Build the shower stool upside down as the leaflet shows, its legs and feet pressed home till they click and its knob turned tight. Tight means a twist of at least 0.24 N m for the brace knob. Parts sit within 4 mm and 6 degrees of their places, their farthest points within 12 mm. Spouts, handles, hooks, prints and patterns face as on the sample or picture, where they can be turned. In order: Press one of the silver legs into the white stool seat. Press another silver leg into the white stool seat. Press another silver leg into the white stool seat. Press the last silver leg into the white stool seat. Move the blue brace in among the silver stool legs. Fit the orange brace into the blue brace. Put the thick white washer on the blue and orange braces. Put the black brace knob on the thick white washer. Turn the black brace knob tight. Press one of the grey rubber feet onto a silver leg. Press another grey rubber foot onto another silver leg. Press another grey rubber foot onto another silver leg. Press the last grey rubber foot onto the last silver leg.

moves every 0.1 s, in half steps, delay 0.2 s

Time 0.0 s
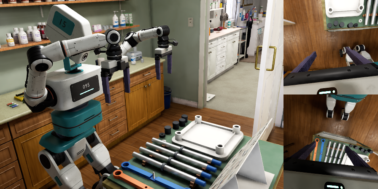C521 R468605514500600500556500583128e397552494 L528615617500600500444500417128e480565672

hold
B500500503
B500500509
B500500518
B500500527
L499500502 B500500536
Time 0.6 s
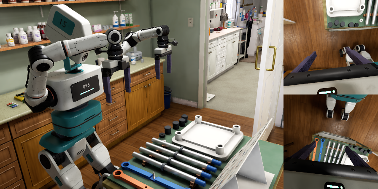C521 R469605516500600500554500584128e398552494 L528615620500600500446500416128e479565673

R501500503 B500500544
L501500503 B500500552
B500500559
L499500502 B500500564
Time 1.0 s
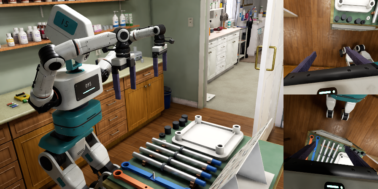C521 R477605526500600500544500590128e408552496 L523615636500600500456500410128e470565683

B500500569
B500500573
R502500501 B500500577
B500500579
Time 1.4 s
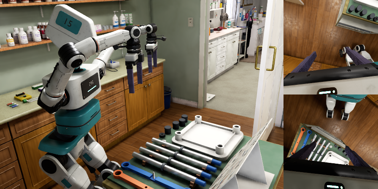C521 R489605546500600500525500597128e426552502 L511615663500600500475500403128e450565697

L499500502 B500500580
B500500580
B500500579
B500500577
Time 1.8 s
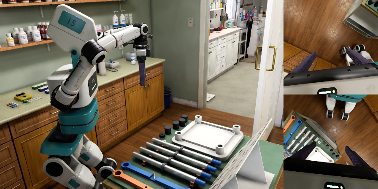C521 R497605572500600500500500600128e447552514 L490615691500600500500500400128e423565709

B500500573
B500500569
L501500498 B500500564
B500500559
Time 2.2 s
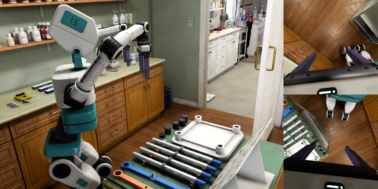C521 R498605597500600500477500597128e463552530 L463615712500600500523500403128e393565714

B500500552
B500500544
R501500498 B500500536
L503500499 B500500528
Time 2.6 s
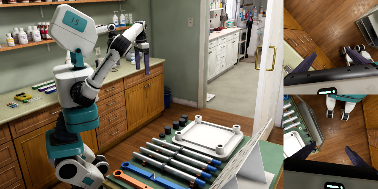C521 R496605614500600500462500593128e473552544 L443615722500600500538500407128e371565713

R501500498 B500500519
B500500510
R501500498 L503500499
hold
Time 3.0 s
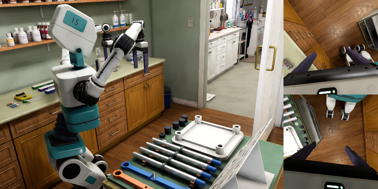C521 R493605624500600500454500589128e477552552 L432615726500600500546500411128e360565711

hold
hold
hold
B502500500
B508500500
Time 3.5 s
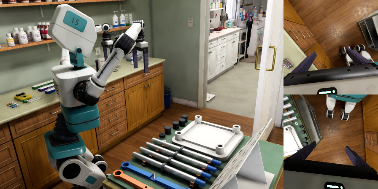C521 R493605624500600500454500589128e477552552 L431615726500600500547500411128e360565710

B517500500
B526500501
B535500501
B542500501
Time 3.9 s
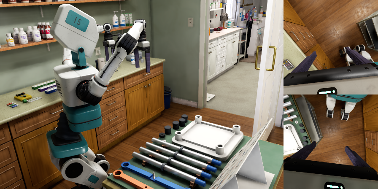C521 R496605626500600500454500589128e480552554 L434614728500600500546500411128e363565712

B549500501
B555500501
B560500501
B564500501
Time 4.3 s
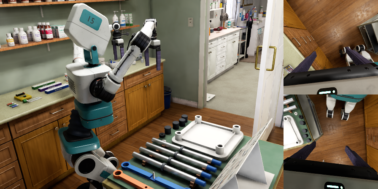C521 R512605634500600500453500588128e496552562 L450615736500600500547500412128e378565720

B566500501
B568500502
B568500502
B567500501
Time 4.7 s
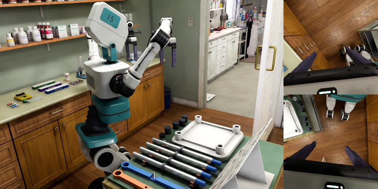C521 R540605650500600500453500588128e521552576 L478615752500600500547500412128e403565733

B565500501
B563500501
B559500501
B553500501
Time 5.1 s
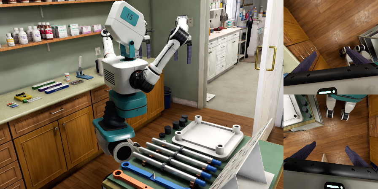C521 R566605664500600500453500588128e548552590 L503615766500600500548500412128e429565747

B546500501
B539500501
B532500501
B524500501
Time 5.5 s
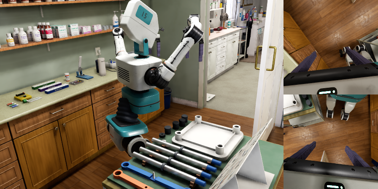C521 R586605675500600500452500588128e569552602 L523615777500600500548500412128e450565759

B515500500
B506500500
hold
hold
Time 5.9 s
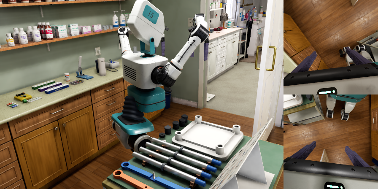C521 R594605680500600500452500588128e579553608 L531615781500600500548500412128e459565764

hold
hold
hold
B500500497
B500500490
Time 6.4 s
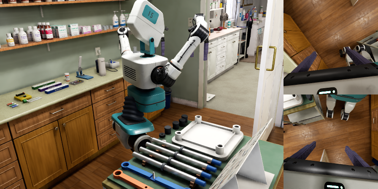C521 R594605680500600500452500588128e579552608 L530615781500600500548500412128e459565764

B500500482
B500500475
L503500499 B500500468
B500500461
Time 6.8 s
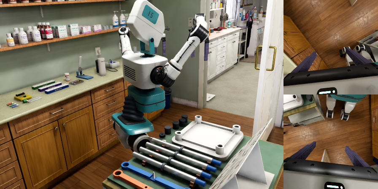C521 R595605677500600500455500589128e578552605 L534615780500600500545500411128e463565765

R501500498 B500500454
B500500448
B500500442
B500500437
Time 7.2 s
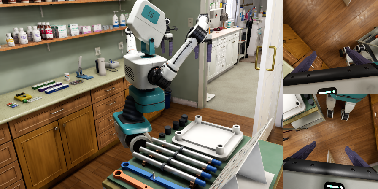C521 R597605666500600500464500593128e573552595 L548615775500600500536500407128e477564767

L501500498 B500500433
B500500429
R499500497 B500500425
B500500422
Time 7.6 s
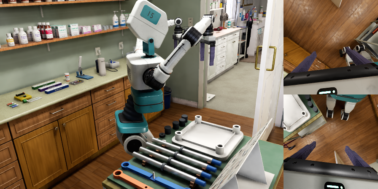C521 R600605643500600500484500599128e562552580 L574615760500600500516500401128e501564767

B500500420
B500500419
B500500419
B500500419
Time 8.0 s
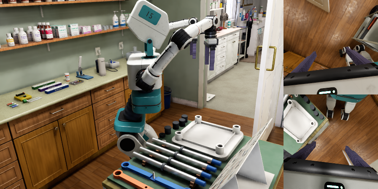C521 R596605617500600500508500600128e544552564 L599615736500600500492500400128e530564761

B500500419
B500500420
B500500423
B500500426
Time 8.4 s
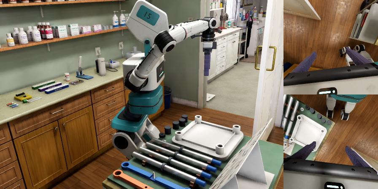C521 R587605594500600500530500596128e522552553 L616615710500600500471500404128e558564747

B500500429
B500500433
B500500438
R502500501 B500500443
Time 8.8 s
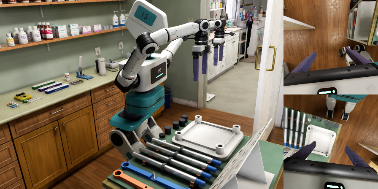C521 R571605570500600500553500585128e500552548 L629615675500600500447500415128e580564728

B500500449
B500500456
B500500462
L501500503 B500500469
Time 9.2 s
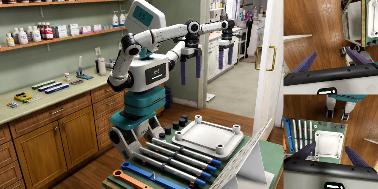C521 R557605557500600500568500574128e483553547 L632615649500600500432500426128e593564711

B500500476
R501500503 B500500483
L501500503 B500500491
R502500501
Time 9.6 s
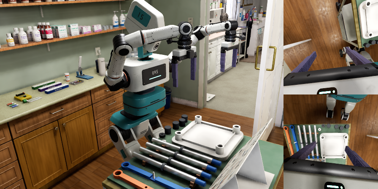C521 R547605550500600500575500567128e474553549 L632615635500600500425500433128e599564701

hold
hold
hold
R489516483498492495460
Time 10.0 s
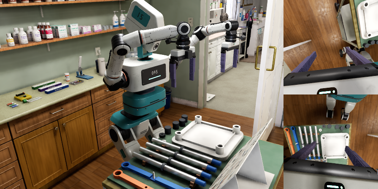C521 R546605550500600500576500565128e473553549 L632615633500600500424500435128e600565699

R479534467498484490460
R474544459497478485460
R473548457494474481500
R472554454491474478500e415532459
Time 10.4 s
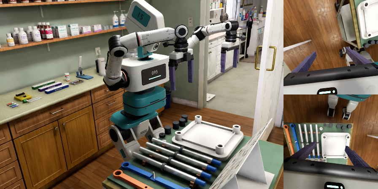C521 R545608548503600499573499569128e467554545 L632615634500600500424500435128e600565699

R470562449490476475500e410542461
R471570447489480474500e406554463
R474576446487486473460e409564467
R480582447485492472460e413566476
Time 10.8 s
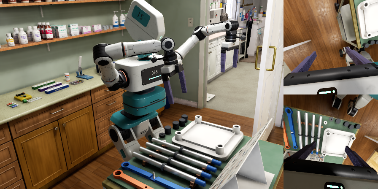C521 R538621536521598496556492583119e449562536 L632615633500600500424500435128e600565699

R486586448483498471462e423564483
R492588451481506472500e439562487
R497586458479510476500e456570484
R501578467477514479500e474574480
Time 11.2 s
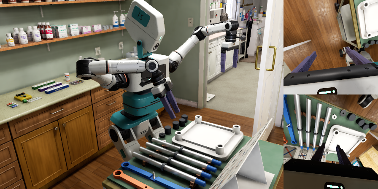C521 R533639524542590487548490587041e430576530 L632615633500600500424500435128e600565699

R502566470478516482500e490560484
R504552475480516485500
R503544481484514487500
R505536487485512490500
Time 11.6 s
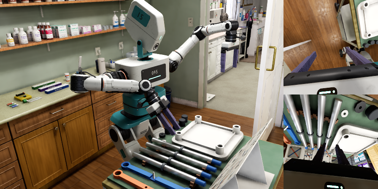C521 R533657516554578469554495584041e424591526 L632615633500600500424500435128e600565699

R501530489488510494500
R501516494493506496500
hold
hold
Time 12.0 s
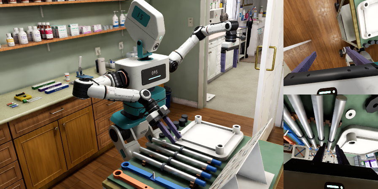C521 R534665514556571457561499579041e427596523 L632615633500600500424500435128e600565699

hold
R500500500
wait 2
R501522503
R501542503502500501500
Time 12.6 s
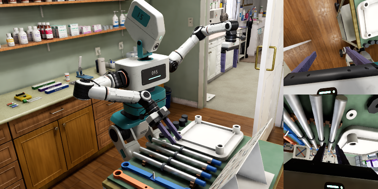C521 R534666513556569455563500578041e427597523 L632615633500600500424500435128e600565699

R499548502e508534493
R500544500e505540494
R500536500e505532496
R500526500e504518497
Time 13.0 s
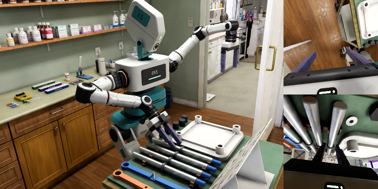C521 R534674514556570455563500578041e429601522 L632615633500600500424500435128e600565699

R500514500
hold
hold
hold
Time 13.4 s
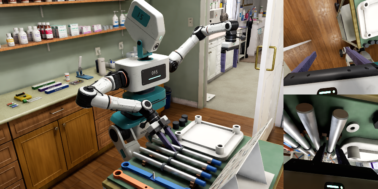C521 R534679513556570455563500578041e430606521 L632615633500600500424500435128e600565699

hold
R500498500500500500460
R500500500500500500460
R500500500500500500460
hold
R500500500500500500476
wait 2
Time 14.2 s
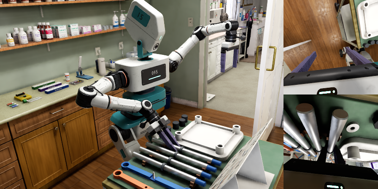C521 R534679513556570455563500578023e430606521 L632615633500600500424500435128e600565699

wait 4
R500470500
R502440501500502500500
R513424497502514496500
R524422497504526493500
R532430499509532491500e556456492
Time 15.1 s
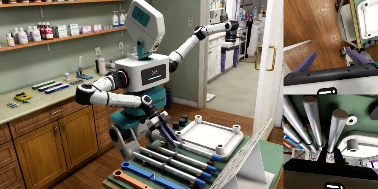C521 R534671513555570454564499577023e428603522 L632615633500600500424500435128e600565699

R534440499512532490500
R537446499514532489500
R536452500519530489500
R537454503521528490500
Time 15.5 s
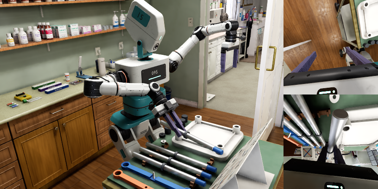C521 R541656513548571447580489559023e439594521 L632615633500600500424500435128e600565699

R538452506522526489500
R537454508522524489500
R537458508523522489500
R537458510526522489500
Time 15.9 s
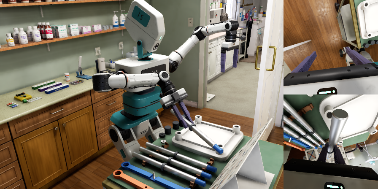C521 R549646514542576450590475537023e450589521 L632615633500600500424500435128e600565699

R537458510526522489500
R537460512528520490500
R536462514528518490500
R536462514528518490500
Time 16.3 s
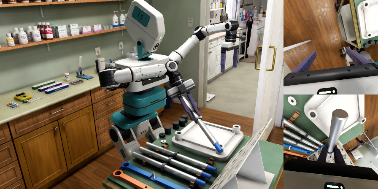C521 R558637516540582459592463515023e458585522 L632615633500600500424500435128e600565699

R537462515528520490500
R538464517528520490500
R537464519530518490500
R537464519531518489500
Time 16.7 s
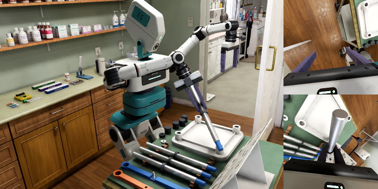C521 R566628520541587473589456491023e465583524 L632615633500600500424500435128e600565699

R537466519529518488500e527490509
R538468522528518490500
R537468524528518490500
R539470525530518490500
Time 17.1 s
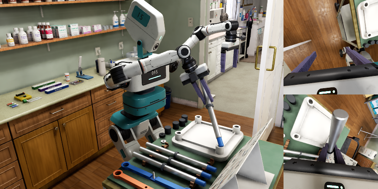C521 R574621524545589487583454469023e471582526 L632615633500600500424500435128e600565699

R541470525531518489500
R541472525528520490500
R541472525528522490500
R543474526528522490500
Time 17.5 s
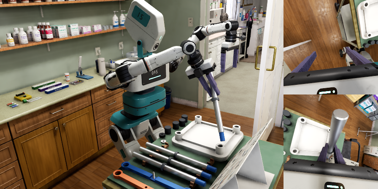C521 R583614530550586501574458447023e478582528 L632615633500600500424500435128e600565699

R545476525525522490500
R546480524525524490500
R545482525525524490500
R546482524524524492500
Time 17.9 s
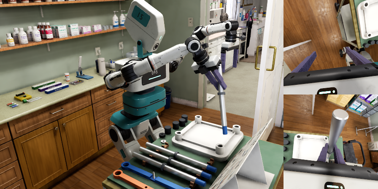C521 R591609535556582509562466429023e484582531 L632615633500600500424500435128e600565699

R547484522524526492500
R547486522522528493500
R548486520522530493500
R550486517519530494500
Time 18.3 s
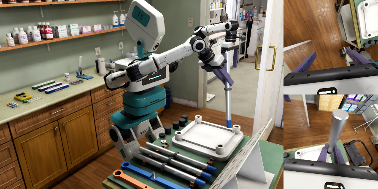C521 R603605541564576513542480412023e490582534 L632615633500600500424500435128e600565699

R546490515516530495500
R543492513513528496500
R537492510513524497500
R533494510509520500500
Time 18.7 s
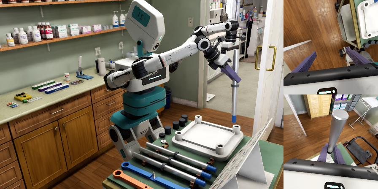C521 R613603545569572509521492402023e496581539 L632615633500600500424500435128e600565699

R529496508506518501500
R524496506504514500500
R518496505503510499500
R510496503501506498500
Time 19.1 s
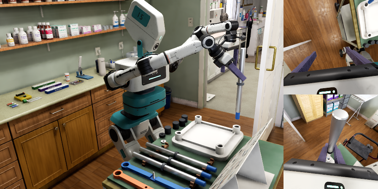C521 R620602547569572503506499400023e502579546 L632615633500600500424500435128e600565699

hold
hold
hold
hold
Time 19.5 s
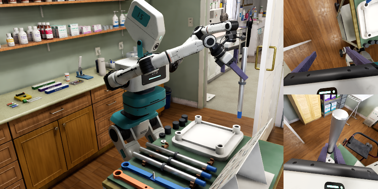C521 R622601547570571501502499400023e504579548 L632615633500600500424500435128e600565699

R492514489501500503500
R483526480
R482526477
R486524484
R493524492502500501500
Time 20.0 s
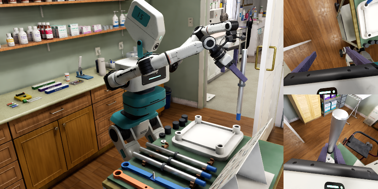C521 R621604545569572501502500400023e503580546 L632615633500600500424500435128e600565699

R496524498
R500524500
R500524500
R500524500
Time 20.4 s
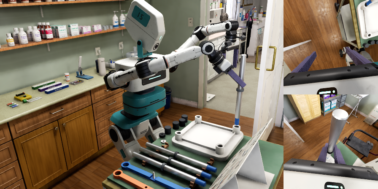C521 R619609543569572502502500400023e500582542 L632615633500600500424500435128e600565699

R499522502
R499514502
hold
hold
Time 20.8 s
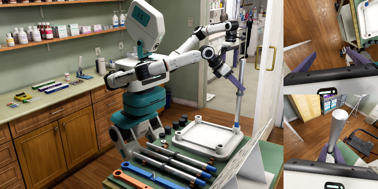C521 R619614543569572501502500400023e499584540 L632615633500600500424500435128e600565699

R498518499
R500536500e493508492
R500542500
R498538499
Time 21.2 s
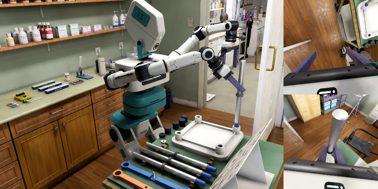C521 R619617543569572501502500400023e499585539 L632615633500600500424500435128e600565699

R499540502
R503550499
R503552499
hold
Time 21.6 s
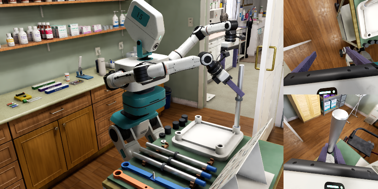C521 R618621543570571501502500400023e498586538 L631614634500600500424500435128e600564699

hold
R503526499
R503504499
R503500499
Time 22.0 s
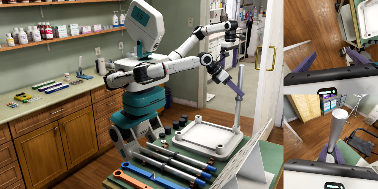C521 R618621543571571501501500400023e497587537 L631615634500600500424500435128e600565699

R500498500
hold
R497498501500500504500
hold
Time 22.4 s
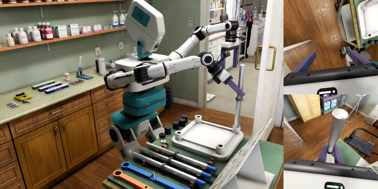C521 R619621543570571501502500400023e498587538 L632615633500600500424500435128e600565699

hold
R497500501501500503518
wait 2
R500500500
R500500500
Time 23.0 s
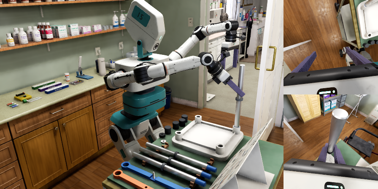C521 R619621543570571502502500400023e497586537 L632615633500600500424500435128e600565699

R500502500499500502500
hold
hold
hold
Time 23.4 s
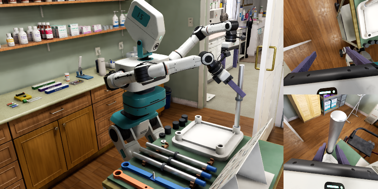C521 R619621543569572501502500400041e498586538 L632615633500600500424500435128e600565699

R469500500
R437500499500498500500
R419504492496488500500
R418514489490478502500
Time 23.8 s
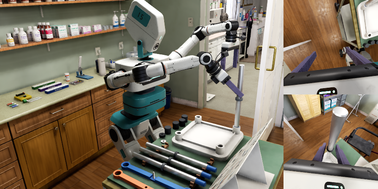C521 R614621543569572501502500400041e496586536 L632615633500600500424500435128e600565699

R429520486485472503500
R440524485481468506500
R448526482478468509500
R452526480477470511500
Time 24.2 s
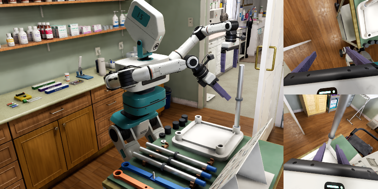C521 R598624540568573506518491402041e480587527 L632615633500600500424500435128e600565699

R453526478476474512500
R455526479474476511500
R457526478473476513500
R458526476472476515500
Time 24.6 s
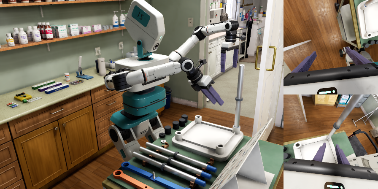C521 R588629536562578506538477410041e473589524 L632615633500600500424500435128e600565699

R458526476472478515500
R458526476472480515500e488488501
R460524477472480515500e486486502
R460522477472480515500
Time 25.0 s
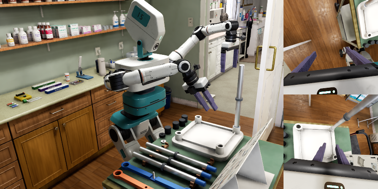C521 R578635531552585498558463427041e469589523 L632615633500600500424500435128e600565699

R461524475471480517500
R463522476471482517500
R463522476472482515500
R463522476472480515500
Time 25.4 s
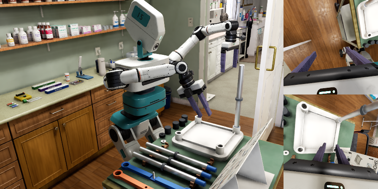C521 R569640525543589486572457446041e466587523 L632615633500600500424500435128e600565699

R464522477471480517500
R464522477471480517500
R464520477472480515500
R464520477472480515500
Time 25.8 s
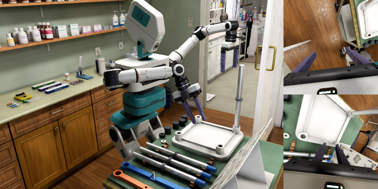C521 R561645520536589472584456468041e463586523 L632615633500600500424500435128e600565699

R466520478472480515500
R465518480473478513500
R465518480473476513500e478494500
R465518480473476513500
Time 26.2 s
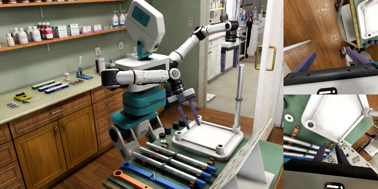C521 R553650515532585459592462491041e460585523 L632615633500600500424500435128e600565699

R467518481476476512500
R466518483478474513500
R466518483478472513500
R468518484478472511500
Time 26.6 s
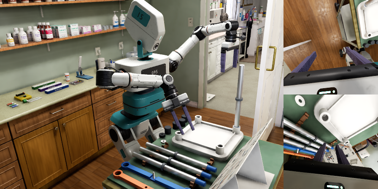C521 R546653511533580450594469513041e454585522 L632615633500600500424500435128e600564699

R468518484479470510500
R467518485481470511500
R468518488484468510500
R468516488485468508500
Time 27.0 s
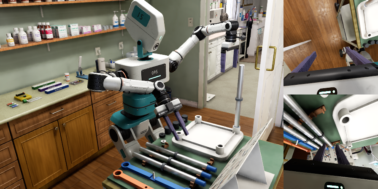C521 R538658507539573444590484541041e445588522 L632615633500600500424500435128e600565699

R470516489487468507500
R472516493489468508500
R474516493492472507500e436538515
R476514494495476504500e437540517
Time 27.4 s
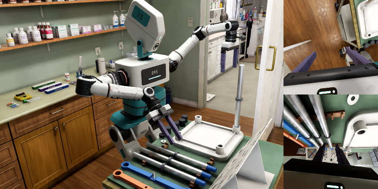C521 R531661505548570447577495563041e430593523 L632615633500600500424500435128e600565699

R478514495498480504500e448532518
R482510495498484504500e460524516
R490504497499490502500
hold
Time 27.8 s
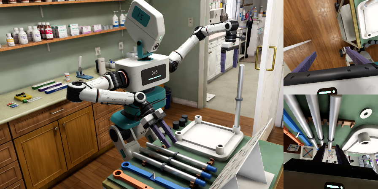C521 R526664503555570454565500576041e417601527 L632615633500600500424500435128e600565699

R500500500
hold
hold
R500522500
R503546499498502499500
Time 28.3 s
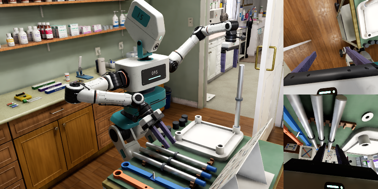C521 R526665503556570455562500578041e414603528 L632615633500600500424500435128e600565699

R503554499
R502548501
R500538500
R500528500e502516496
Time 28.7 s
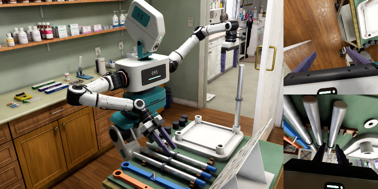C521 R526674503556569454563500577041e417605527 L632615633500600500424500435128e600565699

R500516500e498514499
hold
hold
hold
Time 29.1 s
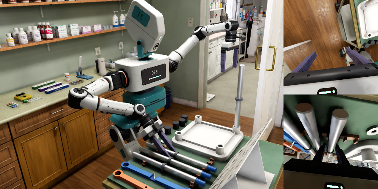C521 R526679503556569454563500578041e418608526 L632615633500600500424500435128e600564699

hold
R500500500500500500460
R500500500500500500460
R500500500500500500460
hold
R500500500500500500471
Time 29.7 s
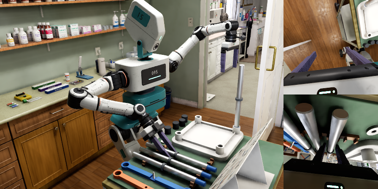C521 R526679503556569454563500578041e418608526 L632615633500600500424500435128e600565699

hold
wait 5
R500470500
R502440501500502500500
R508424497504512497500
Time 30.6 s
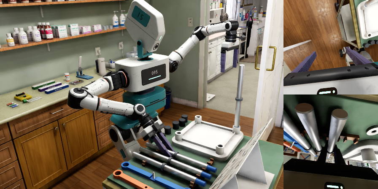C521 R526679503556570454563500577023e418608526 L632615633500600500424500435128e600565699

R515426492505526494500
R518436491509532491500
R520450492512532490500
R519458494514532491500e540468487
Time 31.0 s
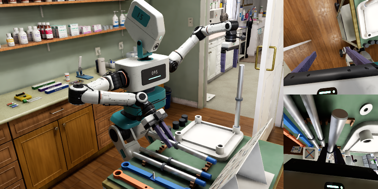C521 R528663502551570450573496568023e419604525 L632615633500600500424500435128e600565699

R519460494516530490500
R521462495521528490500
R522464496521528490500
R521464498521526490500
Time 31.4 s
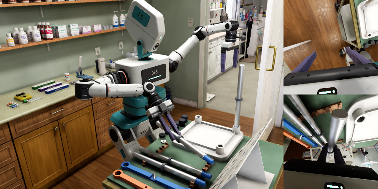C521 R532654501543573447586483548023e428597523 L632615633500600500424500435128e600565699

R521464498523524489500
R521466498525524490500
R521466498525522490500
R522466500526522489500
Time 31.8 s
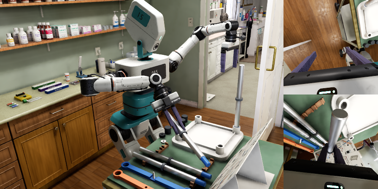C521 R537646500539580453592470525023e436593522 L632615633500600500424500435128e600565699

R522466500526522489500
R523466498526520489500
R523466498528520490500
R522468500528520490500
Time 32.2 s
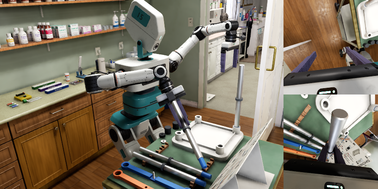C521 R542638500538585464592460502023e441590522 L632615633500600500424500435128e600565699

R524468501528518490500
R524466501529518488500
R524466501529518488500e521488502
R526466502528518490500
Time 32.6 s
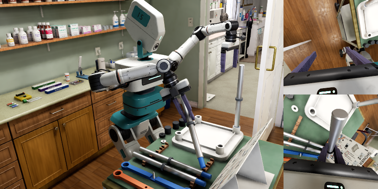C521 R547631500540589478587456479023e446588521 L632615633500600500424500435128e600565699

R526466502528520490500
R526468502528520490500
R526466502529518488500
R528466503529520488500
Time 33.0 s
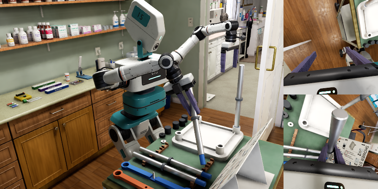C521 R553624501545589493579457456023e452586522 L632615633500600500424500435128e600565699

R528466503528522490500
R529466504525520490500
R530468502525522490500
R534468504526524489500
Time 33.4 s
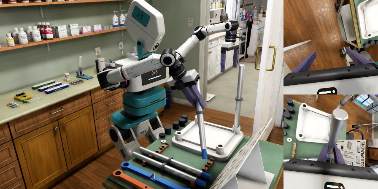C521 R558617502551586504569462438023e457586522 L632615633500600500424500435128e600565699

R534468504526524489500
R537472503525524490500
R538472504524526492500
R540474505522528493500
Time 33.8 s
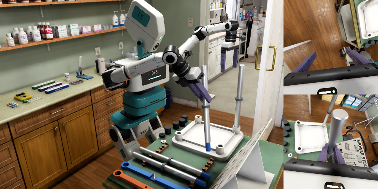C521 R565610502559580511554472420023e462585523 L632615633500600500424500435128e600565699

R540476505520528492500
R541482503519528494500
R541484503518530496500
R538486504513528496500
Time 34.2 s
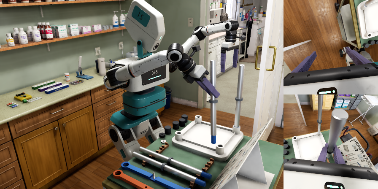C521 R574605504565575512535485407023e467584524 L632615633500600500424500435128e600565699

R534488504511524497500
R529492501510522498500
R527494500507518499500
R522494500504514500500
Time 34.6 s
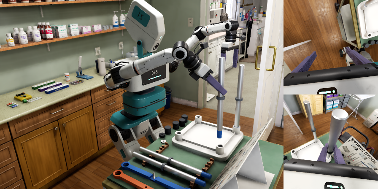C521 R582602504569572507514495401023e471582526 L632615633500600500424500435128e600565699

R515494501502510501500
R509496500502506501500
hold
hold
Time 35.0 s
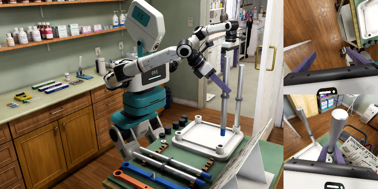C521 R588601505569572501502500400023e475580528 L632615633500600500424500435128e600565699

hold
hold
R493514492
R486526484
R483528480
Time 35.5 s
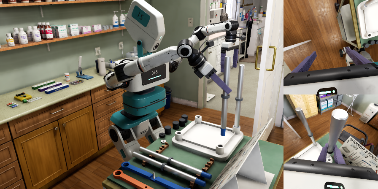C521 R588601504569572501502500400023e476580528 L632615633500600500424500435128e600565699

R486524484
R493524492e492504494
R498522499
R499522502
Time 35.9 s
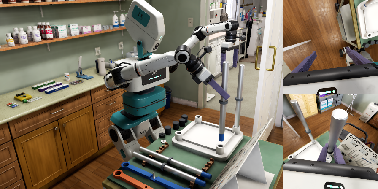C521 R585606501569572502502500400023e472584526 L632615633500600500424500435128e600565699

R500524500
R500524500
R500522500
R500514500
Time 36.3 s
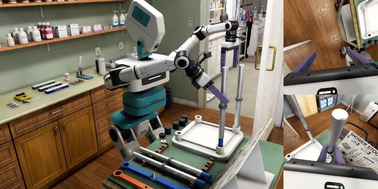C521 R585611501569572501502500400023e470585525 L632615633500600500424500435128e600565699

hold
hold
hold
hold
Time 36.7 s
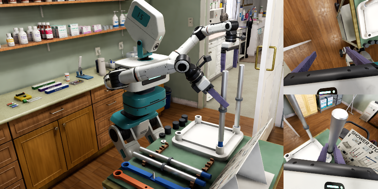C521 R585615500569572501502500400023e470587524 L632615633500600500424500435128e600565699

R500516500
R500534500
R500542500
R500540500
R500534500
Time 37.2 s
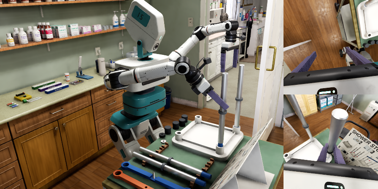C521 R585619500569572501502500400023e469588523 L632615633500600500424500435128e600565699

R502542501
R503542499
hold
R504544502
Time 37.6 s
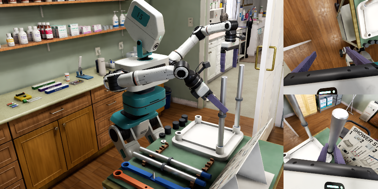C521 R584621500570571501501500400023e468590522 L632614634500600500424500435128e600565699

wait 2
R504522502
R504502502
R504498502
hold
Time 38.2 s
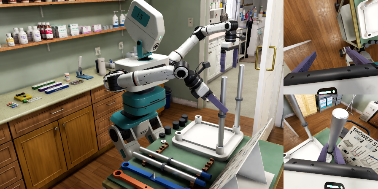C521 R584621500570571501501500400023e468590522 L632615634500600500424500435128e600565699

R500498504
hold
hold
R499500502501500503518
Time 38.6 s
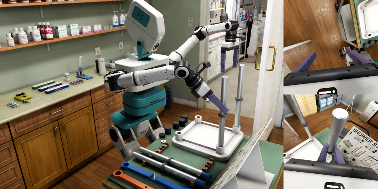C521 R585621500570571501502500400023e468590522 L632615633500600500424500435128e600565699

hold
hold
hold
hold
hold
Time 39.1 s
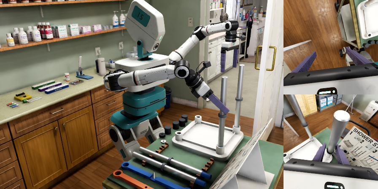C521 R585621501570572501502500400041e468589523 L632615633500600500424500435128e600565699

R471500499
R440502499500498500500
R425506497496488500500
R428512501491476504500
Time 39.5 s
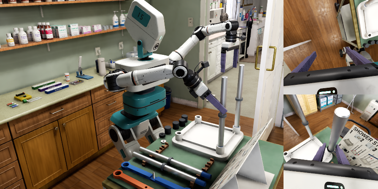C521 R580621501569572501502500400041e466589522 L632615633500600500424500435128e600565699

R441518501486470506500
R453522500482468509500
R458526499481470511500
R463524497478472511500e488496501
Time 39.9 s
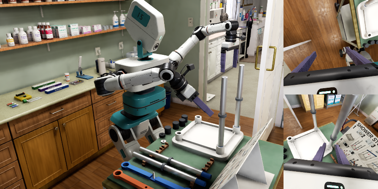C521 R566624500567574507520491402041e453592520 L632615633500600500424500435128e600565699

R466526496478472513500
R465526498477474515500
R466528496475476514500
R469526495475476514500
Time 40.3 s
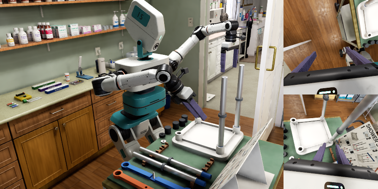C521 R559629500559580508539480410041e450593520 L632615633500600500424500435128e600564699

R469526495474478516500
R470526493474478516500
R472524493474478516500
R472524493472478515500
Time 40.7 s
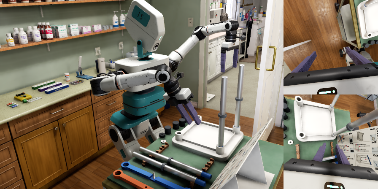C521 R551636499548588500559467426041e448592520 L632615633500600500424500435128e600564699

R473524495472480515500
R473524495474480516500
R474522493474478516500
R474524493472478515500
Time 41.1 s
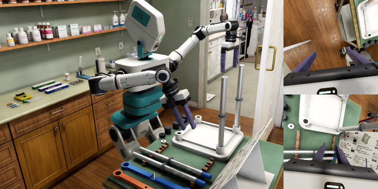C521 R544641497539591488574461445041e446592520 L632615633500600500424500435128e600564699

R474522493472480515500
R477522493472478515500e489492503
R479522494473478513500
R476520494473478513500
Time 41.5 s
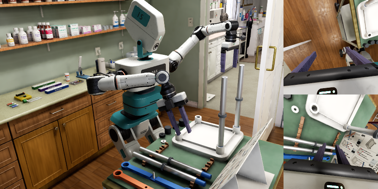C521 R539646496531591474586461467041e444591521 L632615633500600500424500435128e600564699

R476520494475476514500
R478520495475476514500
R479520496476476512500
R479520496476474512500
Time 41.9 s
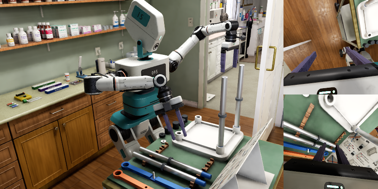C521 R534651494528587460594466491041e440591521 L632615633500600500424500435128e600564699

R479520494477474511500
R479518496477472511500
R479518496478470509500
R479518496479470510500
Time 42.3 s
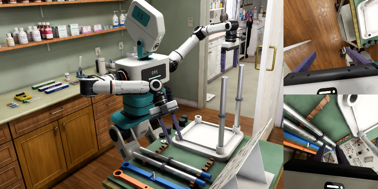C521 R529655493530581450595475516041e435593522 L632615633500600500424500435128e600564699

R481516497480470508500
R480516499481470506500
R480518499483468507500
R480518499485466508500
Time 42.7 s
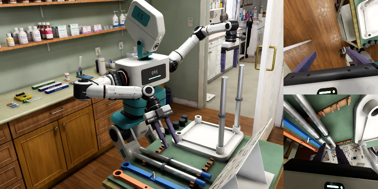C521 R525659493537575445590485541041e427597523 L632615633500600500424500435128e600564699

R482516500488466505500
R484516501489468503500
R486514502491472504500
R487510500494476504500
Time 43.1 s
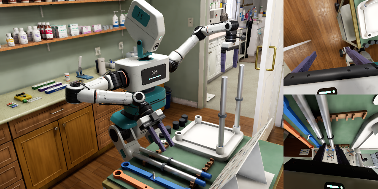C521 R521662492548571448577495564041e415603527 L632615633500600500424500435128e600564699

R488510501496480503500
R491508500497484501500
R496504500
R500500500500498500500
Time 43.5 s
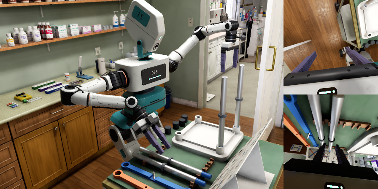C521 R518665493555570454564500577041e408606532 L632615633500600500424500435128e600564699

hold
R500500500
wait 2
R501522503
R501544503
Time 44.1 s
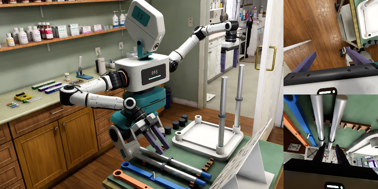C521 R518665493556570455563500578041e406607533 L632615633500600500424500435128e600564699

R500550500
R500548500
R499538502
R499528502
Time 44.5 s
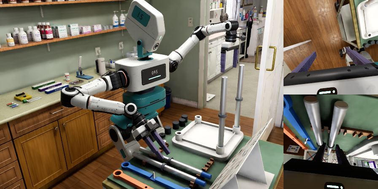C521 R518674493556570455563500578041e407608532 L632615633500600500424500435128e600564699

R500514500
hold
R500500500
hold
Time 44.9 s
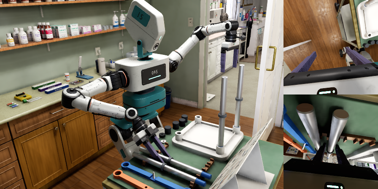C521 R518679493556570455563500578041e409609531 L632615633500600500424500435128e600564699

hold
R500500500500498500460
R500500500500498500460
R500500500500500500460
hold
R500500500500500500460
hold
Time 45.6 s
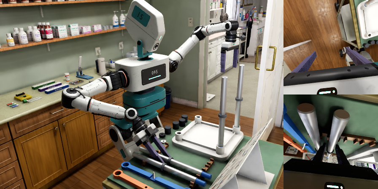C521 R518679493556570456562500578041e408610531 L632615633500600500424500435128e600564699

hold
hold
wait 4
R500470500
R502442501502502501500
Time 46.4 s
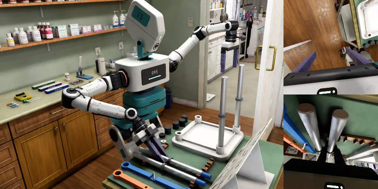C521 R518679493556570455562500578023e408610531 L632615633500600500424500435128e600564699

R511424510509510505500
R516422522517516506500
R521428533523518507500
R525438540527520509500
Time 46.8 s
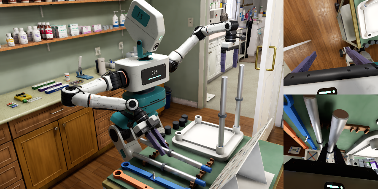C521 R519666495552573456566498575023e409607531 L632615633500600500424500435128e600564699

R528442541526520511500e564444476
R529444544527520509500
R528444546529518510500
R529446549530516511500
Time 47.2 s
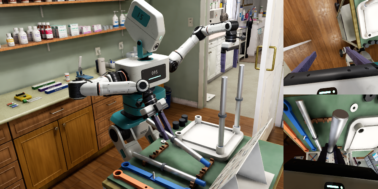C521 R524653503540585465577489563023e420597526 L632615633500600500424500435128e600565699

R530448551529516510500
R531448554529516510500
R531448554529516508500
R532448557531516509500e560464506
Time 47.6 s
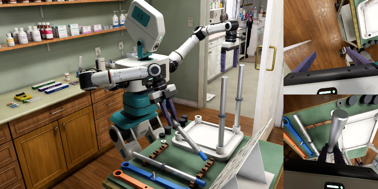C521 R530641515528594481586484549023e435587524 L632615633500600500424500435128e600565699

R531450558531514509500e561466509
R533450559529514508500e560472510
R533452562529514508500e560478510
R534454565531514509500e559480512
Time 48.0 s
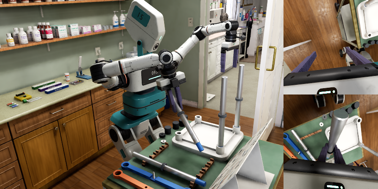C521 R537629527520598502592481534023e449579525 L632615633500600500424500435128e600565699

R535456567531514509500
R537458568531514509500
R540460572531514509500
R540464575531514509500
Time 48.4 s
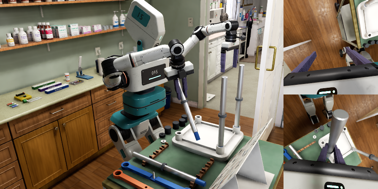C521 R545619542513596523597482519023e462574528 L632615633500600500424500435128e600565699

R541466577531514509500
R543468578531514509500e551496519
R546470577529514510500
R548470574527516509500
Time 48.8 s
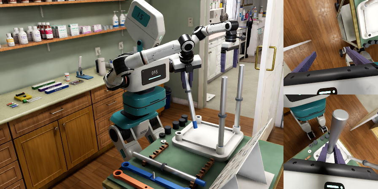C521 R554611559509589545599488505023e475574531 L632615633500600500424500435128e600565699

R544474568526514507500
R540476559522514505500
R534480551518512505500
R529482544515510506500
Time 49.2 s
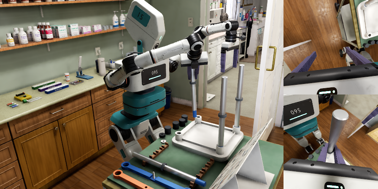C521 R564605575509579561600495492023e485574536 L632615633500600500424500435128e600565699

R524486532512508504500
R518490523508506502500
R510494512
hold
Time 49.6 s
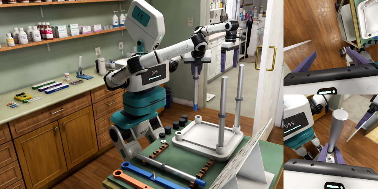C521 R570602583510573568599500485023e491575538 L632615633500600500424500435128e600565699

hold
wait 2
R506512492
R514522482
R513526480503500499500
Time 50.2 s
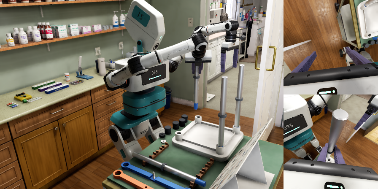C521 R570601584511572568599500484023e491576539 L632615633500600500424500435128e600565699

R511524483e505508498
R505522489500500500500
R501522498
R500526500
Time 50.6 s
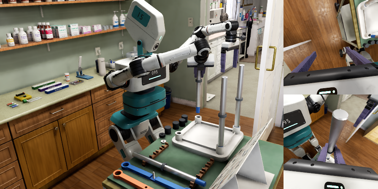C521 R573606581511571569599500484023e493578538 L632615633500600500424500435128e600565699

R500524500
R500524500
R500522500
R500514500
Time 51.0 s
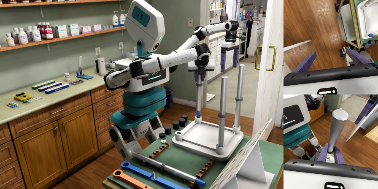C521 R573612580511572569599500484023e493580537 L632615633500600500424500435128e600565699

R500504500
hold
hold
hold
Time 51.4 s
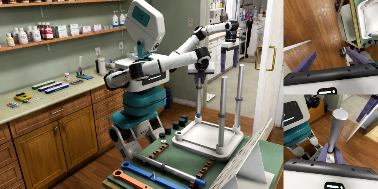C521 R573615580511572569599500484023e492582536 L632615633500600500424500435128e600565699

R500514500
R500530500
R500536500
R500534500
R500530500
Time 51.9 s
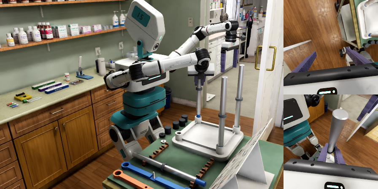C521 R573618580511572569599500484023e492583535 L632615633500600500424500435128e600565699

R500532500
R501532503
hold
hold
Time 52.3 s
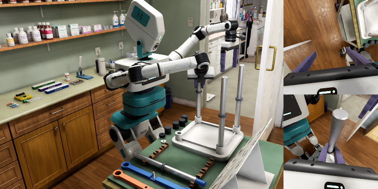C521 R573621580511571569599499484023e492585534 L632614633500600500424500435128e600565699

hold
R503516504
R503502504
R501498503
hold
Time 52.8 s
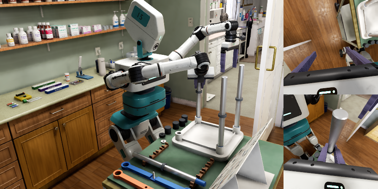C521 R573621580511571569599500484023e492585534 L632615633500600500424500435128e600565699

hold
R501498503499500502518
hold
hold
R498498499
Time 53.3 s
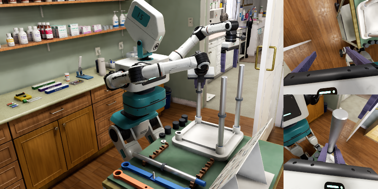C521 R574621580512571569599500483023e491585534 L632615633500600500424500435128e600565699

hold
R500502500498498499500
R500502500
R500500500500500500500
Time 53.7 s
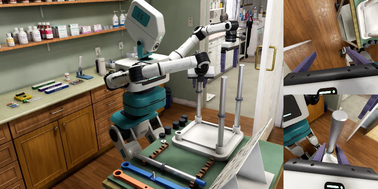C521 R573621580511572569599500484041e492585534 L632615633500600500424500435128e600565699

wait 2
R495500470
R489502438498498499500e491500495
R479510418490494497500
R470518410482488495500
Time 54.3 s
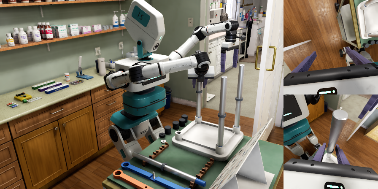C521 R573621578511572569599500484041e491585534 L632615633500600500424500435128e600565699

R465526415474484493500
R463532423469482491500
R460534428467482490500
R460534430467484490500
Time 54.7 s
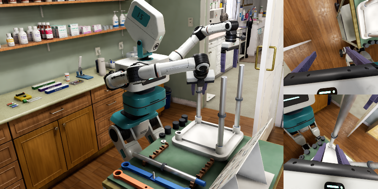C521 R568624562509577563599495491041e489585532 L632615633500600500424500435128e600565699

R459534432466484492500e455484486
R460534433466484492500e453486487
R461534435467484490500e445492485
R460534434469484491500e445496485
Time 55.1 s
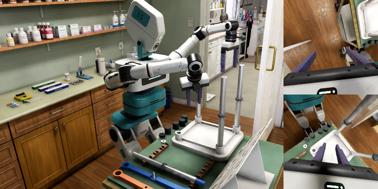C521 R560631546509590543599487506041e479582529 L632615633500600500424500435128e600565699

R460534434469486491500e442498486
R459534436467486490500
R458532438467484490500
R459532439467484490500
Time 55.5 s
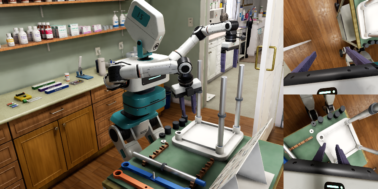C521 R550640529513598518596483523041e466581525 L632615633500600500424500435128e600565699

R459534439467486490500
R457532440468486488500
R456530441468484488500e426518500
R455530443468484488500e426518505
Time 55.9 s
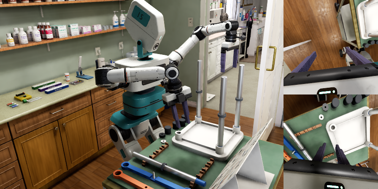C521 R540647515521598495591483539041e452584523 L632615633500600500424500435128e600565699

R454530445470484489500e423530506
R452530444470482489500e421538509
R451530446470482489500
R450528449470482489500
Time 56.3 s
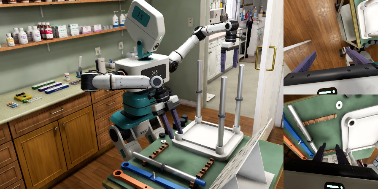C521 R532653504530592477584485552041e434589523 L632615633500600500424500435128e600565699

R449528454472482488500
R452526457476482490500
R458522463478482491500
R462518469481484493500
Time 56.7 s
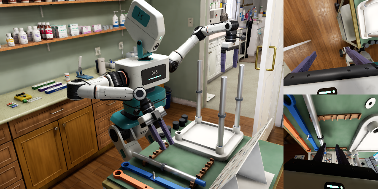C521 R520660491544581461573492567041e416600528 L632615633500600500424500435128e600565699

R468516475485488494500
R474512480489492495500
R485506490493496496500
R495502497
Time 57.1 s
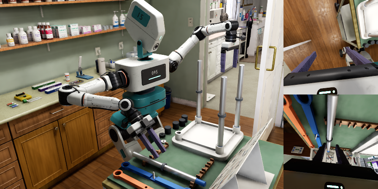C521 R511664484554572456564499577041e403608535 L632615633500600500424500435128e600565699

hold
hold
hold
R500522500502500501500
R501542503
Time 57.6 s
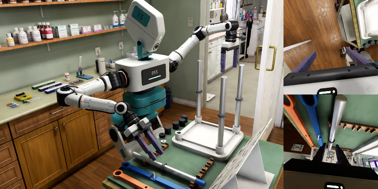C521 R509665483556569455563500578041e401610537 L632615633500600500424500435128e600565699

R501550503
R499546502
R499538502
R499528502
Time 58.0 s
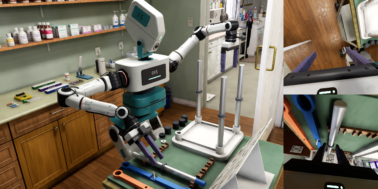C521 R509673483556570455563500578041e402610536 L632615633500600500424500435128e600565699

R500514500
R500504500
hold
hold
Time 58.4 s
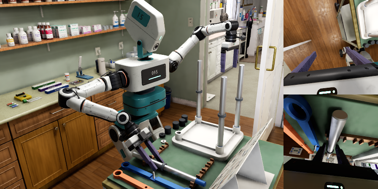C521 R509679483556570455563500578041e403611535 L632615633500600500424500435128e600565699

hold
R500500500500500500460
R500500500500500500460
R500500500500500500460
hold
R500500500500500500460
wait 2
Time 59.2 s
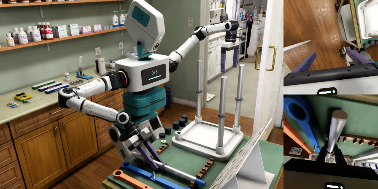C521 R509679483556570455563500578029e403611535 L632615633500600500424500435128e600565699

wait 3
R500470500
R501440498502502501500
R506430501506512501500
R511438505513524500500
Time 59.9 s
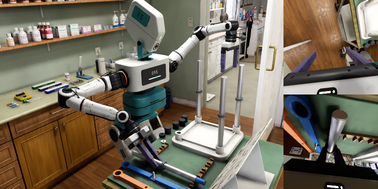C521 R509675483555570455563500578023e402610536 L632615633500600500424500435128e600565699

R513448509518530500500
R516456513520530501500
R518458514521530502500
R519460516524530501500
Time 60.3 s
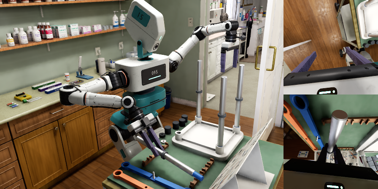C521 R511662485546576454576492564023e406607533 L632615633500600500424500435128e600565699

R519460519524528501500
R519460519524526501500
R519462521525524499500
R519460521525524499500e539464491
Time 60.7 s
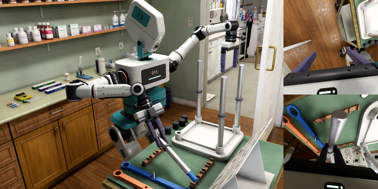C521 R515653489535585460589484543023e416600527 L632615633500600500424500435128e600565699

R518460523527524500500
R519460525530524499500
R518460527530522498500
R517458529528520498500
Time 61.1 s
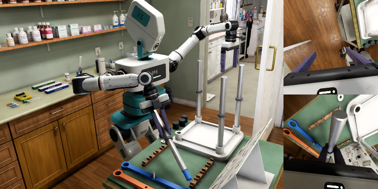C521 R519645494528592473595477521023e426592525 L632615633500600500424500435128e600564699

R517456529528520498500
R516458531530522498500
R515458532530522498500
R514458534529520497500
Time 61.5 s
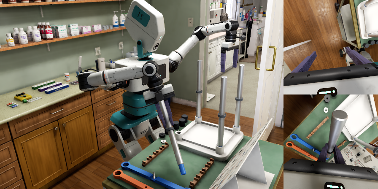C521 R523637499526596489597474503023e434587524 L632615633500600500424500435128e600565699

R516456535529520497500
R515456537530520498500
R516456540531520496500e516484504
R516456540531520496500
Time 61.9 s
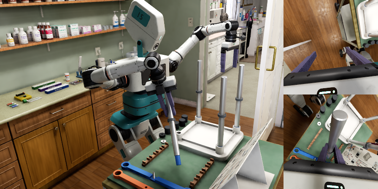C521 R526626508528596510594475478023e439584524 L632615633500600500424500435128e600565699

R517456542530520495500
R517456545530520495500
R518458548530522495500
R519460550529522497500
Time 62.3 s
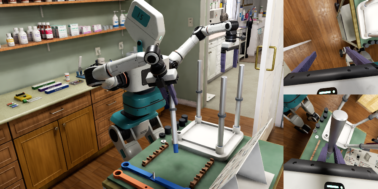C521 R530616517533590527589480458023e442582524 L632615633500600500424500435128e600565699

R520460553529522497500
R522464554527522496500
R521470551525522495500
R521474547521520495500e485496503
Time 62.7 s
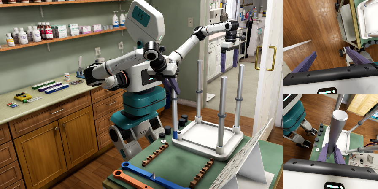C521 R534608529541582540579489440023e442582524 L632615633500600500424500435128e600565699

R520480540517516497500e488492505
R518484536513514497500
R514490530510512498500
R510492521507508499500
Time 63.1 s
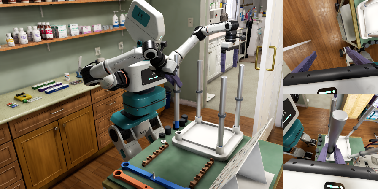C521 R539603539549574545570498429023e439581525 L632615633500600500424500435128e600565699

R505494512
hold
hold
hold
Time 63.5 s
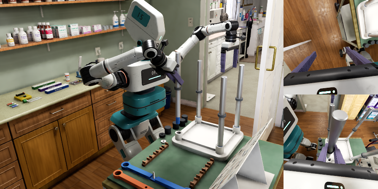C521 R541601543552572546566500425023e437581526 L632615633500600500424500435128e600565699

hold
R502510487
R501520476
R500522473
R500520478501502498500
R500520487
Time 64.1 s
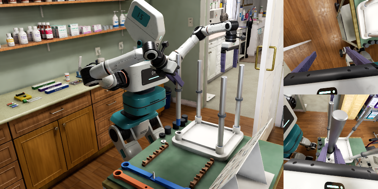C521 R541602541552572546566500425023e438582525 L632615633500600500424500435128e600565699

R500522496
R500524500
R499524502
R500524500
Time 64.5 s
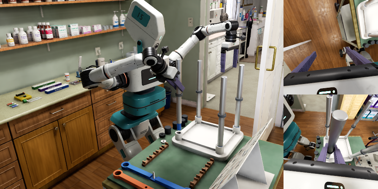C521 R541608537553571546566500425023e437585524 L632615633500600500424500435128e600565699

R500522500
R500514500
hold
hold
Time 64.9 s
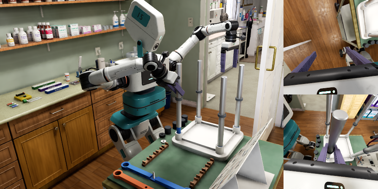C521 R541613537553572546566500425024e436587524 L632615633500600500424500435128e600565699

hold
hold
R500514500
R500528500
R500534500
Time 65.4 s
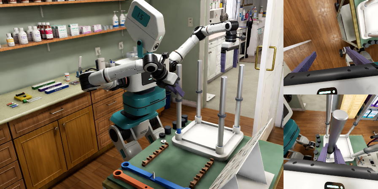C521 R541614537553572546566500425023e436587523 L632615633500600500424500435128e600565699

R500534500
R498528499e496504500
R497524501
R500524500
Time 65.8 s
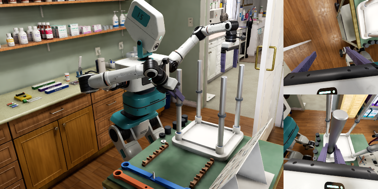C521 R541620537553572546566500425023e434590523 L632615633500600500424500435128e600565699

R500524500
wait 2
R500512500
R500500500
R500498500
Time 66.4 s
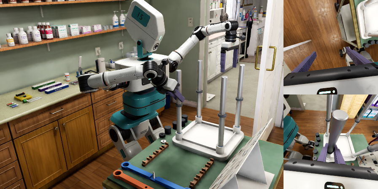C521 R541621537553571546566500425023e434589523 L632615634500600500424500435128e600565699

R499498502499500502500
hold
hold
R500498500499500502518
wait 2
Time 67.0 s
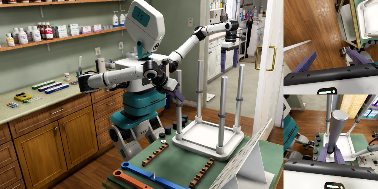C521 R541621537553571546566500425023e434590523 L632615633500600500424500435128e600565699

hold
hold
hold
hold
hold
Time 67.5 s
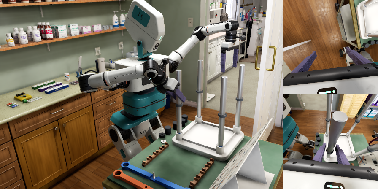C521 R541621537553572546566500425041e434589523 L632615633500600500424500435128e600565699

R476502481
R454502458
R445508445500510504500
R447516441499522511500
R453524442499530515500e465504511
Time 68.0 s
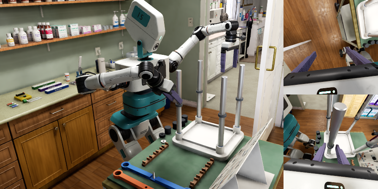C521 R536621533553572546566500425041e431591524 L632615633500600500424500435128e600565699

R461530444500532518500e471496512
R467536447500532518500e479496510
R470538449499532520500e489504503
R470540449498532521500e495504502
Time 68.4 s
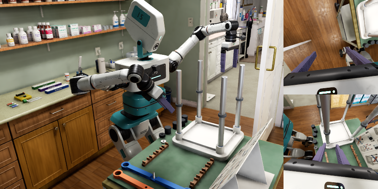C521 R525627518553578533546506411041e423592526 L632615633500600500424500435128e600565699

R470542449498530521500e496496503
R469542450498530521500e499494502
R471542451500530522500e505498498
R471544451500530522500
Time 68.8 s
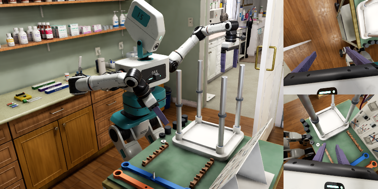C521 R518636507546586520522511403041e421592527 L632615633500600500424500435128e600565699

R471544451498530521500
R470544453498530521500
R470544453500530522500
R470544453499530524500
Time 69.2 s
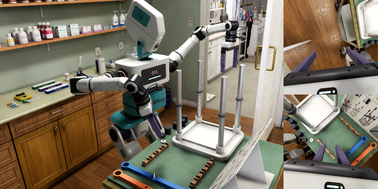C521 R512645496535593511497512401041e423592526 L632615633500600500424500435128e600565699

R470544453497530523500
R469546455498530521500
R469546455501532521500e529496492
R471544456500530518500e531496491
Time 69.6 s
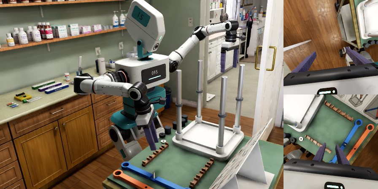C521 R505655486520598504473509404041e428592524 L632615633500600500424500435128e600565699

R474542459498528517500
R477538466499524515500
R480532469498522513500
R484526474497518510500
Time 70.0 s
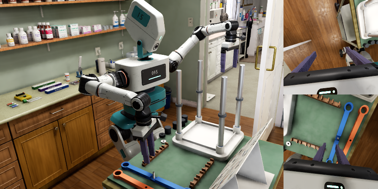C521 R499664478508600501453505412041e434591522 L632615633500600500424500435128e600565699

R489520478499514506500
R495512488500508504500
hold
hold
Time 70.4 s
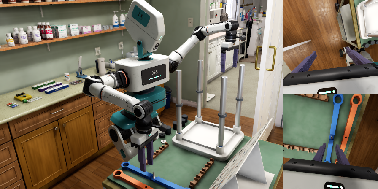C521 R495670471500600500440500420041e439593521 L632615633500600500424500435128e600565699

hold
hold
R501518503
R500536504499500497500e488524496
R498542504e489530495
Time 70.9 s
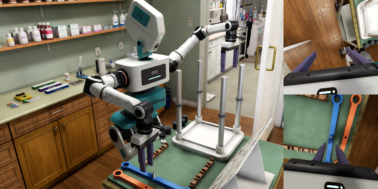C521 R496670471499600500440500420041e440593521 L632615633500600500424500435128e600565699

R499538502e497518496
R502530501500500500500
R502522501
R500512500
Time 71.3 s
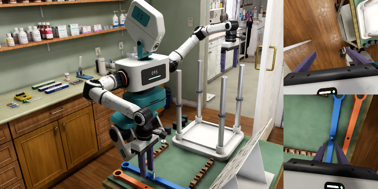C521 R495679472501600500440500420041e439598520 L632615633500600500424500435128e600565699

hold
R500500500
hold
hold
R500500500500500500460
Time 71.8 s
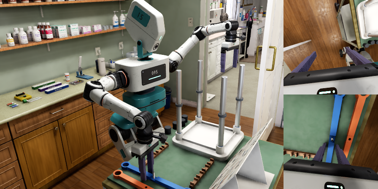C521 R496682472500600500440500420041e439599520 L632615633500600500424500435128e600565699

R500500500500500500460
R500500500500500500460
R500500500500500500465
hold
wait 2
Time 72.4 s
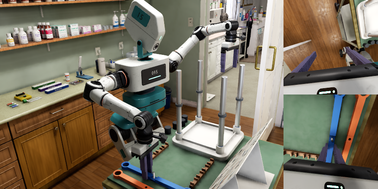C521 R496682472500600500440500420023e439599520 L632615633500600500424500435128e600565699

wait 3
R500496500 L500496500
R500488500e500488500 L500488500e500488500
R500474500e500474500 L500474500e500472500
R500460500e500462500 L500462500e500462500
R500450500e497458501 L500454500e498458499
R500448500e497456501 L500452500e499456497
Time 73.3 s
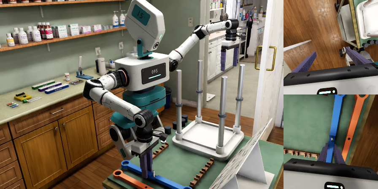C521 R496680472500600500440500420023e439596520 L632613633500600500424500435128e600562699

R500454500e500458500 L499456502e500458500
R500458500e500458500 L499458502e500458500
R502458501e500458500 L500458500e500458500
R502458501e500458500 L500458500e500458500
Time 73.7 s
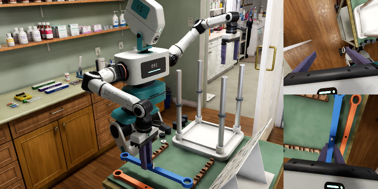C521 R495669472500600500440500420023e439586520 L632602633500600500424500435128e600552699

R500460500e500460500 L500460500e500460500
R500462500e500462500 L500462500e500460500
R500460500e500460500 L500462500e500460500
R500460500e500460500 L500462500e500460500
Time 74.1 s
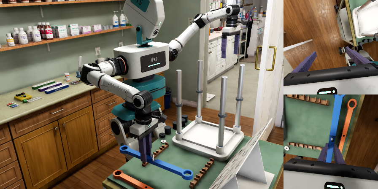C521 R496659472500600500440500420023e439577520 L632592633500600500424500435128e600543699

R500460500e500460500 L500462500e500460500
R500462500e500460500 L500462500e500462500
R500466500e500464500 L500468500e502464501
R500478500e501472498 L502478501e503472504
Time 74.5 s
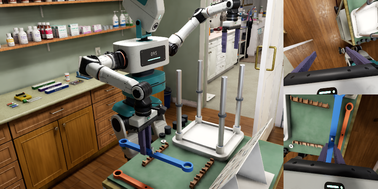C521 R496650472500600500440500420023e439568520 L632583633500600500424500435128e600534699

R500492500
L500500500
hold
hold
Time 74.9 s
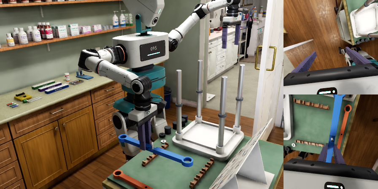C521 R496645472500600500440500420023e439562520 L632578633500600500424500435128e600528699

hold
R514476516502500496500
R531454532501500494500
R545436543502502492500
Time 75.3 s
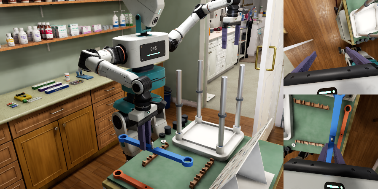C521 R496645473500600500440500420023e439563520 L632579633500600500424500435128e600528699

R553426550505502491500
R557420552505504491500
R556420549505506494500
R554416548505506494500e519464507
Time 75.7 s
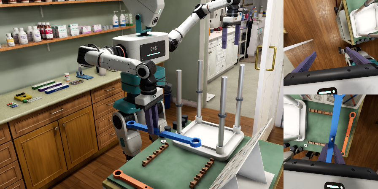C521 R506631482507600502439506421023e438558521 L632579633500600500424500435128e600528699

R550414548504508493500e520458508
R545412548503510495500
R542410549505510496500
R541410548505512496500
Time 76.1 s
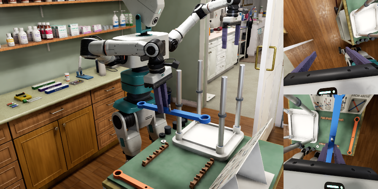C521 R518612493512599504435511425023e442550523 L632578633500600500424500435128e600528699

R540412550504514497500
R538414553503516499500
R540418559504516502500
R544424563504518502500e544452527
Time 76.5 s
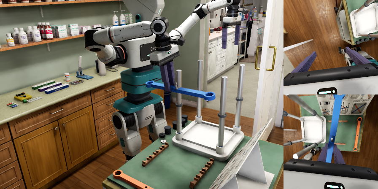C521 R525595503514599506429514431023e447542525 L632579633500600500424500435128e600528699

R550432564501520503500e549452532
R559444569501522503500e558458532
R567460570502522505500e568464535
R574476570500524504500
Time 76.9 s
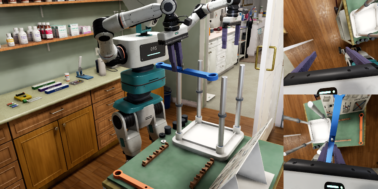C521 R537576518513599505418514444023e456532531 L632578633500600500424500435128e600528699

R581488566499526506500
R583500563499528506500
R581512557499528506500
R574518549499526506500
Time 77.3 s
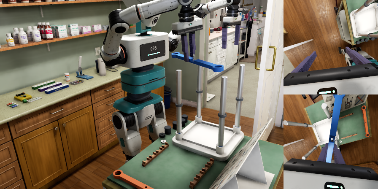C521 R553572534508600504408509461023e474525540 L632578633500600500424500435128e600528699

R567520541499524506500
R555518533497520505500
R545516525497518505500
R536512518498514504500
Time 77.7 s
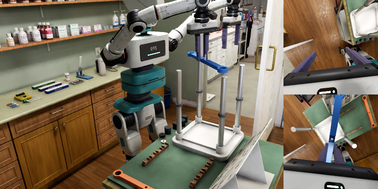C521 R569576544503600502402503480023e493527550 L632579633500600500424500435128e600528699

R525510513499508502500
R512504506497504501500
hold
hold
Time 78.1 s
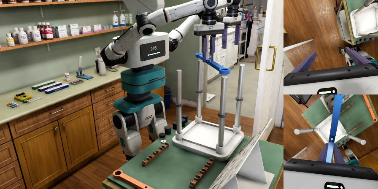C521 R576578548500600501401500489023e504531557 L632579633500600500424500435128e600528699

hold
hold
hold
R500506500
R503514499
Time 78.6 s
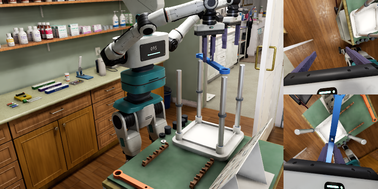C521 R576578548500600500401500489023e504531558 L632578633500600500424500435128e600528699

R503520499
R500524500
R500524500
R500522500
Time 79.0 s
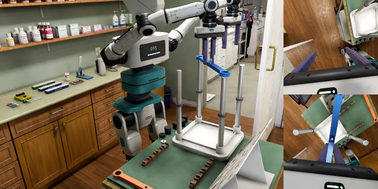C521 R577582548500600500401500489023e504532557 L632579633500600500424500435128e600528699

R500512500
hold
R499500502
hold
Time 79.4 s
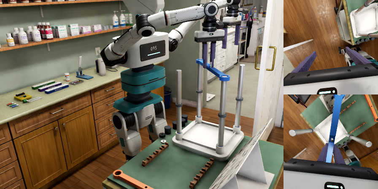C521 R577586548500600500401500489023e503532555 L632579633500600500424500435128e600528699

R500498500
R501502498
R500520500
R500540500
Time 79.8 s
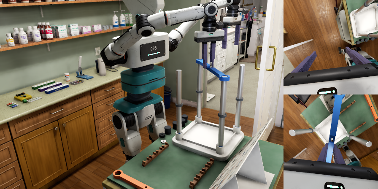C521 R576586548500600500401500489023e503532555 L632578633500600500424500435128e600528699

R500556500
R500566500e497512485
R500570500
R500570500
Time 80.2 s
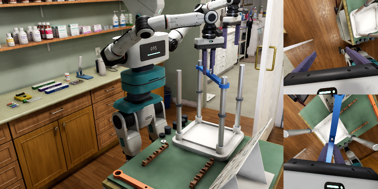C521 R577596548500600500401500489023e502534552 L632578633500600500424500435128e600528699

R500568500
R500562500
R500556500
R500548500
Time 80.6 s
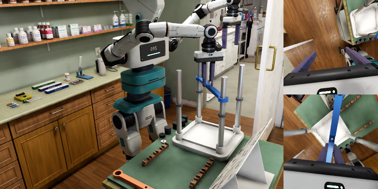C521 R577611548500600500401500489023e501538548 L632578633500600500424500435128e600528699

R500542500
R500534500
R498526499
R498518499
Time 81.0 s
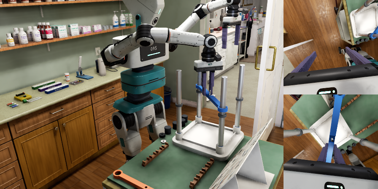C521 R577622548500600500401500489023e502542546 L632578633500600500424500435128e600528699

R500510500
hold
hold
hold
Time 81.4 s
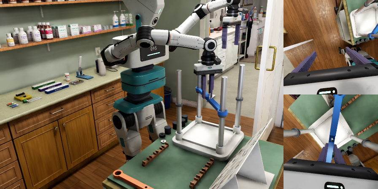C521 R577625548500600500401500489023e502544545 L632578633500600500424500435128e600528699

hold
R500500500
hold
hold
hold
R500500500500500500517
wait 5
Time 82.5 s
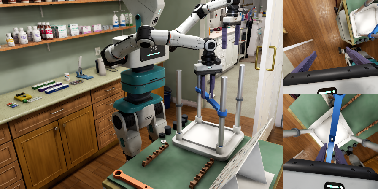C521 R577625548500600500401500489040e503544545 L632578633500600500424500435128e600528699

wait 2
R500474500500498500500
R497446496499494502500
R484428478499486502500
R469428459499478502500
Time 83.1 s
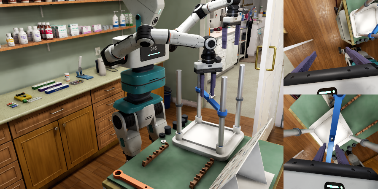C521 R577623548500600500401500489040e502543545 L632579633500600500424500435128e600528699

R454450436499474502500
R443476423501472503500
R436500418501472503500
R434514419499472502500
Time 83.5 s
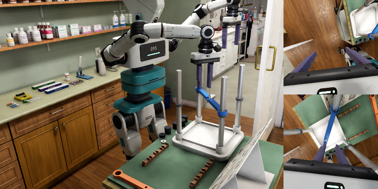C521 R569609537499600499404499471040e496538543 L632578633500600500424500435128e600528699

R435526422499474502500
R435534424499476502500
R434540428499478502500e447518468
R434544430501480503500e448518474
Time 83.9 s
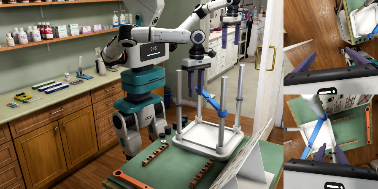C521 R556611521498600499411498454040e483540533 L632578633500600500424500435128e600528699

R435548433500480500500
R435552433500482500500
R436556436499484502500
R437556439499484502500
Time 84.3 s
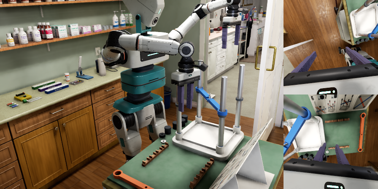C521 R540622504498600499421498439040e471545526 L632578633500600500424500435128e600528699

R435558442500486500500
R435560442500488500500
R435562442500488500500
R436562445500490500500
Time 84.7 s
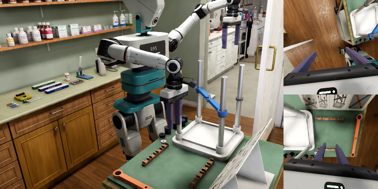C521 R526635490498600499428497430040e461553522 L632578633500600500424500435128e600528699

R435562447500492500500
R436562445501492498500e476530494
R436560445501492498500
R438558446
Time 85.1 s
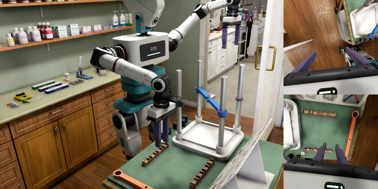C521 R511649478498600499434498425040e453561519 L632578633500600500424500435128e600528699

R440556447500496500500
R443552448
R449544454
R455536461499500497500
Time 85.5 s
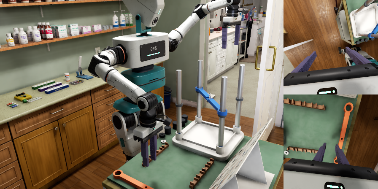C521 R498662466499600500437499422040e450569518 L632578633500600500424500435128e600528699

R465528467
R472522472
R485512486
hold
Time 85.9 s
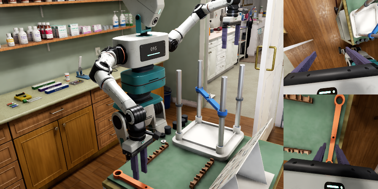C521 R488670458500600500437500422040e450577518 L632578633500600500424500435128e600528699

hold
hold
hold
R502518501
R501536503
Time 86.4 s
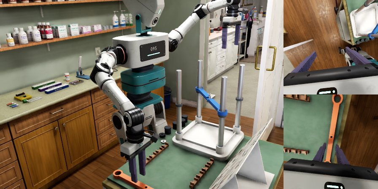C521 R487670457500600500437500422040e451578518 L632578633500600500424500435128e600528699

R501542503
R502536501
R502530501
R500522500
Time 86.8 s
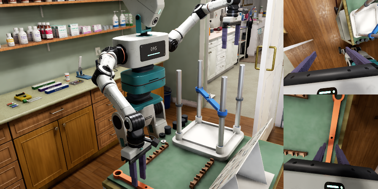C521 R487677457500600500437500422040e453582518 L632578633500600500424500435128e600528699

R500512500
R500504500
hold
hold
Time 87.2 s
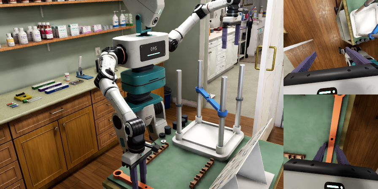C521 R487681457500600500437500422040e455585518 L632578633500600500424500435128e600528699

hold
R500500500500500500460
hold
hold
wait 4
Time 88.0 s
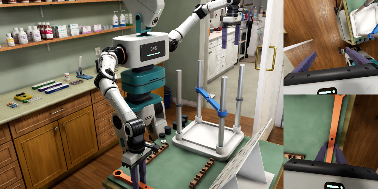C521 R487682457500600500437500422034e455585518 L632578633500600500424500435128e600528699

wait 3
R500476500
R500450500
R501438498
R500440500
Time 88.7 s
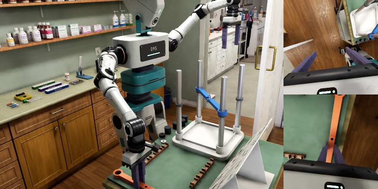C521 R487680457500600500437500422023e454584518 L632579633500600500424500435128e600528699

R500446500
R500456500
R500474500
hold
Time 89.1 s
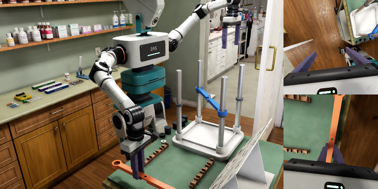C521 R487668457500600500437500422023e450576518 L632578633500600500424500435128e600528699

hold
hold
R509476518500492500500e486474502
R518450536498484499500
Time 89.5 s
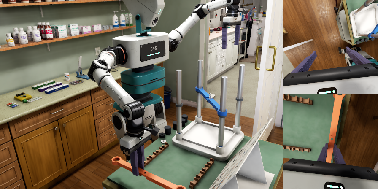C521 R487664457500600500437500422023e449575518 L632578633500600500424500435128e600528699

R526430549499476497500
R533424559499468497500
R540420563499466497500
R543420565499466497500
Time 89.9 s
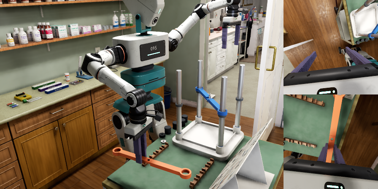C521 R492653465501600499449499414023e443567519 L632578633500600500424500435128e600528699

R546420564501468498500
R548420560501470498500e500464509
R547418558499472497500e506458510
R544416559499476497500
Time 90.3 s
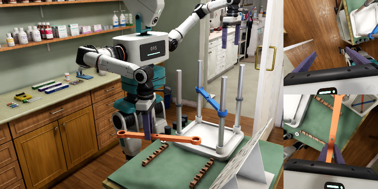C521 R501635479503600498473499404023e437559521 L632578633500600500424500435128e600528699

R542414558501478498500
R541414557500478500500
R541414555500480500500
R543414556500482500500
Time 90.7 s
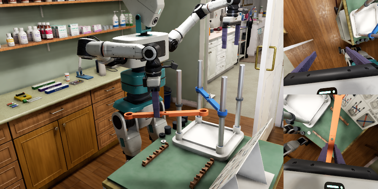C521 R511617492504600498491498400023e438550523 L632578633500600500424500435128e600528699

R543416556500484500500
R543418556500486500500
R547420558500488500500e542456519
R551422558500490500500e548454525
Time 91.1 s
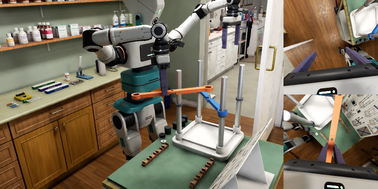C521 R519600503504600498503497400023e445542526 L632578633500600500424500435128e600528699

R558426559500492500500e556458526
R561432561502492501500e564464528
R568442560e574468531
R577454560500498500500e583474536
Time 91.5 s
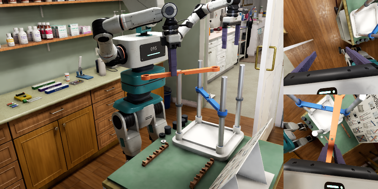C521 R532581518503600498512498401023e456532531 L632578633500600500424500435128e600528699

R584470555499498502500e590482539
R589488550501500503500e594494541
R585506541502502501500e586506538
R574518531
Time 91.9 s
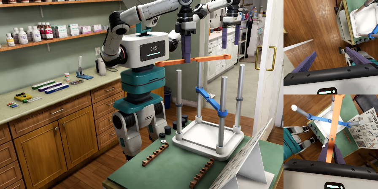C521 R549572530501600499514498401023e474527539 L632578633500600500424500435128e600528699

R560524519500504500500
R549524514500504500500
R537520510500504500500
R526516507
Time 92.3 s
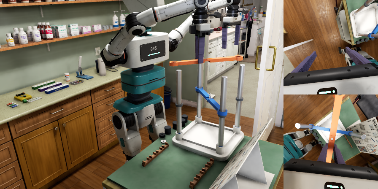C521 R564576537500600499512500401023e491529546 L632578633500600500424500435128e600528699

R514508503
hold
hold
hold
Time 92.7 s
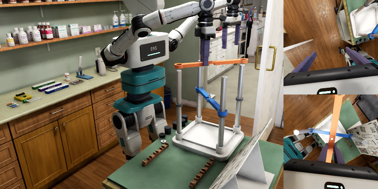C521 R569579538500600499511499401023e498532549 L632578633500600500424500435128e600528699

hold
R499500502503500499500
R499504502
R498514499
R500522500
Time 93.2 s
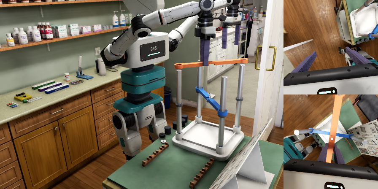C521 R569580538500600500511500401023e498532549 L632578633500600500424500435128e600528699

R500526500
R500524500
R500512500
hold
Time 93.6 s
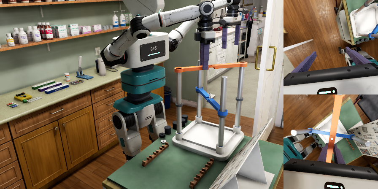C521 R569585538500600501511501401023e496534547 L632578633500600500424500435128e600528699

hold
R500520500
R500542500
R500558500
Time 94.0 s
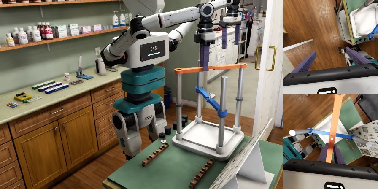C521 R569586538500600501511500401023e496534546 L632578633500600500424500435128e600528699

R499564502
R499570502
R500570500e497518485
R500568500
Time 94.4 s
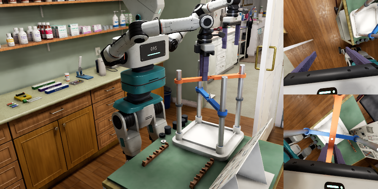C521 R569600538500600500511500401023e494538542 L632578633500600500424500435128e600528699

R500562500
R500556500
R500548500
R499542502
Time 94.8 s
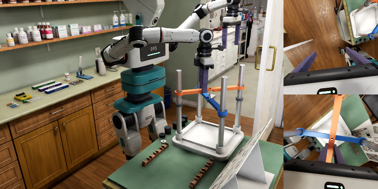C521 R569613538500600501511501401023e494543539 L632578633500600500424500435128e600528699

R500534500
R500526500
R500520500
hold
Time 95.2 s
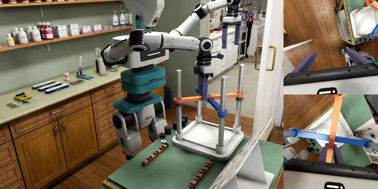C521 R569624538500600501511501401023e494547537 L632578633500600500424500435128e600528699

hold
hold
hold
hold
R500500500
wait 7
R500500500500500500517
hold
hold
hold
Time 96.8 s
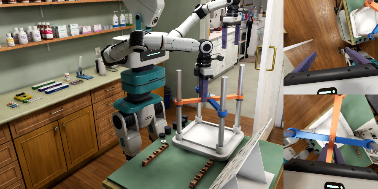C521 R569625538500600500511500401023e494548536 L632578633500600500424500435128e600528699

hold
hold
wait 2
R499472497500500500504
R495446488500498500500
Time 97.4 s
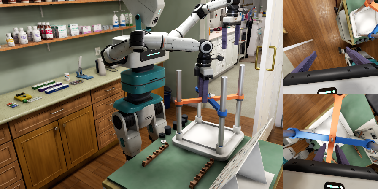C521 R569625538500600500511500401040e494548536 L632578633500600500424500435128e600528699

R483444460500490500500
R467458429500482500500
R452476415500474500500
R443490414500466500500
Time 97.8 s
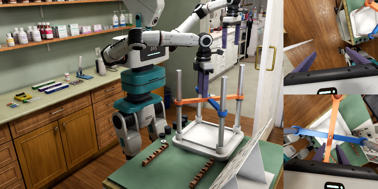C521 R567616534500600500514500401044e492545536 L632578634500600500424500435128e600528699

R435502422501462498500
R429508428504462497500
R421520435504464497500e426514469
R416532448506464496500e422518472
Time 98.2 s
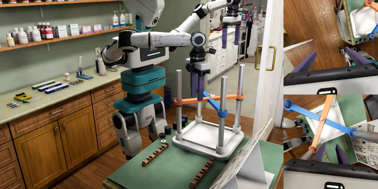C521 R555613516501600501537501407044e481546529 L632579633500600500424500435128e600528699

R415546468507464495500
R417560487507464495500
R426572509510466494500
R439580532512468495500
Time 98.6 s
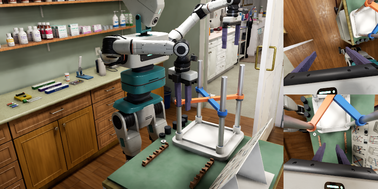C521 R537620505504600506561503421044e463551522 L632579633500600500424500435128e600528699

R452584545513468493500
R465586556514468491500
R474586563512470490500e468538497
R481584567512472490500e479536498
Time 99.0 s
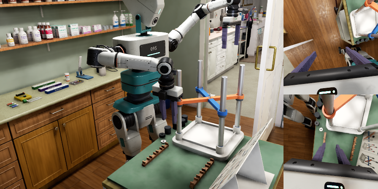C521 R523637510506599515580504440044e447561519 L632578633500600500424500435128e600528699

R489580566514476491500e487536498
R494574564512478490500e492538498
R496566556509484491500e498530499
R497556550507490495500e505524498
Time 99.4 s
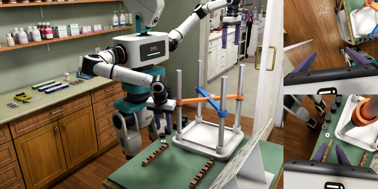C521 R519656524509596526591503459044e442569519 L632578633500600500424500435128e600528699

R501544541504494497500
R502534530
R500520518501500498500
hold
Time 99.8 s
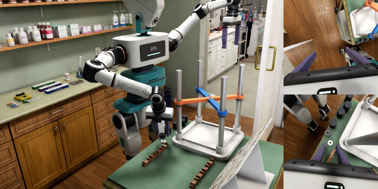C521 R518669536511594532595500468044e442575518 L632578633500600500424500435128e600528699

R501500498500500500500
hold
hold
hold
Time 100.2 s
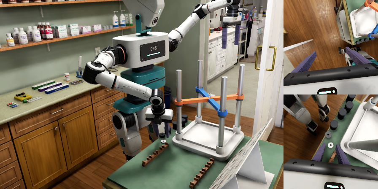C521 R518671538511594532595500468044e443576518 L632578633500600500424500435128e600528699

R501514503
R504530506
R504536509
R503532508
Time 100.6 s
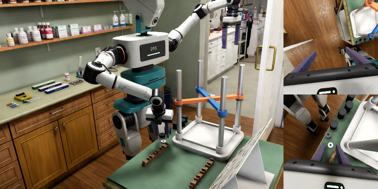C521 R518673538511594532595500468044e443577518 L632578633500600500424500435128e600528699

R502526505
R501518503
R501510503
hold
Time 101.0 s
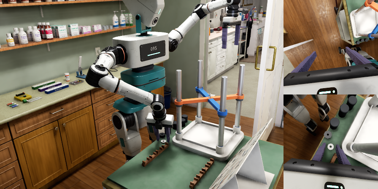C521 R519680540511594532595500468044e446580518 L632578633500600500424500435128e600528699

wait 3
R500500500500500500460
R500500500500500500460
R500500500500500500460
hold
hold
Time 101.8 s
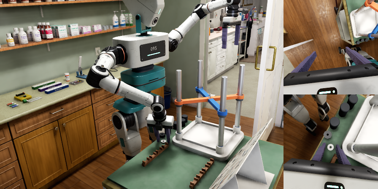C521 R519681540511594532595500468044e446581518 L632578633500600500424500435128e600528699

R500500500500500500473
hold
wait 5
R501470498501502498500
R501440494504502497500
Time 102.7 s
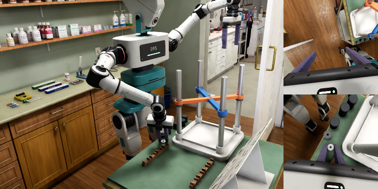C521 R519681540511594532595500468026e446581518 L632578633500600500424500435128e600528699

R506420479507504495500
R511412465511504492500
R519408454513506493500e486472502 Le499500502
R526410450513506493500e497474501
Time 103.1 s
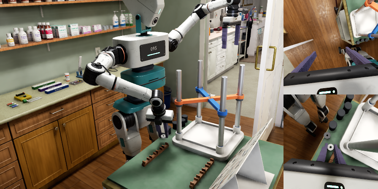C521 R520670538514593534594499466026e442577518 L632578633500600500424500435128e600528699

R532410451511504492500e514478498
R536412456510504494500
R542410461506506496500
R549410466504504497500
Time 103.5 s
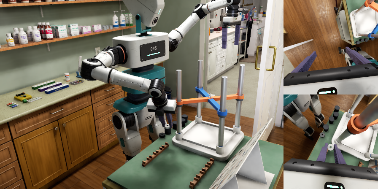C521 R524652529520589541593496462026e441572519 L632578633500600500424500435128e600528699

R554412474504504497500
R561416482
R566420493499502502500
R572424505e575460511
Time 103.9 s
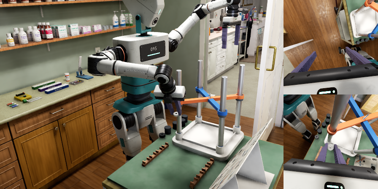C521 R535629520525586545591496459026e450567518 L632578633500600500424500435128e600529699

R577434517495502502500
R582448529494502504500
R583464540492500507500
R579478547490500506500
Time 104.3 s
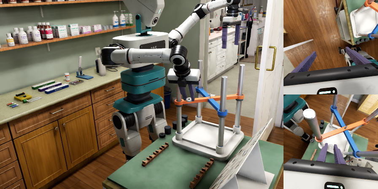C521 R549614520524586545591496458026e466559521 L632578633500600500424500435128e600528699

R569492549488500505500
R559504548490500506500
R549512541491500504500
R538514535493498505500
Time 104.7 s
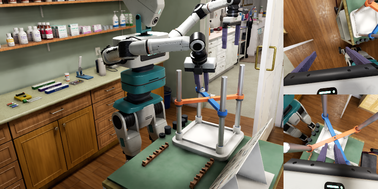C521 R568607531519591538591498458026e484554528 L632579633500600500424500435128e600528699

R527514527494498504500
R518512518495500502500
R509506509497500501500
hold
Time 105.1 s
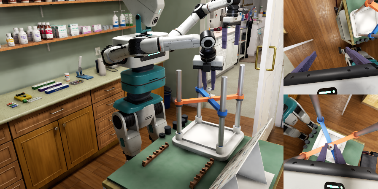C521 R577610539515594532591500459026e494554533 L632579633500600500424500435128e600528699

hold
hold
hold
R501504503
R500510504501500503500e502496505
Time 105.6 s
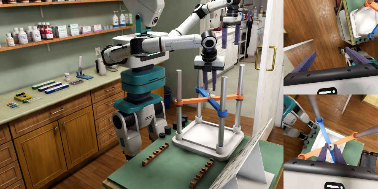C521 R578611540514594531591499459026e495554534 L632578633500600500424500435128e600528699

R498516504
R500518500500500500500
R500522500
R500520500
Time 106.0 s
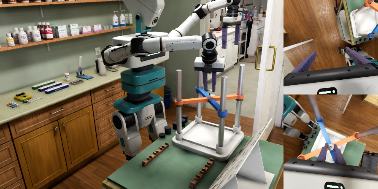C521 R578613541513594531591501459026e495553535 L632579633500600500424500435128e600528699

R500512500
hold
R500500500
hold
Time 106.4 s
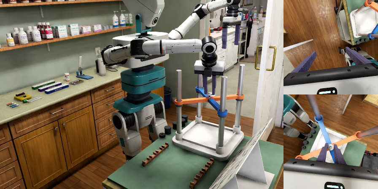C521 R578617541514594531591500459026e495555534 L632578633500600500424500435128e600528699

R500502500
R500508500
R500514500
R500516500
R500516500
hold
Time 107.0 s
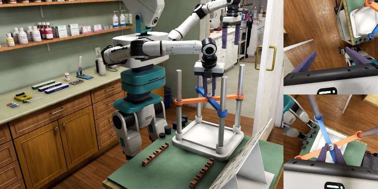C521 R578619541514594531591500459026e495556534 L632578633500600500424500435128e600528699

hold
R500500500
hold
hold
R500500500500500500518
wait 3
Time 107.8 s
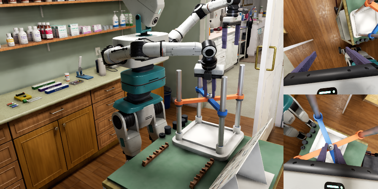C521 R578620541514594531591500459026e495557533 L632578633500600500424500435128e600528699

hold
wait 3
R497470496500500500497
R490444497
R473440522496496498500
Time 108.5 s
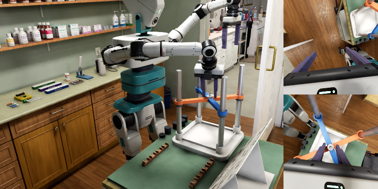C521 R578620541514594531591500459044e495557533 L632578633500600500424500435128e600528699

R455452549490490497500
R440474564484482496500
R432498566480476494500
R427522559478474495500e438468489
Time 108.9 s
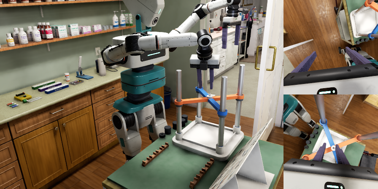C521 R572609545514595528593497462041e488549532 L632579633500600500424500435128e600528699

R422538552478474495500e446474492
R422554539479476498500e452488489
R423568523482476500500e461500489
R428578508486478502500
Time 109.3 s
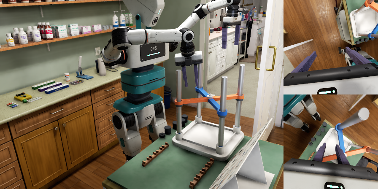C521 R559611557514598516597489479041e474542529 L632579633500600500424500435128e600528699

R432584497485482503500
R438588489487484504500
R444590482490484506500
R446590479494486508500e489532486
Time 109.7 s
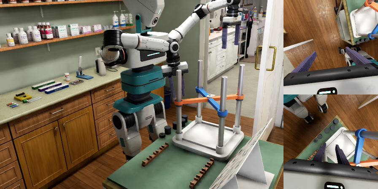C521 R541629561513599503599487499041e466543526 L632578633500600500424500435128e600528699

R448590478495488509500e494536486
R454588481498490508500e497538487
R460584482500492509500
R464574486500494509500
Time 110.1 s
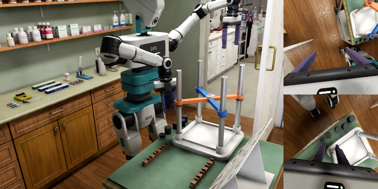C521 R529649556508600498599492510041e464551522 L632578633500600500424500435128e600528699

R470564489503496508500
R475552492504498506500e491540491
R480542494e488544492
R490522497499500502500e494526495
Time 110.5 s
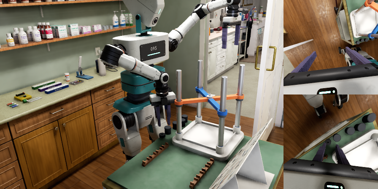C521 R521664553503600499599497515041e464560520 L632578633500600500424500435128e600528699

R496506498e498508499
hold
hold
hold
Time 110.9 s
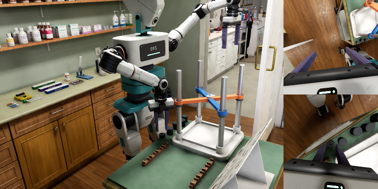C521 R518671552500600500599500516041e462566519 L632578633500600500424500435128e600528699

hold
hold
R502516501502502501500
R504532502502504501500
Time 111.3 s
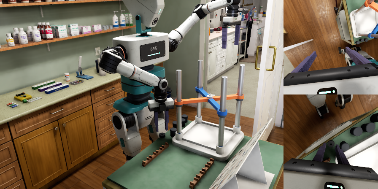C521 R518671552500600500599500516041e462566519 L632578633500600500424500435128e600529699

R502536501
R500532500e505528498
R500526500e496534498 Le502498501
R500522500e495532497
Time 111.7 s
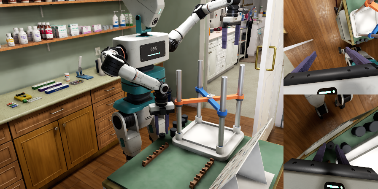C521 R518678552500600501599500514041e464569519 L632578633500600500424500435128e600529699

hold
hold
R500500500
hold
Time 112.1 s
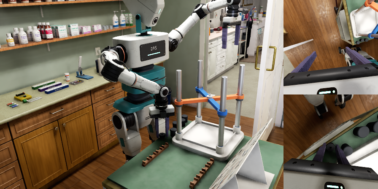C521 R518681552500600501599500514041e464575519 L632578633500600500424500435128e600528699

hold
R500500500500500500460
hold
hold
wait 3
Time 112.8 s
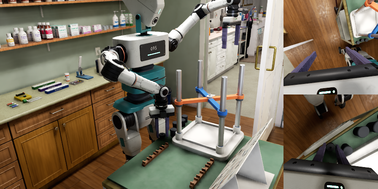C521 R518681552500600501599500514035e464575519 L632578633500600500424500435128e600528699

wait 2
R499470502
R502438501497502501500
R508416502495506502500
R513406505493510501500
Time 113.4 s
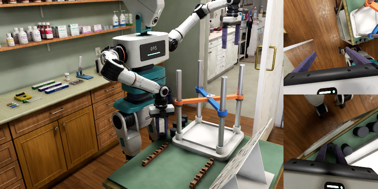C521 R518681553500600501599500514032e463574518 L632578633500600500424500435128e600528699

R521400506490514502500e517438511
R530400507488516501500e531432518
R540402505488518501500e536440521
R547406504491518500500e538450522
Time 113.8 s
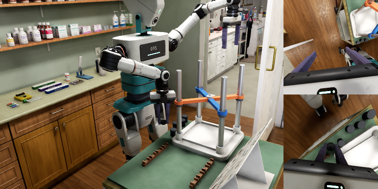C521 R521659553499600495600501506032e463562520 L632578633500600500424500435128e600528699

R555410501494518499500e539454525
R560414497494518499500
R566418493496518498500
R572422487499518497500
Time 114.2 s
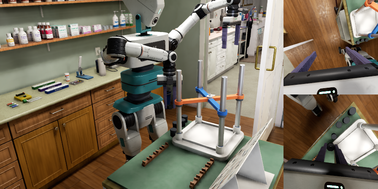C521 R530640554498599488600501494032e471550525 L632578633500600500424500435128e600528699

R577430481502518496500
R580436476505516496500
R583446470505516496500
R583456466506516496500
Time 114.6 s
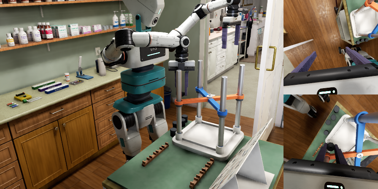C521 R545622552497599487598500480032e480544530 L632578633500600500424500435128e600528699

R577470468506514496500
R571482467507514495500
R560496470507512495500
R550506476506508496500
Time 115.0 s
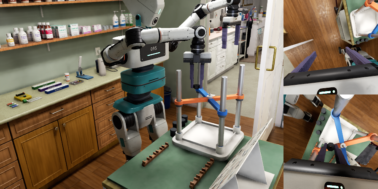C521 R563610546498600493595500468032e492544536 L632578633500600500424500435128e600528699

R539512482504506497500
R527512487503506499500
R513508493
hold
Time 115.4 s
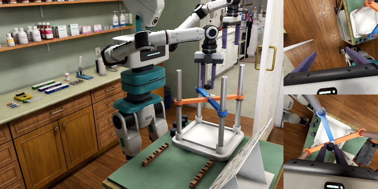C521 R576610540499600499592500461032e501549541 L632578633500600500424500435128e600528699

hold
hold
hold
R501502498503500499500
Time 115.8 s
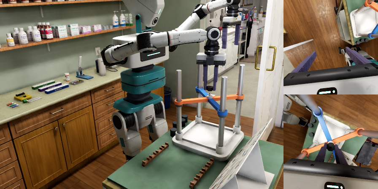C521 R577611540500600499591500459032e503550542 L632578633500600500424500435128e600528699

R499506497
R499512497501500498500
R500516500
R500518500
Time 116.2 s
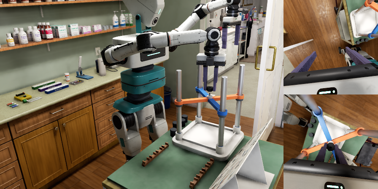C521 R577612539500600501591500459032e503551542 L632578633500600500424500435128e600528699

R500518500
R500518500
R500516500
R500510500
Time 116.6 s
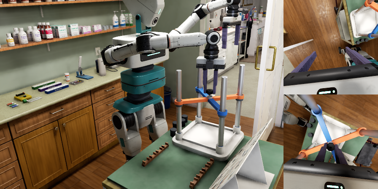C521 R577616539501600500591500459032e502552541 L632578633500600500424500435128e600528699

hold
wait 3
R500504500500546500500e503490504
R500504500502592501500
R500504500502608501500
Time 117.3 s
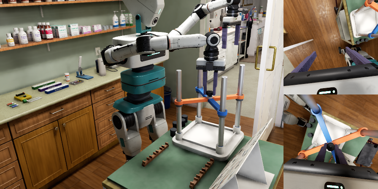C521 R577618539501600501591500459032e502553540 L632578633500600500424500435128e600528699

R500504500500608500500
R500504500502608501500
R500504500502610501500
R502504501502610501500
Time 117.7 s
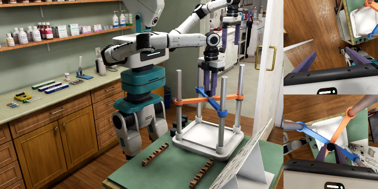C521 R577618539501600500540500408032e502550541 L632578633500600500424500435128e600528699

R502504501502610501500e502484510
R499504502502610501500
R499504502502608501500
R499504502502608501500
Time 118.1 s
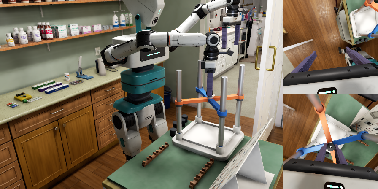C521 R578618539501600500459500409032e502548543 L632578633500600500424500435128e600528699

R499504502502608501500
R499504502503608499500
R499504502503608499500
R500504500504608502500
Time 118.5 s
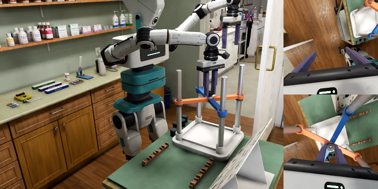C521 R577618539501600500405500468032e502545544 L632578633500600500424500435128e600528699

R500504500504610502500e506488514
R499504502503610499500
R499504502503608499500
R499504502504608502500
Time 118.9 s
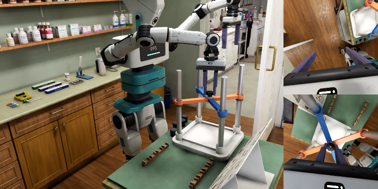C521 R577618539500600500408500539032e503542547 L632578633500600500424500435128e600528699

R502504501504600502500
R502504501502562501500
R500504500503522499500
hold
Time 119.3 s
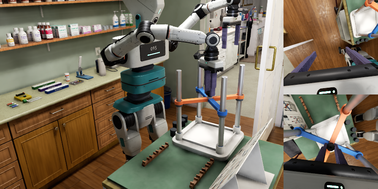C521 R577618539500600500474500596032e504539550 L632578633500600500424500435128e600528699

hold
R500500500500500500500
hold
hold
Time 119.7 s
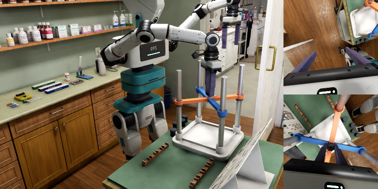C521 R577618539500600500484500599032e504539550 L632578633500600500424500435128e600528699

hold
R500500500500500500515
hold
hold
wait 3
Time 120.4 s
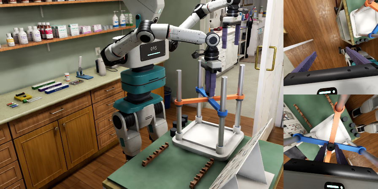C521 R577618539500600500484500599046e504539550 L632578633500600500424500435128e600528699

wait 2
R500502500503454499500
R500504500501410498500
R500504500500398500500
R499500502500398500500
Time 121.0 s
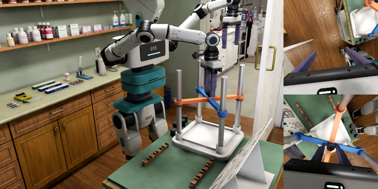C521 R577618539500600501470499595047e503540549 L632578633500600500424500435128e600528699

R502500501500398500500
R500500500498398499500
R500500500499396497500
R500500500501396498500
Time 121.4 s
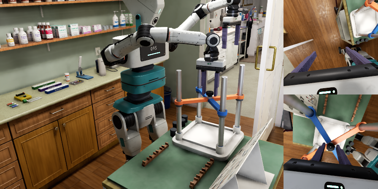C521 R577618539500600501412500547047e503543546 L632578633500600500424500435128e600528699

R500502500500398500500
R502500501498398499500
R500500500498398499500e500506496
R500500500500398500500
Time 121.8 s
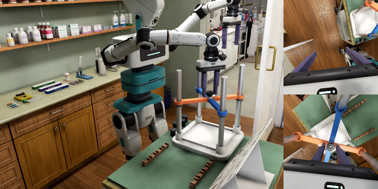C521 R577618539501600501402501480047e502546544 L632578633500600500424500435128e600528699

R500500500500396500500
R500500500501396498500
R500500500501398498500
R500500500498398499500
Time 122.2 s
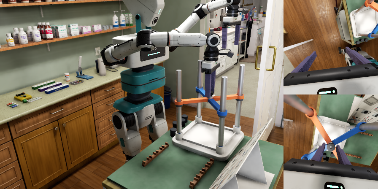C521 R578618539500600501453501412047e502548543 L632578633500600500424500435128e600528699

R500502500498398499500
R500500500500398500500
R500500500500396500500e503506499
R500500500500396500500
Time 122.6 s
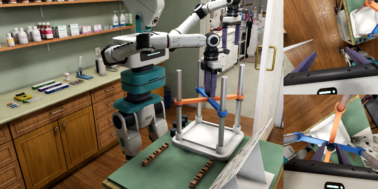C521 R578618539501600500529500404047e502551541 L632578633500600500424500435128e600528699

R500500500500398500500
R500500500501398498500
R500500500501398498500
R500500500498398499500
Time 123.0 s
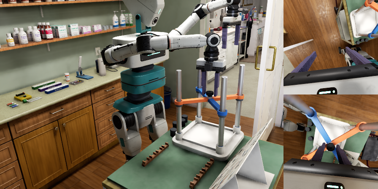C521 R577618539500600501583500445047e502553540 L632578633500600500424500435128e600528699

R500500500498396499500
R500500500500396500500
R500500500500398500500
R500502500498404499500
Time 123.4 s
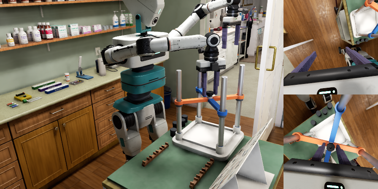C521 R578618539501600501596499529047e502555539 L632578633500600500424500435128e600528699

R500500500498440499500e498498499
R500500500500480500500
hold
hold
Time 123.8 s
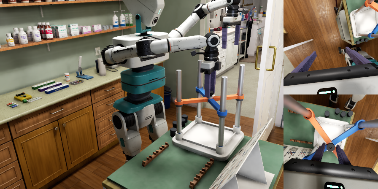C521 R577618539501600501559499581047e502556539 L632578633500600500424500435128e600528699

R500500500500500500460
R500500500500500500460
R500500500500500500460
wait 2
R500500500500500500467
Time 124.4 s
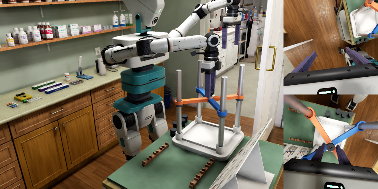C521 R578618539501600501557499582047e502556539 L632578633500600500424500435128e600528699

hold
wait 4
R500500500500544500500
R500500500500588500500
R500500500502602501500
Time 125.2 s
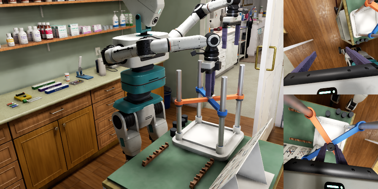C521 R578618539501600501561499579032e502556539 L632578633500600500424500435128e600528699

R500500500502602501500
R500500500502604501500
R499500502502604501500e500486504
R499500502502602501500
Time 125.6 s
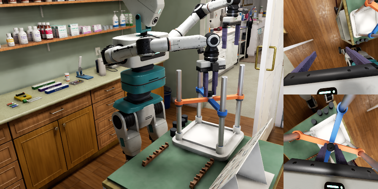C521 R578618539501600500599499514032e502555539 L632578633500600500424500435128e600528699

R500500500502602501500
R500500500502604501500
R500500500502604501500
R499500502504602500500
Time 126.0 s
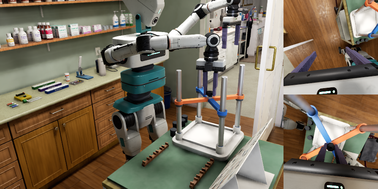C521 R578618539501600500580499440032e502552540 L632578633500600500424500435128e600528699

R499500502504602500500
R499500502504604502500e501490507
R499500502504604502500
R499500502503602499500
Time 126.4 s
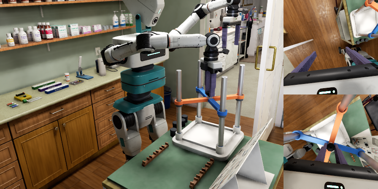C521 R578618539501600500514499401032e502551541 L632578633500600500424500435128e600528699

R500500500503602499500
R500500500504604500500
R500500500504604500500e501486507
R500500500503602499500
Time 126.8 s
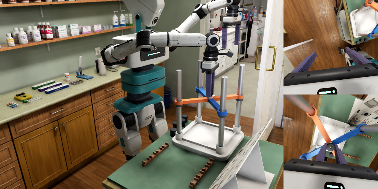C521 R577618539500600500440500420032e502548542 L632578633500600500424500435128e600528699

R499500502502602501500
R500500500502604501500
R500500500502604501500
R500500500503602499500
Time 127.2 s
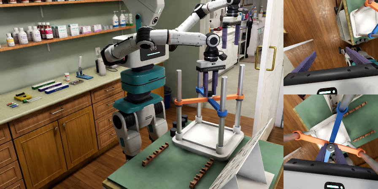C521 R577618539500600500401500486032e502545544 L632578633500600500424500435128e600528699

R500500500502602501500
R500500500502604501500
R500500500500604500500
R500500500500602500500e503484515
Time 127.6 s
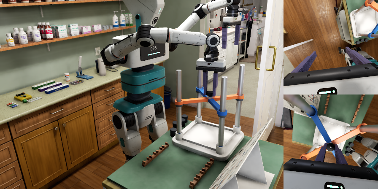C521 R578618539500600501420500560032e503543546 L632578633500600500424500435128e600528699

R500500500500594500500
R500500500500560500500
hold
hold
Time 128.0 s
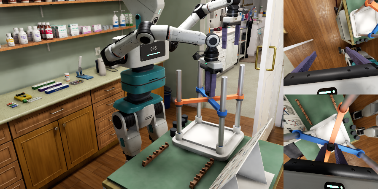C521 R578619539501600501479499598032e503540549 L632579633500600500424500435128e600528699

R500500500500500500500
R500500500500500500515
hold
hold
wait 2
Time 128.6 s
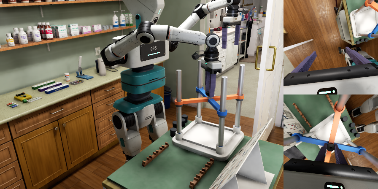C521 R578619539501600501483499599032e504540549 L632578633500600500424500435128e600528699

hold
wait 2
R500500500500456500500
R500500500500412500500
R498502499500398500500
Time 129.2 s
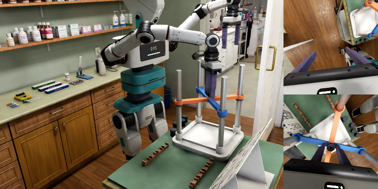C521 R578619539501600501483499599047e504540549 L632578633500600500424500435128e600528699

R500500500499398497500
R500500500499398497500
R500500500498398499500
R500500500500398500500
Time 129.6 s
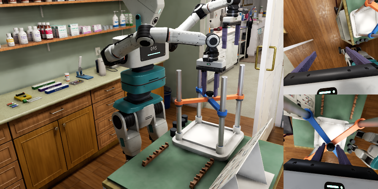C521 R578619539501600501417500555047e503543546 L632578633500600500424500435128e600528699

R500500500500398500500
R500500500498396499500e498506495
R500500500498396499500
R500500500500398500500
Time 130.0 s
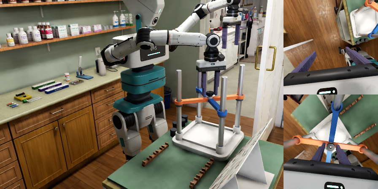C521 R577618539500600501402501480047e502546544 L632578633500600500424500435128e600528699

R500500500500398500500
R501500498501398498500
R500500500501398498500
R500500500498398499500
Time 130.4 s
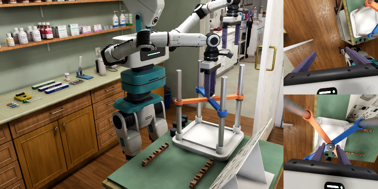C521 R577618539500600501437501422047e502548543 L632578633500600500424500435128e600528699

R500502500498396499500
R500502500500396500500
R500500500500398500500e498504499
R500500500501398498500
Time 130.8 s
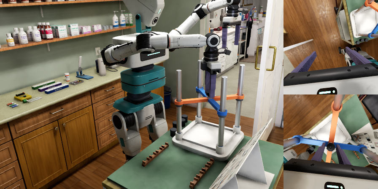C521 R577619539500600501520500402047e502551541 L632578633500600500424500435128e600528699

R499500502501396498500
R500500500500396500500
R501500498498398499500
R500500500498398499500
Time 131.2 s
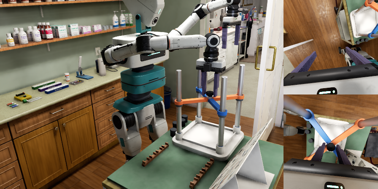C521 R577619539501600501584500445047e502553540 L632578633500600500424500435128e600528699

R500500500500398500500
R500500500500398500500
R500500500498396499500
R500500500498396499500
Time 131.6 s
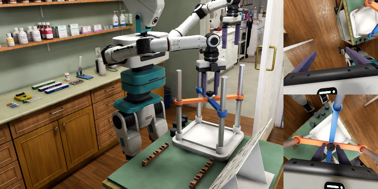C521 R577619539501600501600499510047e502555539 L632578633500600500424500435128e600528699

R499500502500404500500
R500500500500442500500
R500500500500480500500
R500500500
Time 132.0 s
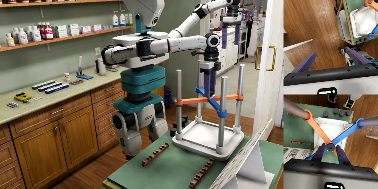C521 R577619539501600501560499580047e502557539 L632578633500600500424500435128e600528699

hold
R500500500500500500460
R500500500500500500460
R500500500500500500460
hold
R500500500500502500467
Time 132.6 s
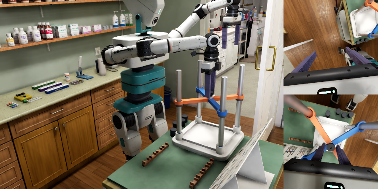C521 R577619539501600501557499582047e502557539 L632578633500600500424500435128e600528699

hold
R500500500500500500500
hold
hold
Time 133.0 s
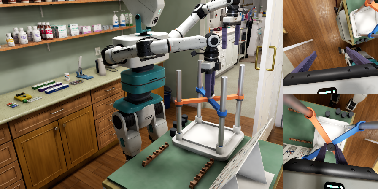C521 R577619539501600501558499582032e502557539 L632578633500600500424500435128e600528699

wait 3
R500500500500544500500e499490502
R500500500500586500500
R500500500500600500500
R500500500502602501500
R500500500502604501500
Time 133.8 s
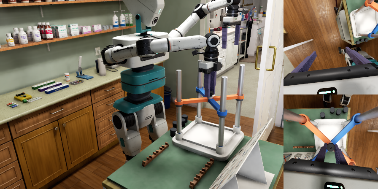C521 R578619539501600501581499559032e502556539 L632578633500600500424500435128e600528699

R500500500502604501500
R500500500502604501500
R500500500502604501500e499486506
R500500500502602501500
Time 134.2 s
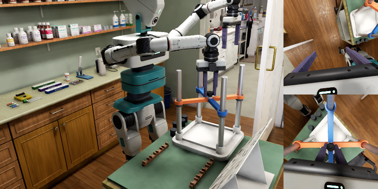C521 R578619539501600500599499485032e502554539 L632578633500600500424500435128e600528699

R499500502504602502500
R499500502504604502500
R499500502504604500500
R499500502503602499500
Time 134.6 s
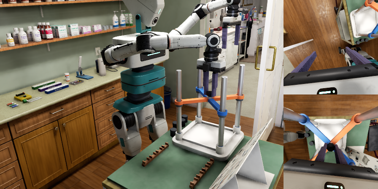C521 R578619539501600500567499426032e502552541 L632579633500600500424500435128e600528699

R499502502504602502500
R499500502504604500500
R499500502503604499500e499484506
R500500500504602500500
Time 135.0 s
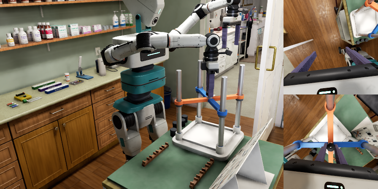C521 R578619539500600499485499401032e502550542 L632578633500600500424500435128e600528699

R500500500504602500500
R500502500503604499500
R500502500503604499500
R499500502502602501500
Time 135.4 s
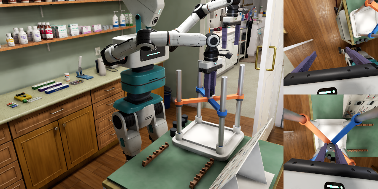C521 R578619539501600500419500441032e502547543 L632578633500600500424500435128e600528699

R499502502502602501500
R500500500502602501500
R500500500502604501500
R500500500502604501500e503484513
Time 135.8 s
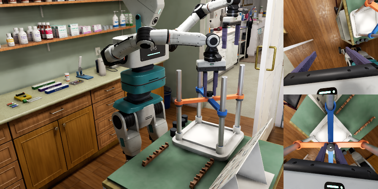C521 R577619539500600500401500515032e502545545 L632578633500600500424500435128e600528699

R500500500500602500500
R500500500500602500500
R501500498500596500500
R501500498500560500500
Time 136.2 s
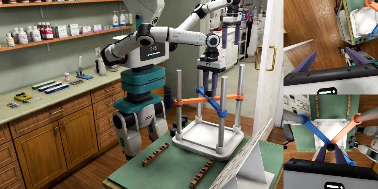C521 R577619539500600501441500581032e503542547 L632578633500600500424500435128e600528699

hold
R500500500
hold
R500500500500500500515
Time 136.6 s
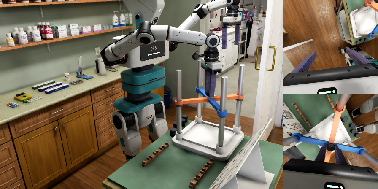C521 R577619539500600501483499599032e504540549 L632578633500600500424500435128e600528699

hold
hold
hold
hold
hold
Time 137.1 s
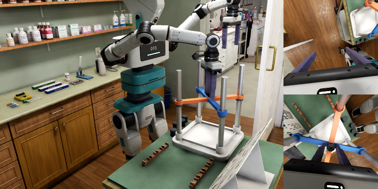C521 R577619539500600501483499599046e504540549 L632578633500600500424500435128e600528699

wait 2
R500500500500456500500
R500500500498414499500
R500502500499398497500
R500500500501398498500
R500500500500398500500
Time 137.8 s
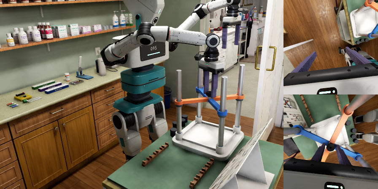C521 R577619539500600501453500588047e503541547 L632578633500600500424500435128e600528699

R500500500498398499500
R500500500498396499500
R500500500500396500500
R500500500500398500500e500510496
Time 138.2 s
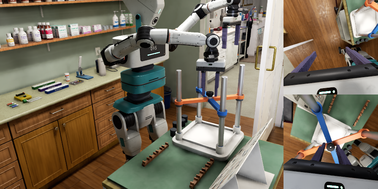C521 R577619539501600501404500529047e502545545 L632578633500600500424500435128e600528699

R500502500498398499500
R500500500499398497500
R500500500501398498500
R500500500500396500500
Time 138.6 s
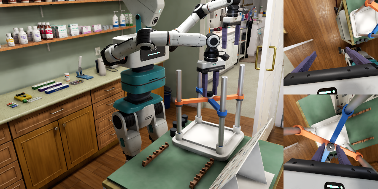C521 R577619539500600500412501453047e502547543 L632579633500600500424500435128e600528699

R500500500500396500500
R500500500498398499500
R500500500498398499500
R500500500500396500500e500504500
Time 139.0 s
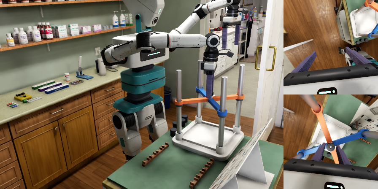C521 R577619539500600501472501404047e502550541 L632578633500600500424500435128e600528699

R500500500500398500500
R502500501500398500500
R500500500500396500500
R500502500501396498500
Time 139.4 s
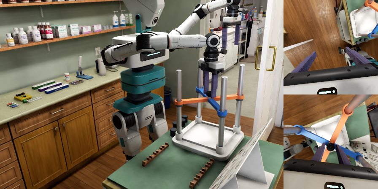C521 R577619539500600501539500408047e502552541 L632579633500600500424500435128e600528699

R500500500501398498500
R500500500498398499500
R500500500498398499500
R500500500500398500500
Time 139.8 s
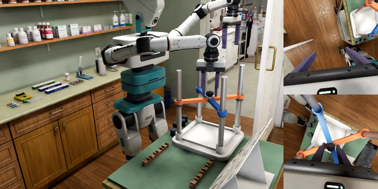C521 R577619539501600501593500462047e502554540 L632578633500600500424500435128e600528699

R500500500500398500500
R500500500498396499500
R500500500498404499500
R500500500500440500500
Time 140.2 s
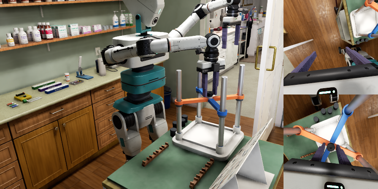C521 R577619539500600501592499538047e502556539 L632578633500600500424500435128e600528699

hold
hold
hold
R500500500500500500460
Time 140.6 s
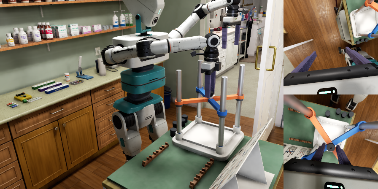C521 R578619539501600501557499582047e502557539 L632578633500600500424500435128e600528699

R500500500500500500460
R500500500500500500460
hold
R500500500500500500460
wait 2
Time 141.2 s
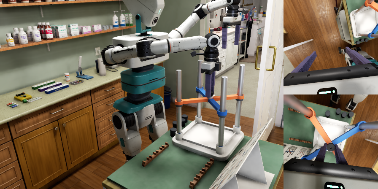C521 R578619539501600501557499582032e502557539 L632578633500600500424500435128e600528699

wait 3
R500500500500544500500e499490502
R500500500500588500500
R500500500500602500500
R500500500502602501500
R500500500502602501500
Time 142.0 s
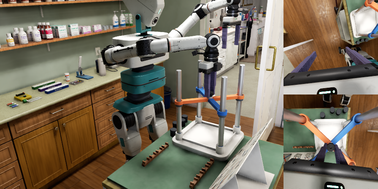C521 R578619539501600501581499559032e502556539 L632578633500600500424500435128e600528699

R500500500502604501500
R500500500502604501500
R500500500502602501500e502488505
R500500500504602502500
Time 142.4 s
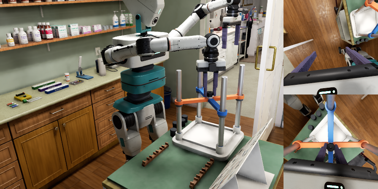C521 R578619539501600500599499485032e502555539 L632578633500600500424500435128e600528699

R497500501504604502500
R497500501502604501500
R499500502503604499500
R500500500504602500500
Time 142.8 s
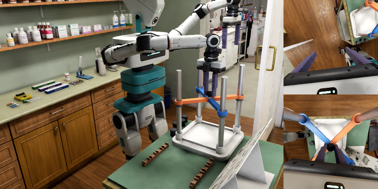C521 R578619539500600500559499419032e502552540 L632578633500600500424500435128e600528699

R500500500504602500500e501488507
R499502502504604500500
R499502502504604500500
R499500502504602500500
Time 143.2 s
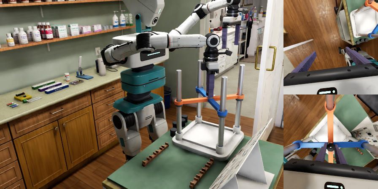C521 R577619539501600500485500401032e502550542 L632579633500600500424500435128e600528699

R501500503504602500500
R501502503504604502500
R499500502504604502500
R500500500503602499500
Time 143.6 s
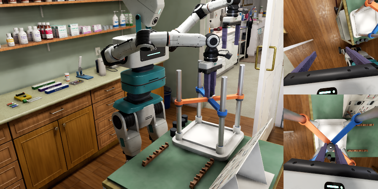C521 R577619539501600500419500441032e502547543 L632578633500600500424500435128e600528699

R500500500503602499500
R500500500502604501500e503484513
R500502500502602501500
R500500500502602501500
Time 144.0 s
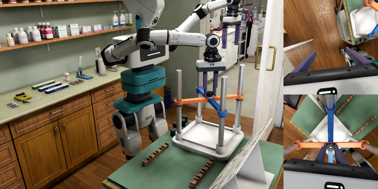C521 R578619539501600500401501515032e502545544 L632578633500600500424500435128e600528699

R500502500502604501500 L500500500
R500500500500604500500
R500500500500596500500
R500500500500558500500
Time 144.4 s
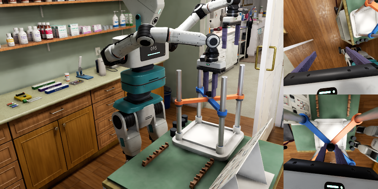C521 R577619539500600501441500581032e503542547 L632578633500600500424500435128e600528699

R500500500500520500500
hold
hold
R500500500500500500515
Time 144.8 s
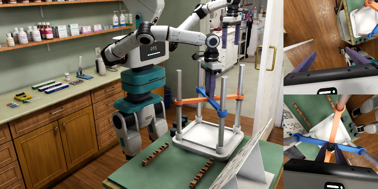C521 R577619539501600501483499599032e503541548 L632578633500600500424500435128e600528699

hold
hold
hold
hold
hold
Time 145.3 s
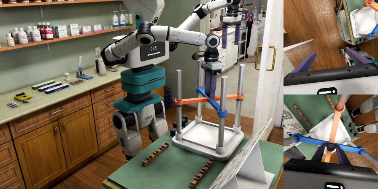C521 R577619539500600501484499599047e504541548 L632578633500600500424500435128e600528699

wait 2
R500500500500456500500
R500500500498412499500
R499502497498398499500
R500502500500398500500
R502500501500398500500
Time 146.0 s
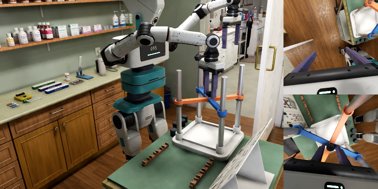C521 R578619539501600501453500588047e503542547 L632578633500600500424500435128e600528699

R500500500501396498500
R500500500501396498500
R498500499498398499500e498506495
R500500500498398499500
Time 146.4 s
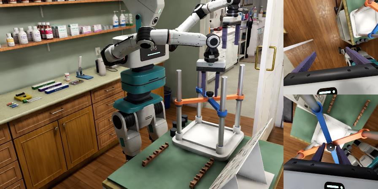C521 R578619539500600501404500529047e503545544 L632578633500600500424500435128e600528699

R502500501498396499500
R500500500500398500500
R500500500500398500500
R500500500501398498500
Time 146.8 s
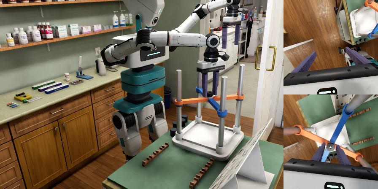C521 R578619539500600500412501452047e502547543 L632578633500600500424500435128e600528699

R500500500501396498500
R500500500498396499500
R500500500498398499500
R500500500500398500500e496504498
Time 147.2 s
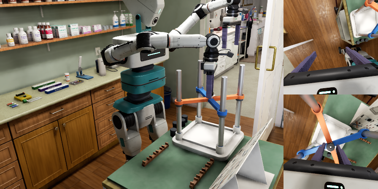C521 R577619539500600501462501408047e502550541 L632578633500600500424500435128e600528699

R500502500500398500500
R500500500500398500500
R500500500500396500500
R501500498501396498500
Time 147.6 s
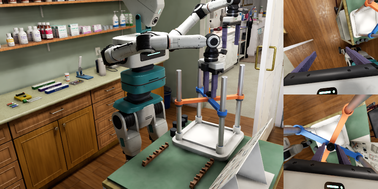C521 R577619539501600500547500412047e502552541 L632578633500600500424500435128e600528699

R500500500501398498500
R500500500498398499500
R500500500498398499500
R500500500500398500500
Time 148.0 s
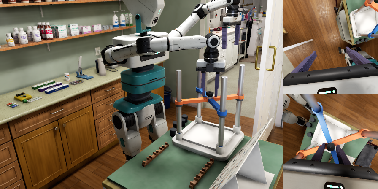C521 R578619539501600501596500471047e502555539 L632578633500600500424500435128e600528699

R500500500500396500500
R500500500498396499500
R500500500498404499500e500500500
R500500500500442500500
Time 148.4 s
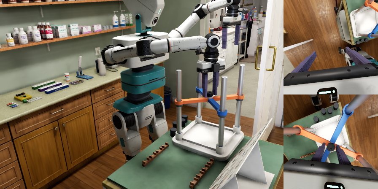C521 R577619539501600501592499538047e502557539 L632578633500600500424500435128e600528699

R500500500500480500500
hold
R500500500
R500500500500500500460
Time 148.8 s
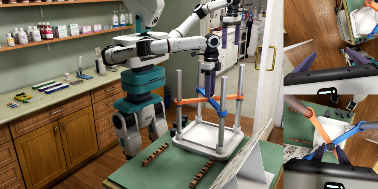C521 R577619539501600501558499582047e502557539 L632578633500600500424500435128e600528699

R500500500500500500460
R500500500500500500460
R500500500500500500465
hold
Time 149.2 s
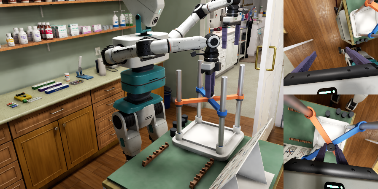C521 R577619539501600501557499582032e502557539 L632578633500600500424500435128e600528699

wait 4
R500500500500544500500
R500500500500586500500
R500500500502598501500
R500500500502600501500
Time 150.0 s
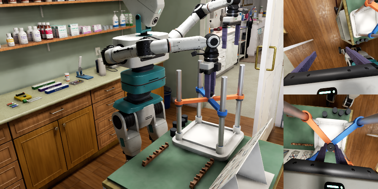C521 R577619539501600501568499573032e502557539 L632578633500600500424500435128e600528699

R500500500502602501500
R500500500502600501500
R499500502502600501500e502486505
R499500502502602501500
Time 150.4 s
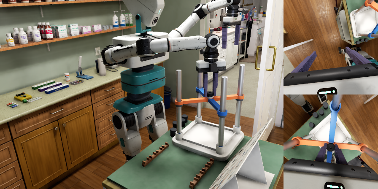C521 R578619539501600500600499506032e502555539 L632578633500600500424500435128e600528699

R500500500504600502500
R500500500504600502500
R499500502503600499500
R499500502503600499500
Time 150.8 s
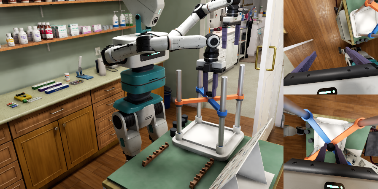C521 R578619539501600500570499429032e502553540 L632578633500600500424500435128e600528699

R497500501504602500500
R500500500504602500500
R500500500504600502500
R499502502504600502500e503488508
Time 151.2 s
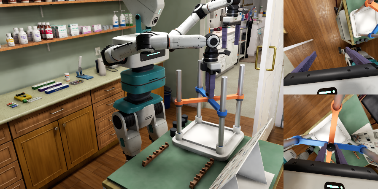C521 R577619539501600500500500400032e502551541 L632578633500600500424500435128e600528699

R499502502503600499500
R499500502503600499500
R500500500504600500500
R502500501503600499500
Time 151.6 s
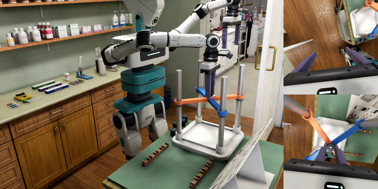C521 R577619539501600500431500427032e502548542 L632578633500600500424500435128e600528699

R502500501503602499500
R502500501503598499500
R500500500501578498500
R500500500501558498500
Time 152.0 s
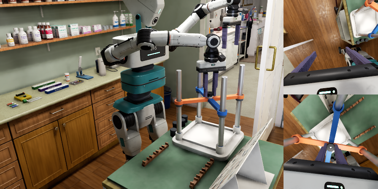C521 R577619539500600500400500495032e503547544 L632578633500600500424500435128e600528699

R502500501501550498500e497488505
R502500501501548498500
R500500500501548498500
R500500500501550498500
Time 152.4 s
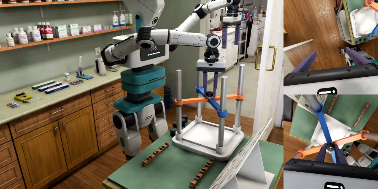C521 R577620539500600500408499539032e503545545 L632578633500600500424500435128e600528699

R500500500501550498500
R500500500501548498500
R500500500501538498500
R500500500501528498500
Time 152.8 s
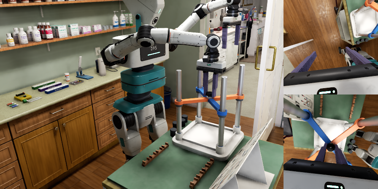C521 R577620539500600501424499565032e503544546 L632578633500600500424500435128e600528699

R500500500500498500500
hold
hold
hold
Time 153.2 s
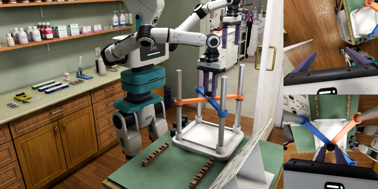C521 R577620539500600501434499575032e503543546 L632578633500600500424500435128e600528699

hold
R500500500500496500518
hold
hold
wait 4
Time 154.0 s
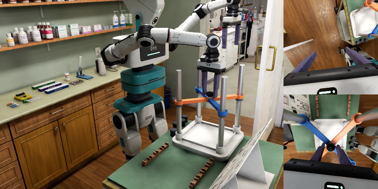C521 R578620539500600501433499574050e503543546 L632578633500600500424500435128e600528699

hold
R498472499500498500503
R495442502500496500500
R479434505498484504500
R461444511499472506500
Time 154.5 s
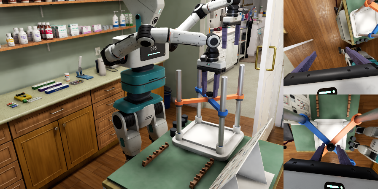C521 R577617539500600501432499573050e503543547 L632578633500600500424500435128e600528699

R448460514498466508500
R444474516498464508500
R443488520497464505500
R441498524495466504500
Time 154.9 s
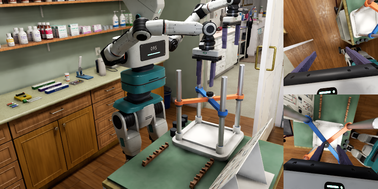C521 R571606541497600499422498563053e497535546 L632578633500600500424500435128e600528699

R443510527495466504500
R447520529495464504500
R452532527494464504500
R459544524493466501500
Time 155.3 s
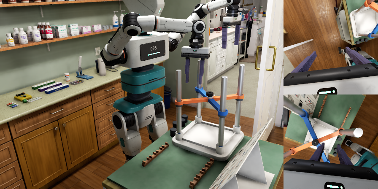C521 R559604545494600495408497540053e487529543 L632578633500600500424500435128e600528699

R464552522493466501500
R469558520491466500500
R474562516492466498500e495502497
R478564513490466497500e499502497
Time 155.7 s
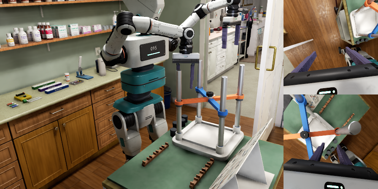C521 R548612551495599488401497514053e481528541 L632578633500600500424500435128e600528699

R478566511488466496500
R481570511488466496500
R483572507488468494500
R483572507488468494500
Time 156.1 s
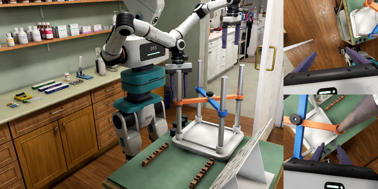C521 R542628555502598478401499484053e481529540 L632578633500600500424500435128e600528699

R482572504486468493500
R483572503487470491500
R483570503487470491500
R484564501486472493500e524558479
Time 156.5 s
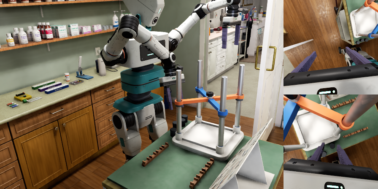C521 R538644556513594470408500460053e485532539 L632578633500600500424500435128e600528699

R487556500487476491500e515576467
R489550499488480492500e508578466
R491542500490484493500e500572469
R494534499492488494500e497562476
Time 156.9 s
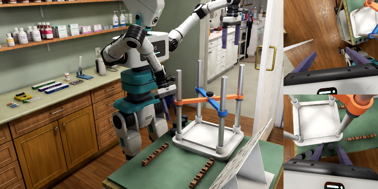C521 R535659556526590465419500442053e490544535 L632578633500600500424500435128e600528699

R496518498e496536487
R500504500498498499500e496512494
Re500502500
R500500500
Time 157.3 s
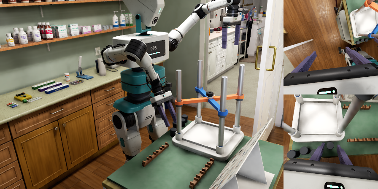C521 R533666556533587462424500435053e490557530 L632578633500600500424500435128e600528699

hold
hold
hold
R504520497e499526493
R507538495e491556482
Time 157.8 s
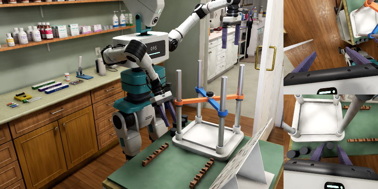C521 R533666556533587462425500434053e490557530 L632578633500600500424500435128e600528699

R506544492e485568481
R506540492e485560486
R505532494e486544488
R505524496e488534492
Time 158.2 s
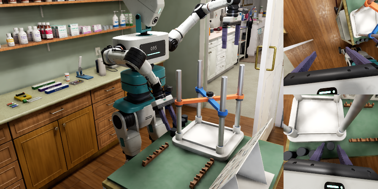C521 R534672555533587462424500435053e489567527 L632578633500600500424500435128e600528699

R502514496
hold
hold
hold
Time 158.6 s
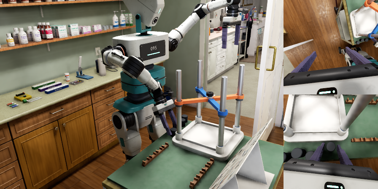C521 R535678554533587462424500434053e486574526 L632578633500600500424500435128e600528699

hold
R500500500500500500475
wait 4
R500500500
hold
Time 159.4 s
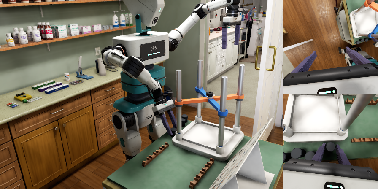C521 R535678554533587462425500434038e486574526 L632578633500600500424500435128e600528699

hold
hold
R500500500500500500494
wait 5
R502470501
R504440500
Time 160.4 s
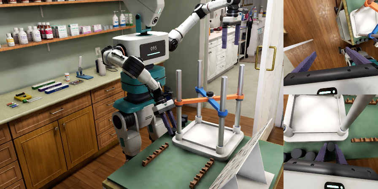C521 R535678554533587462425500434032e486574526 L632578633500600500424500435128e600528699

R513420502501500503500e492432503
R525410504503498504500e490422506
R532404503503498504500e489422512
R536404500503498504500e485428512
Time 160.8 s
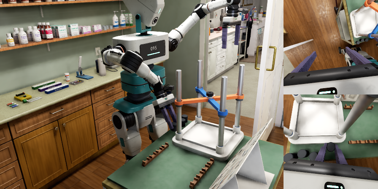C521 R536667554533587462425500434032e485566525 L632578633500600500424500435128e600528699

R538404499503498504500e484434514
R540404496503498504500e483440516
R542406492503498504500e483448516
R542406488e484456514
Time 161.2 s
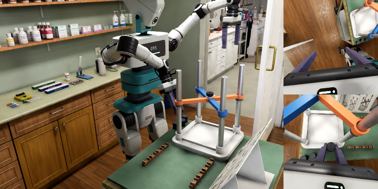C521 R543648555531588465426499433032e481549528 L632578633500600500424500435128e600528699

R544406484502498501500e486464513
R543408482502496501500e487470512
R543410477500496500500e494474512
R544410471500496500500e497476514
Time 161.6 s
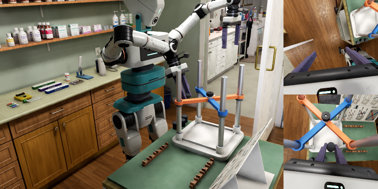C521 R554624552529590467427499432032e478539531 L632578633500600500424500435128e600528699

R544412466
R544414462498496499500
R545416456498496499500
R544420449499496497500
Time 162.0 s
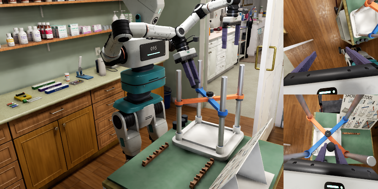C521 R563604546529590468429499430032e477534534 L632578633500600500424500435128e600528699

R544424441499496497500
R540430435497496496500
R540436426497496496500
R539446419497494496500
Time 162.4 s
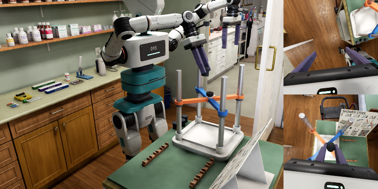C521 R573586535531590469431499428032e480532537 L632578633500600500424500435128e600528699

R536460413497494496500
R532472411496496495500
R528486415496496495500
R523498424496496495500
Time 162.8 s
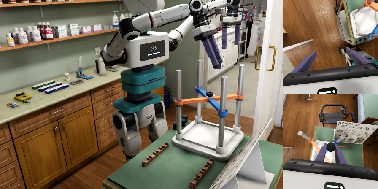C521 R580575521534589470434500425032e486534539 L632578633500600500424500435128e600528699

R519508436496498495500
R516512447497498496500
R509514460496498498500
R507512474
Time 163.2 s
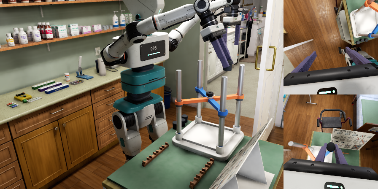C521 R587573502537588470436500423032e492538540 L632578633500600500424500435128e600528699

R503506486498500499500
hold
hold
hold
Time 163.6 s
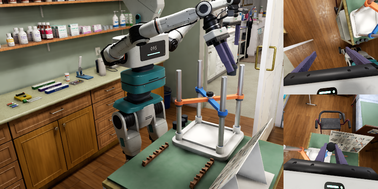C521 R588576495538587469437500422032e495541540 L632578633500600500424500435128e600528699

R500500500
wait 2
R490502511
R479502519
R475502519
R477506518
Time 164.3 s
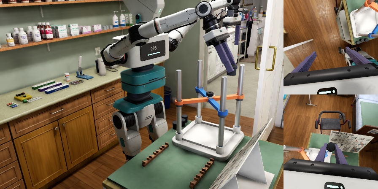C521 R588576496538587468437500422032e493541539 L632578633500600500424500435128e600528699

R489518512
R497530505
R500538500
R500538500503498499500
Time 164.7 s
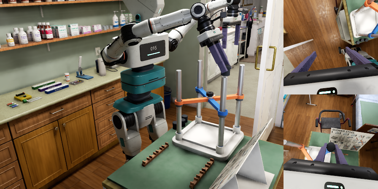C521 R583578500539587468437500422032e486540535 L632578633500600500424500435128e600528699

R502554501
R503544499e493510492
R499538502
R502548501
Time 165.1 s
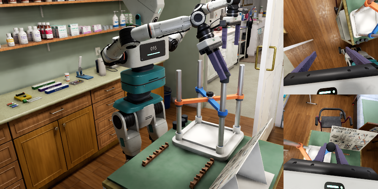C521 R583585499539587469438500422036e484543532 L632579633500600500424500435128e600528699

R503550499504500505500
hold
hold
R502556501
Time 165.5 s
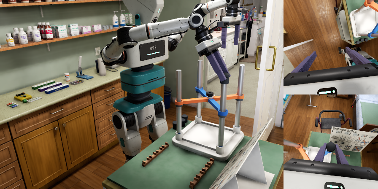C521 R583586500542585467437501422037e482542532 L631578634500600500424500435128e600528699

R503564499
R503568499
R503572499
R503574499
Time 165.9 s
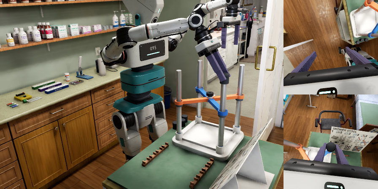C521 R583586500542584466437500422037e482542531 L631578634500600500424500435128e600528699

hold
hold
R503538499
R503506499
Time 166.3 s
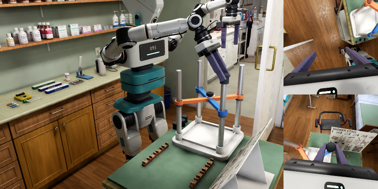C521 R583586500543584466437501422037e481542531 L631578634500600500424500435128e600528699

R502500501
R502498501
hold
hold
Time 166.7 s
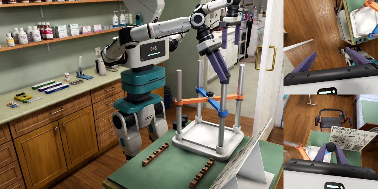C521 R583586500540586468437500422037e483542532 L632579633500600500424500435128e600528699

hold
hold
R501498503502500501516
hold
hold
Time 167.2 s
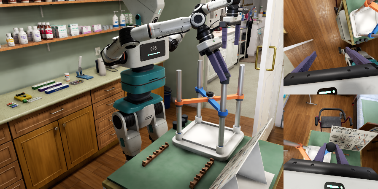C521 R583586500539586468437500422037e484542533 L632578633500600500424500435128e600528699

hold
hold
hold
hold
R494472504
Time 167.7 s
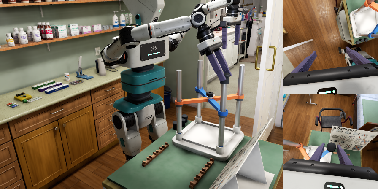C521 R583585500539587469437500422053e484542533 L632578633500600500424500435128e600528699

R486446513
R479450545
R474472577
R472496594
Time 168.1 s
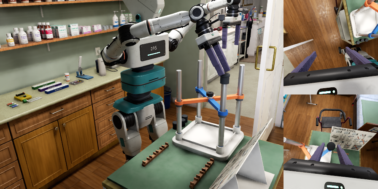C521 R581578502539587469437500422053e484539534 L632578633500600500424500435128e600528699

R473514601501496503500
R473528601502488505500
R473534601503482508500e482490500
R474542599504474509500e486496497
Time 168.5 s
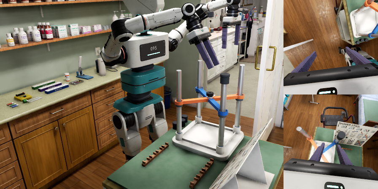C521 R575578523539587470439500420053e476534534 L632578633500600500424500435128e600528699

R472548598506468510500
R472556594507466508500
R470564586508464506500
R468572576508466502500
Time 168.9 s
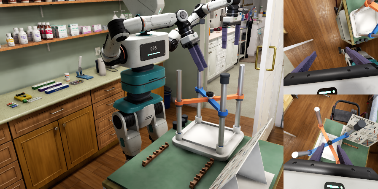C521 R569587545539590480457498410053e473533533 L632578633500600500424500435128e600528699

R466578566507468499500
R464586553508468497500
R463592542507468495500e466552469
R462596530506468492500e459558470
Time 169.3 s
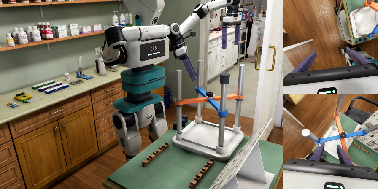C521 R562604561542591494481502402053e469540528 L632578633500600500424500435128e600528699

R464596522505470489500e456564473
R464596518505472487500
R463596515505472487500
R461596514504472484500
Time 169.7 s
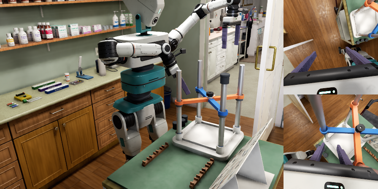C521 R554625567548587508505507400053e461553521 L632578633500600500424500435128e600528699

R462594512503472481500
R464588513501474480500e442564499
R466582514499478479500e448556505 Le499500502
R471574512498480481500
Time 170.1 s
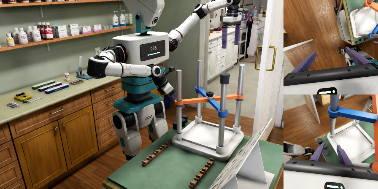C521 R545646570556580522527507404053e448570518 L632578633500600500424500435128e600528699

R475564510499484484500
R478552507499488488500
R483540507499492493500
R492522503
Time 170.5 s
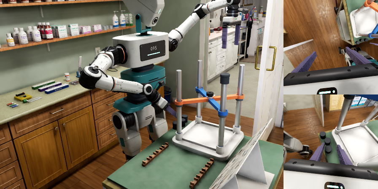C521 R539662573562572530541502409053e438582519 L632578633500600500424500435128e600528699

hold
R500500500500500500500
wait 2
R509518505
R518536509
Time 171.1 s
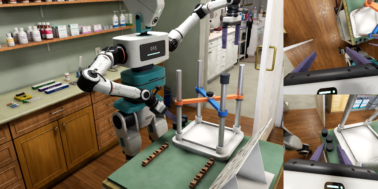C521 R538666574564571531544500410053e435586520 L632578633500600500424500435128e600528699

R518542509
R514540507e519532503
R511532505e516526504
R507522504e509520505
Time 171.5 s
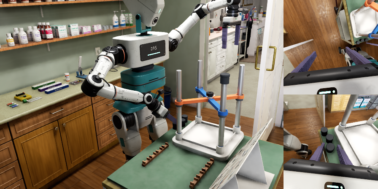C521 R541673575563571531544500410053e439591521 L632578633500600500424500435128e600528699

R504512502e504510502
Re502504501
hold
hold
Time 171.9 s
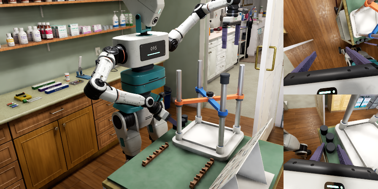C521 R542677576563571531544500410053e441596521 L632578633500600500424500435128e600528699

hold
R500500500498500499475
hold
hold
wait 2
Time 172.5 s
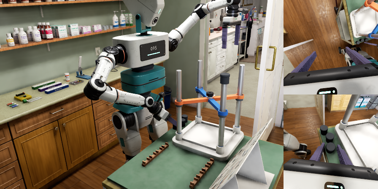C521 R542677576564571530544499410053e441596522 L632578633500600500424500435128e600528699

hold
hold
hold
R501470498500500500494
R502438496e499452488
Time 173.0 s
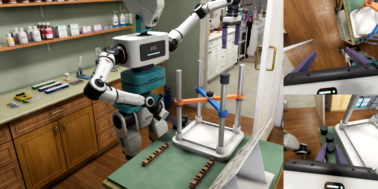C521 R542677576564571530544499410033e441596522 L632578633500600500424500435128e600528699

R507414495
R514402491501504503500
R520396488500508504500
R523394485497512505500e513434493
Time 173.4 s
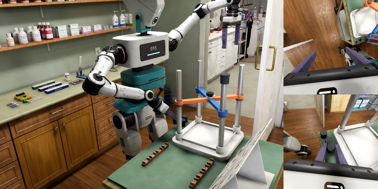C521 R543665575564571530544499410032e441588520 L632578633500600500424500435128e600528699

R525396481494516508500e524432497
R529398479493520510500e530432498
R532400476494522508500e535428502
R533400474495522506500
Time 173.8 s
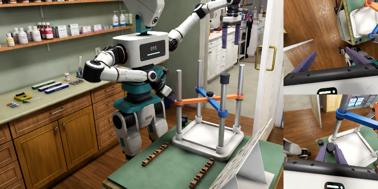C521 R547642572563574523535499406032e443573518 L632578633500600500424500435128e600528699

R537400472495522506500
R539402473495520506500
R543402473495518504500e537438516
R546404472496516503500e536442521
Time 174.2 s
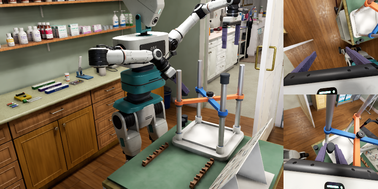C521 R555620566561579509519496402032e451558520 L632578633500600500424500435128e600528699

R551408470496516500500e538450522
R555410467496516498500e540456523
R560414466497514496500e542460524
R567418467499514497500
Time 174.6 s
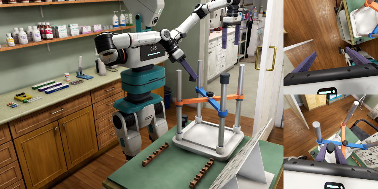C521 R565599560559581499506494400032e460545524 L632578633500600500424500435128e600528699

R574424466500512496500
R579430464498510495500
R587442462499510493500
R595454463500510491500
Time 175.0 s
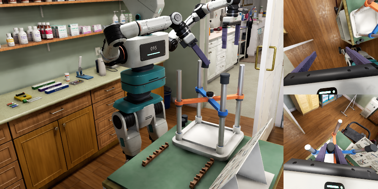C521 R579580553560580492496493400032e471538530 L632578633500600500424500435128e600528699

R600472468501508489500
R600486471504508488500
R593500476504506488500
R583512482501504489500
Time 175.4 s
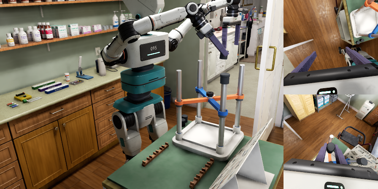C521 R600570546563577489489495401032e486537537 L632578633500600500424500435128e600528699

R572518487501504489500
R556522491502504492500
R541520494503502495500
R531514496503500495500
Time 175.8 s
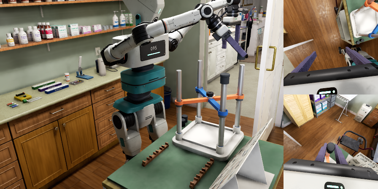C521 R618572542567573489486498401032e500542544 L632578633500600500424500435128e600528699

R517508497
R504502500
hold
hold
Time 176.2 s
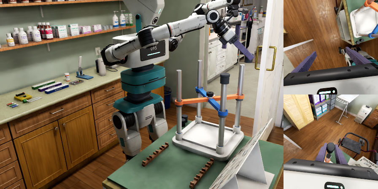C521 R625575541569571490485501401032e505546547 L632578633500600500424500435128e600528699

hold
R485502503
R471504508
R467502508498500499500
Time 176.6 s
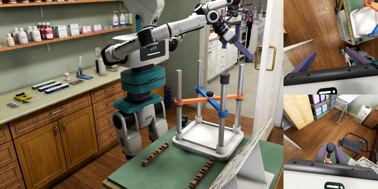C521 R625575541570571490485501401032e505546547 L632578633500600500424500435128e600528699

R472504506
R486518506
R496532503
R500538500
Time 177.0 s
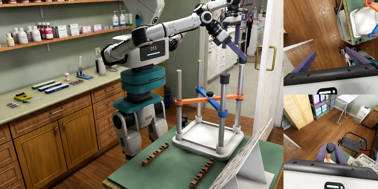C521 R618576543570570489485500401032e498544541 L632578633500600500424500435128e600528699

R499540502
R497556501
R500544500
R497542501e500510496
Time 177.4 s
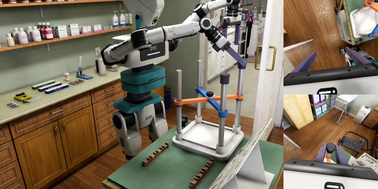C521 R618584543570570489485500401035e497546539 L632578633500600500424500435128e600528699

R498558499e502512496
R498572499
R498580499
R497582501
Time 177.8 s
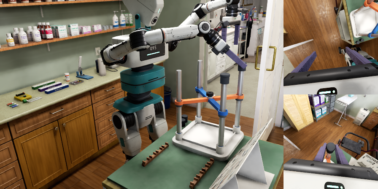C521 R618585543574567488485499401037e496547538 L631578634500600500424500435128e600528699

hold
hold
R498544499
R498510499
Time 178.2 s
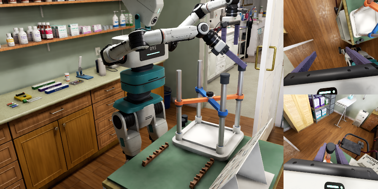C521 R619585543575565488485499401037e495547537 L631578634500600500424500435128e600528699

R497502501
R497500501
hold
hold
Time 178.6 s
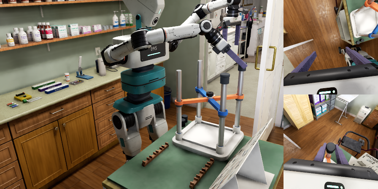C521 R619585543571570489485500401037e497547539 L632579633500600500424500435128e600528699

hold
R497500501501500503516
hold
hold
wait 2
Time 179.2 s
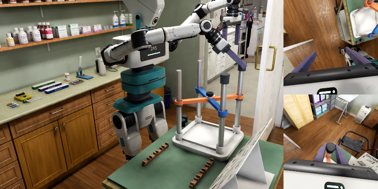C521 R619585543571570489485500401037e497547539 L632578633500600500424500435128e600528699

hold
hold
hold
R488474501
R473452504
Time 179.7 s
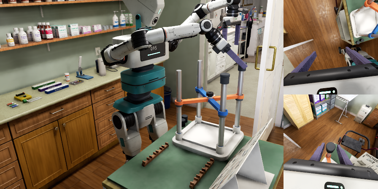C521 R618585543570571489485500401053e497547539 L632578633500600500424500435128e600528699

R446462513498490504500
R423494519495480509500
R412522522495474511500
R409544528494470512500
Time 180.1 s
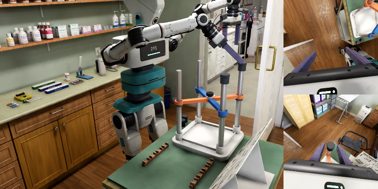C521 R612578545570571491488499401053e492543537 L632578634500600500424500435128e600528699

R408556530493470514500
R409558532494472517500
R412562536494474517500
R414564537494474517500e455514482
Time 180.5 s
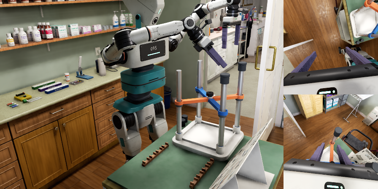C521 R592586550564577500509493401053e478545528 L632578633500600500424500435128e600528699

R418566537496474516500e461514484
R422568539496476516500
R430574540494478515500
R436580541494480515500
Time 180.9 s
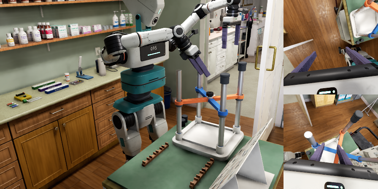C521 R574599558554584508529491405053e468549524 L632578633500600500424500435128e600528699

R445584541496480516500
R453588539496482516500
R463592537497482514500
R470596536497484514500e530526499
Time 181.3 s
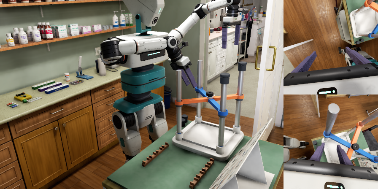C521 R559616567543589512544491411053e465554522 L632578633500600500424500435128e600528699

R476598535497486514500e539530502
R482598531498486513500e541536503
R488594528499486511500
R492588525500488509500
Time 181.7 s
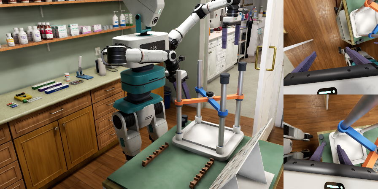C521 R552638575532594515556494417053e471560521 L632578633500600500424500435128e600528699

R494576521500492509500
R495566518499494506500
R499554515500494504500
R500542509500496504500
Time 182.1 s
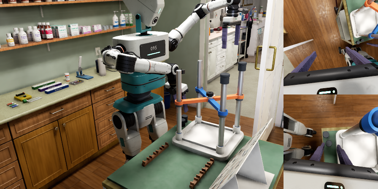C521 R550657580523596517563499423053e480570523 L632578633500600500424500435128e600528699

R500522504
R499508502
hold
hold
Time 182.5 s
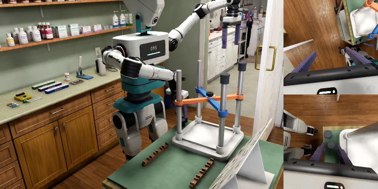C521 R550666583519597517566500425053e484575525 L632578633500600500424500435128e600528699

hold
R504518500
R506536501
R505544503e512520506
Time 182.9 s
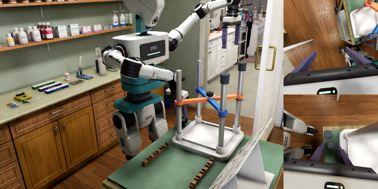C521 R550667583519597517566500424053e484575525 L632578633500600500424500435128e600528699

R505540503
R504532502
R503524504
hold
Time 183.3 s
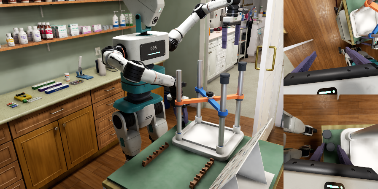C521 R551675583519597517566500424053e486580526 L632578633500600500424500435128e600528699

R500504500
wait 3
R500500500500500500475
hold
hold
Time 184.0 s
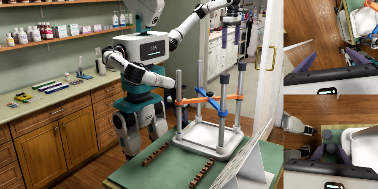C521 R551678584519597517566500424053e487582527 L632578633500600500424500435128e600528699

hold
hold
hold
hold
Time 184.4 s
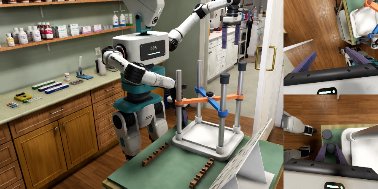C521 R551678584519597517566500424033e487582527 L632578633500600500424500435128e600528699

R500500500500500500494
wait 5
R500470500
R497440496501500498500
R492420489
R488408485499498497500
R481404477498498495500e454438485
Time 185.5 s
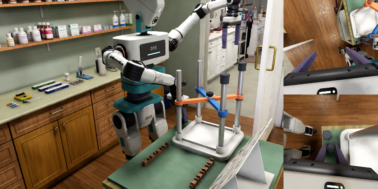C521 R551674583520597517565500424032e486578525 L632578633500600500424500435128e600528699

R475404469498500495500
R472406468500500496500
R470408467500498496500
R469410464500500496500
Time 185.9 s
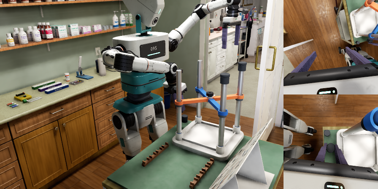C521 R547651578524596516566496425032e475566522 L632579633500600500424500435128e600528699

R465410462499500497500
R464410461499500497500e428462504
R465410462
R465412462500502500500
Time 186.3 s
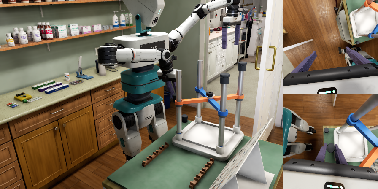C521 R540631570527595516566494425032e458558520 L632578633500600500424500435128e600528699

R466412460
R468410457501504503500
R469412455
R473412452501504503500
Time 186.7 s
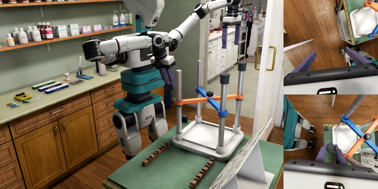C521 R532611562529595516565493425032e444552522 L632578633500600500424500435128e600528699

R478414451500504504500e485474512
R487418446499504506500e501470512
R498424443501504507500e516472508
R510440442502504505500
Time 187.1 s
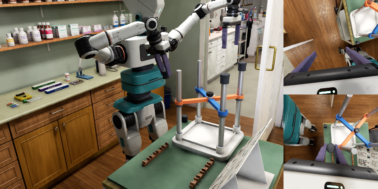C521 R526591551527595516563495423032e437548524 L632578633500600500424500435128e600528699

R522458444500504504500
R529478452500504504500
R532490460500504504500
R527498469498504504500
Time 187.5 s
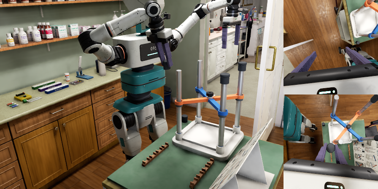C521 R527577539524596516561498421032e443543525 L632578633500600500424500435128e600528699

R520502479
R511502488
hold
hold
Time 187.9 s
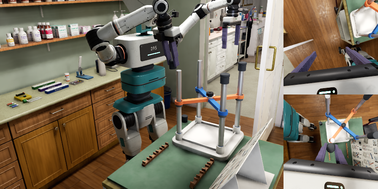C521 R533576532521596516559500420032e450541525 L632578633500600500424500435128e600528699

hold
hold
R515502510
R528502519501500503500
R531504523
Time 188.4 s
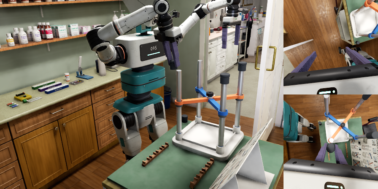C521 R533576531521596515559500420032e450541525 L632578633500600500424500435128e600528699

R527506518
R513516509
R503530504
R500538500e488510494
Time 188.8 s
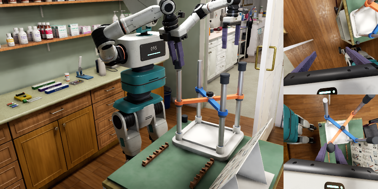C521 R540577536520597516559501420032e457540526 L632579633500600500424500435128e600528699

R500538500
R500554500
R500546500
R499538502
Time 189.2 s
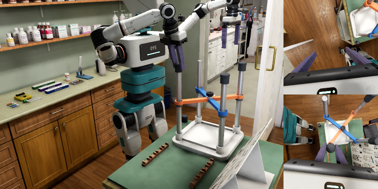C521 R540583536521597515559500419035e455542525 L632578634500600500424500435128e600528699

R500548500
R500550500
hold
hold
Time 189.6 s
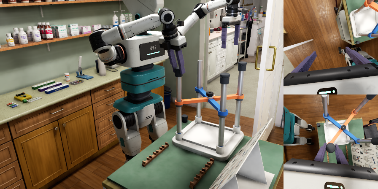C521 R540586536523596515559499419036e453544524 L631578634500600500424500435128e600528699

hold
R500524500502500505500
R500502500
R500498500
hold
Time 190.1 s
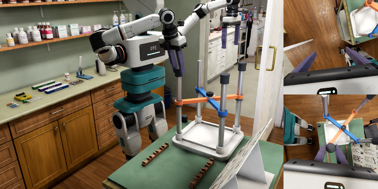C521 R540586536522596515559499419037e453544524 L632578634500600500424500435128e600528699

hold
hold
hold
hold
R500498500499500502516
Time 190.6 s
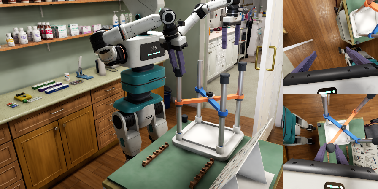C521 R540586536522596516559500419037e454544524 L632578633500600500424500435128e600528699

hold
hold
hold
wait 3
R500500500
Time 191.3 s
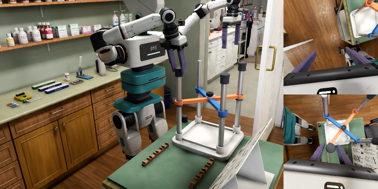C521 R540586536521596516559500419053e454544524 L632578633500600500424500435128e600528699

hold
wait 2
R496470498
R499444502
R524454528500504500500
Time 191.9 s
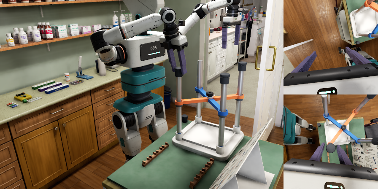C521 R540585536521597516559501419053e455544524 L632578633500600500424500435128e600528699

R550482557502508501500e545472518
R560516571503510499500e544482516
R557542577504510497500
R546562577504508497500
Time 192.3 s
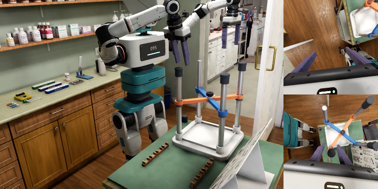C521 R545577542521597516557501418053e461538527 L632578633500600500424500435128e600528699

R535572572501508498500
R523580568501508498500
R515586564503506499500
R504592558503506499500e518518496
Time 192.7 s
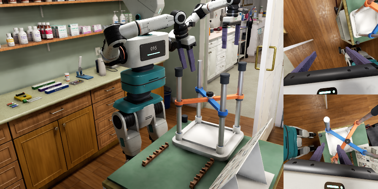C521 R555590558523596515551502414053e469539529 L632578633500600500424500435128e600528699

R498594553501506498500e515516497
R491596549501504498500e517518497
R486598545500504500500e520524497
R483600541e524528497
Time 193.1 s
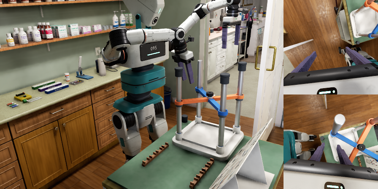C521 R557612573524596515546502411053e474543528 L632578633500600500424500435128e600528699

R483600538500502500500e530528499
R485600537500502500500
R488600537497502501500
R495596536
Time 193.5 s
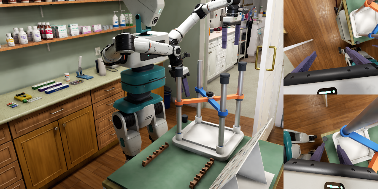C521 R553635582524596514544502410053e479548528 L632578633500600500424500435128e600528699

R501590534497500501500
R507580530
R511566526
R513552522500498500500e538528522
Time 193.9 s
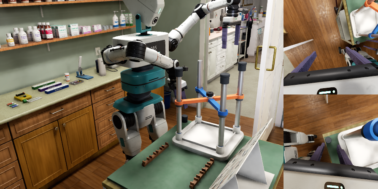C521 R552656590523597512543501410053e491557530 L632578633500600500424500435128e600528699

R513540518e532522521
R508522511e517516511
R503506504e504506502
Re500500500
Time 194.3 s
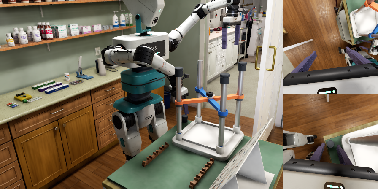C521 R555667595523597512544501410053e499565534 L632578633500600500424500435128e600528699

hold
hold
hold
R504518502497500501500
R506538505
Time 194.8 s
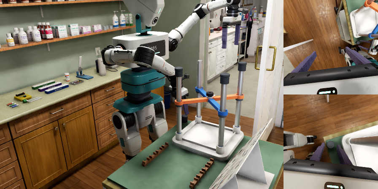C521 R555667595523597512544500410053e500565535 L632578633500600500424500435128e600528699

R506544505
R505540503
R504532502
R502524501
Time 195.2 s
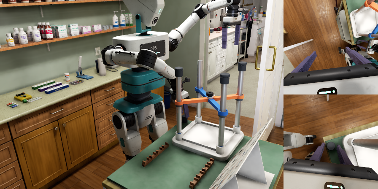C521 R556673596522597511544500410053e502570536 L632578633500600500424500435128e600528699

R502512501
hold
hold
hold
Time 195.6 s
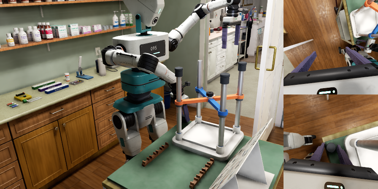C521 R557679596523597511544500410053e503574537 L632578633500600500424500435128e600528699

hold
R500500500500502500476
hold
hold
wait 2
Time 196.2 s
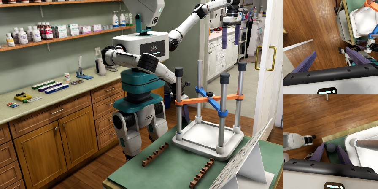C521 R557679596523597510543500410053e503574537 L632578633500600500424500435128e600528699

hold
hold
hold
R501470498500500500494
R500438496
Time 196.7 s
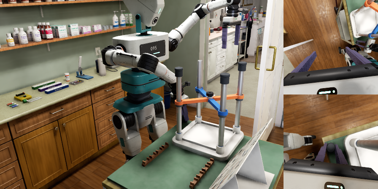C521 R557679596523597510543500410033e503574537 L632578633500600500424500435128e600528699

R502414487498500499500e480438490
R502402483e473428491
R500396478498500499500
R498394477
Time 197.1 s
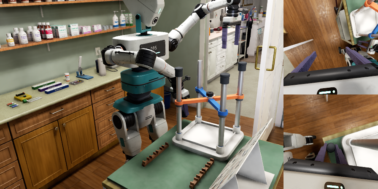C521 R557670595523597510543499410033e501566536 L632578633500600500424500435128e600528699

R495394475
R493396474498502499500
R493396474
R490396475500502500500e453452496
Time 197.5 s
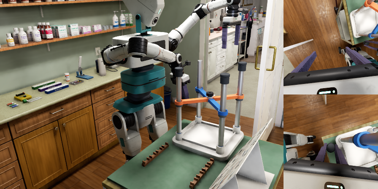C521 R556643590524597509543498410032e491552533 L632578633500600500424500435128e600528699

R490396475e454456499
R493394474500502500500e459462501
R497394476502504501500e466466505
R500396478
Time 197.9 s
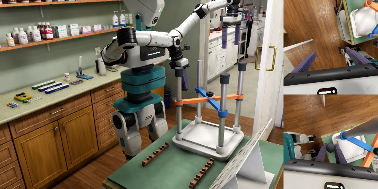C521 R554620584525596508542497409032e480541531 L632578633500600500424500435128e600528699

R506398480502504501500
R513400480501504503500
R524412483501504503500
R533428488
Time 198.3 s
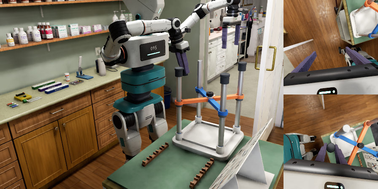C521 R554596579525596509539498408032e474534533 L632578633500600500424500435128e600528699

R539448491500502500500
R541462494500504500500
R538476497
R530486498
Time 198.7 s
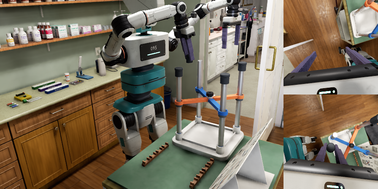C521 R560581576524597509538500407032e479530537 L632578633500600500424500435128e600528699

R517494497501500498500
hold
hold
hold
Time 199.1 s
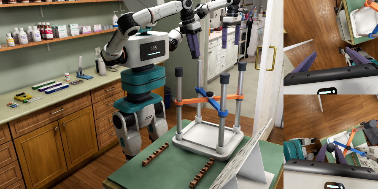C521 R567576576524597509537500407032e484529541 L632578633500600500424500435128e600528699

hold
R514504507
R528506512499500502500
R532506512
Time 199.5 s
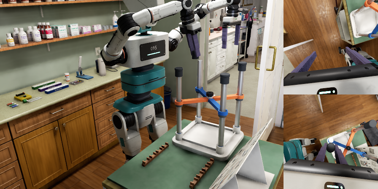C521 R567576575524597510536500407032e484529541 L632578633500600500424500435128e600528699

R529506510
R515518506498500499500
R504530502
R499538502e497508492
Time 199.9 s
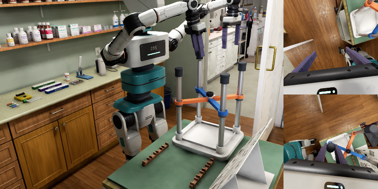C521 R574578578523597509536500407032e490530544 L632578633500600500424500435128e600528699

R498542499e497510492
R498560499e503516490
R501546498
R498542499
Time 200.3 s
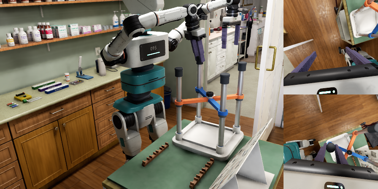C521 R574584578524597508536499407035e490531543 L632578634500600500424500435128e600528699

R499552497
R499554497
hold
hold
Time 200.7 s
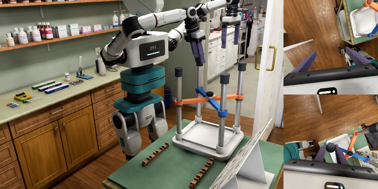C521 R574586578526596509536499407036e489532542 L631578634500600500424500435128e600528699

R499528497
R499504497
R498500499
hold
hold
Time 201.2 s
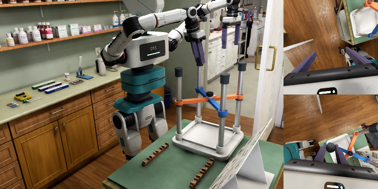C521 R574586578525596509536500407037e489533542 L632579633500600500424500435128e600528699

hold
R498498499499500506500
hold
hold
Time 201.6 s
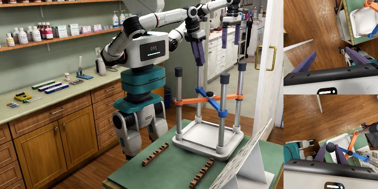C521 R574586578525596509536499407037e489532542 L632578633500600500424500435128e600528699

R498498499500500500516
hold
hold
hold
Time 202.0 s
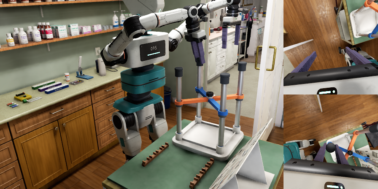C521 R574586578524597509536499407037e490532542 L632578633500600500424500435128e600528699

hold
hold
R500502500
hold
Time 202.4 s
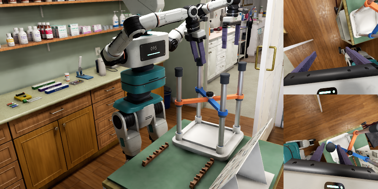C521 R574586578524597509536499407053e490532543 L632578633500600500424500435128e600528699

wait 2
R496470498
R493438496
R490418497
R490414497
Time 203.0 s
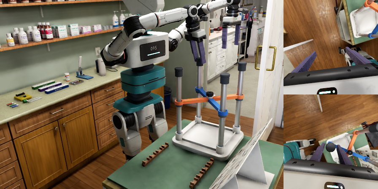C521 R574584578523597509536500407053e490531543 L632578633500600500424500435128e600528699

R490418497
R492428498
R495440497
R495454497
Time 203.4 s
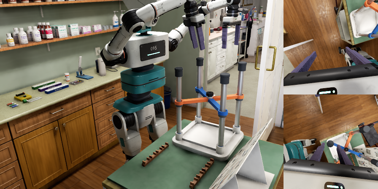C521 R572568577524597509536500407053e489526548 L632578633500600500424500435128e600528699

R496476498
R500494500
R500500500
hold
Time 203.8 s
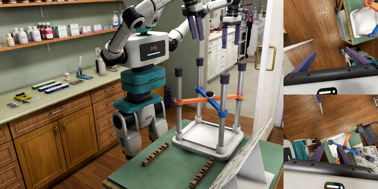C521 R570555577524597509536500407053e489522552 L632578633500600500424500435128e600528699

hold
hold
hold
hold
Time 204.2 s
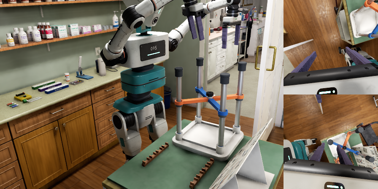C521 R570555577524597509536500407053e489522552 L632578633500600500424500435128e600528699

hold
hold
hold
hold
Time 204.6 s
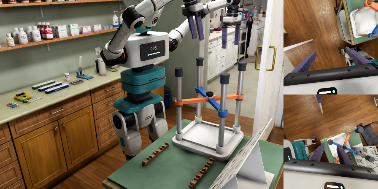C521 R570555577524597509536499407053e489522552 L632578633500600500424500435128e600528699

done
